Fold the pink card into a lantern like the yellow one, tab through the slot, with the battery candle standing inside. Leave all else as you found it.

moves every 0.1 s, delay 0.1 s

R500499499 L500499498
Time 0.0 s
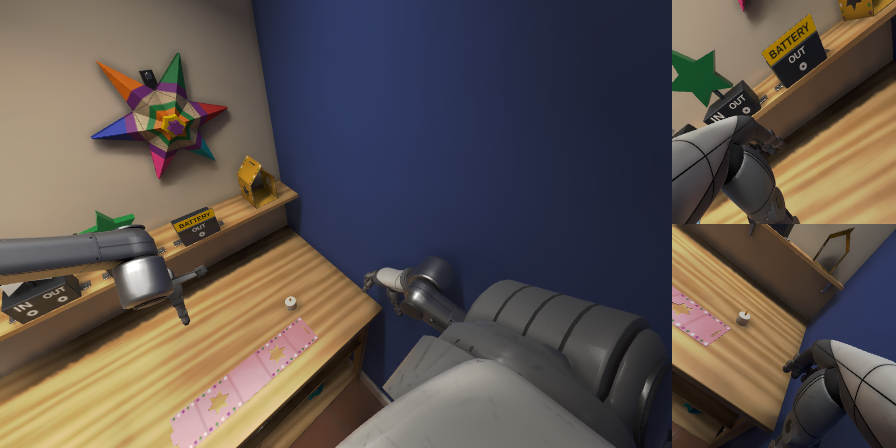C541 R531672360500600500433500574104t509490633i525612635m507613635r489613631e603627274 L397648343500600500568500426104t509510633i525388635m506387635r489387631e380540268

B500505500
B500518500
B500533500
B500540500
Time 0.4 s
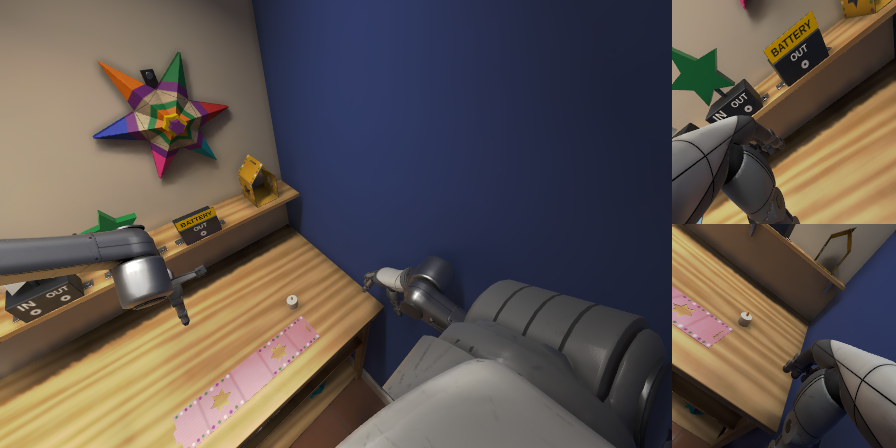C542 R529673359499600499432500574104t509490633i525612635m507613635r489613631e600627271 L395647342499600499568500426104t509510633i525388635m506387635r489387631e378539265

B500535500
B500521500
hold
hold
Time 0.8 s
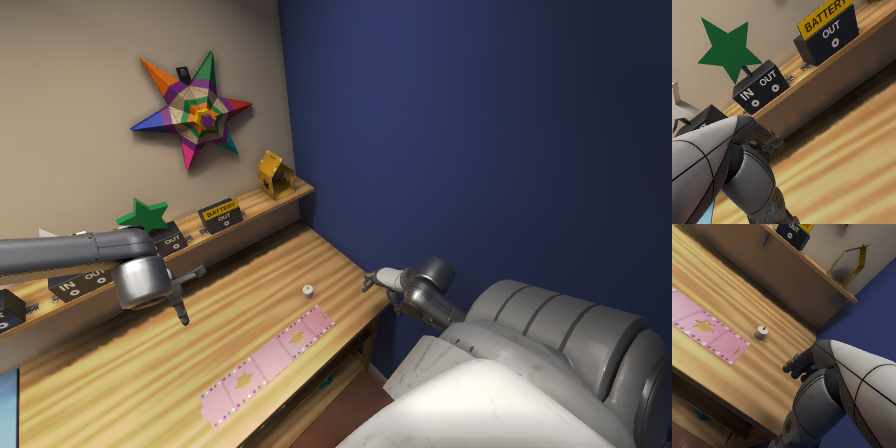C541 R532671361501600500433500574104t509490633i525612635m507613635r489613631e607628277 L398648345501600501568500426104t509510633i525388635m506387635r489387631e384540271

hold
hold
hold
hold
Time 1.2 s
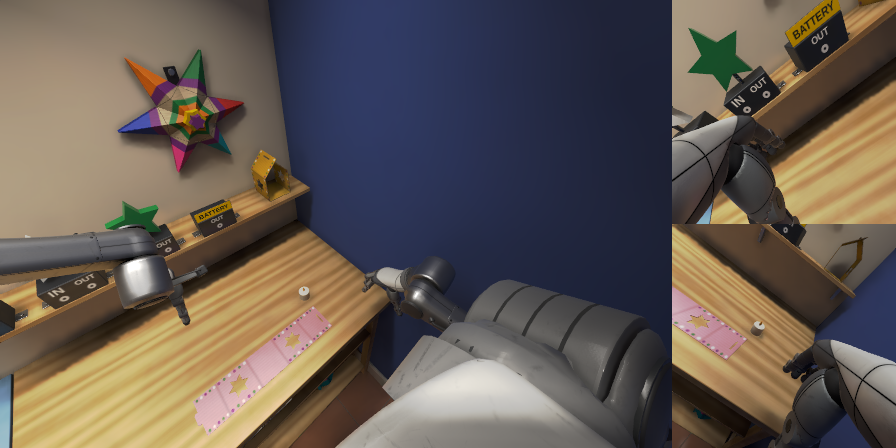C541 R530673359500600499433500574104t509490633i525612635m507613635r489613631e601627273 L396647343500600499568500426104t509510633i525388635m506387635r489387631e379540267

hold
hold
hold
hold
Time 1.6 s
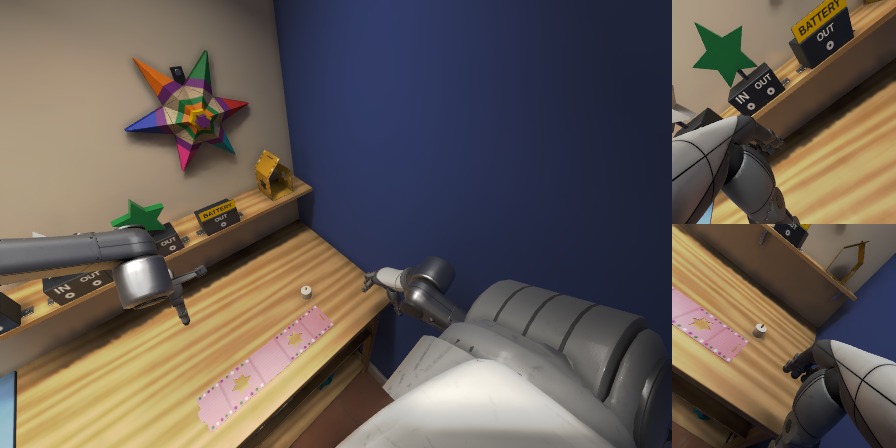C541 R531672360500600500433500574104t509490633i525612635m507613635r489613631e603627274 L397648344500600500568500426104t509510633i525388635m506387635r489387631e381540268

L500499498
L501501496501499498500
L507504494501496493500e498505499
L516508492502493487500e497506498
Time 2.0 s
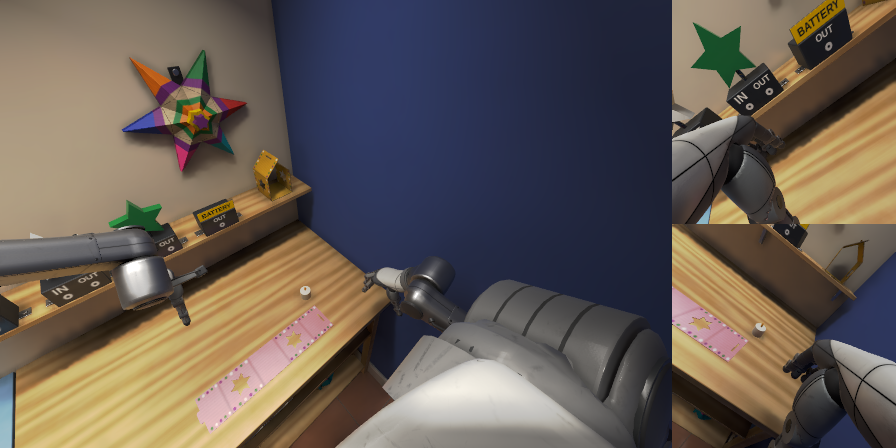C541 R531672360500600500433500574104t509490633i525612635m507613635r489613631e603627274 L397648343502600500568499427104t509510633i525388635m506387635r489387631e380540268

L525511490502489482500e495509496
L532513487503485476500e492514494
L538513485503480470500e489516490
L543511485502475464500e490518491
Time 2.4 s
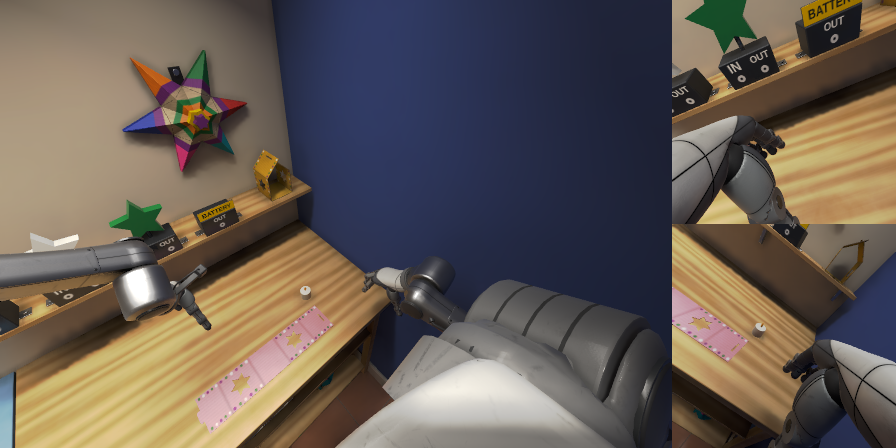C541 R531672360500600500433500574104t509490633i525612635m507613635r489613631e603628274 L410653339530595506577480440104t509510633i525388635m506387635r489387631e378544266

L547507485501470459500e488521488
L548500487499465456500e486522485
L547495488496459452500e485526482
L542489492493454448500e485527480
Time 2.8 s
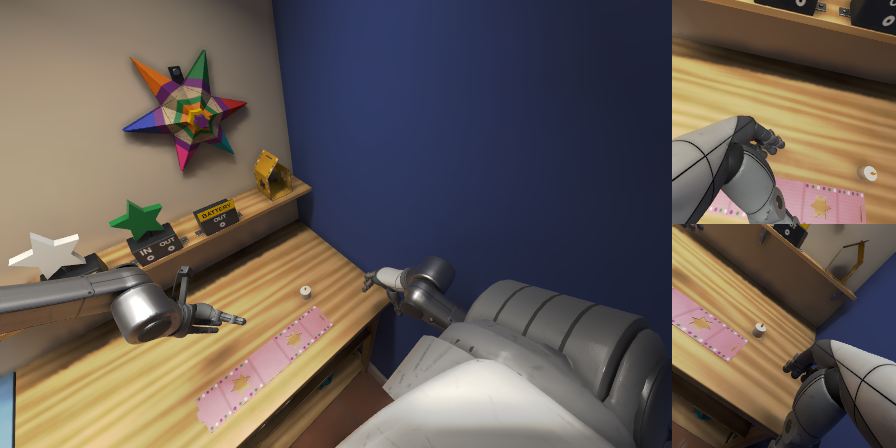C541 R531672360500600500433500574104t509490633i525612635m507613635r489613631e603627274 L431654335570565531572434476104t509510633i525388635m506387635r489387631e373551261

L534485495491451446500e486529479
L523482498487447444500e485531475
L511482500484444441500e485533472
L499484500481442439500
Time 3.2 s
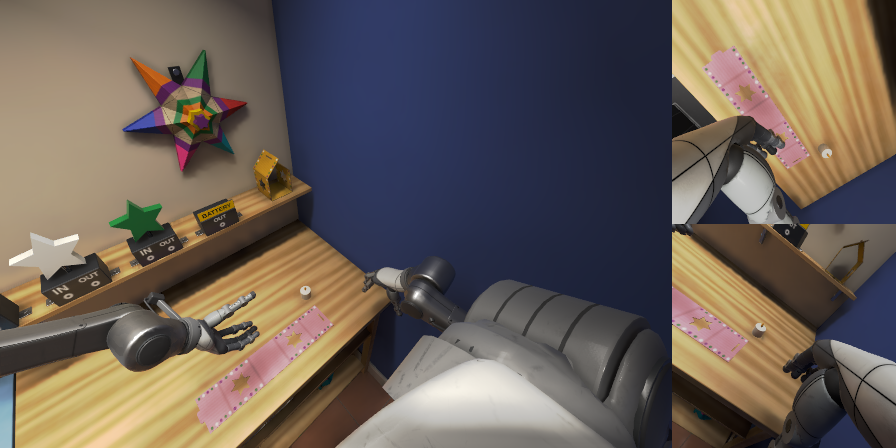C541 R531672360500600500433500574104t509490633i525612635m507613635r489613631e603627274 L443646337561518577503402521104t509510633i525388635m506387635r489387631e368560254

L488490499479442439500
L478496497478442439500e488539463
L469504493478442438500e490538462
L464512487478442439500e492535462
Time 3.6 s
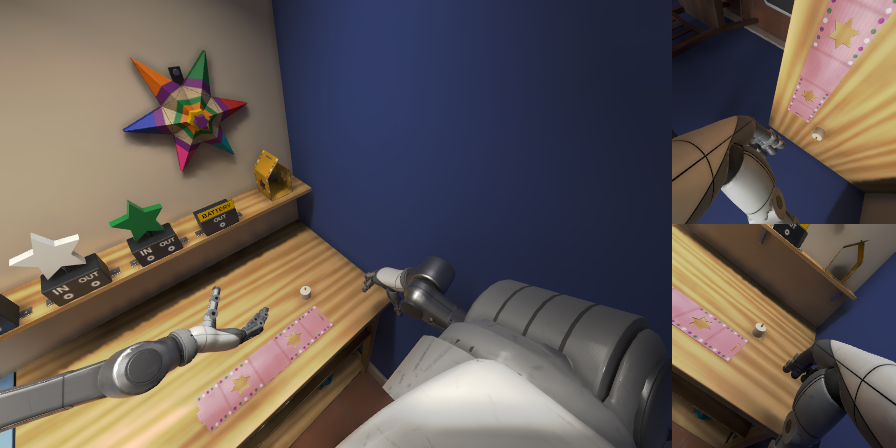C541 R531672360500600500433500574104t509490633i525612635m507613635r489613631e603628274 L434644338496522598415448508104t509510633i525388635m506387635r489387631e363572243

L461520481479442441500e494532464
L460526475481443445500e496528466
L461530470484443449500e497525467
L463533465485445453500e499522468
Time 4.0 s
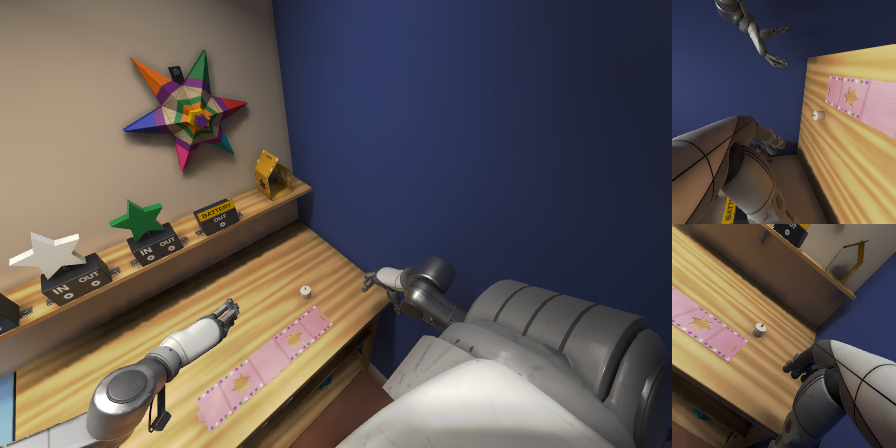C541 R531672360500600500433500574104t509490633i525612635m507613635r489613631e603627274 L417654329463568563423516438104t509510633i525388635m506387635r489387631e360583229

L466535460487447458500e500519470
L469534457489449464500e501517472
L474532456490453471500e501515475
L479530457491457476500e502513479
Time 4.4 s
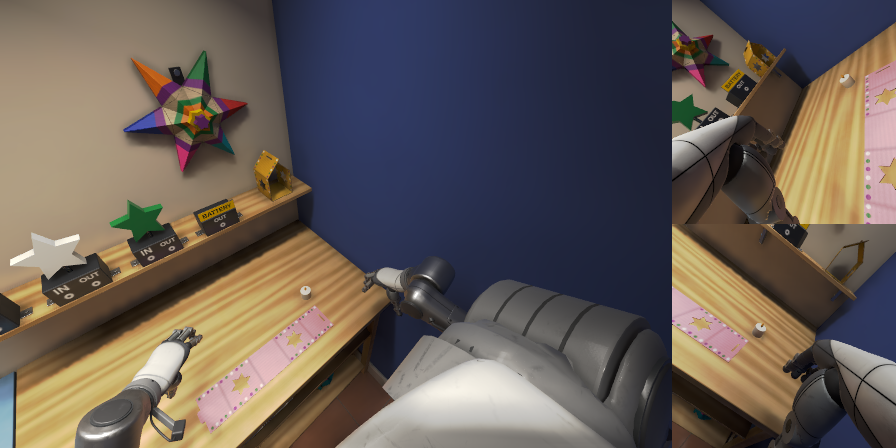C541 R531672360500600500433500574104t509490633i525612635m507613635r489613631e603627274 L404670311480595524500525403104t509510633i525388635m506387635r489387631e360592216

L483527458492461480500e502510482
L486522462493466485500e502508484
L489518467494472489500e501506487
L492513473495479492500e501504491
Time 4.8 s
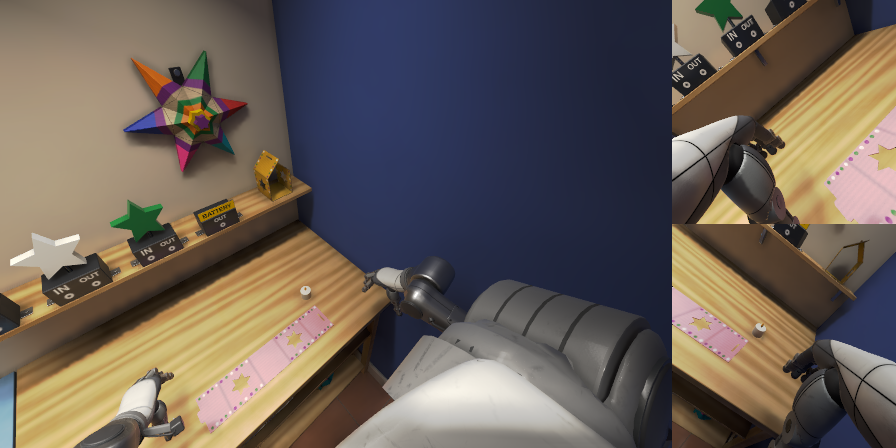C541 R531672360500600500433500574104t509490633i525612635m507613635r489613631e603628275 L398681295499600508554507416104t509510633i525388635m506387635r489387631e361596208

L495509480496485495500e501503494
L497505488498491497500e501502497
L499502495499496499500
hold
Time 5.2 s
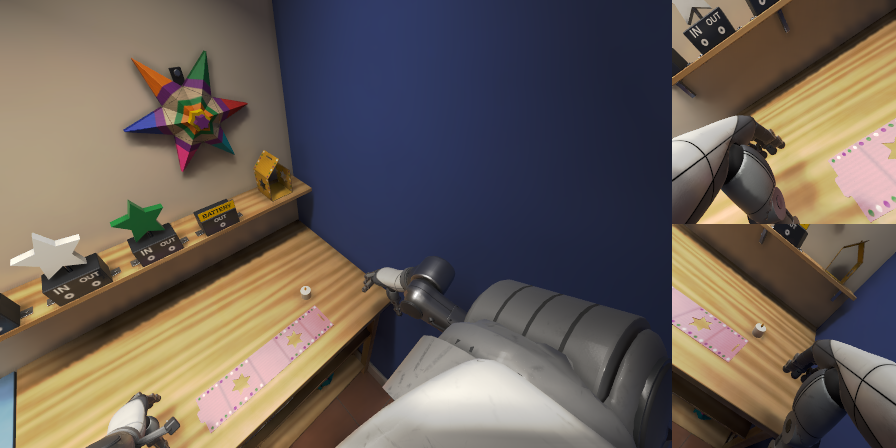C541 R531672360500600500433500574104t509490633i525612635m507613635r489613631e603627275 L396684288505600504570499428104t509510633i525388635m506387635r489387631e361597204

hold
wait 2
L500499498
L500498497
hold
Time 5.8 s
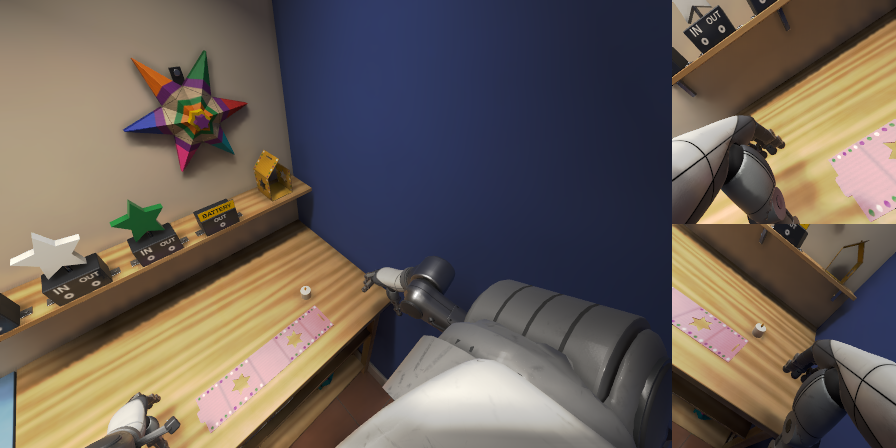C541 R531672360500600500433500574104t509490633i525612635m507613635r489613631e603628275 L396684287505600504570499428104t509510633i525388635m506387635r489387631e361597204

L501499499
hold
R499500500t500501500i500499500m500499500r500499500
R491501503t501504501i500495501m500495500r500495500
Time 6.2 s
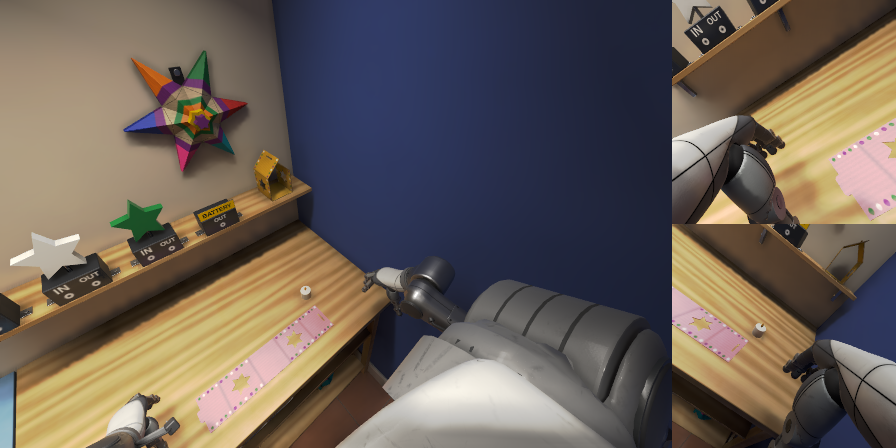C541 R531672360500600500433500574104t509490633i525612635m507613635r489613631e603628275 L396684287505600504570499428104t509510633i525388635m506387635r489387631e361597204

R480503507t501508501i500492501m500492500r500492500
R468505513t502510500i500491500m500490500r500490500
R460507517t502511500i500490500m500489500r500489500
R455508519t502509500i500491500m500489500r500489500
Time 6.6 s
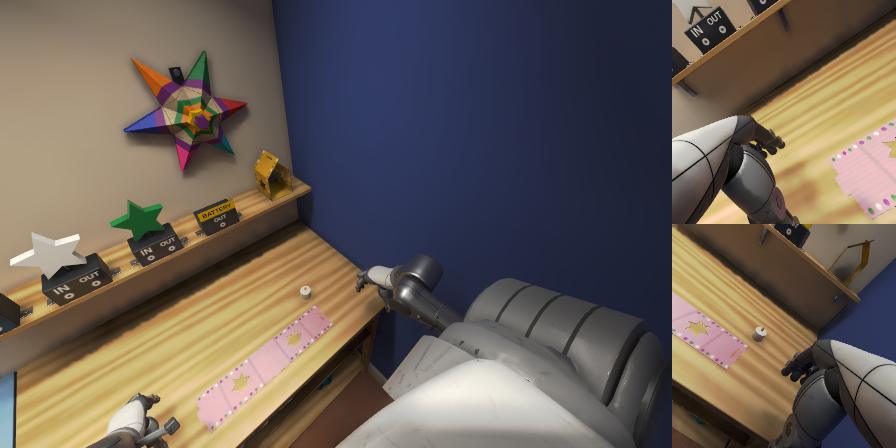C541 R523674364500600500433500574090t510498634i525604636m506605635r489605631e597632280 L396684287505600504570499428104t509510633i525388635m506387635r489387631e361597204

R454508519t502509500i500490500m500489500r500489500
R454507518t502510500i500490500m500489500r500489500
R454507518t502509500i500491499m500495500r500495500
R455508519t501504500i500497500m500495500r500495500
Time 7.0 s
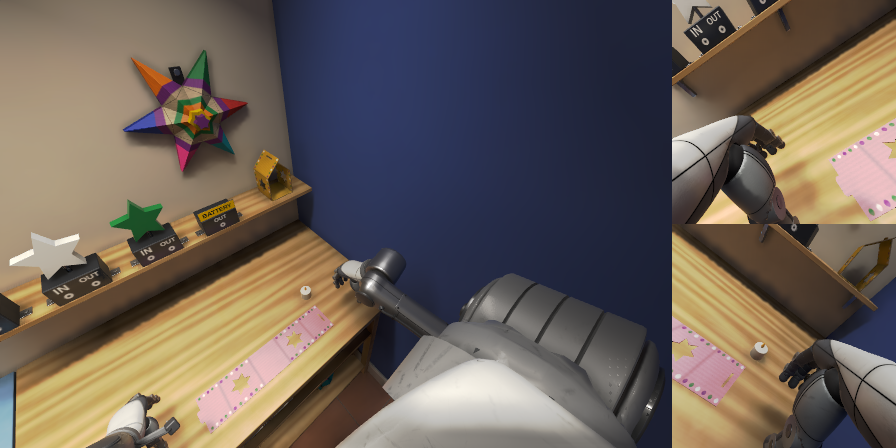C541 R504677372500600499433501574065t512510634i525591636m506591635r489591631e582640292 L397684287505600504570499428104t509510633i525388635m506387635r489387631e361597204

R455509519t500499500m500499500
R455510519t500504500i500497500m500497500
R456512518t500501500i500499500m500499500
R463511515t500502500i500499500
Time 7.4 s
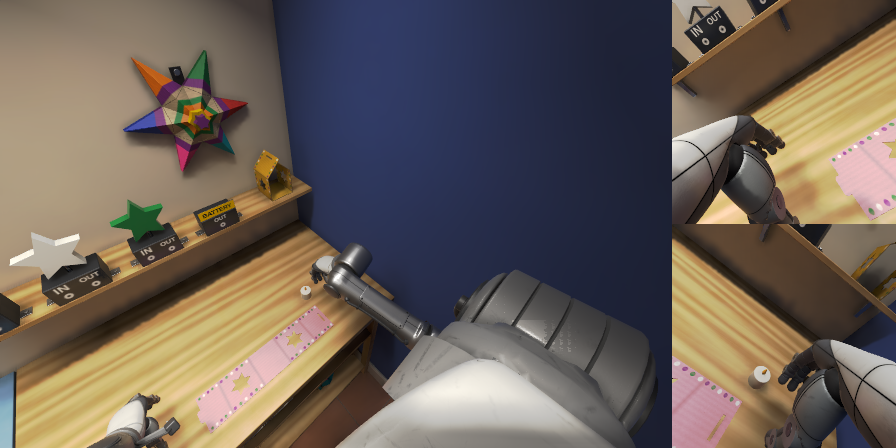C541 R485682380500600499433501574057t513514634i525587636m506587635r489586631e565644303 L397684287505600504570499428104t509510633i525388635m506387635r489387631e361597204

R471510512
R479508508i500499500
R486506505
R493502502
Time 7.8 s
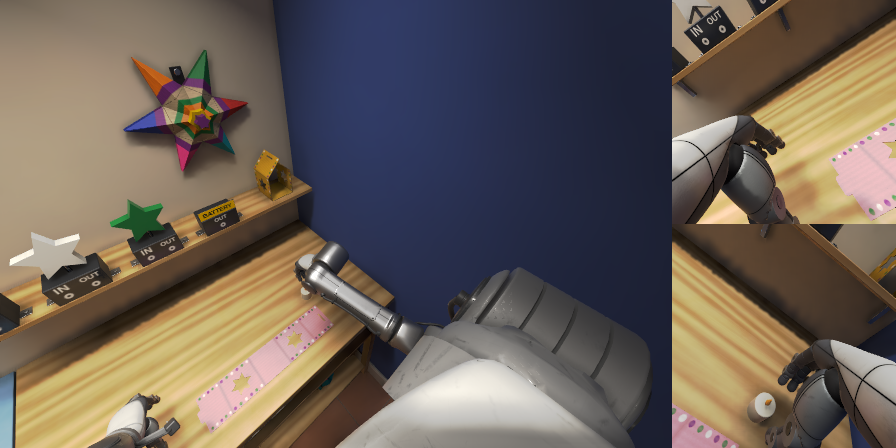C541 R472686386501600499432501574054t513516634i525586636m506586635r489586631e553645308 L397684287505600504570499428104t509510633i525388635m506387635r489387631e362597203

R498500501
hold
hold
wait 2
R501498499
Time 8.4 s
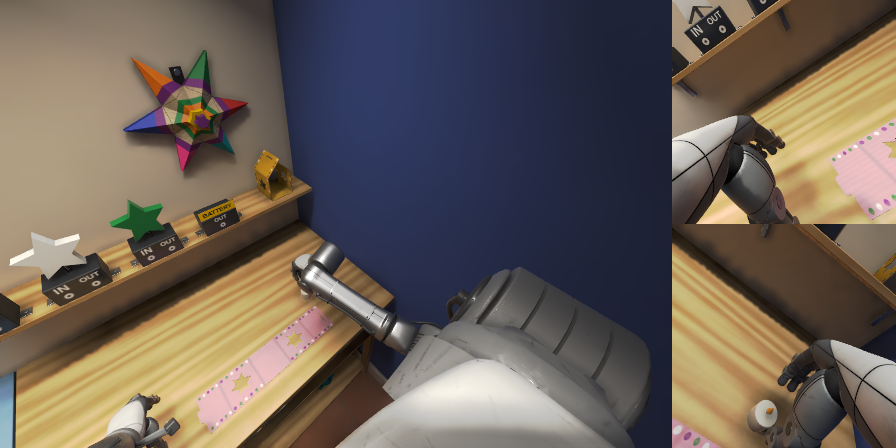C541 R470687387500600500433500574054t513516634i525585636m506586635r489586631e550645309 L397684287505600504570499428104t509510633i525388635m506387635r489387631e361597204

R501498498
hold
hold
hold
R500505500
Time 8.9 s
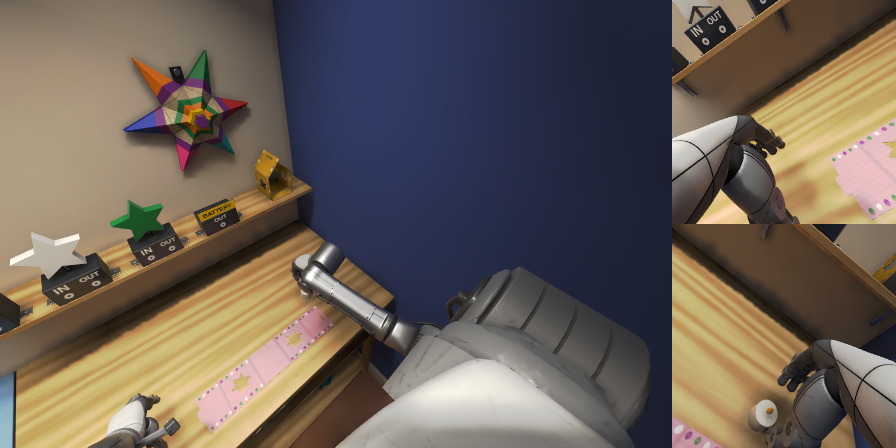C541 R470687386500600500433500574054t513516634i525585636m506586635r489586631e551646309 L397684287505600504570499428104t509510633i525388635m506387635r489387631e361597204

R500512500
R500519499
R500523499
R500522499
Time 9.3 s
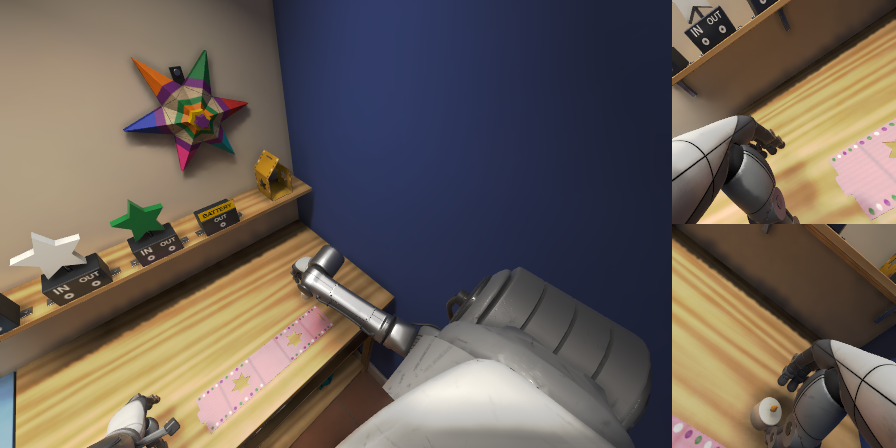C541 R470693387500600500432500574054t513516634i525585636m506586635r489586631e550646307 L397684287505600504570499428104t509510633i525388635m506387635r489387631e361597204

R500518499
R500513499
R501508499
R501503499
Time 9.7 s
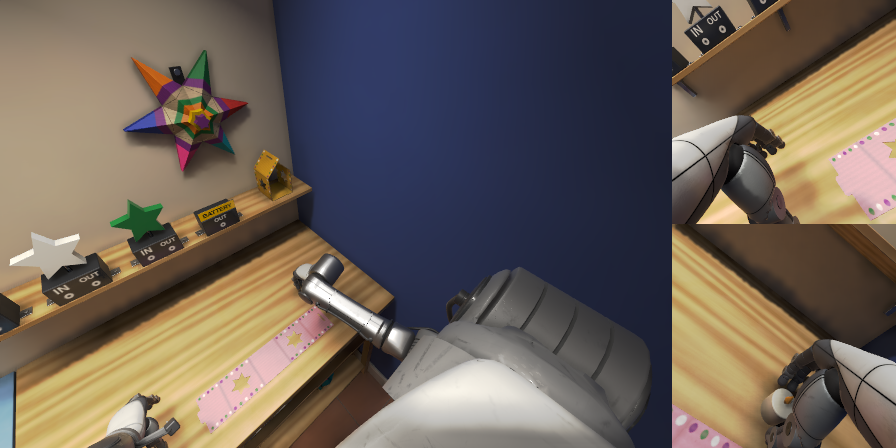C541 R469700387500600500432500574054t513516634i525585636m506586635r489586631e549647307 L397684287505600504570499428104t509510633i525388635m506387635r489387631e361597204

hold
hold
R500499500t500502500i500498500m500498500r500498500
Rt501505500i500495500m500495500r500495500
Rt501508500i500491500m500491500r500492500
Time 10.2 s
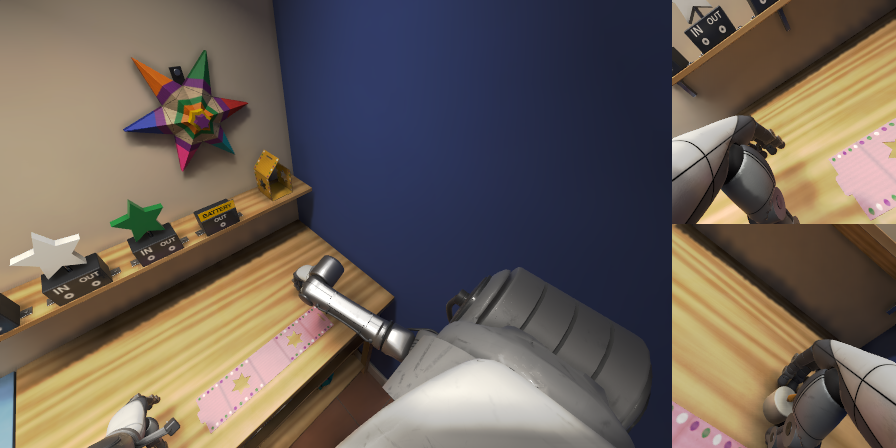C541 R469701387500600500433500574053t513516634i525585636m506586635r489586631e548647306 L397684287505600504570499428104t509510633i525388635m506387635r489387631e361597204

R501499499t502510500i500489500m500490500r500490500
Rt502510500m500489500r500489500
Rt501509500i500494500m500495500r500495500
Rt500500499i500498499m500500499r500495500
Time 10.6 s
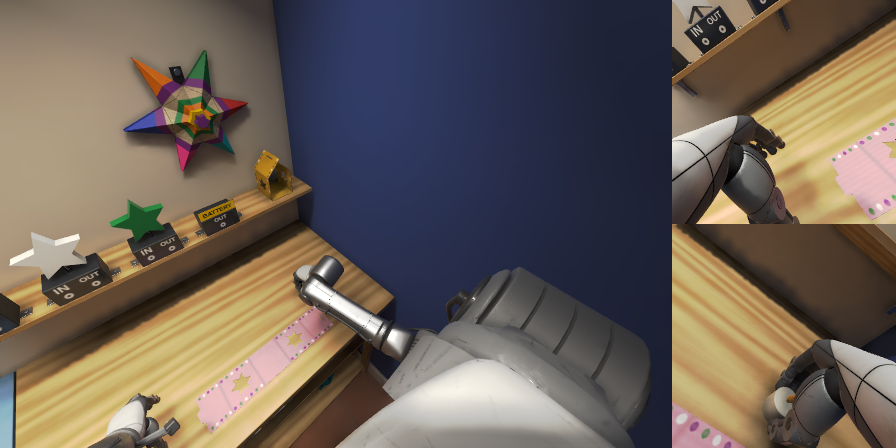C541 R469701387500600500433500574033t514525634i525574636m506575636r489575631e548647306 L397684287505600504570499428104t509510633i525388635m506387635r489387631e361597204

Rt500505498i500495498m500499498r500497500
Rt501511497i499493498m500496498
Rt501512498
R501497499t500509499i499495500m500497500r500499500
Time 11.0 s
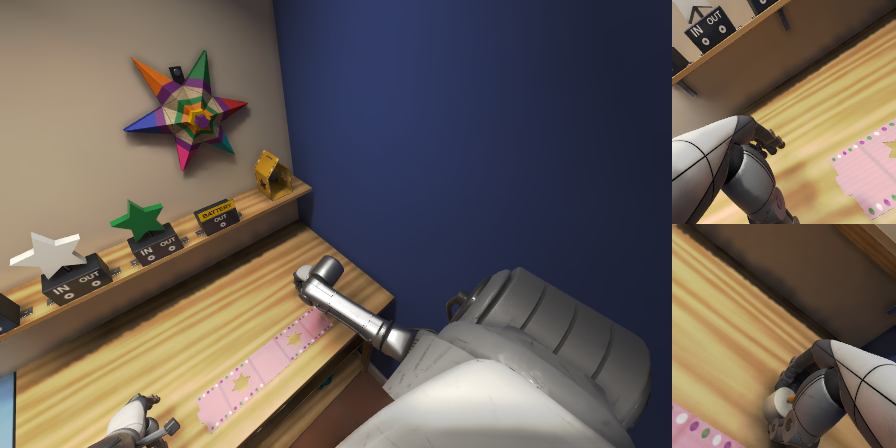C541 R469701387500600500433500574032t514526634i525573635m506575635r489570631e548647306 L397684287505600504570499428104t509510633i525388635m506387635r489387631e361597204

R501489499t500508499i499495499
R501480500t500508498
R500471500t500508498
R500468499t500508498
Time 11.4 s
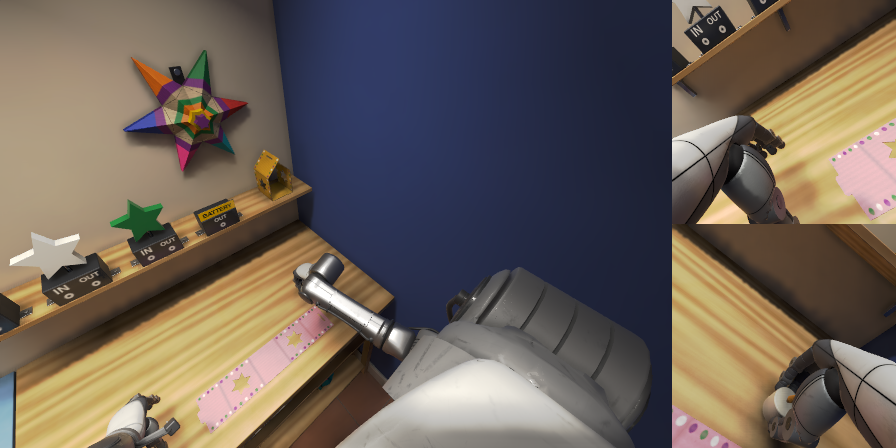C541 R470696387500600500433500574032t515526634i525573636m506575635r489569631e550646307 L397684287505600504570499428104t509510633i525388635m506387635r489387631e361597204

R500478499t500509498i500494499
R500491499t500511498m500496499
Rt500508499m500497499
Rt500508499
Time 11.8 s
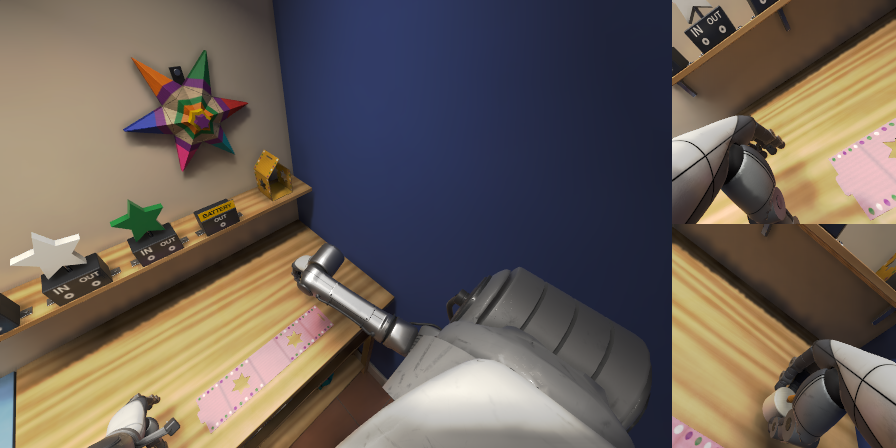C541 R469689387500600500433500574031t515526634i525573636m506575635r489569631e550646308 L397684287505600504570499428104t509510633i525388635m506387635r489387631e361597204

Rt500508498
Rt500509498 Li499500500m500507500r500502500
Rt500509498 Li496500500m499528494r499521500
Rt500509498 Li493500500m499554474r499555485
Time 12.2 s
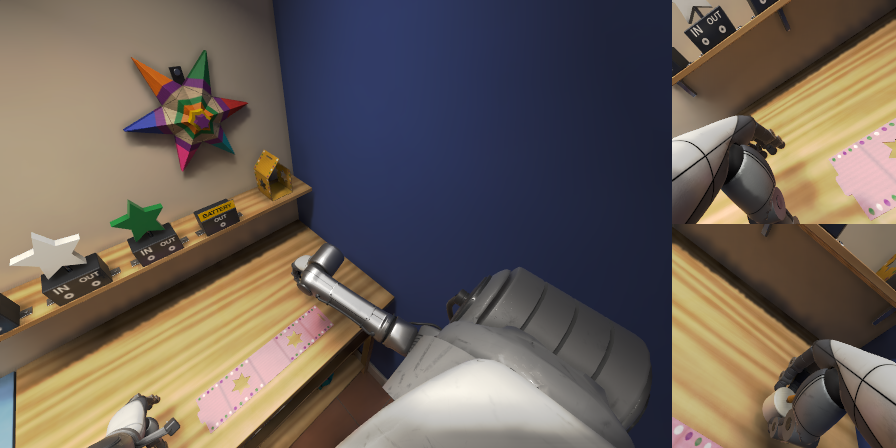C541 R469689387500600500433500574031t515526634i525572636m506575635r489569631e550646308 L397684287505600504570499428104t509510633i525388635m506389635r489387631e361597204

Rt500509498 Li493500500m500555451r500563458
Rt500508498 Lm501534457r501545444
Rt500508498 Lr502516457
Rt500508498 Lm501503492
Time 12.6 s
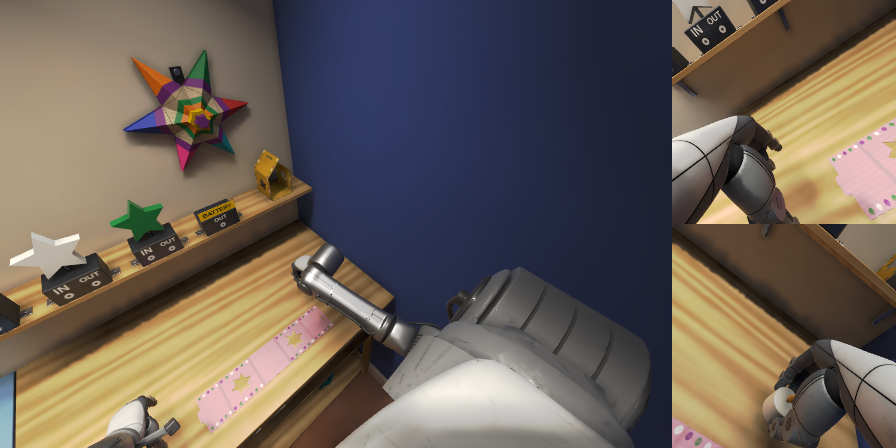C541 R469689387500600500433500574031t515526634i525573636m506575635r489569631e550646308 L397684287505600504570499428074t509510633i517388634m506451591r488455592e361597204

Rt500509498 Lm500501494r501500494
Rt500509498 Lt500498501i499502501r500500498
R498499493t500508498 L501501500t501494501i500509502
R494499482t500508498 L503505501500500501500t502491500i500512501r500500499
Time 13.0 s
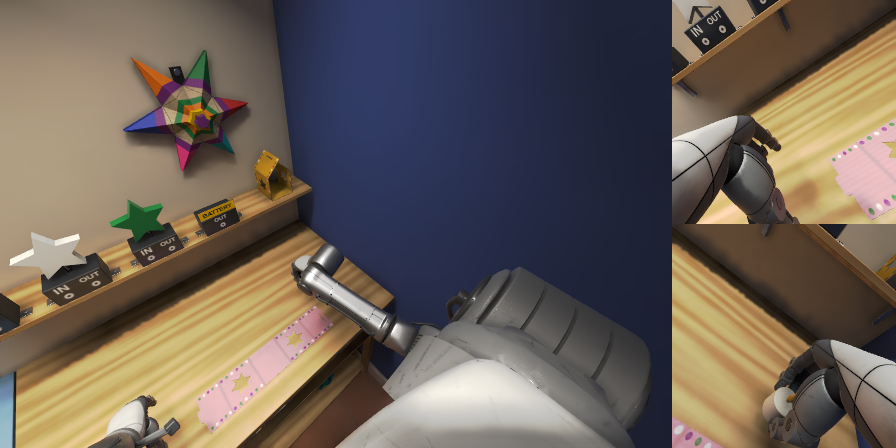C541 R469689387500600500433500574031t515526634i525573636m506575635r489569631e550646308 L397684287505600504570499428073t509510633i516388634m507453581r490457572e361597204

R488500468t500508499 L506509502t502490500i500513500
R483501457t500508499 L508512503499499501500t501493500i500510499
R481500450t500509499 L508513503499499501500i500509495
R480500449t501510498i499494498e495507473 L509514504499499501500t501498498i500510492
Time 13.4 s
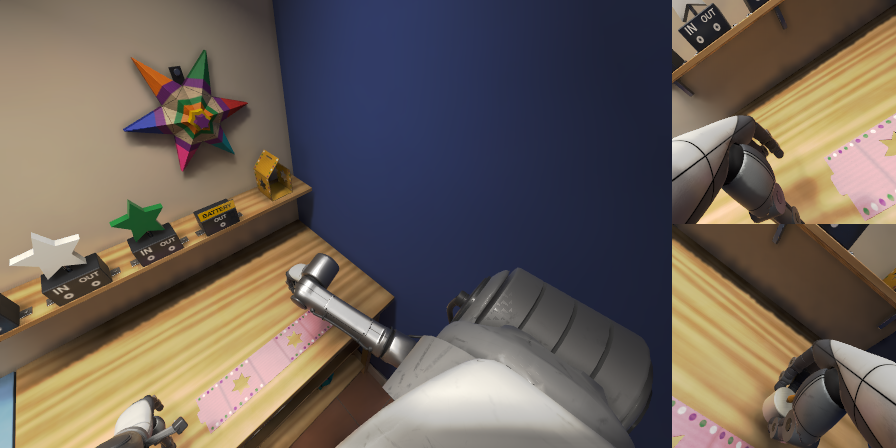C541 R465689375500600500433500574031t515526634i525572636m506575635r489569631e548648300 L398688288504600503570499428054t511498635i516404635m506453580r490457571e363601205

R480501449t501512498i499493498m500496499e498505479 L509514504499499502500t501495500i500510490
R481501451500499500500t501513497e502502486 L509514505t502492497i500510493
R480501450t501513497e502501490 L509514505499499501500t502490493i500504496
R481504450t501514497i499491498m500494499r500498500e502500494 L508514504499499501500t503489490i500503498
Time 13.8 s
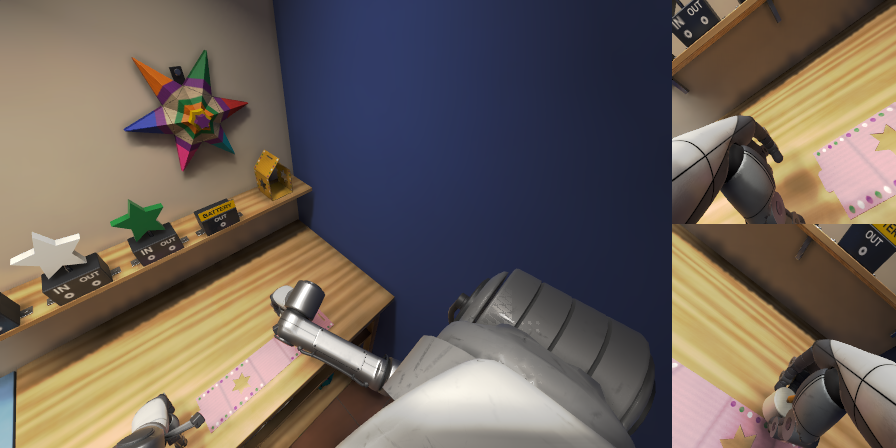C541 R456689354500600501432500574031t515526634i525572635m506575635r489569631e548651290 L402694290502600502571500429042t511493633i517417625m506453580r490457571e367606210

R483506455t501514497e502500498 L508513503t502490491
R486508464t501514497e501500502 L507510503500500501500t501493498i501504499
R490509474t501514497e498501499 L506507503500500501500t500491502i502512497m500500497r500500498
R493508482t501514497e496501495 L504505502t500502500i500500501m501500500r499500500
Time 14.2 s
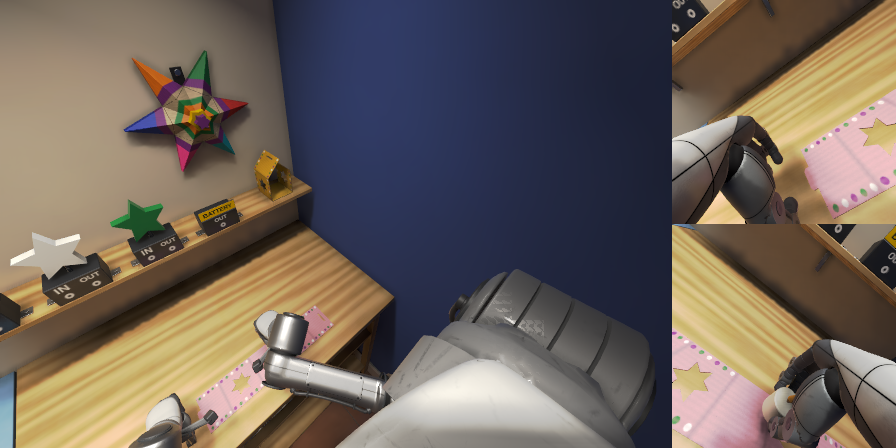C541 R449692336500600501432499574030t515526634i525572636m506574636r489567631e549651288 L405700292501600501571500430028t514481623i517421623m506453580r490457571e371611213

R496505489t501514497 L502503501500500501500t500500497m500500501
Rt501510498i499493498m500496498 Lr500500501
R501500499t501510498 Lt500499498
Rt501510498 L501499499
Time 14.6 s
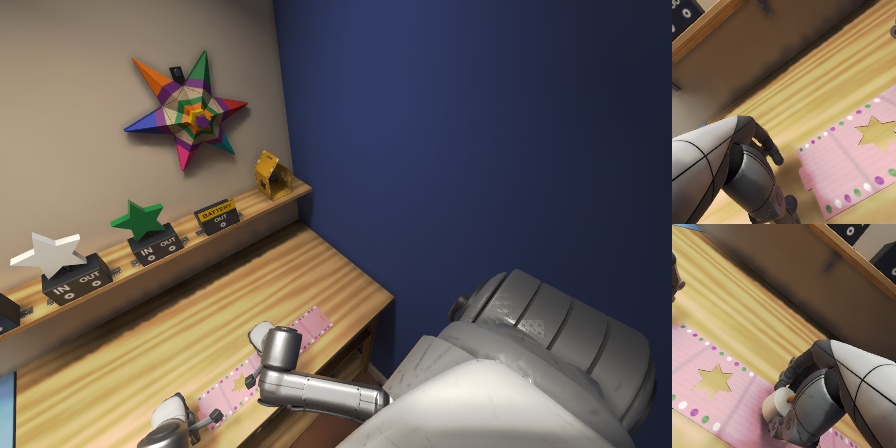C541 R446694331500600500432500573031t515526634i525572636m506574636r489567631e548651286 L406701293500600500571500430026t515479623i517421624m507453580r489457571e372612214

Rt501510498m500496499 Lt500499500
hold
R501500500
R501504500
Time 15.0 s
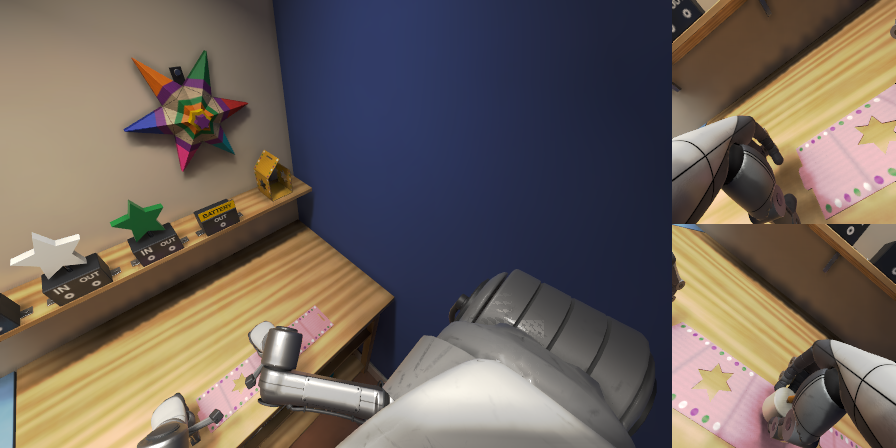C541 R447694331500600500432500573031t515526634i525572635m506574635r489567631e548651286 L406701293500600500571500430026t515479622i517421624m506453581r489457571e372612214

R500508500
R500511500e500500504
R499511500e501499508
R500509500e501499507
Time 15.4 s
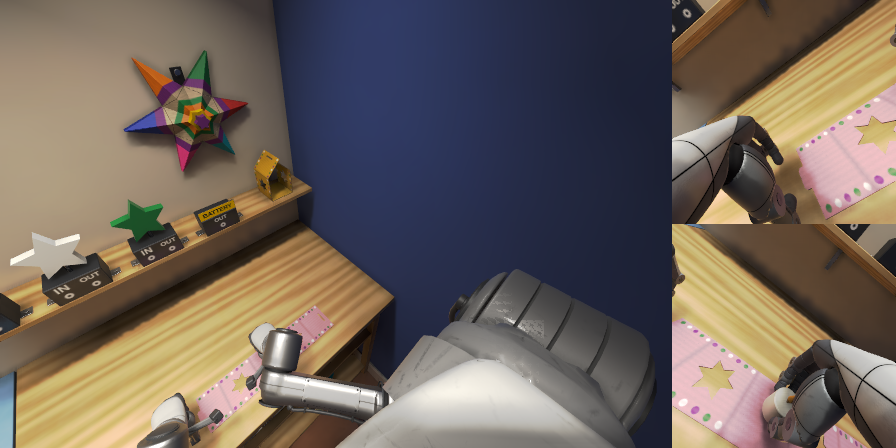C541 R446697331500600500432500573031t515526634i525572635m506574635r489567631e548651287 L406701293500600500571500430025t515478622i517421624m506453581r489457571e372612214

R500506499t501507499i499496499m500497499
Rt500502500i500499500m500499500
Rt500499500i500501500m500501500
Rr500501500
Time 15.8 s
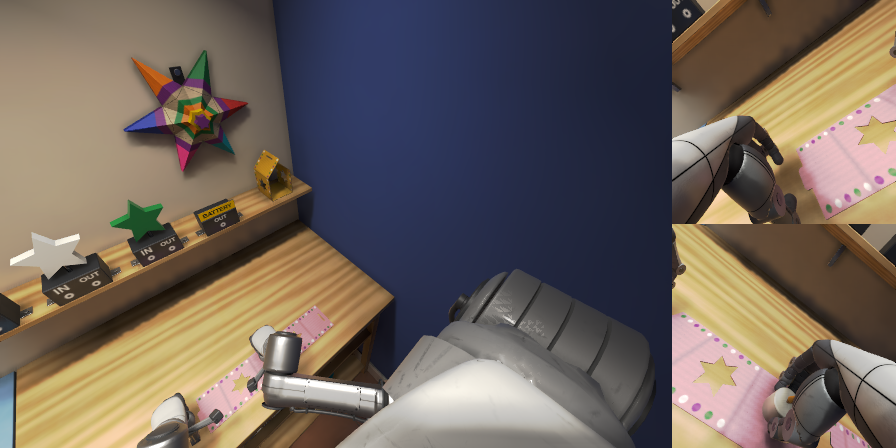C541 R446701331500600500432500573032t514525634i525572635m506574635r489567631e548651288 L406701292500600500571500430025t515478622i517421624m506453581r489457571e372612214

Ri500501500m500501500r500502500
Rt500499500i500501500m500501500
Rt500497500i500504500m500504500r500504500
Rt499493500i500509500m500507500r500509500
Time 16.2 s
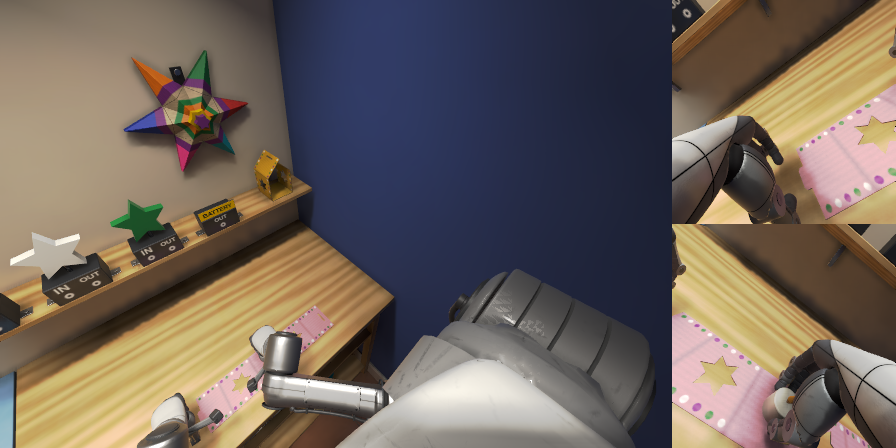C541 R446701331500600500432500573035t514524634i526574636m506576636r489568631e548651288 L406701293500600500571500430025t515478622i517421624m506453581r489457571e372612214

Ri499509500m500507500r500511500
Rt499496500r500512500
Rt500499500r500508500
hold
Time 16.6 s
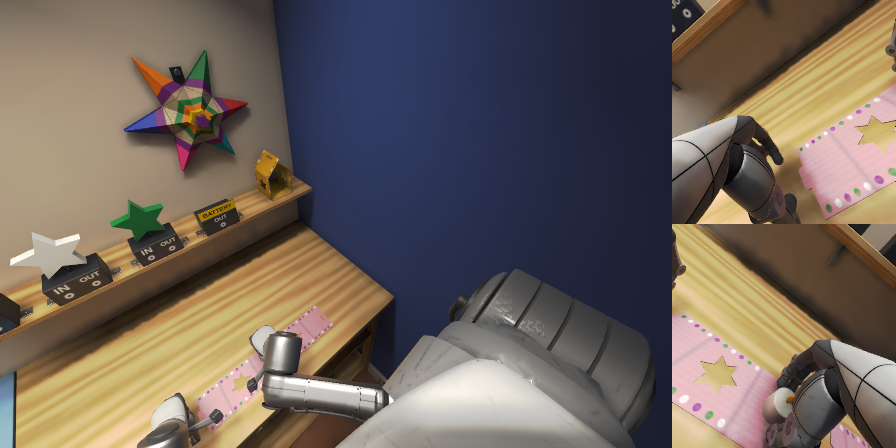C541 R446700331500600500432500573049t513518634i525583636m507583636r489580631e548651288 L406701293500600500571500430025t515478622i517421624m506453581r489457571e372612214

R501497500r500502500
R501487500t500497500i500503500m500503500r500503500
R502476499r500503500
R506465495501500501500
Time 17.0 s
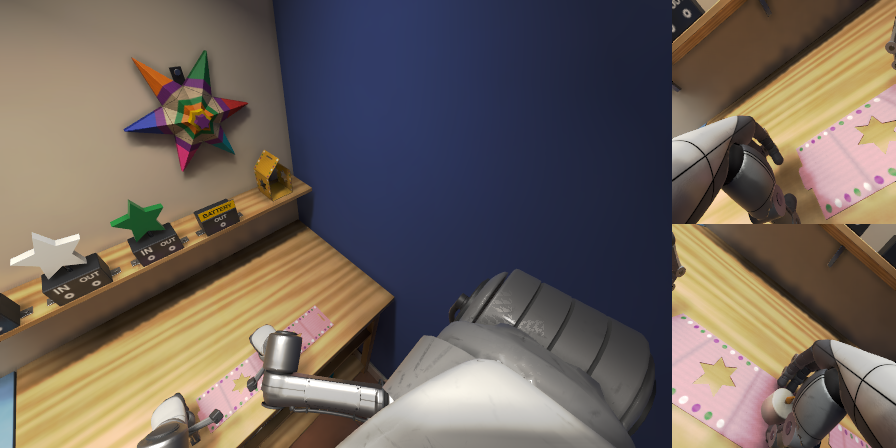C541 R446699331500600500432500573051t513517634i525584636m507584636r489585631e548651288 L406701293500600500571500430025t515478622i517421624m506453581r489457571e372612214

R513463490503500503500
R526480482505500505500e531497483
R537501474507500506500e547493471
R543513471508500507500
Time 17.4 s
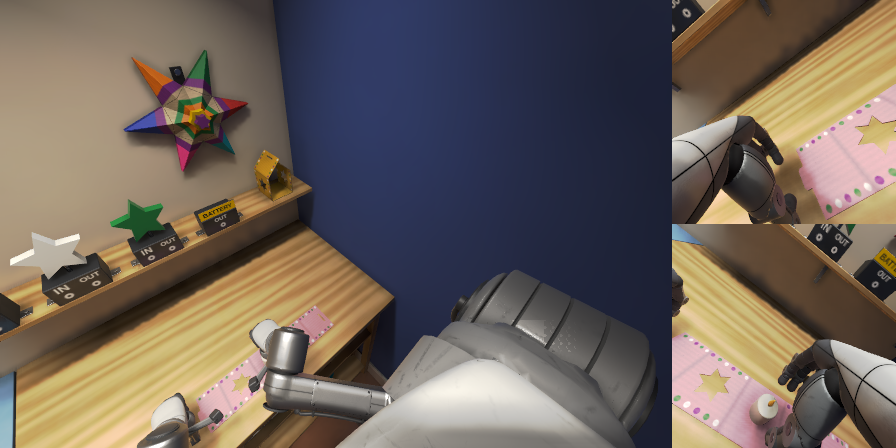C541 R451686327496600504432494573055t513515634i525586636m507587636r489587631e555650284 L406701292500600500571500430025t515478622i517421624m506453581r489457571e372612214

R541518472507500507500
R530521479505500506500
R518523486504500503500
R508521493502500501500
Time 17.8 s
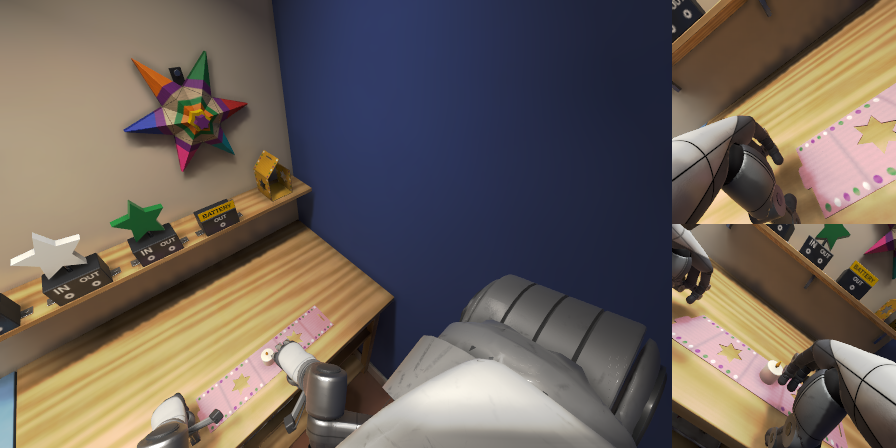C541 R465693318487598514434481572056t513515634i525586636m507587636r489587631e573645269 L405701293500600500571501430025t515478622i517421624m506453581r489457571e371612214

R503517498
R501509500
hold
hold
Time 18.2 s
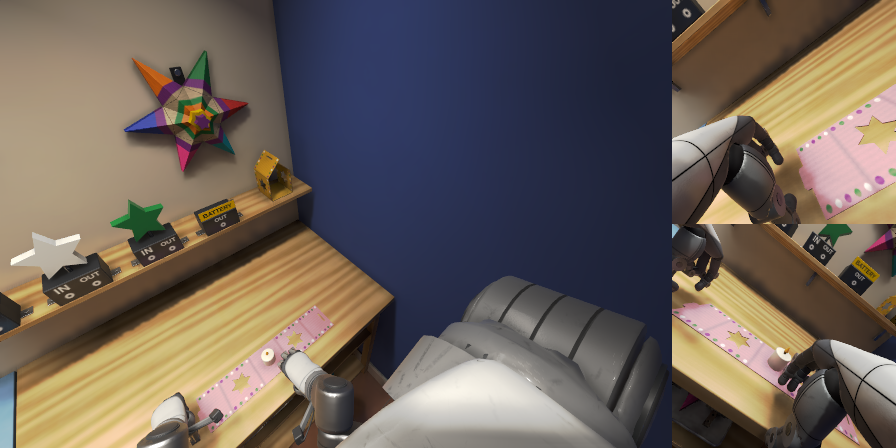C541 R468700316486598516434479572056t513515634i525586636m507587636r489587631e575645265 L405701293500600500571500430025t515478622i517421624m506453581r489457571e372612214

R501499499
Rt500501500i500501500
Rt502511501i501511500m500506501r500502500
Rt507542497i502536493m500524502r499515501
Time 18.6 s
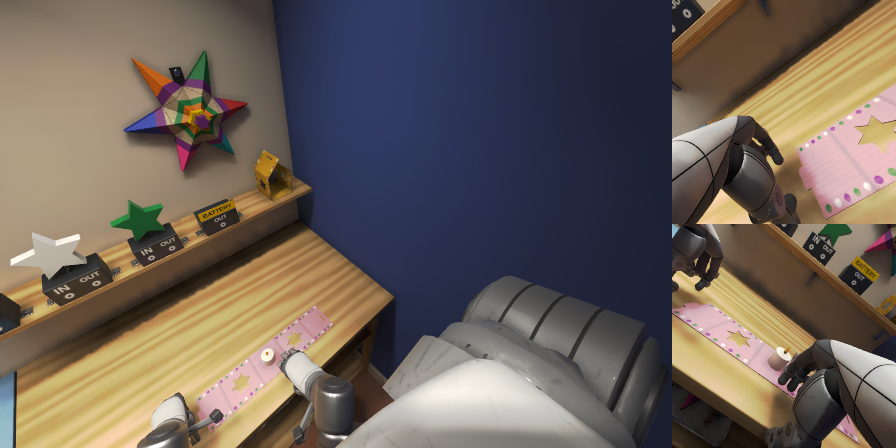C541 R468700316486598516434479572055t513515634i525587636m507587636r489587631e575645265 L405701293500600500571500430025t515478622i517421624m506453581r489457571e372612214

Rt512567484i503556479m499552494r497540495
Rt516576466i503549476m498565478r495549488
Rt512555466i502532477m498552473r493550475
Rt507527478
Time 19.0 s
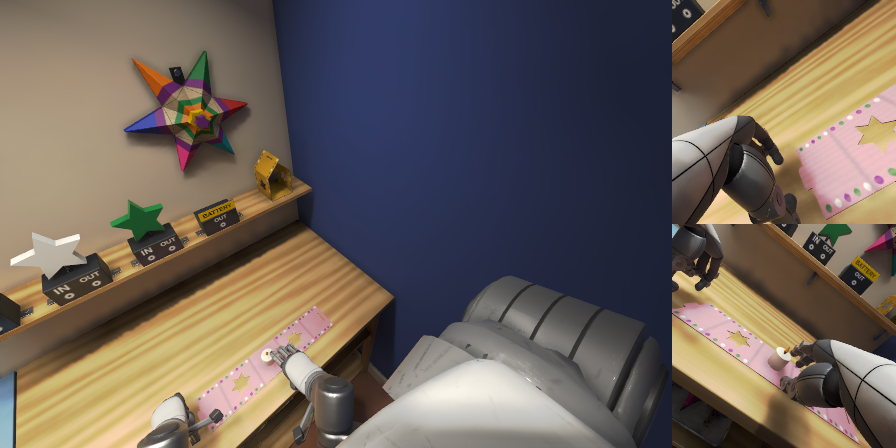C541 R468700316486598516434479572039t528596609i529648612m505655619r484639620e575645265 L405701293500600500571500430025t515478622i517421624m506453581r489457571e372612214

Rt502508493
Rt500499500i501496504m500490509r500501499
Rt499495502i502485514m500441526r502465520
Rt498489502i502477518m501392501r506409512
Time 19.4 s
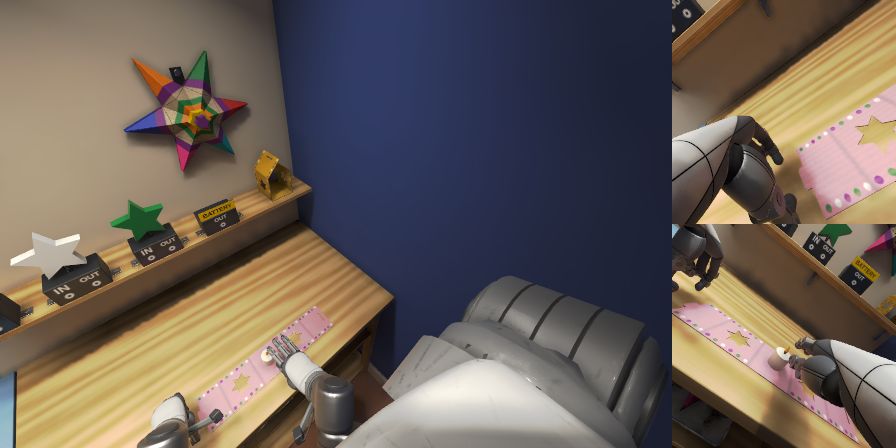C541 R468700316486598516434479572034t530603602i529650610m505657618r481652610e575645265 L405701293500600500571500430025t515478622i517421624m506453581r489457571e372612214

Rt497484501i502475517m501397453r508392467
Rt497485503m500439437r506427437
Rt499493499i500490505r503475447
Rt499496501i499494503m500499487
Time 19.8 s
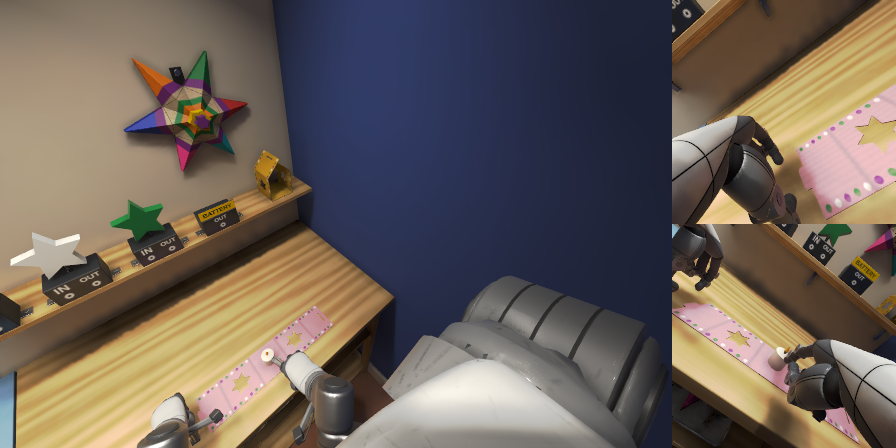C541 R468700316486598516434479572000t527588603i532624629m505543580r489540577e575645265 L405701293500600500571500430025t515478622i517421624m506453581r489457571e372612214

Rr500501493
R501501499 L501500500
R500507499t500499499i500499500m501500497e500501504 L503504502499499500500
R500513499t500499499r500500499e498502504 L505509503
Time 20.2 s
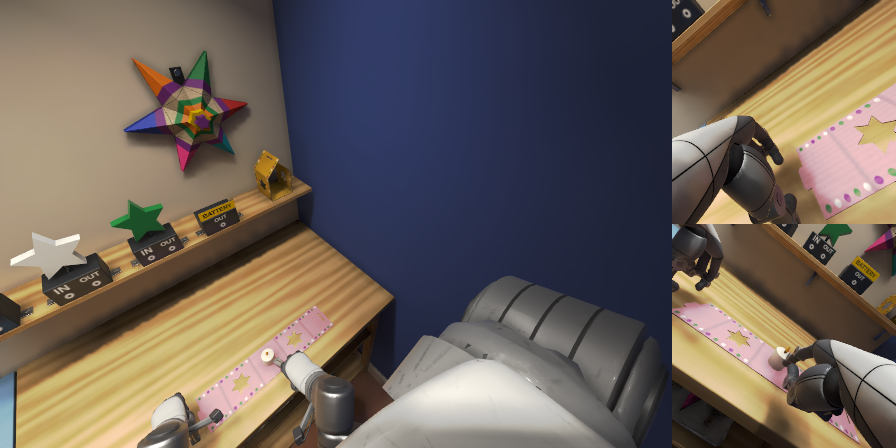C541 R468700316486598516434479572000t527586603i531619631m505543574r489541564e575645265 L405702293500600500571500430025t515478622i517421624m506453581r489457571e372612214

R500517500500499500500e497502501 L505511503
R501517499m500500497 L504510502
R501513499 L503508501
R501509499 L503505501
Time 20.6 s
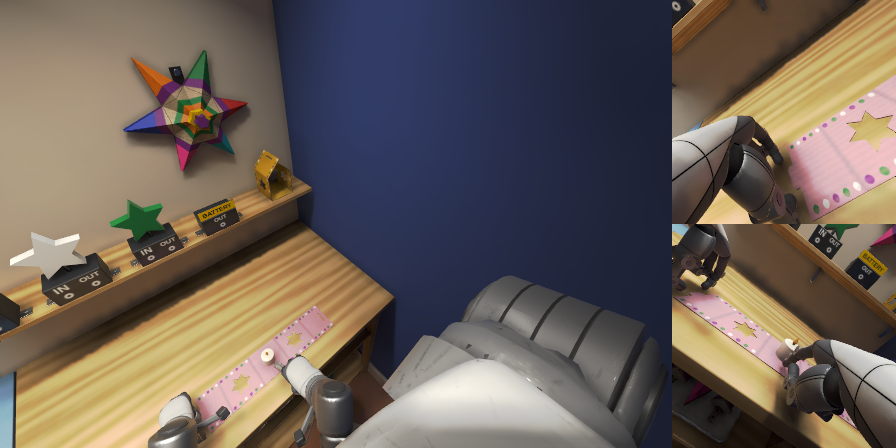C541 R468707316486598515433479571000t527586602i531619631m505543573r490541564e573645265 L407706294500600499572500431025t515478622i517421624m506453581r489457571e375615216

R501506500 L504502502
R501504500m500500497 L505502503i500499500e502501507
L505502504500499499500
L505501504499498499500
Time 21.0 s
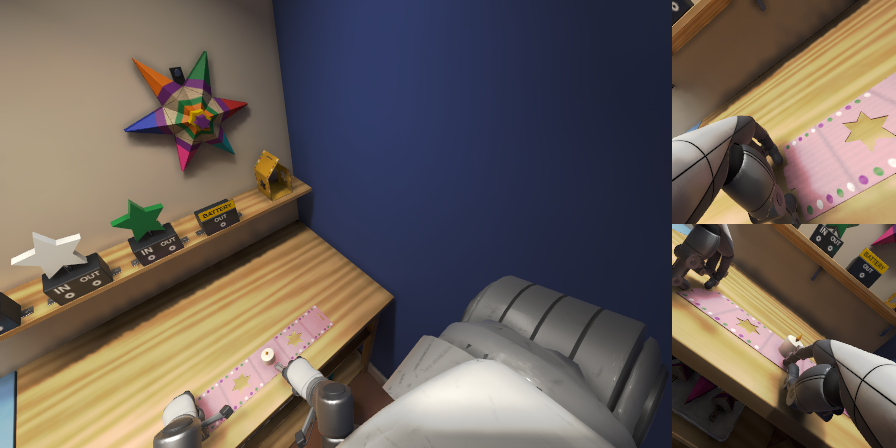C541 R467709316485598516433478571000t527586602i531620630m505543571r490541564e573645265 L408706296500600500572500431025t515478622i517421623m506453581r489457571e375616218

Ri500498501 L503499502496497496500
Ri501497501 L501497502493498493500i500499501
Ri501496502 L500495502492499491500
L501493501493500492500i500499502
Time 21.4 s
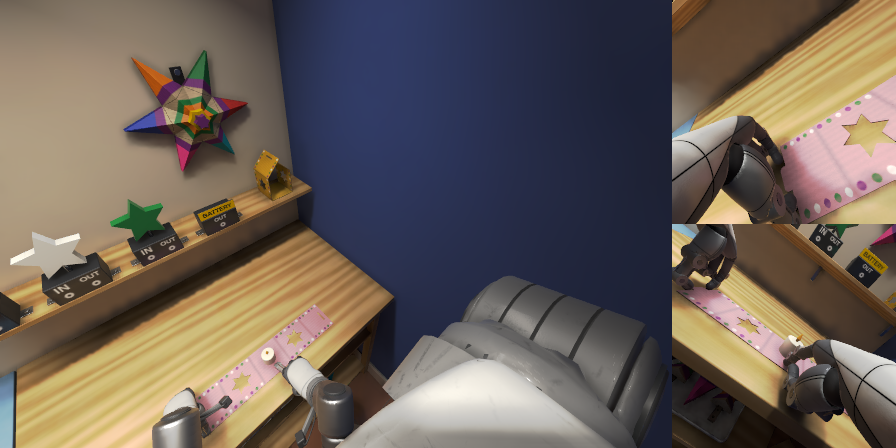C541 R467709316485598516433478571000t527585602i531621630m505543571r490541564e573645264 L409706296506600494574491433025t515478622i517421623m506453581r489457571e375615220

Ri501496502 L501491501496503495500
Ri501495502 L502488502498506499500i499500500e493487506
L502484502498506502500i500501499e493486509
L503481502498505504500e495487511
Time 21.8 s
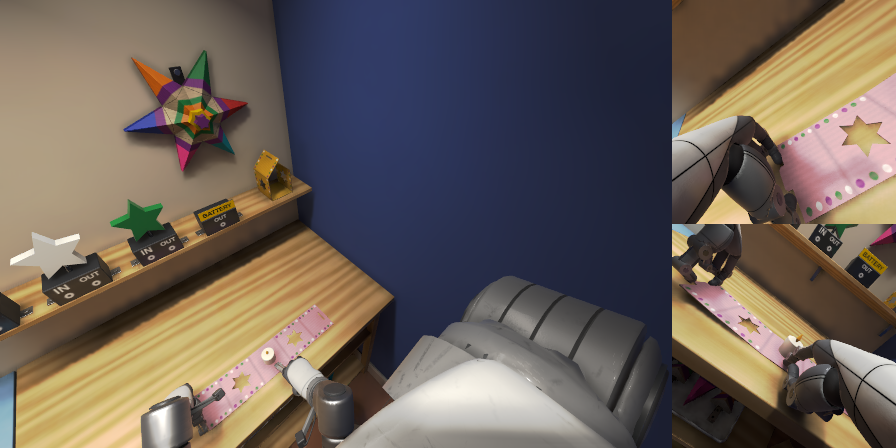C541 R468709316485598516434478571000t527585602i531620631m505543571r490541564e573645264 L409702296511599488570484430026t515478622i516419624m506453581r489457571e372610221

L505480503497504506500
Ri502495502 L507481504497503509500
L509484506496502511500
Ri502494502 L511488507495501512500
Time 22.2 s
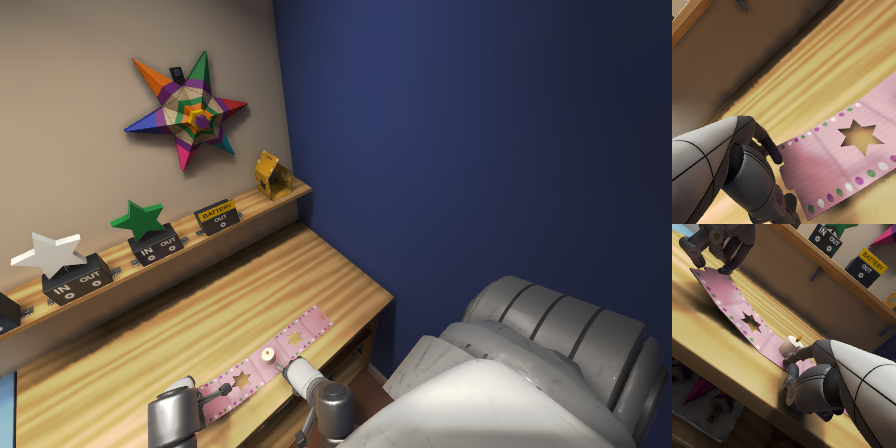C541 R468709316485598516434478571000t527585602i531620631m505543571r490541564e573645264 L410695298500599484568488428026t515478622i517420624m506453581r489457571e371607227

Ri502495501 L514491511495501512500i500502499
L517495513496501511500e520505533
Ri502494502 L519498515500501507500e519506526
L519498515505501502500e513506513
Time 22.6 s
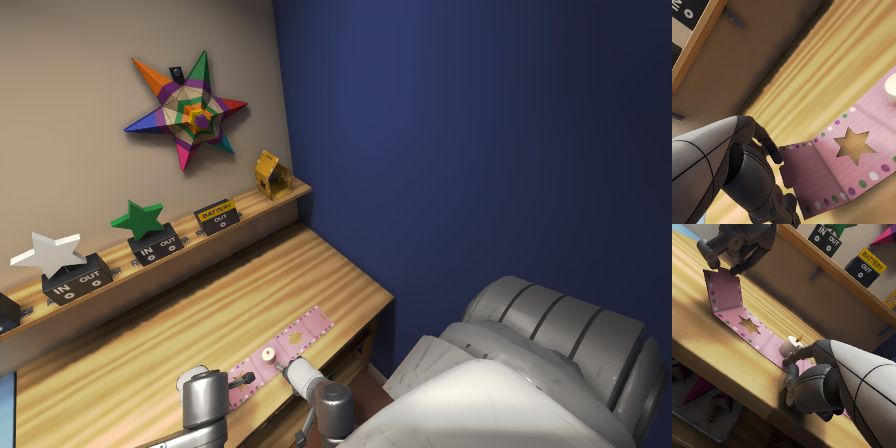C541 R468709316485598516434478572000t527585602i531619630m505543571r490541564e573645264 L415692302485596478569494428026t515478622i517420623m506453581r489457571e378608238

R500502498i501494502 L513494509510500495500i500502500e500503496
L507488505513500490500
L507480506514500487500
L512474510514500486500
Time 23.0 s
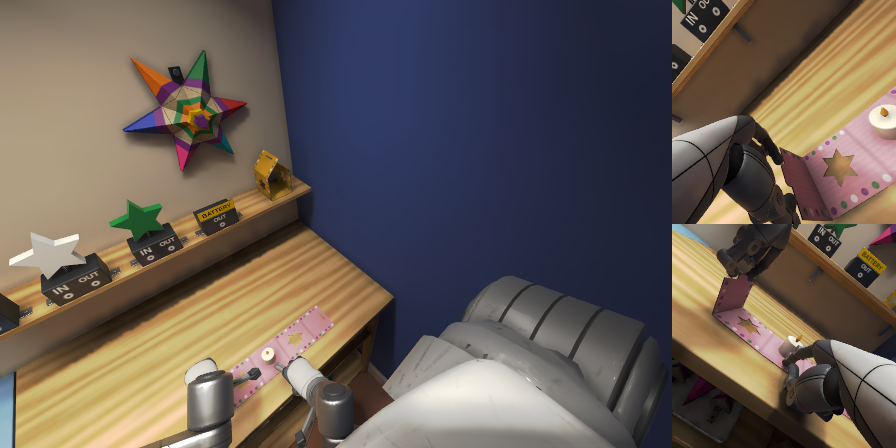C541 R467709316485597516434478572000t527585602i531619631m505543571r490541564e573645264 L420688307493599492568499427025t515478622i517422623m506453581r489457571e378609238

L517474514514500486500
L520477517514500486500i500499500e495500490
L522480520513500486500e499502494
Ri501494502 L523484522513500486500e503507494
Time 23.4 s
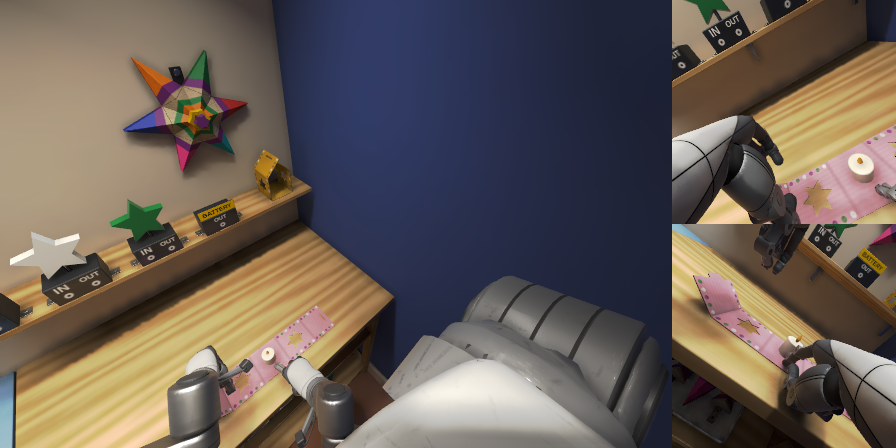C541 R467709316485597516434478572000t527585602i531619631m505543571r490541564e573645264 L429677315516598514568499427025t515478622i517421623m506453581r489457571e375609232

L525489523514500485500e509514494
L527495523514500486500e513519494
L528500524513500486500e517522496
L527504524512500488500e520523498
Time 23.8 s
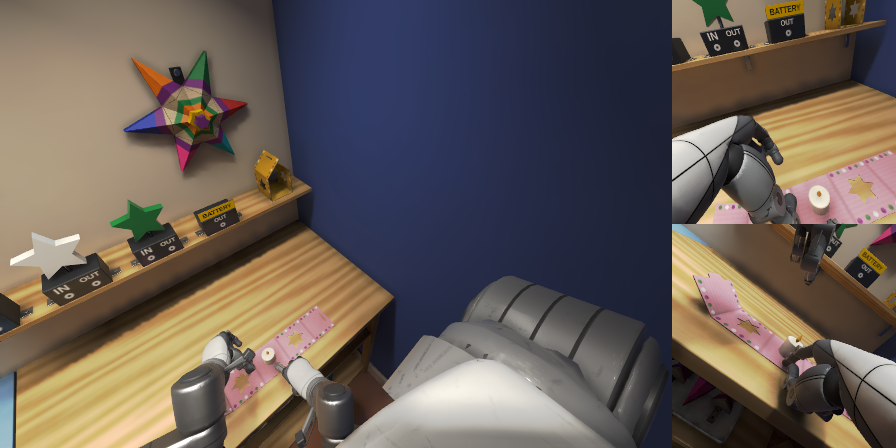C541 R467709316485597516434478572000t527585602i531619631m505543571r490541564e573645264 L439674325532590529568499427025t515478622i517421623m506453581r489457571e378613230

Ri500494503 L523508520509500491500e520520502
L516507513505500495500
L501498499501500499500
Ri501495502 L485490485498500503500
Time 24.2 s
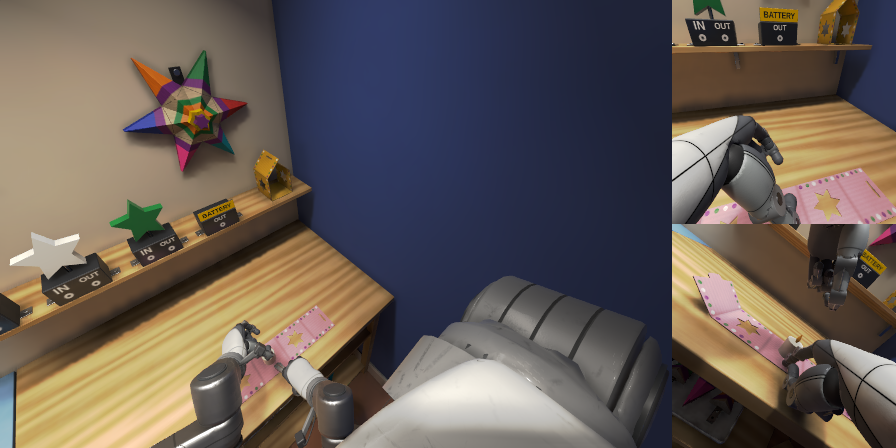C541 R467709316484597516434478571000t527585602i531619631m505543571r490541564e573645264 L448676332542583538568499427025t515478622i517421623m506453581r489457571e385621231

L471490473494500507500e475480487
Ri501496501 L464494466491500509500e472475486
L463502464490500511500e475476486
L464510466489500512500e480480488
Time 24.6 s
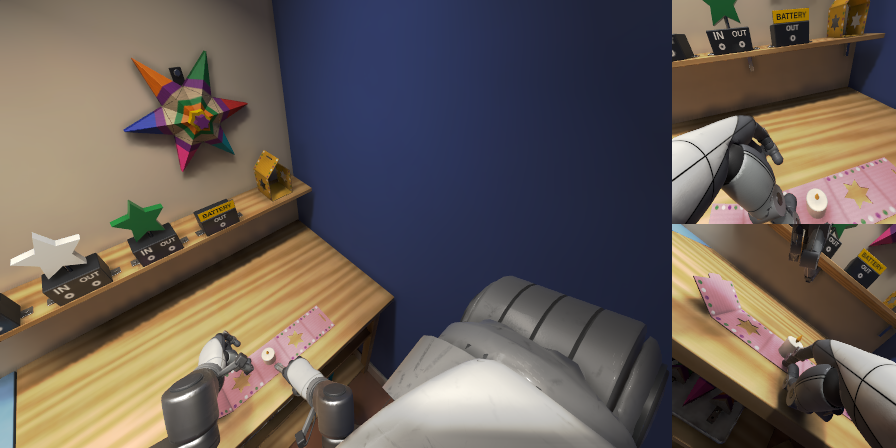C541 R467709316485597516434478571000t527585602i531619631m505543571r490541564e573645264 L433674319531591529568500427025t515478622i517421623m506453581r489457571e374612224

Ri500494502 L466517468488500513500e486485492
R501500499 L470520471487500513500e491489496
R500493499 L478514478488500512500e495491504
R500484499 L486507486490500510500
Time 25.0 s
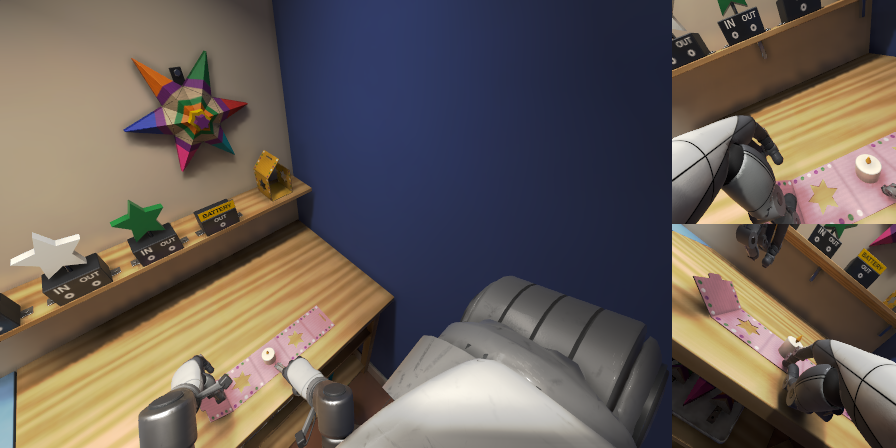C541 R468708316485598516434478571000t527585602i531618631m505543571r490541564e573645264 L421681308516598515568500427025t515478622i517421623m506453581r489457571e371608221

R503475498 L494502493494500506500
R505473496i500503499
R504482495i500505498
R502493497 L501499499500500501500
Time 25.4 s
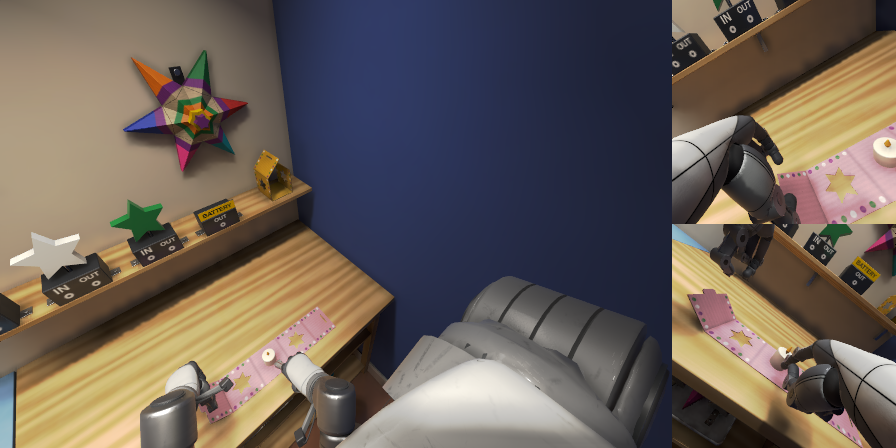C541 R468699315486598515433479571000t527585602i531615633m505543571r490541564e576644265 L418682305510599508569499427025t515478622i517421623m506453581r489457571e370606223

hold
L500500500
hold
hold
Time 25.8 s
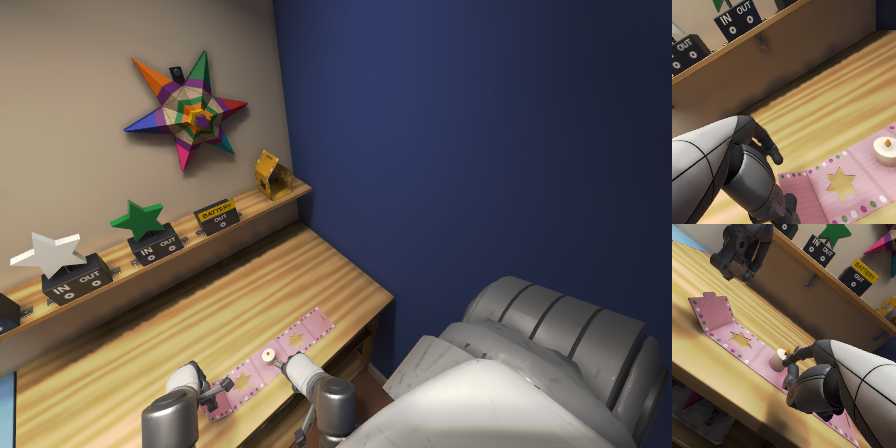C541 R469699315486598515433479571000t527585602i531618631m505543571r490541564e576644264 L418682305509599508569500427025t515478622i517421623m506453581r489457571e370606223

R500505499500501500500 L496502495501501498500
R499514500500503500500e492503497 L487507489504501496500
R498519500500503500500 L478515482507502493500
R498518499 L472522477510502489500e490499447
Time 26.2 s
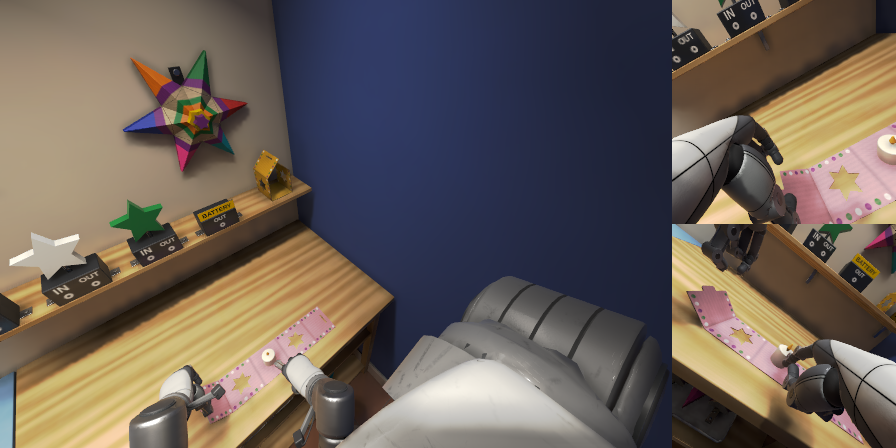C541 R468703315486598515435479573000t527585602i531618631m505543571r490541564e574645263 L413685301514598512567500426025t515478622i517421623m506453581r489457571e367606214

R500515499 L476528479512502487500e497506447
R501511499 L485534485512501487500e508517454
R501508500 L495533493511501488500e516525466
R501505501 L501527499509500490500
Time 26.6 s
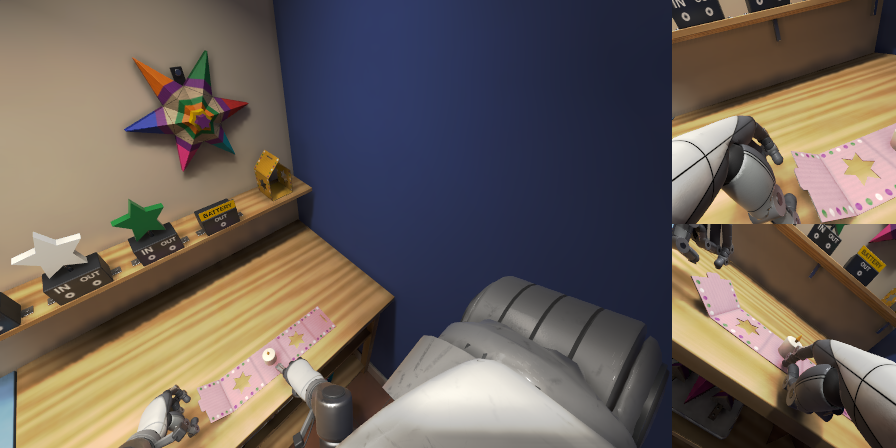C541 R468708315487598516435479573000t527585602i531619631m505543571r490541564e573645263 L407696297529592525566500425025t515478622i517421623m506453581r489457571e368609200

R501504501 L506518503507500492500
R501503500 L509509507506500494500
L511503509505500496500
L511501509
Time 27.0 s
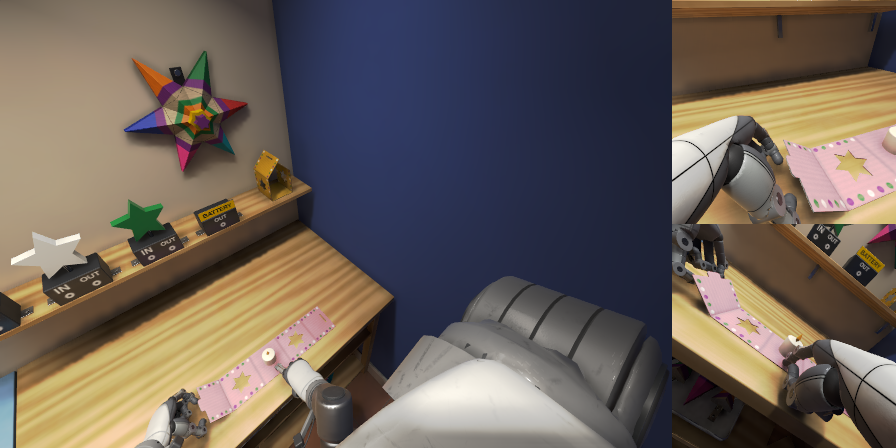C541 R468709315485598516436478573000t527585602i531620630m505543571r490541564e572645263 L410702299539586534565500424025t515478622i517421623m506453581r489457571e374618193

Ri500498501 L512495510501500499500
L512486510501500499500e496496511
Ri499497502 L513476511502500498500e493492510
L514471511502500497500e492491508
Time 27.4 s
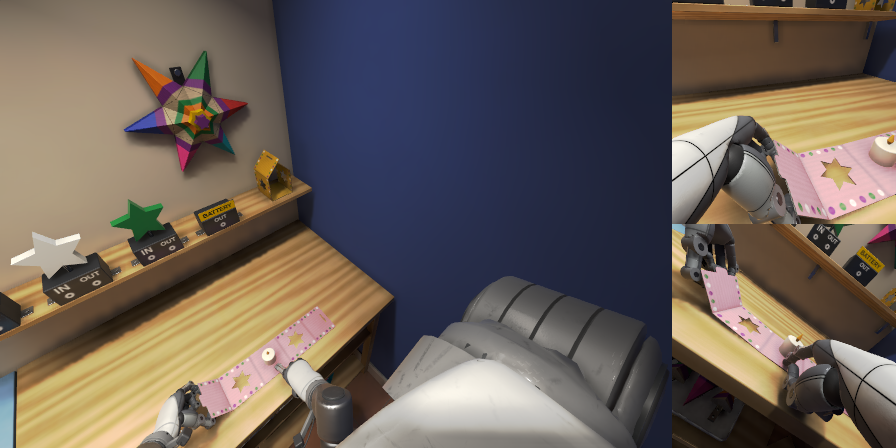C541 R468709315485598516436478573000t527585602i531620630m505543571r490541564e572645262 L414699303541584536565500424025t515478622i517421623m506453581r489457571e376620195

Ri499496502 L516467513502500497500i500499501e492490512
Ri500497501 L519466516e492489518
Ri500496501 L523467520e494491525
L526470521e497494529
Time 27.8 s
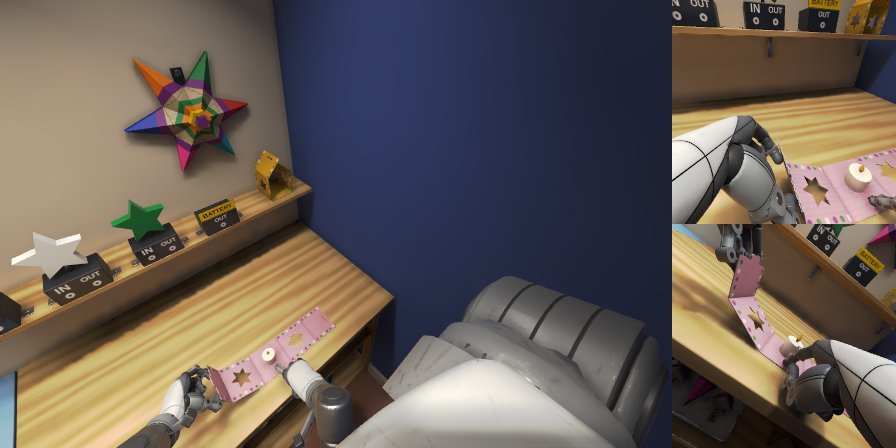C541 R468709315485598517436478573000t527585602i531620631m505543571r490541564e572645262 L421686309543582538566500425026t515478622i517420624m506453581r489457571e373616200

L528475523e502498532
L529480524e506501533
Ri500495502 L530486525i500501499e511505534
L531491525e514507533
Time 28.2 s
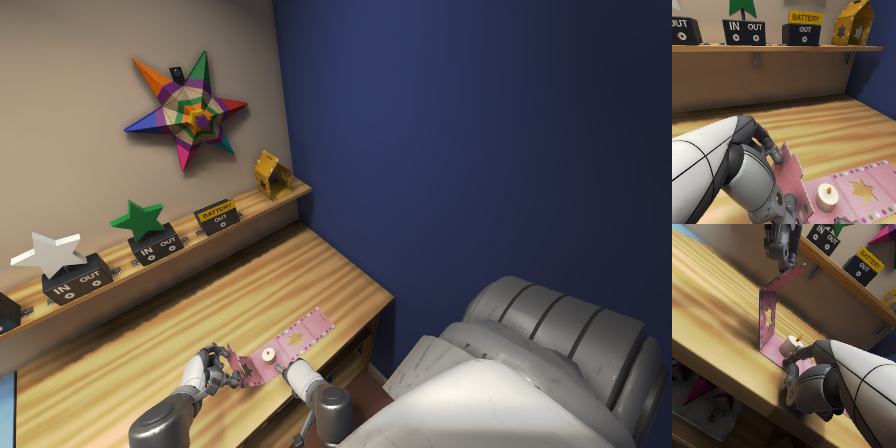C541 R468709315485598516436478573000t527585602i531620631m505543571r490541564e572645262 L433676319544582537566500425026t515478622i517420624m506453581r489457571e373614212

L530496525e518509532
L529501524e520510530
L526505521e520510525
Ri500494502 L522506518e519509521
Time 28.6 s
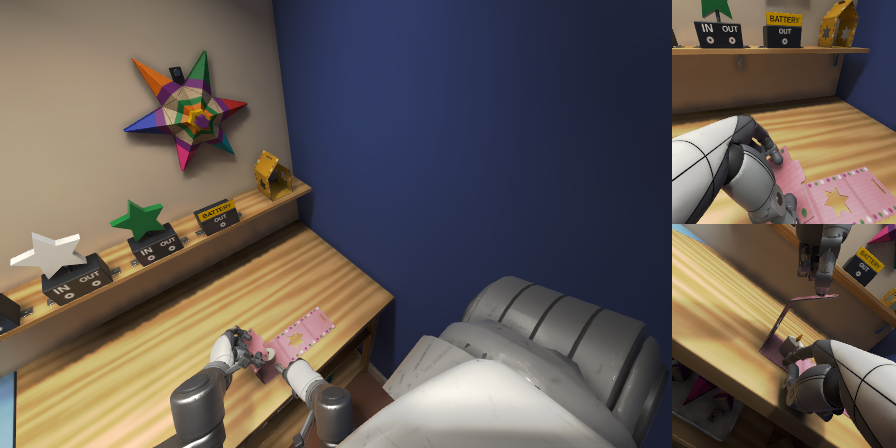C541 R468709315485598516436478573000t527585602i531620631m505543571r490541564e572645262 L444675329544582537565500424025t515478622i517421623m506453581r489457571e380618226

L509501507500500501500e508502511
Ri499494502 L493492493498500503500i500499501
Ri499494502 L476488479496500505500
L466490470493500508500e472476486
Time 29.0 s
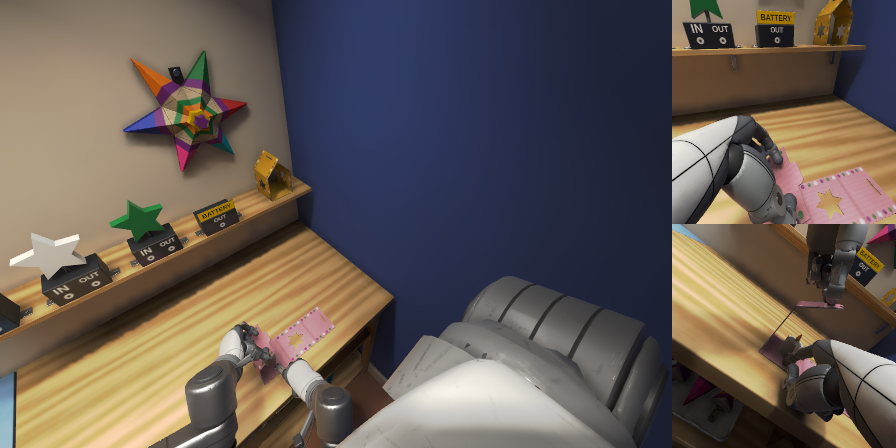C541 R467709315485597516436478573000t527585602i532619631m505543571r490541564e572645262 L445675330541584536566500424025t515478622i517420623m506453581r489457571e383619230

L462498465491500511500e472474487
Ri499494502 L462506466489500512500e477476489
L465514468488500513500e483482491
Ri499493502 L467519471488500513500e489486494
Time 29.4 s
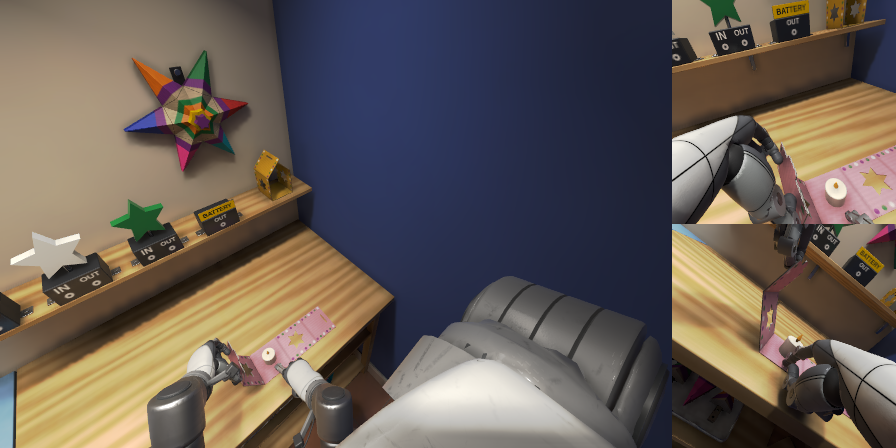C541 R468709315485598516436478573000t527585602i531619631m505543571r490541564e572645262 L430675316528593525566500425026t515478622i517420624m506453581r489457571e373609225

R502497500 L474518476489500513500e493490500
R501489500 L480511482489500512500
R502479499 L490504490492500509500
R504471496i500501500 L497500496
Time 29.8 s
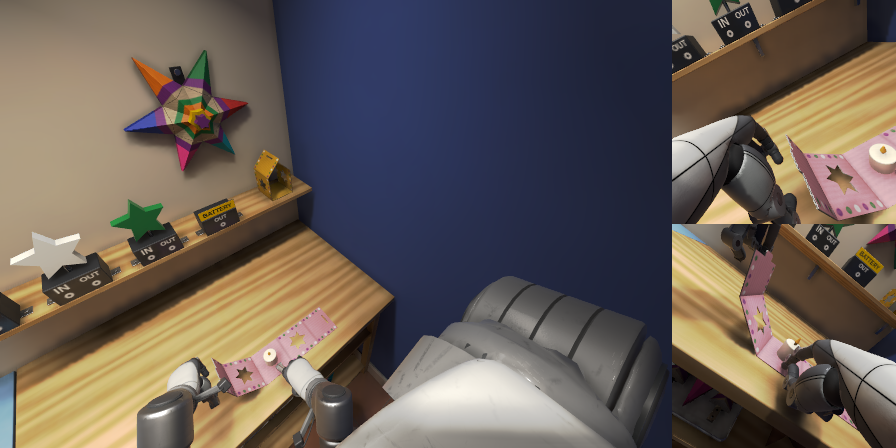C541 R468706315486598516436479573000t527585602i530613632m505543571r490541564e573645262 L419682306511599510566500425026t515478622i517420624m506453581r489457571e369605223

R505477495i501505499
R503489496i501505499 L501499499
R501497498i501504499
hold
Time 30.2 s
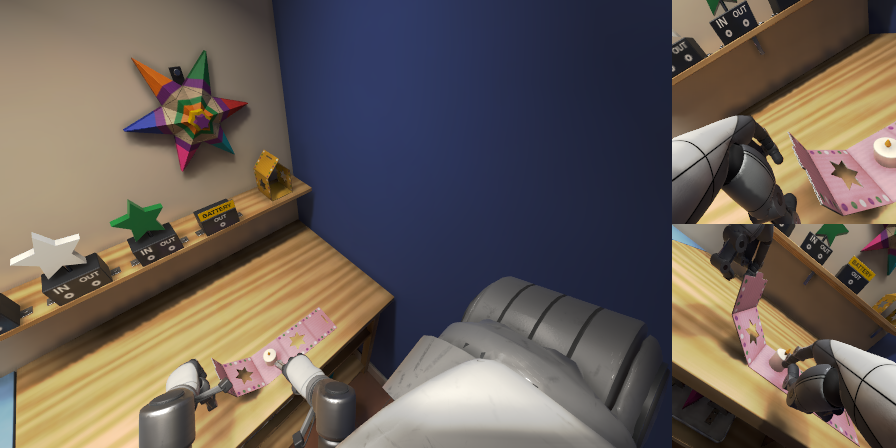C541 R469698314486598516435479573000t527585602i531617632m505543570r490541564e575644262 L418682306509599508566500425026t515478622i517420624m506453581r489457571e369604225

hold
hold
hold
Rt498492509i497499501m501500499
Rt492465528i492497502m501501502r500500501
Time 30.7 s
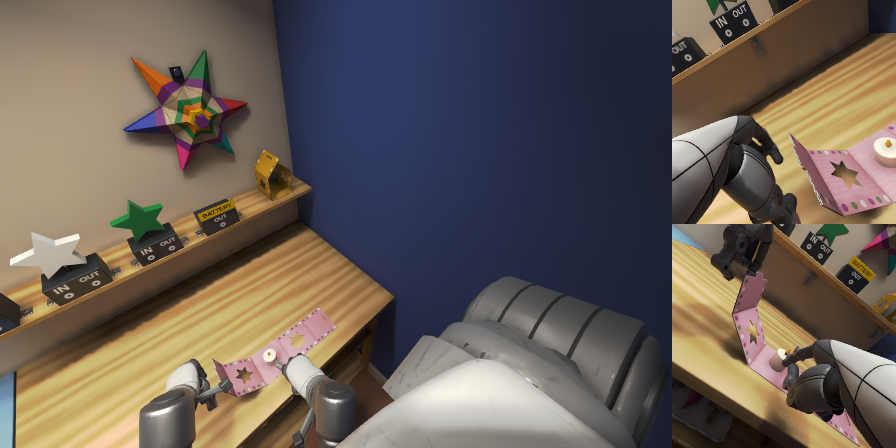C541 R469698314486598516435479573000t527585602i531619631m505543571r490541564e575644262 L418682306509599508566500425026t515478622i517420624m506453581r489457571e369604225

Rt486435534i490495503m501501504r500501504
Rt485424523i491494502m501503508r500501505
Rt490440506i492496501m501502506r500501505
Rt494463497m500502505r500502504
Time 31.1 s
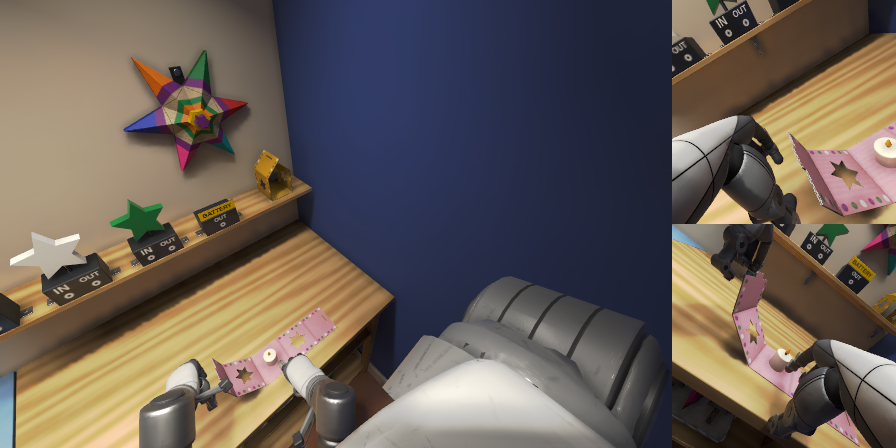C541 R469699314486598516435479573046t513517637i520613634m507545576r490542568e575644262 L418682306509599508566500425026t515478622i517420624m506453581r489457571e369604225

Rt497481496m500501503r500502503
hold
Rt500498500i500497501m500501501
R503496505499501500500t501506501i500492502 L505500494500500501500
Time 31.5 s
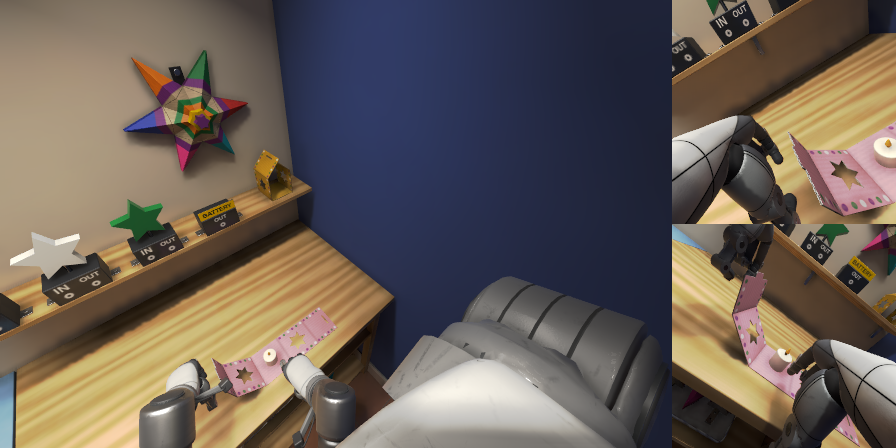C541 R469698314486598516435479573073t509490633i516612634m507547580r490543571e575644262 L418682306509599508566500425026t515478622i517420624m506453581r489457571e369604225

R506490514497501498500t502510501i500489501 L512500485500500503500
R510485525496501497500t502511500i500488500e506500531 L522502474500500505500e507512497
R515483534495501496500t501506499i500490499e507498541 L529503465499501506500e511517496
R518485541495502495500t501504499i500491496e508497543 L534504462499501507500e516523496
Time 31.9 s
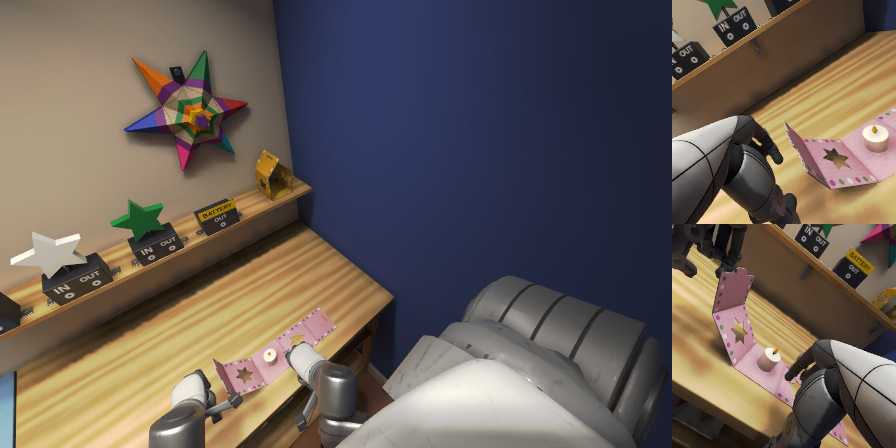C541 R472695321489599511436484575055t510501634i516599635m507547580r489544571e577644268 L424682298505600508566503425026t515478622i517420624m506453581r489457571e371607224

R519490544496502496500t501506499i500490493e508495542 L538505462500500507500e522529498
R520495544496502497500t502509496i500490490 L542507472501500508500e530532506
R520499544497502497500t502511493i500490492 L546509487502500508500e539534515
R520501544497502497500t503510490i500496495 L547511505503500507500e544531522
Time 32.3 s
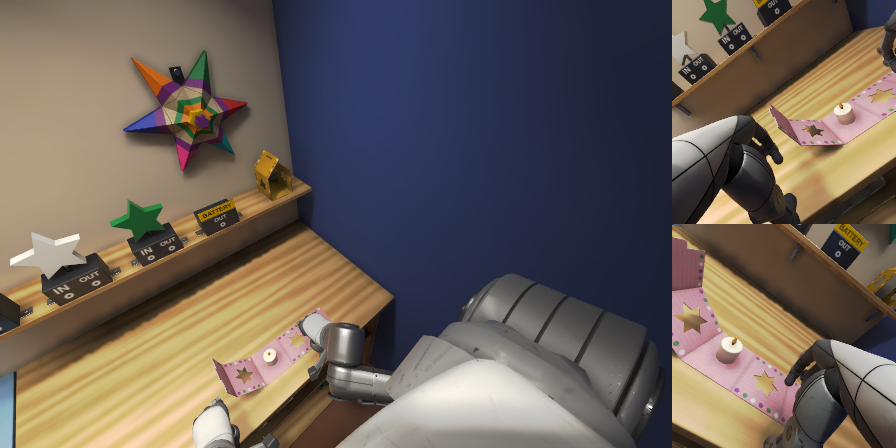C541 R480691339495600505437493578040t512509632i517585627m507547580r489544571e581642285 L439685285494599509564511424026t515478622i517420624m506453581r489457571e379618223

R521503544498502497500t502510492i500496498 L543513520503500505500e544525527
R520504544498501498500t500504500 L537515530503500503500e540517528
R520507543498501498500t500503503i501494499m500500498r500500498 L531518535503500502500e537512527
R517510536t500498499i500499500m500499500r499500500 L521519533503500502500e530507521
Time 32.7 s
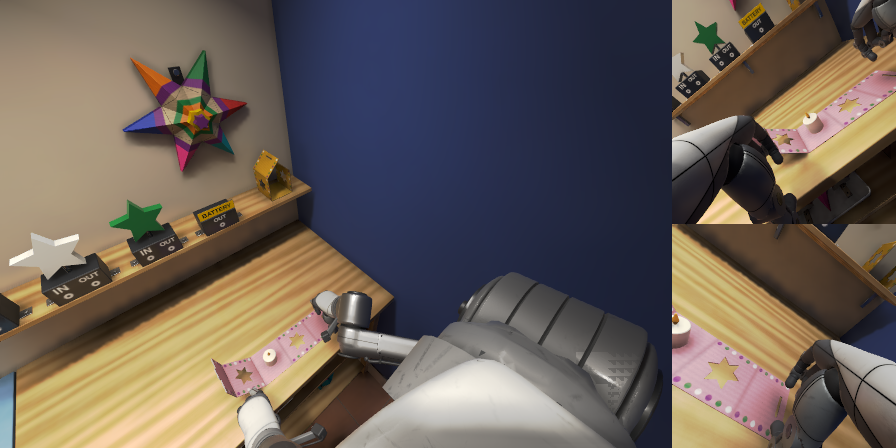C541 R489694360499600501439499579028t514519626i517579623m507547580r489544571e585635302 L457692296487598514564519425026t515478622i517420624m506453581r489457571e401630236

R512514526499501499500t501501496m500500501 L511518527e520503515
R508515516t501502496m500500501r500500501 L504515520
R505513509t500499500 L501512515
R503508504t500502501i501496499m500500498r501500499 L500507508
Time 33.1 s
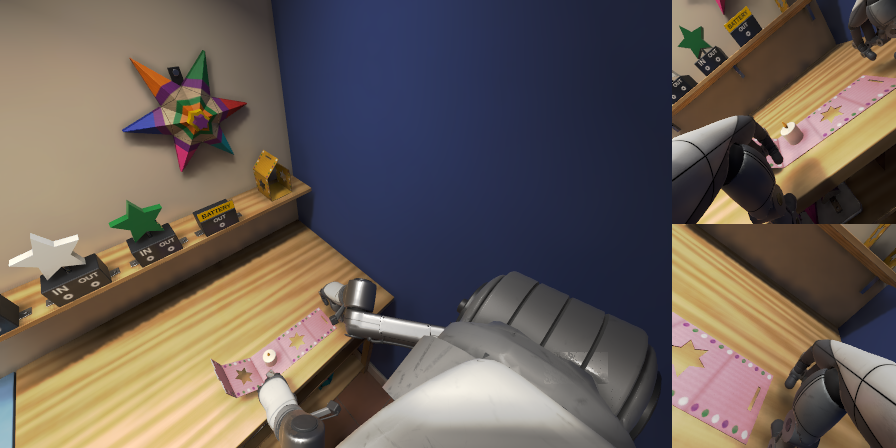C541 R493700368500600499440500580026t515520622i517579623m507547580r489544571e585634306 L460698305485598515563521426026t515478622i517420624m506453581r489457571e407632240

Rt500502500i500501500m499500500r500500501 L500502503
Rm500500501r500500501
Rt500501499m500500501r500500501
hold
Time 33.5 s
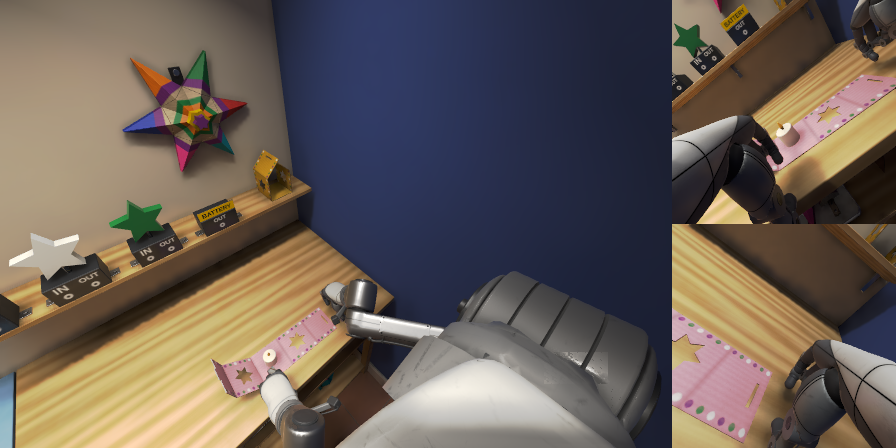C541 R494701369500600500440500580025t515522622i517580623m507547580r489544572e585634306 L460700307486598515563521425026t515478622i517420624m506453581r489457571e409632241

hold
hold
R499499499
hold
R499499498
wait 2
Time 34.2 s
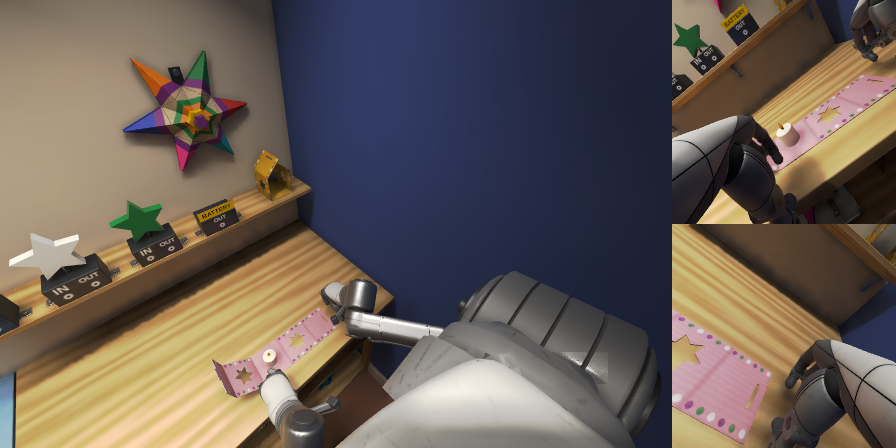C541 R493701369500600500440500580025t515522622i517580623m507547580r489544572e584634306 L460700307486598515563521425026t515478622i517420624m506453581r489457571e409632241

R500499499
Lt502489503i500487503m500500508r500500502
Lt505465504i502467504m498485537r499500520
Lt511438494i504444493m497436554r496468553
Lt513434481i509446484m498389524r493412548
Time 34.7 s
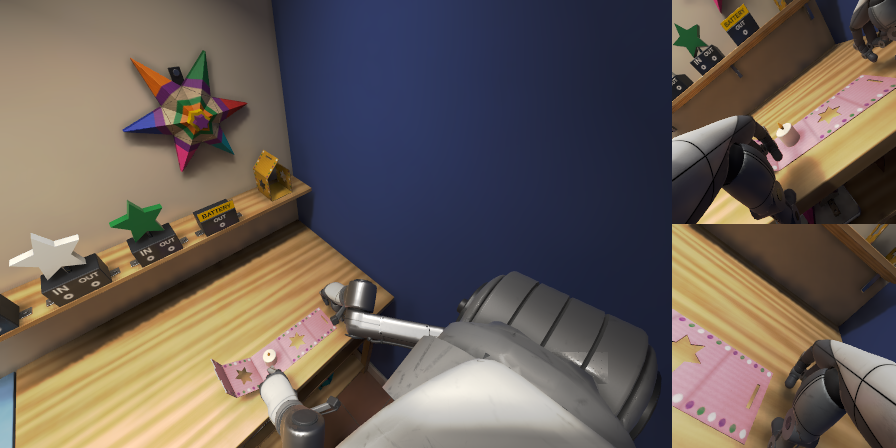C541 R493701369500600500440500580025t515522622i517580623m507547580r489544572e584634306 L460700307486598515563521425021t516467626i517406628m506453593r489458576e409632241

Lt510451476i509461479m500402496r493391513
Li508482486r495417480
Lt502492492i504493493m501488490
Lt501498497i503502503m500511507r500494494
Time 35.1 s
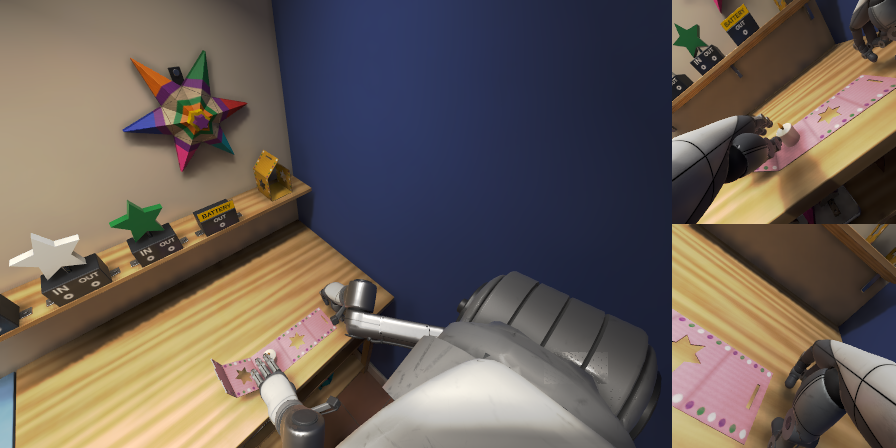C541 R493701369500600500440500580025t515522622i517580623m507547580r489544572e584634306 L460700307486598515563521425039t529400606i527349609m504342618r481352614e409632241

Lt499504500i503511510m500564520r502534521
Lt499508499i502525520m501607490r506592515
Lt498514499i502528518m501598446r508610469
Lt498511499i501520512m502552439r506577438
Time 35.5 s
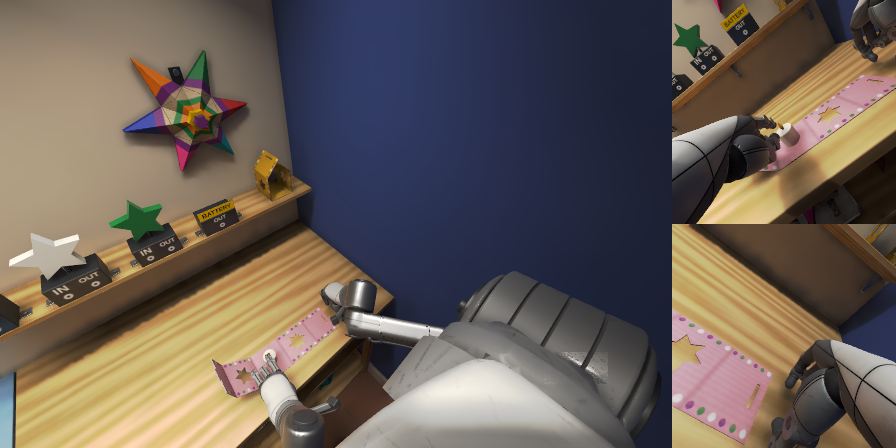C541 R493701369500600500440500580025t515522622i517580623m507547580r489544572e584634306 L460700307486598515563521425003t529401603i531359618m504405635r483384629e409632241

Lt499508498i500510505
Li500505502
Lt499503501m500500496r500500493
R499500498 L500501498i500502501m500500497r500498495
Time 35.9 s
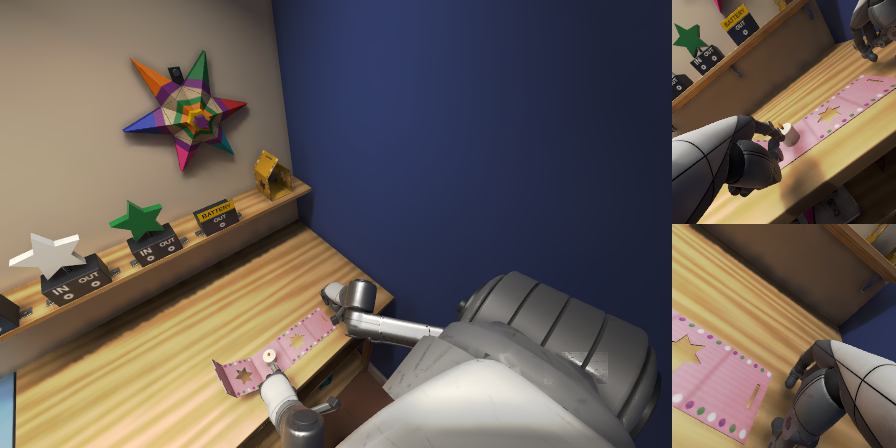C541 R493701369500600500440500580025t515522622i517580623m507547580r489544572e584634306 L460700307486598515563521425000t528412600i531380630m506457577r489461568e409632241

R498504497 L500507498
R497508496501500500500 L499513498500501499500t500501501
R497510496 L499516498m500500497
R497509496 L499516498t500501500e504503500
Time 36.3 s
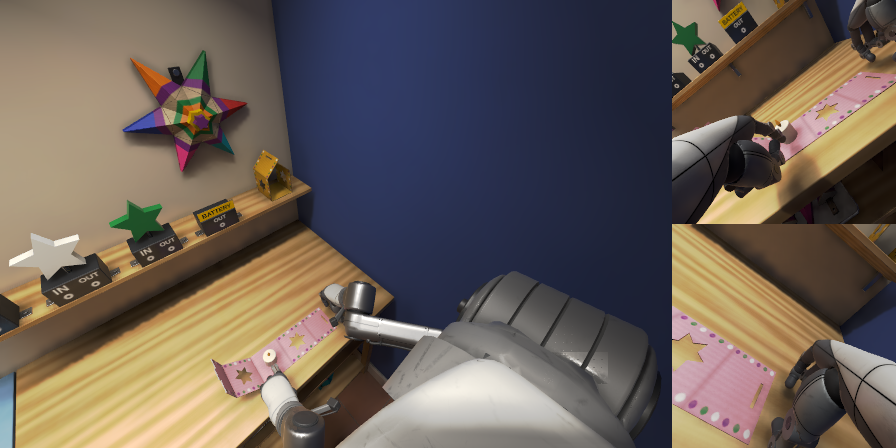C541 R493703368500600500440500580025t515522622i517580623m507547580r489544572e583635305 L460703307486598515563521425000t527414602i531381631m506457575r489459563e409632240

R497507497 L500513499e505502501
R498505497 L500509500m500500497e504501501
R498502497 L500506499e503501500
R497501495 L500504498
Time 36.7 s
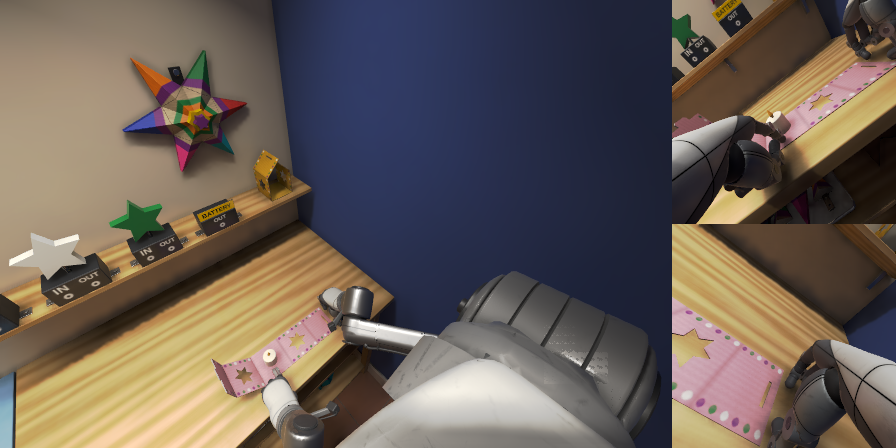C541 R491707367500600500440499580025t515522622i517580623m507547580r489544572e581637303 L460708307487598516563520425000t527414601i531381631m505457574r489459563e411633240

R495501495500501499500 L499503499m501500497
R495500496499502499500
R497499497495503497500i500500501 Li500503501
R498497498492502494500i500500501 Li500504501
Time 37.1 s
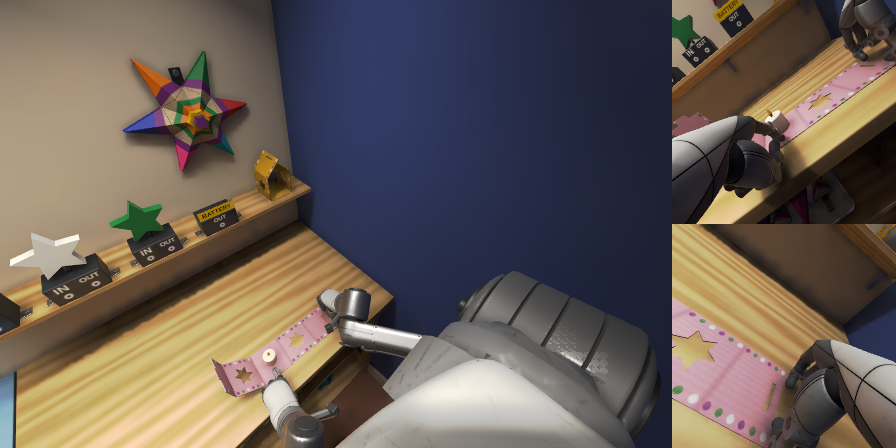C541 R490707367500600500441500581025t515522622i517580623m507547580r489544572e579638303 L460709308486598517563522425000t527415602i531379630m506457572r489459563e411634240

R498495499491501493500 L500502499499500499500i501505502m500500497
R498493498491500494500
R498489498494497496500
R497486497498494498500 Li501506502
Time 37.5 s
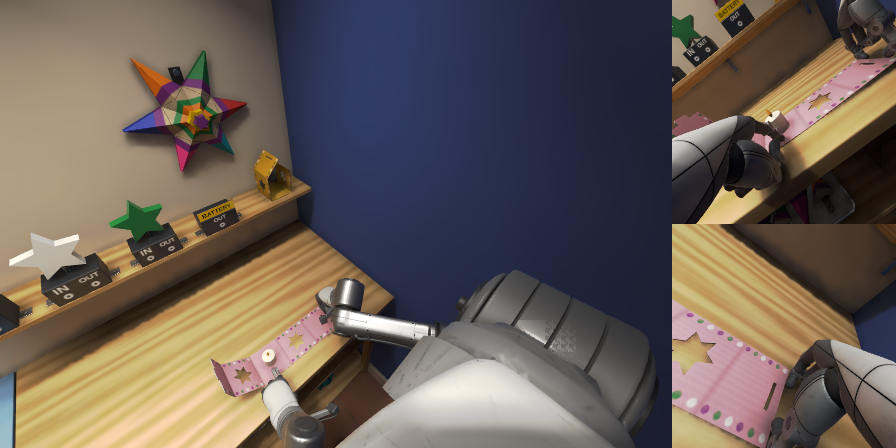C541 R490705366509599488443515580025t515522622i517580624m507547580r489544572e577636312 L460709307486598517563522426000t527415602i530379630m506456571r489459563e411634239

R497481497502494498500
R496478496504495497500
R495477494506496497500 Li502506503
R493478492508497496500i500499499 Li502507503
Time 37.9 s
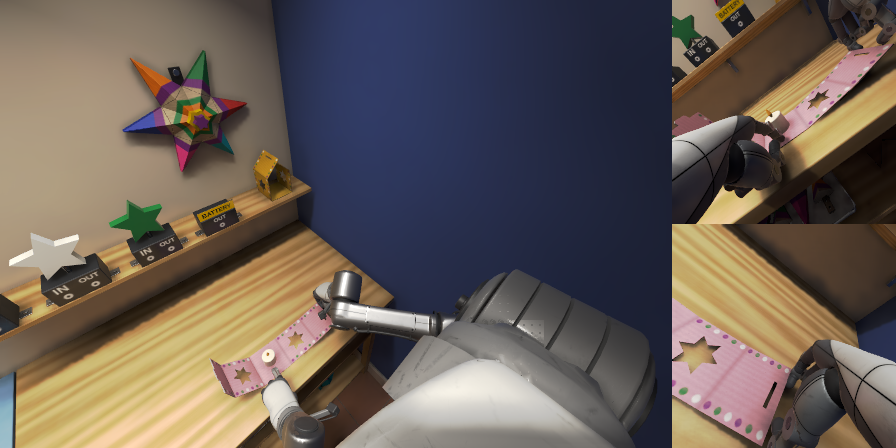C541 R489698366512599491438515577026t515522622i517580624m507547580r489544572e578634314 L460709307486598517563522426000t527415602i530380630m506456570r489459563e411634239

R492482490510498495500
R490485489511498494500
R486489486511498493500
R482491483511499494500i500498500 Li502507502
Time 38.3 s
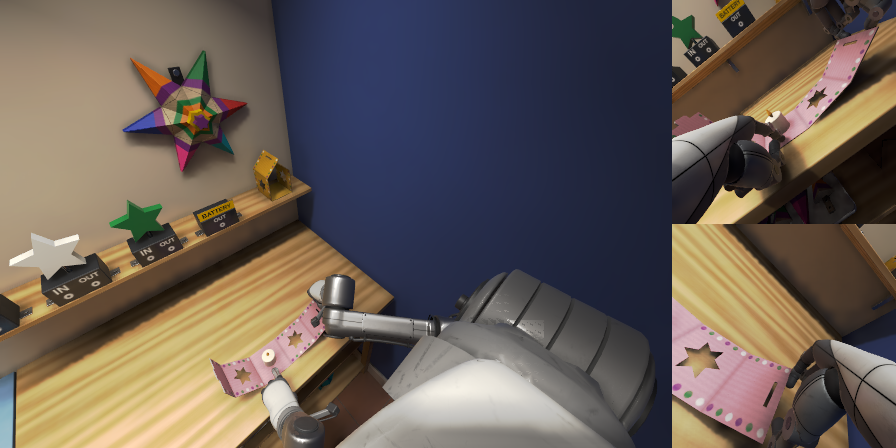C541 R486691363519598504436509576026t515522622i517580623m507547580r489544572e576635313 L460709308486597517563522426000t527415602i531380631m506456570r489459563e411634240

R479494480507499499500e483511493 Li502508502
R480497481502500505500e491508492
R490502490496500511500 Li501508503
R501506499492500514500
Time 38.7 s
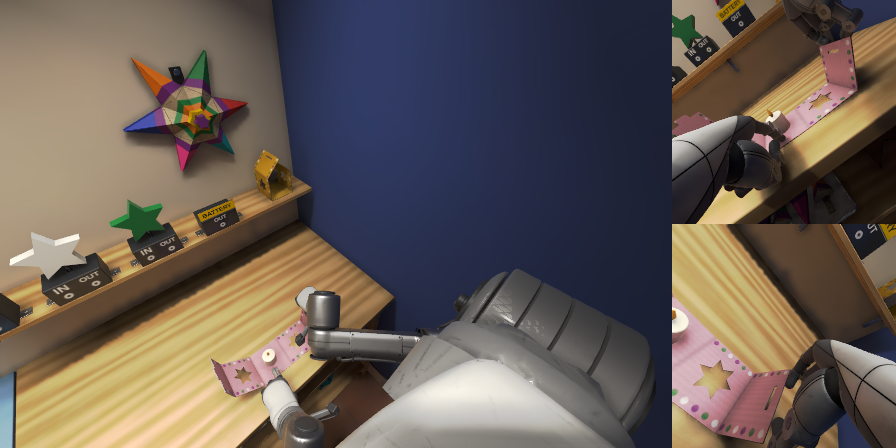C541 R479688357520597514436502576025t515522622i517579623m507547580r489544572e571640310 L460709308486597518563522426000t527415602i532380630m506456570r489459563e412634240

R506506503489500515500
R505502502488500515500
R499494499488500515500 Li501509503
R494486494489500514500
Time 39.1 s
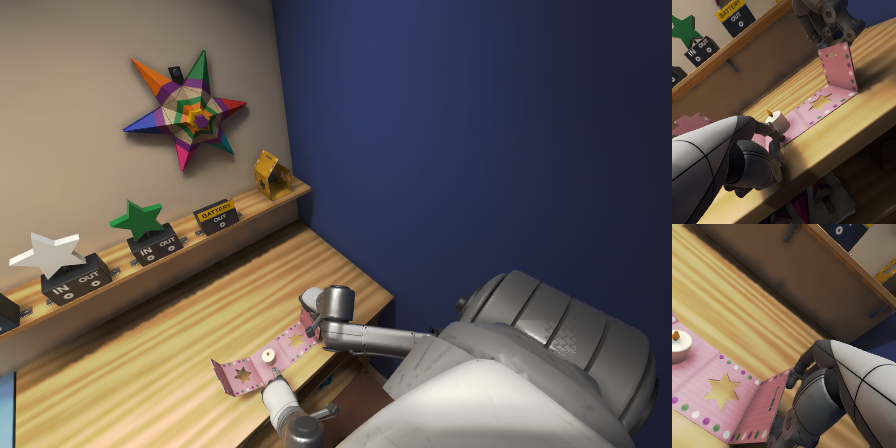C541 R479690357497600498436500576025t515522622i517579623m507547580r489544572e580636308 L460709308486597517563522426000t527415602i531380631m506456570r489459563e411634240

R487479488490500512500i500501500
R482475484491500511500 Li501509503
R478475481491500510500
R477477479492500510500 Li501510503
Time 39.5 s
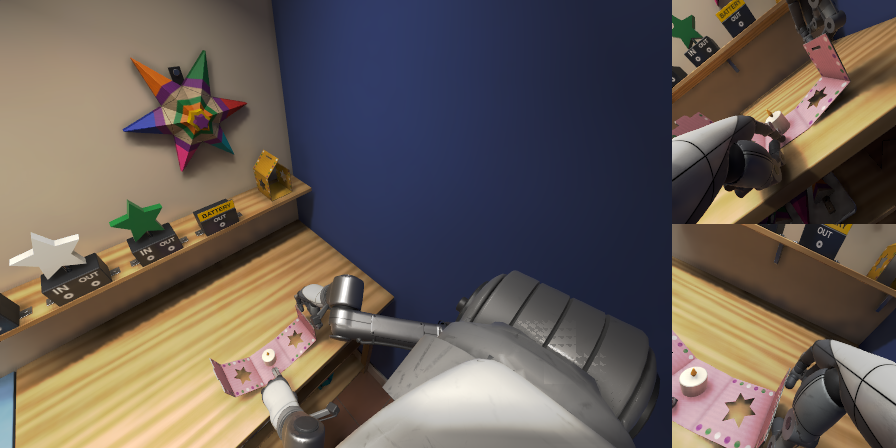C541 R473683352482597485436500577025t515522622i517579623m507547580r489544572e581635308 L460709308486597518563522426000t527415602i531380631m506456570r489459563e411634240

R475481477492500510500e491505499
R472485476492500509500e487507497
R470490475493500508500
R470495474494500508500
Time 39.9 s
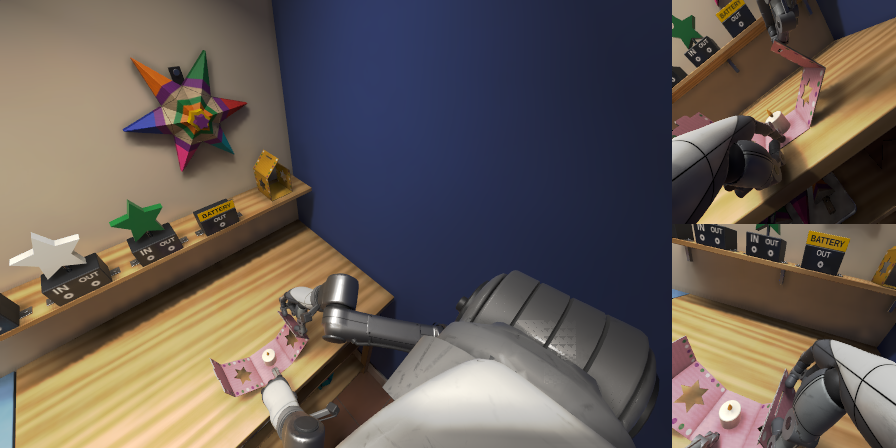C541 R462675343469591474436500577025t515522622i517580623m507547580r489544572e577637307 L460709308486597518563522426000t527415602i531381631m506456570r489459563e412634240

R471501473494499508500
R473505475494499507500
R477507479495500506500
R484506485496500504500
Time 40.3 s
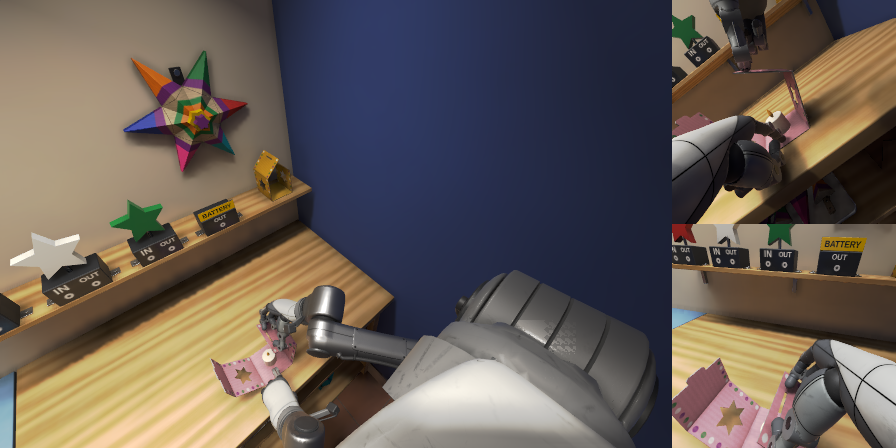C541 R448675331459584465435500576025t515522622i517580623m507547580r489544572e568644300 L460709308486597518563522426000t527415602i531381631m506456570r489459563e412634240

R501499499498500502500
R518493515
R532492526
R537495531
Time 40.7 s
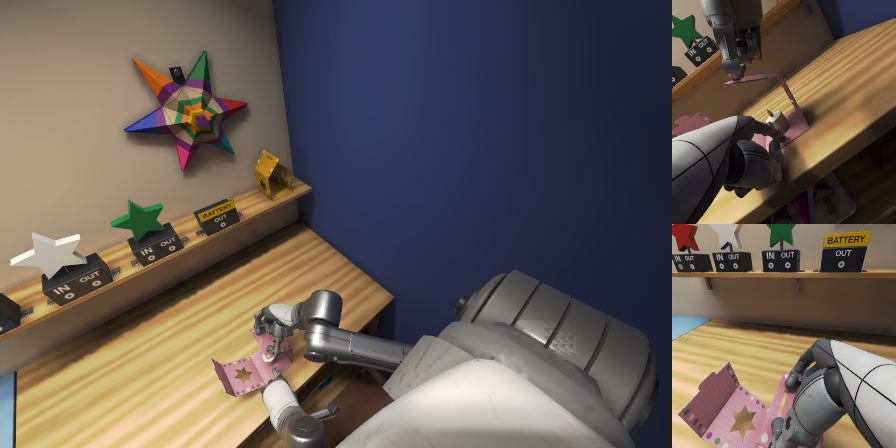C541 R449675332457582463435500576025t515522622i517580623m507547580r489544572e571643301 L460709308486597518563522426000t527415602i532381631m506456570r489459563e412634240

R538501532 Li500510503
R537507530
R533513527
R528516522 L501500498
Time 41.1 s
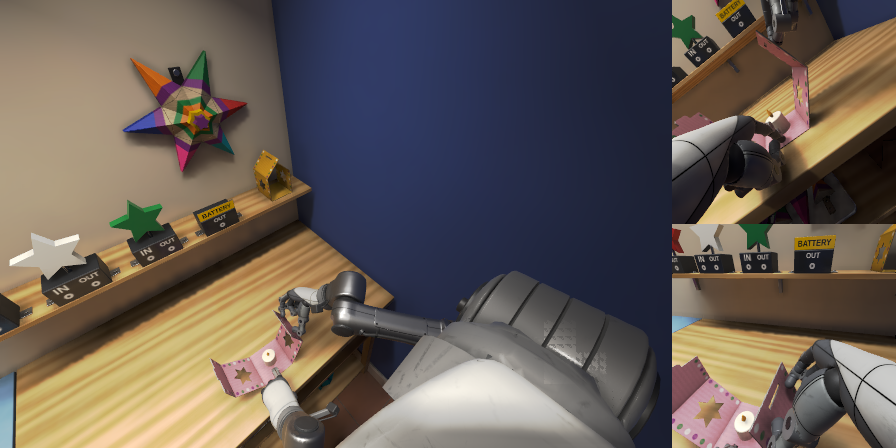C541 R464675345457582463435500576025t515522622i517580623m507547580r489544572e584633309 L460709308486597518563522426000t527415602i531381631m506456570r489459563e412634240

R521514516 L500493499
R513510510 L501484496
R506504504 L506477485501501497500e488497496
L507474472504502494500i500495499e482498487
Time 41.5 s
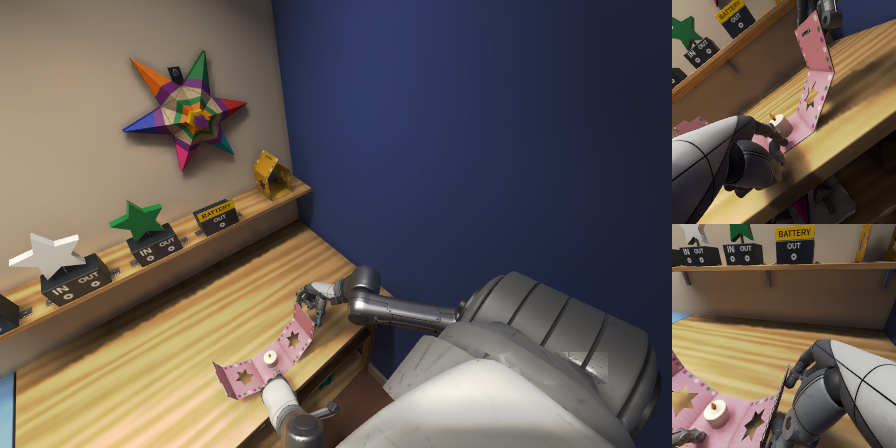C541 R473681352456582463435500576025t515522622i517580623m507547580r489544572e590627312 L460706307487598516563521425000t527415602i532390634m506456570r489459563e410633239

L497474463508503491500i499491498e468495475
R499499498 L482475460510503488500i499492497e454488465
L470479461511503486500e446480459
L464482465512504485500e446474456
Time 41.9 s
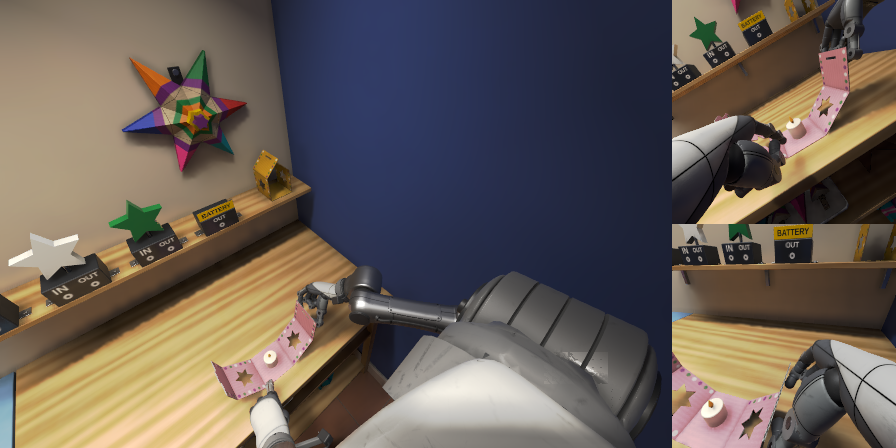C541 R474681353457582463435500576025t515522622i517580623m507547580r489544572e590627312 L459695295499596526563521425000t527415602i531383632m506456570r489459563e397631230

L463483467512504485500
L464484468512504486500e457473440
L470487473510503488500e469477444
L478491479508503491500e480481455
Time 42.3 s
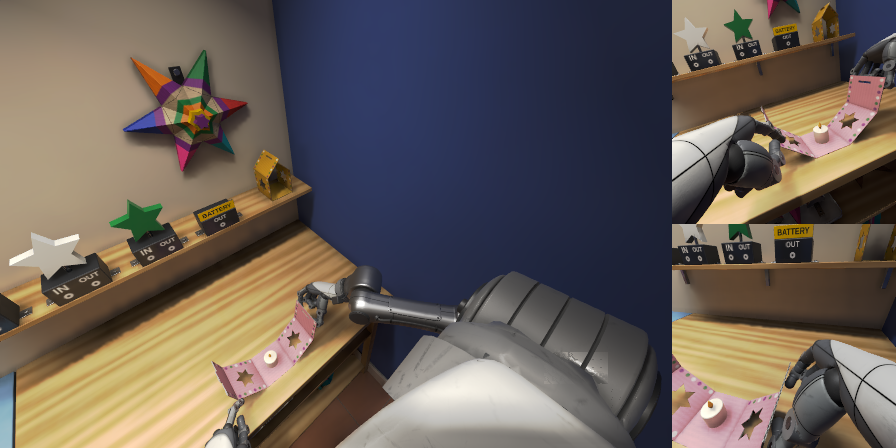C541 R474681353457582463435500576025t515522622i517580623m507547580r489544572e591627312 L446688282520589541563521425000t527415602i531382631m506456570r489459563e377620209

L488495488
hold
hold
hold
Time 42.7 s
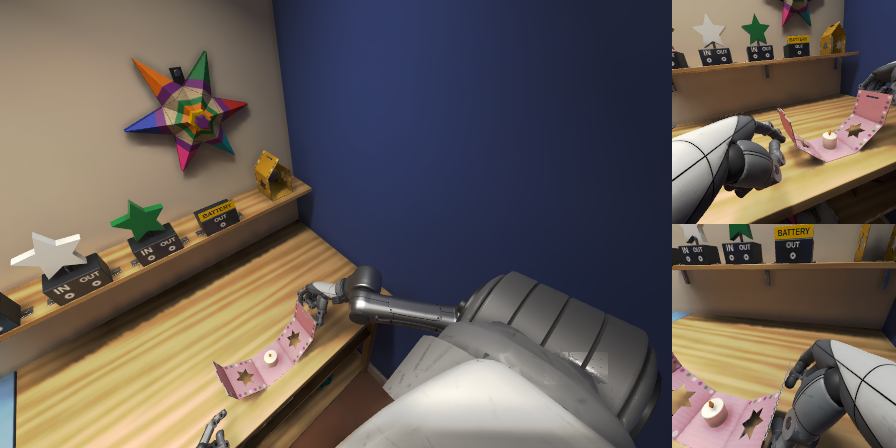C541 R474681353457582463435500576025t515522622i517580623m507547580r489544572e591627313 L440685277528584547563521425000t527415602i531382631m506456570r489459563e372615198

hold
L500499500
L494500506501500499500
L488500514502500497500e498497496
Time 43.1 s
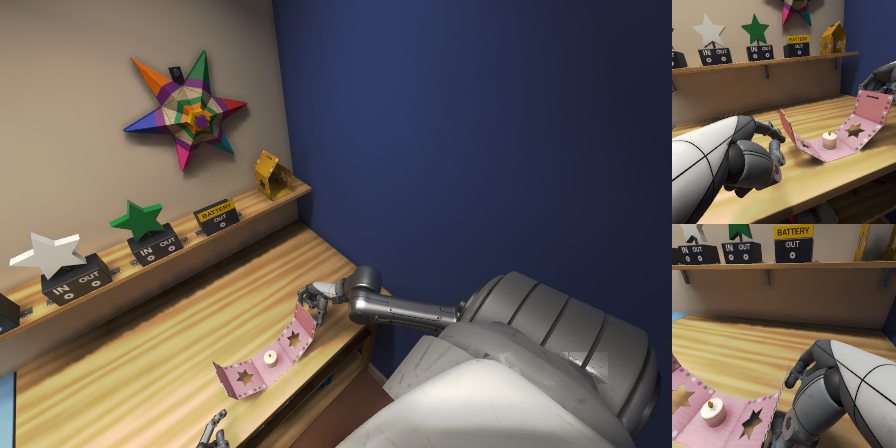C541 R474681353457582463435500576025t515522622i517580623m507547580r489544572e591627313 L440685277528584547563521425000t527415602i531382631m506456570r489459563e372615198

L482500522503500496500e498497494
L479500527504499497500e497496500
L483499526503499498500
L491498523e500501507
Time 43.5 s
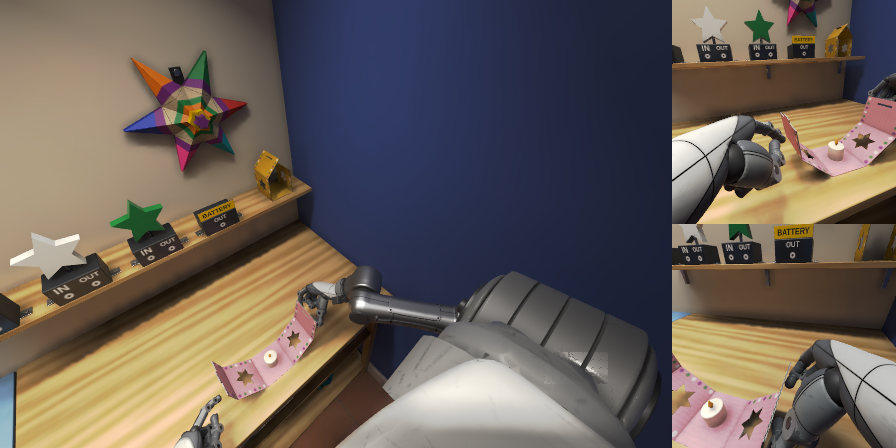C541 R474681353457582463435500576025t515522622i517580623m507547580r489544572e591627313 L432686288532580550564521426000t527415602i531382631m506456570r489459563e371613198

R500499496500500501500 L500496516e504506503
R499498492500499501500 L507494510e506508501
R495493489 L513491509
R490489488 L515489511
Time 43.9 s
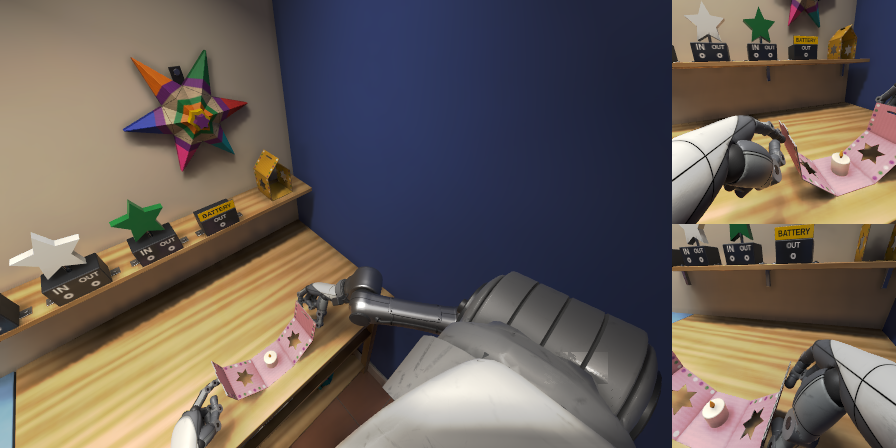C541 R474681351456582463435500576025t515522622i517580623m507547580r489544572e591627312 L432684294532580550564521426000t527415602i531382631m506456570r489459563e372615198

R485486487 L518488515
R483487485 L521489518e508507522
R482488483 L523491519e510508525
R481490482 L523493519e512510524
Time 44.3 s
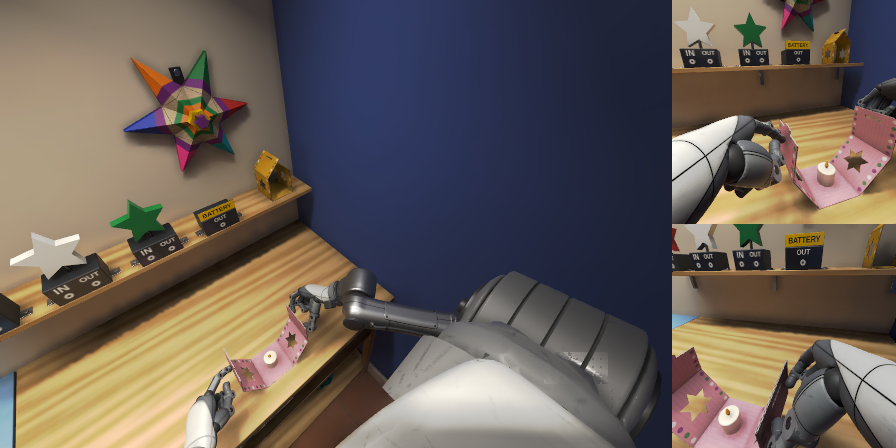C541 R468676347456582463435500576025t515522622i517580623m507547580r489544572e588631310 L439680300532580551565521426000t527415602i531382631m506456570r489459563e375618205

R481492482 L523496518e514511522
R482494483 L522498517e514510521
R483496484 L519500514e514509518
R485498486 L515502512e512507514
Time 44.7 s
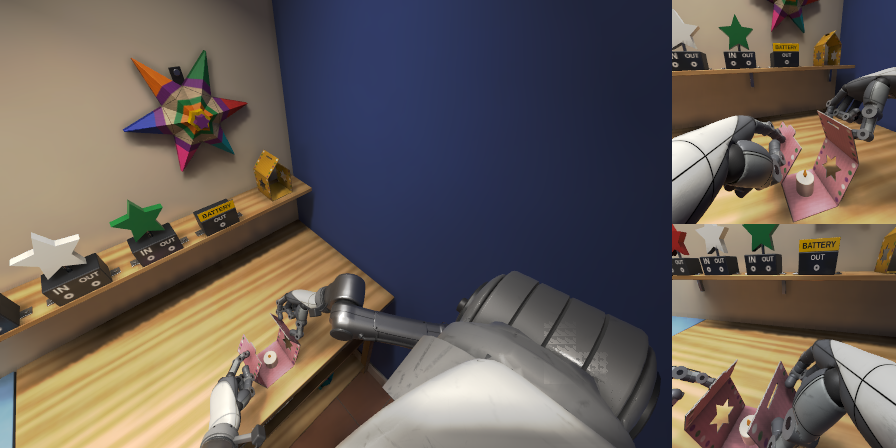C541 R460673340456582463435500576025t515522622i517580623m507547580r489544572e581636306 L449678308532580551564521426000t527415602i531382631m506456570r489459563e381623215

R488499489 L511502508e508505510
R491500491 L507501505
Li500501501
Li501500501
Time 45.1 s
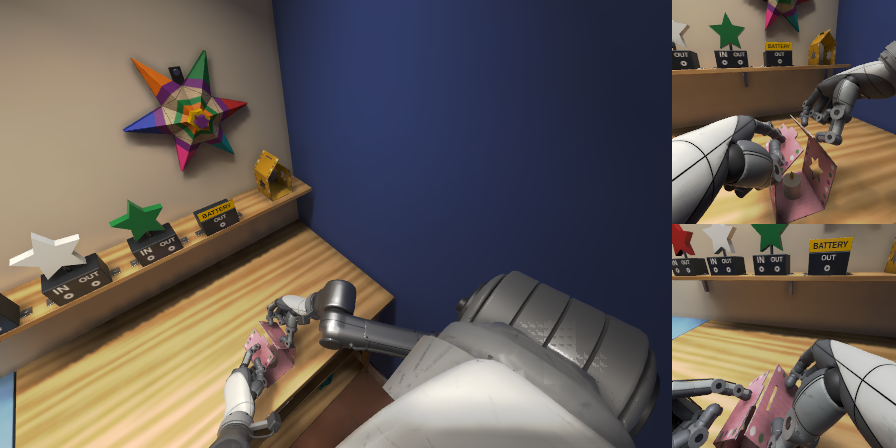C541 R455673335456582463435500576025t515522622i517580623m507547580r489544572e577640303 L454679312532580551565521427000t527415602i531382631m506456570r489459563e385625219

hold
L501500499
Li500499499
hold
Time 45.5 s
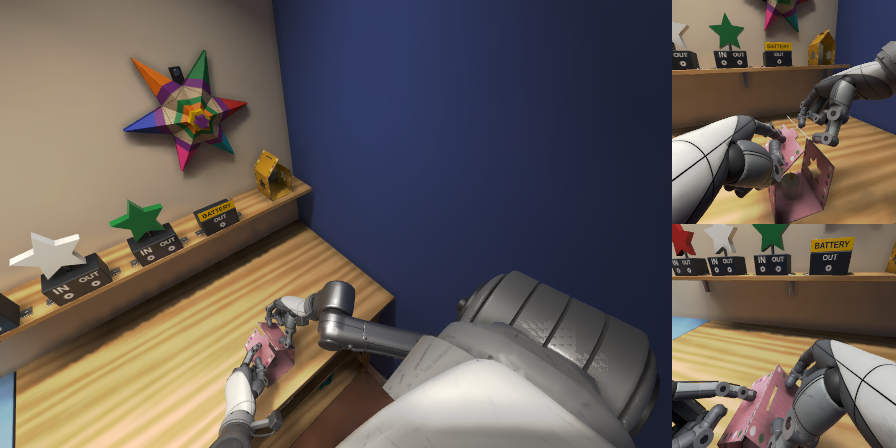C541 R455673335456582463435500576025t515522622i517580623m507547580r489544572e576640303 L454679313532580551565521427000t527415602i531382632m506456570r489459563e385625219

hold
hold
Li500501500
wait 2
R500500498 L501500500
R499500497 L502500500
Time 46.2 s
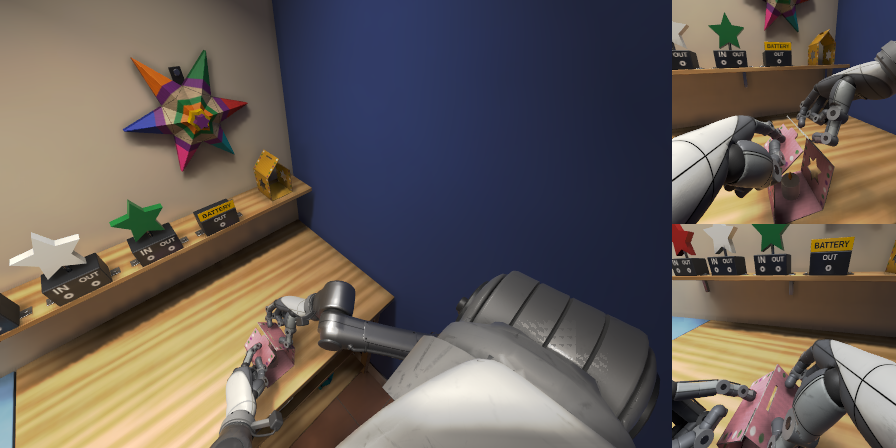C541 R455673335456582462435500576025t515522622i517580623m507547580r489544572e576640303 L454679313532580551565521427000t527415602i531381630m506456570r489459563e385625219

R498500496 Li500501501
R498499497
R498499497
R498500497
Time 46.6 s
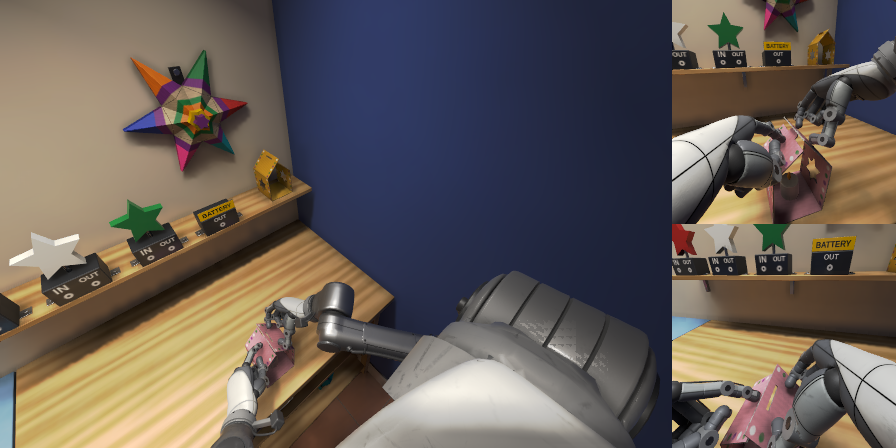C541 R454673334456582463435500576025t515522622i517580623m507547580r489544572e576640302 L455679313532580551565521427000t527415602i531382631m506456570r489459563e386626220

R498500496
R498500496
R497500496 L499499498i500499500
R496500495 L498499497i500499500
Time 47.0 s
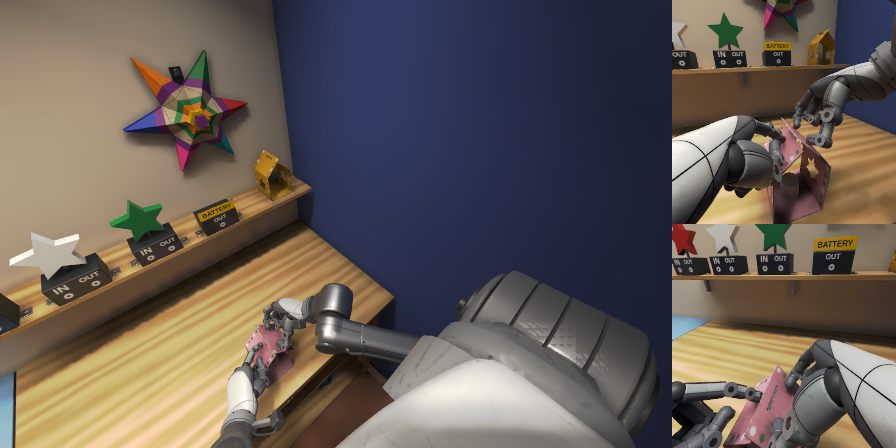C541 R453673333456582463435500576025t515522622i517580623m507547580r489544572e575641302 L455679313532580551565521427000t527415602i531382631m506456570r489459563e386626220

R495500495 L497499497
R496500496
R498500497 L499499498
Li500501500
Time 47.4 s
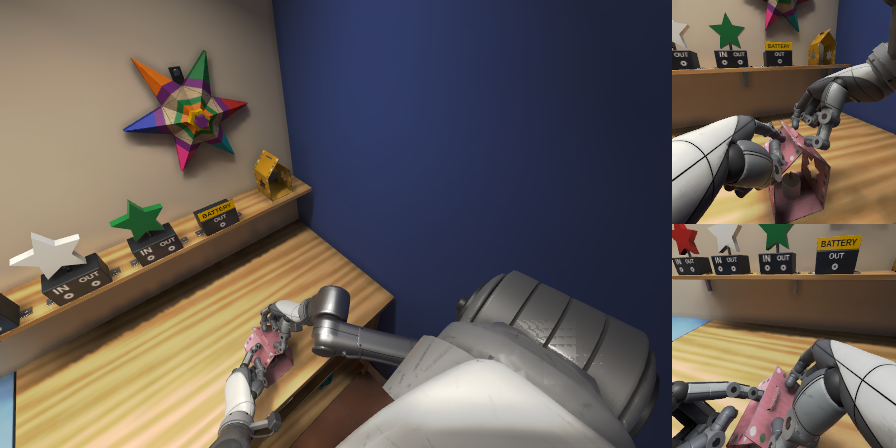C541 R452674332456582463435500576025t515522622i517580623m507547580r489544572e573642301 L453679312532580551565521427000t527415602i531381631m506456570r489459563e385625219

L501499499
hold
R502498500t500498500i500502500 L500497498
R509491503t499494503i499506503 L495491491
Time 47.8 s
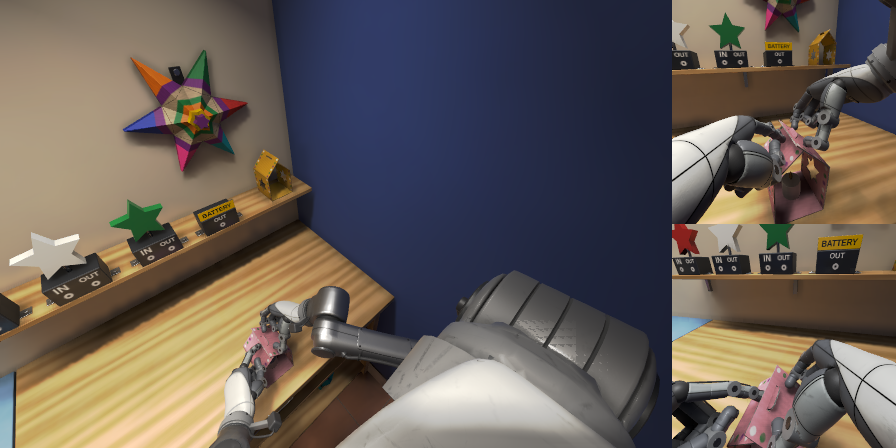C541 R452674332456582463435500576025t515522622i517580623m507547580r489544572e573642301 L453679312532580551565521427000t527415602i531381631m506456570r489459563e385625219

R517483508t498491506i499509506 L489483483e484488488
R527473513t497487509i500510509 L482473473e475481480
R533467517t497489509i500510509e533473523 L479467468e472476474
R531469515t498490505i501506505e532472522 L480469471e475477474
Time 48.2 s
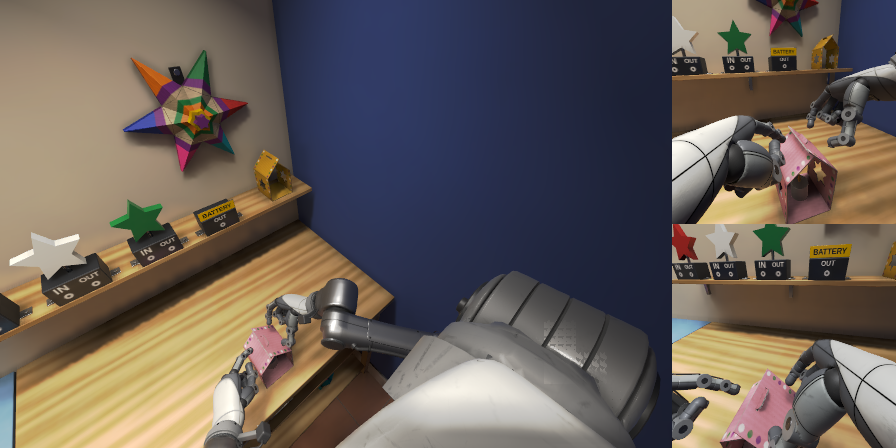C541 R458668335456582463435500576039t513513628i516589630m507547580r489544572e580638304 L449673306532580551565521427000t527415602i531382631m506456570r489459563e379621214

R526475512t498491502i500510502e526476517 L484475477e480480479
R519481509t498492501i500511501 L488482483
R513486507t499491500i500512500 L491487487
R506493503t498491500i500510499 L495493492
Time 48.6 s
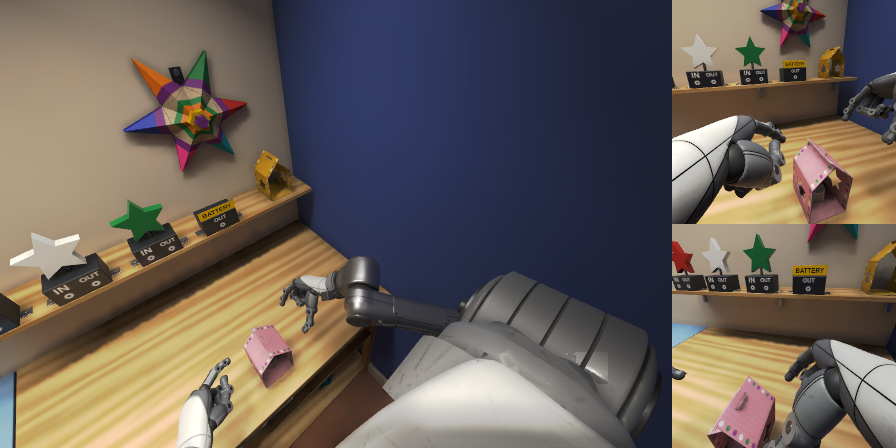C541 R469657341456582463435500576058t510500634i516603635m507547580r489544572e591628311 L442662296532580551564521427000t527415602i531382631m506456570r489459563e371613205

Rt499492499
hold
hold
R501499499
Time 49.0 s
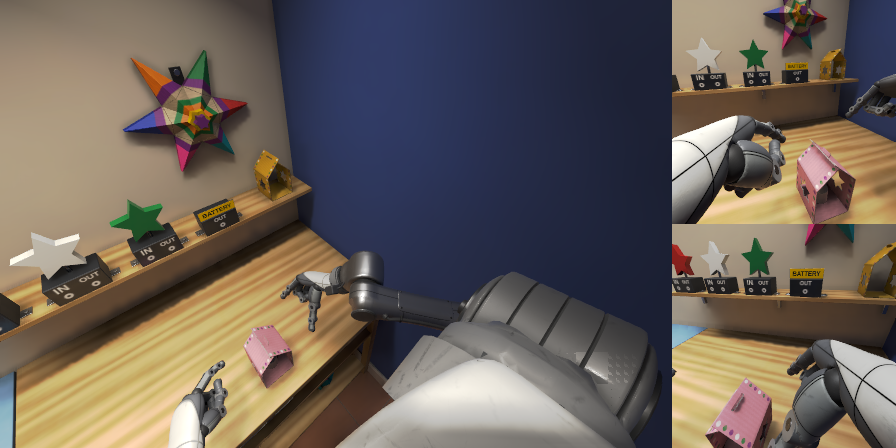C541 R471655342456582463435500576073t509490633i516612634m507547580r489544572e593626312 L441660294532580551565521427000t527415602i531382631m506456570r489459563e370612203

hold
hold
hold
hold
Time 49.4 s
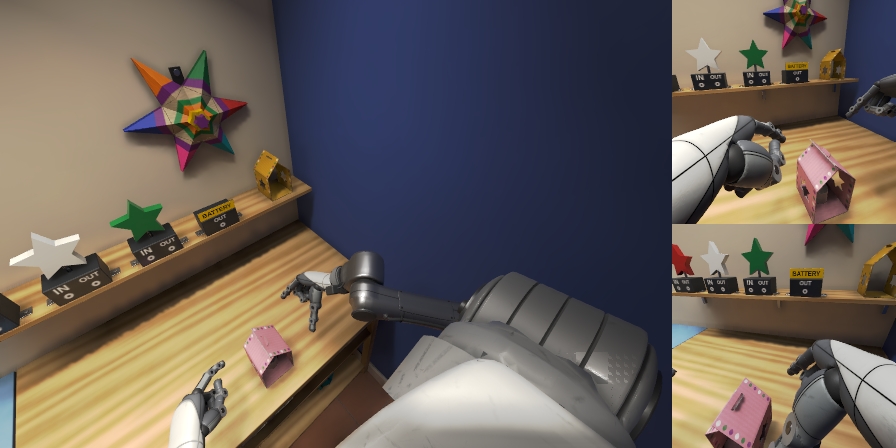C541 R471655342456582462435500576074t509490633i516613634m507547580r489544572e593626312 L441660294532580551565521427000t527415602i531382631m506456570r489459563e370612203

hold
hold
hold
L500499499
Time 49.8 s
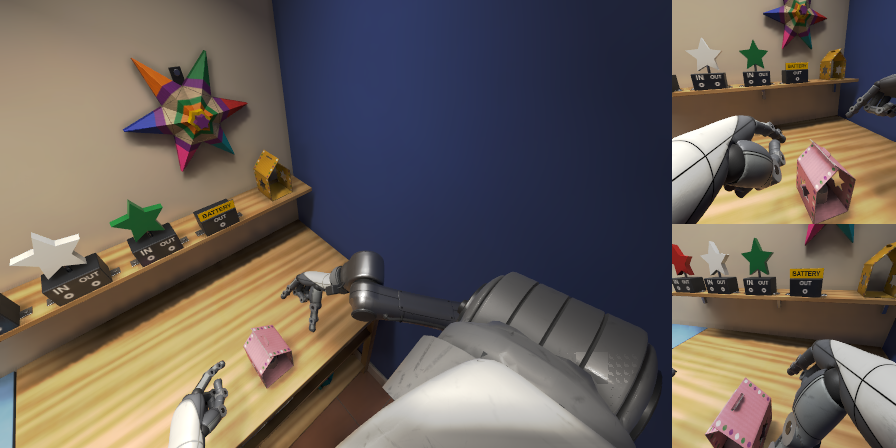C541 R471655342456582462435500576074t509490633i516613634m507547580r489544572e593626312 L441660294532580551565521427000t527415602i531382631m506456570r489459563e370612203

done
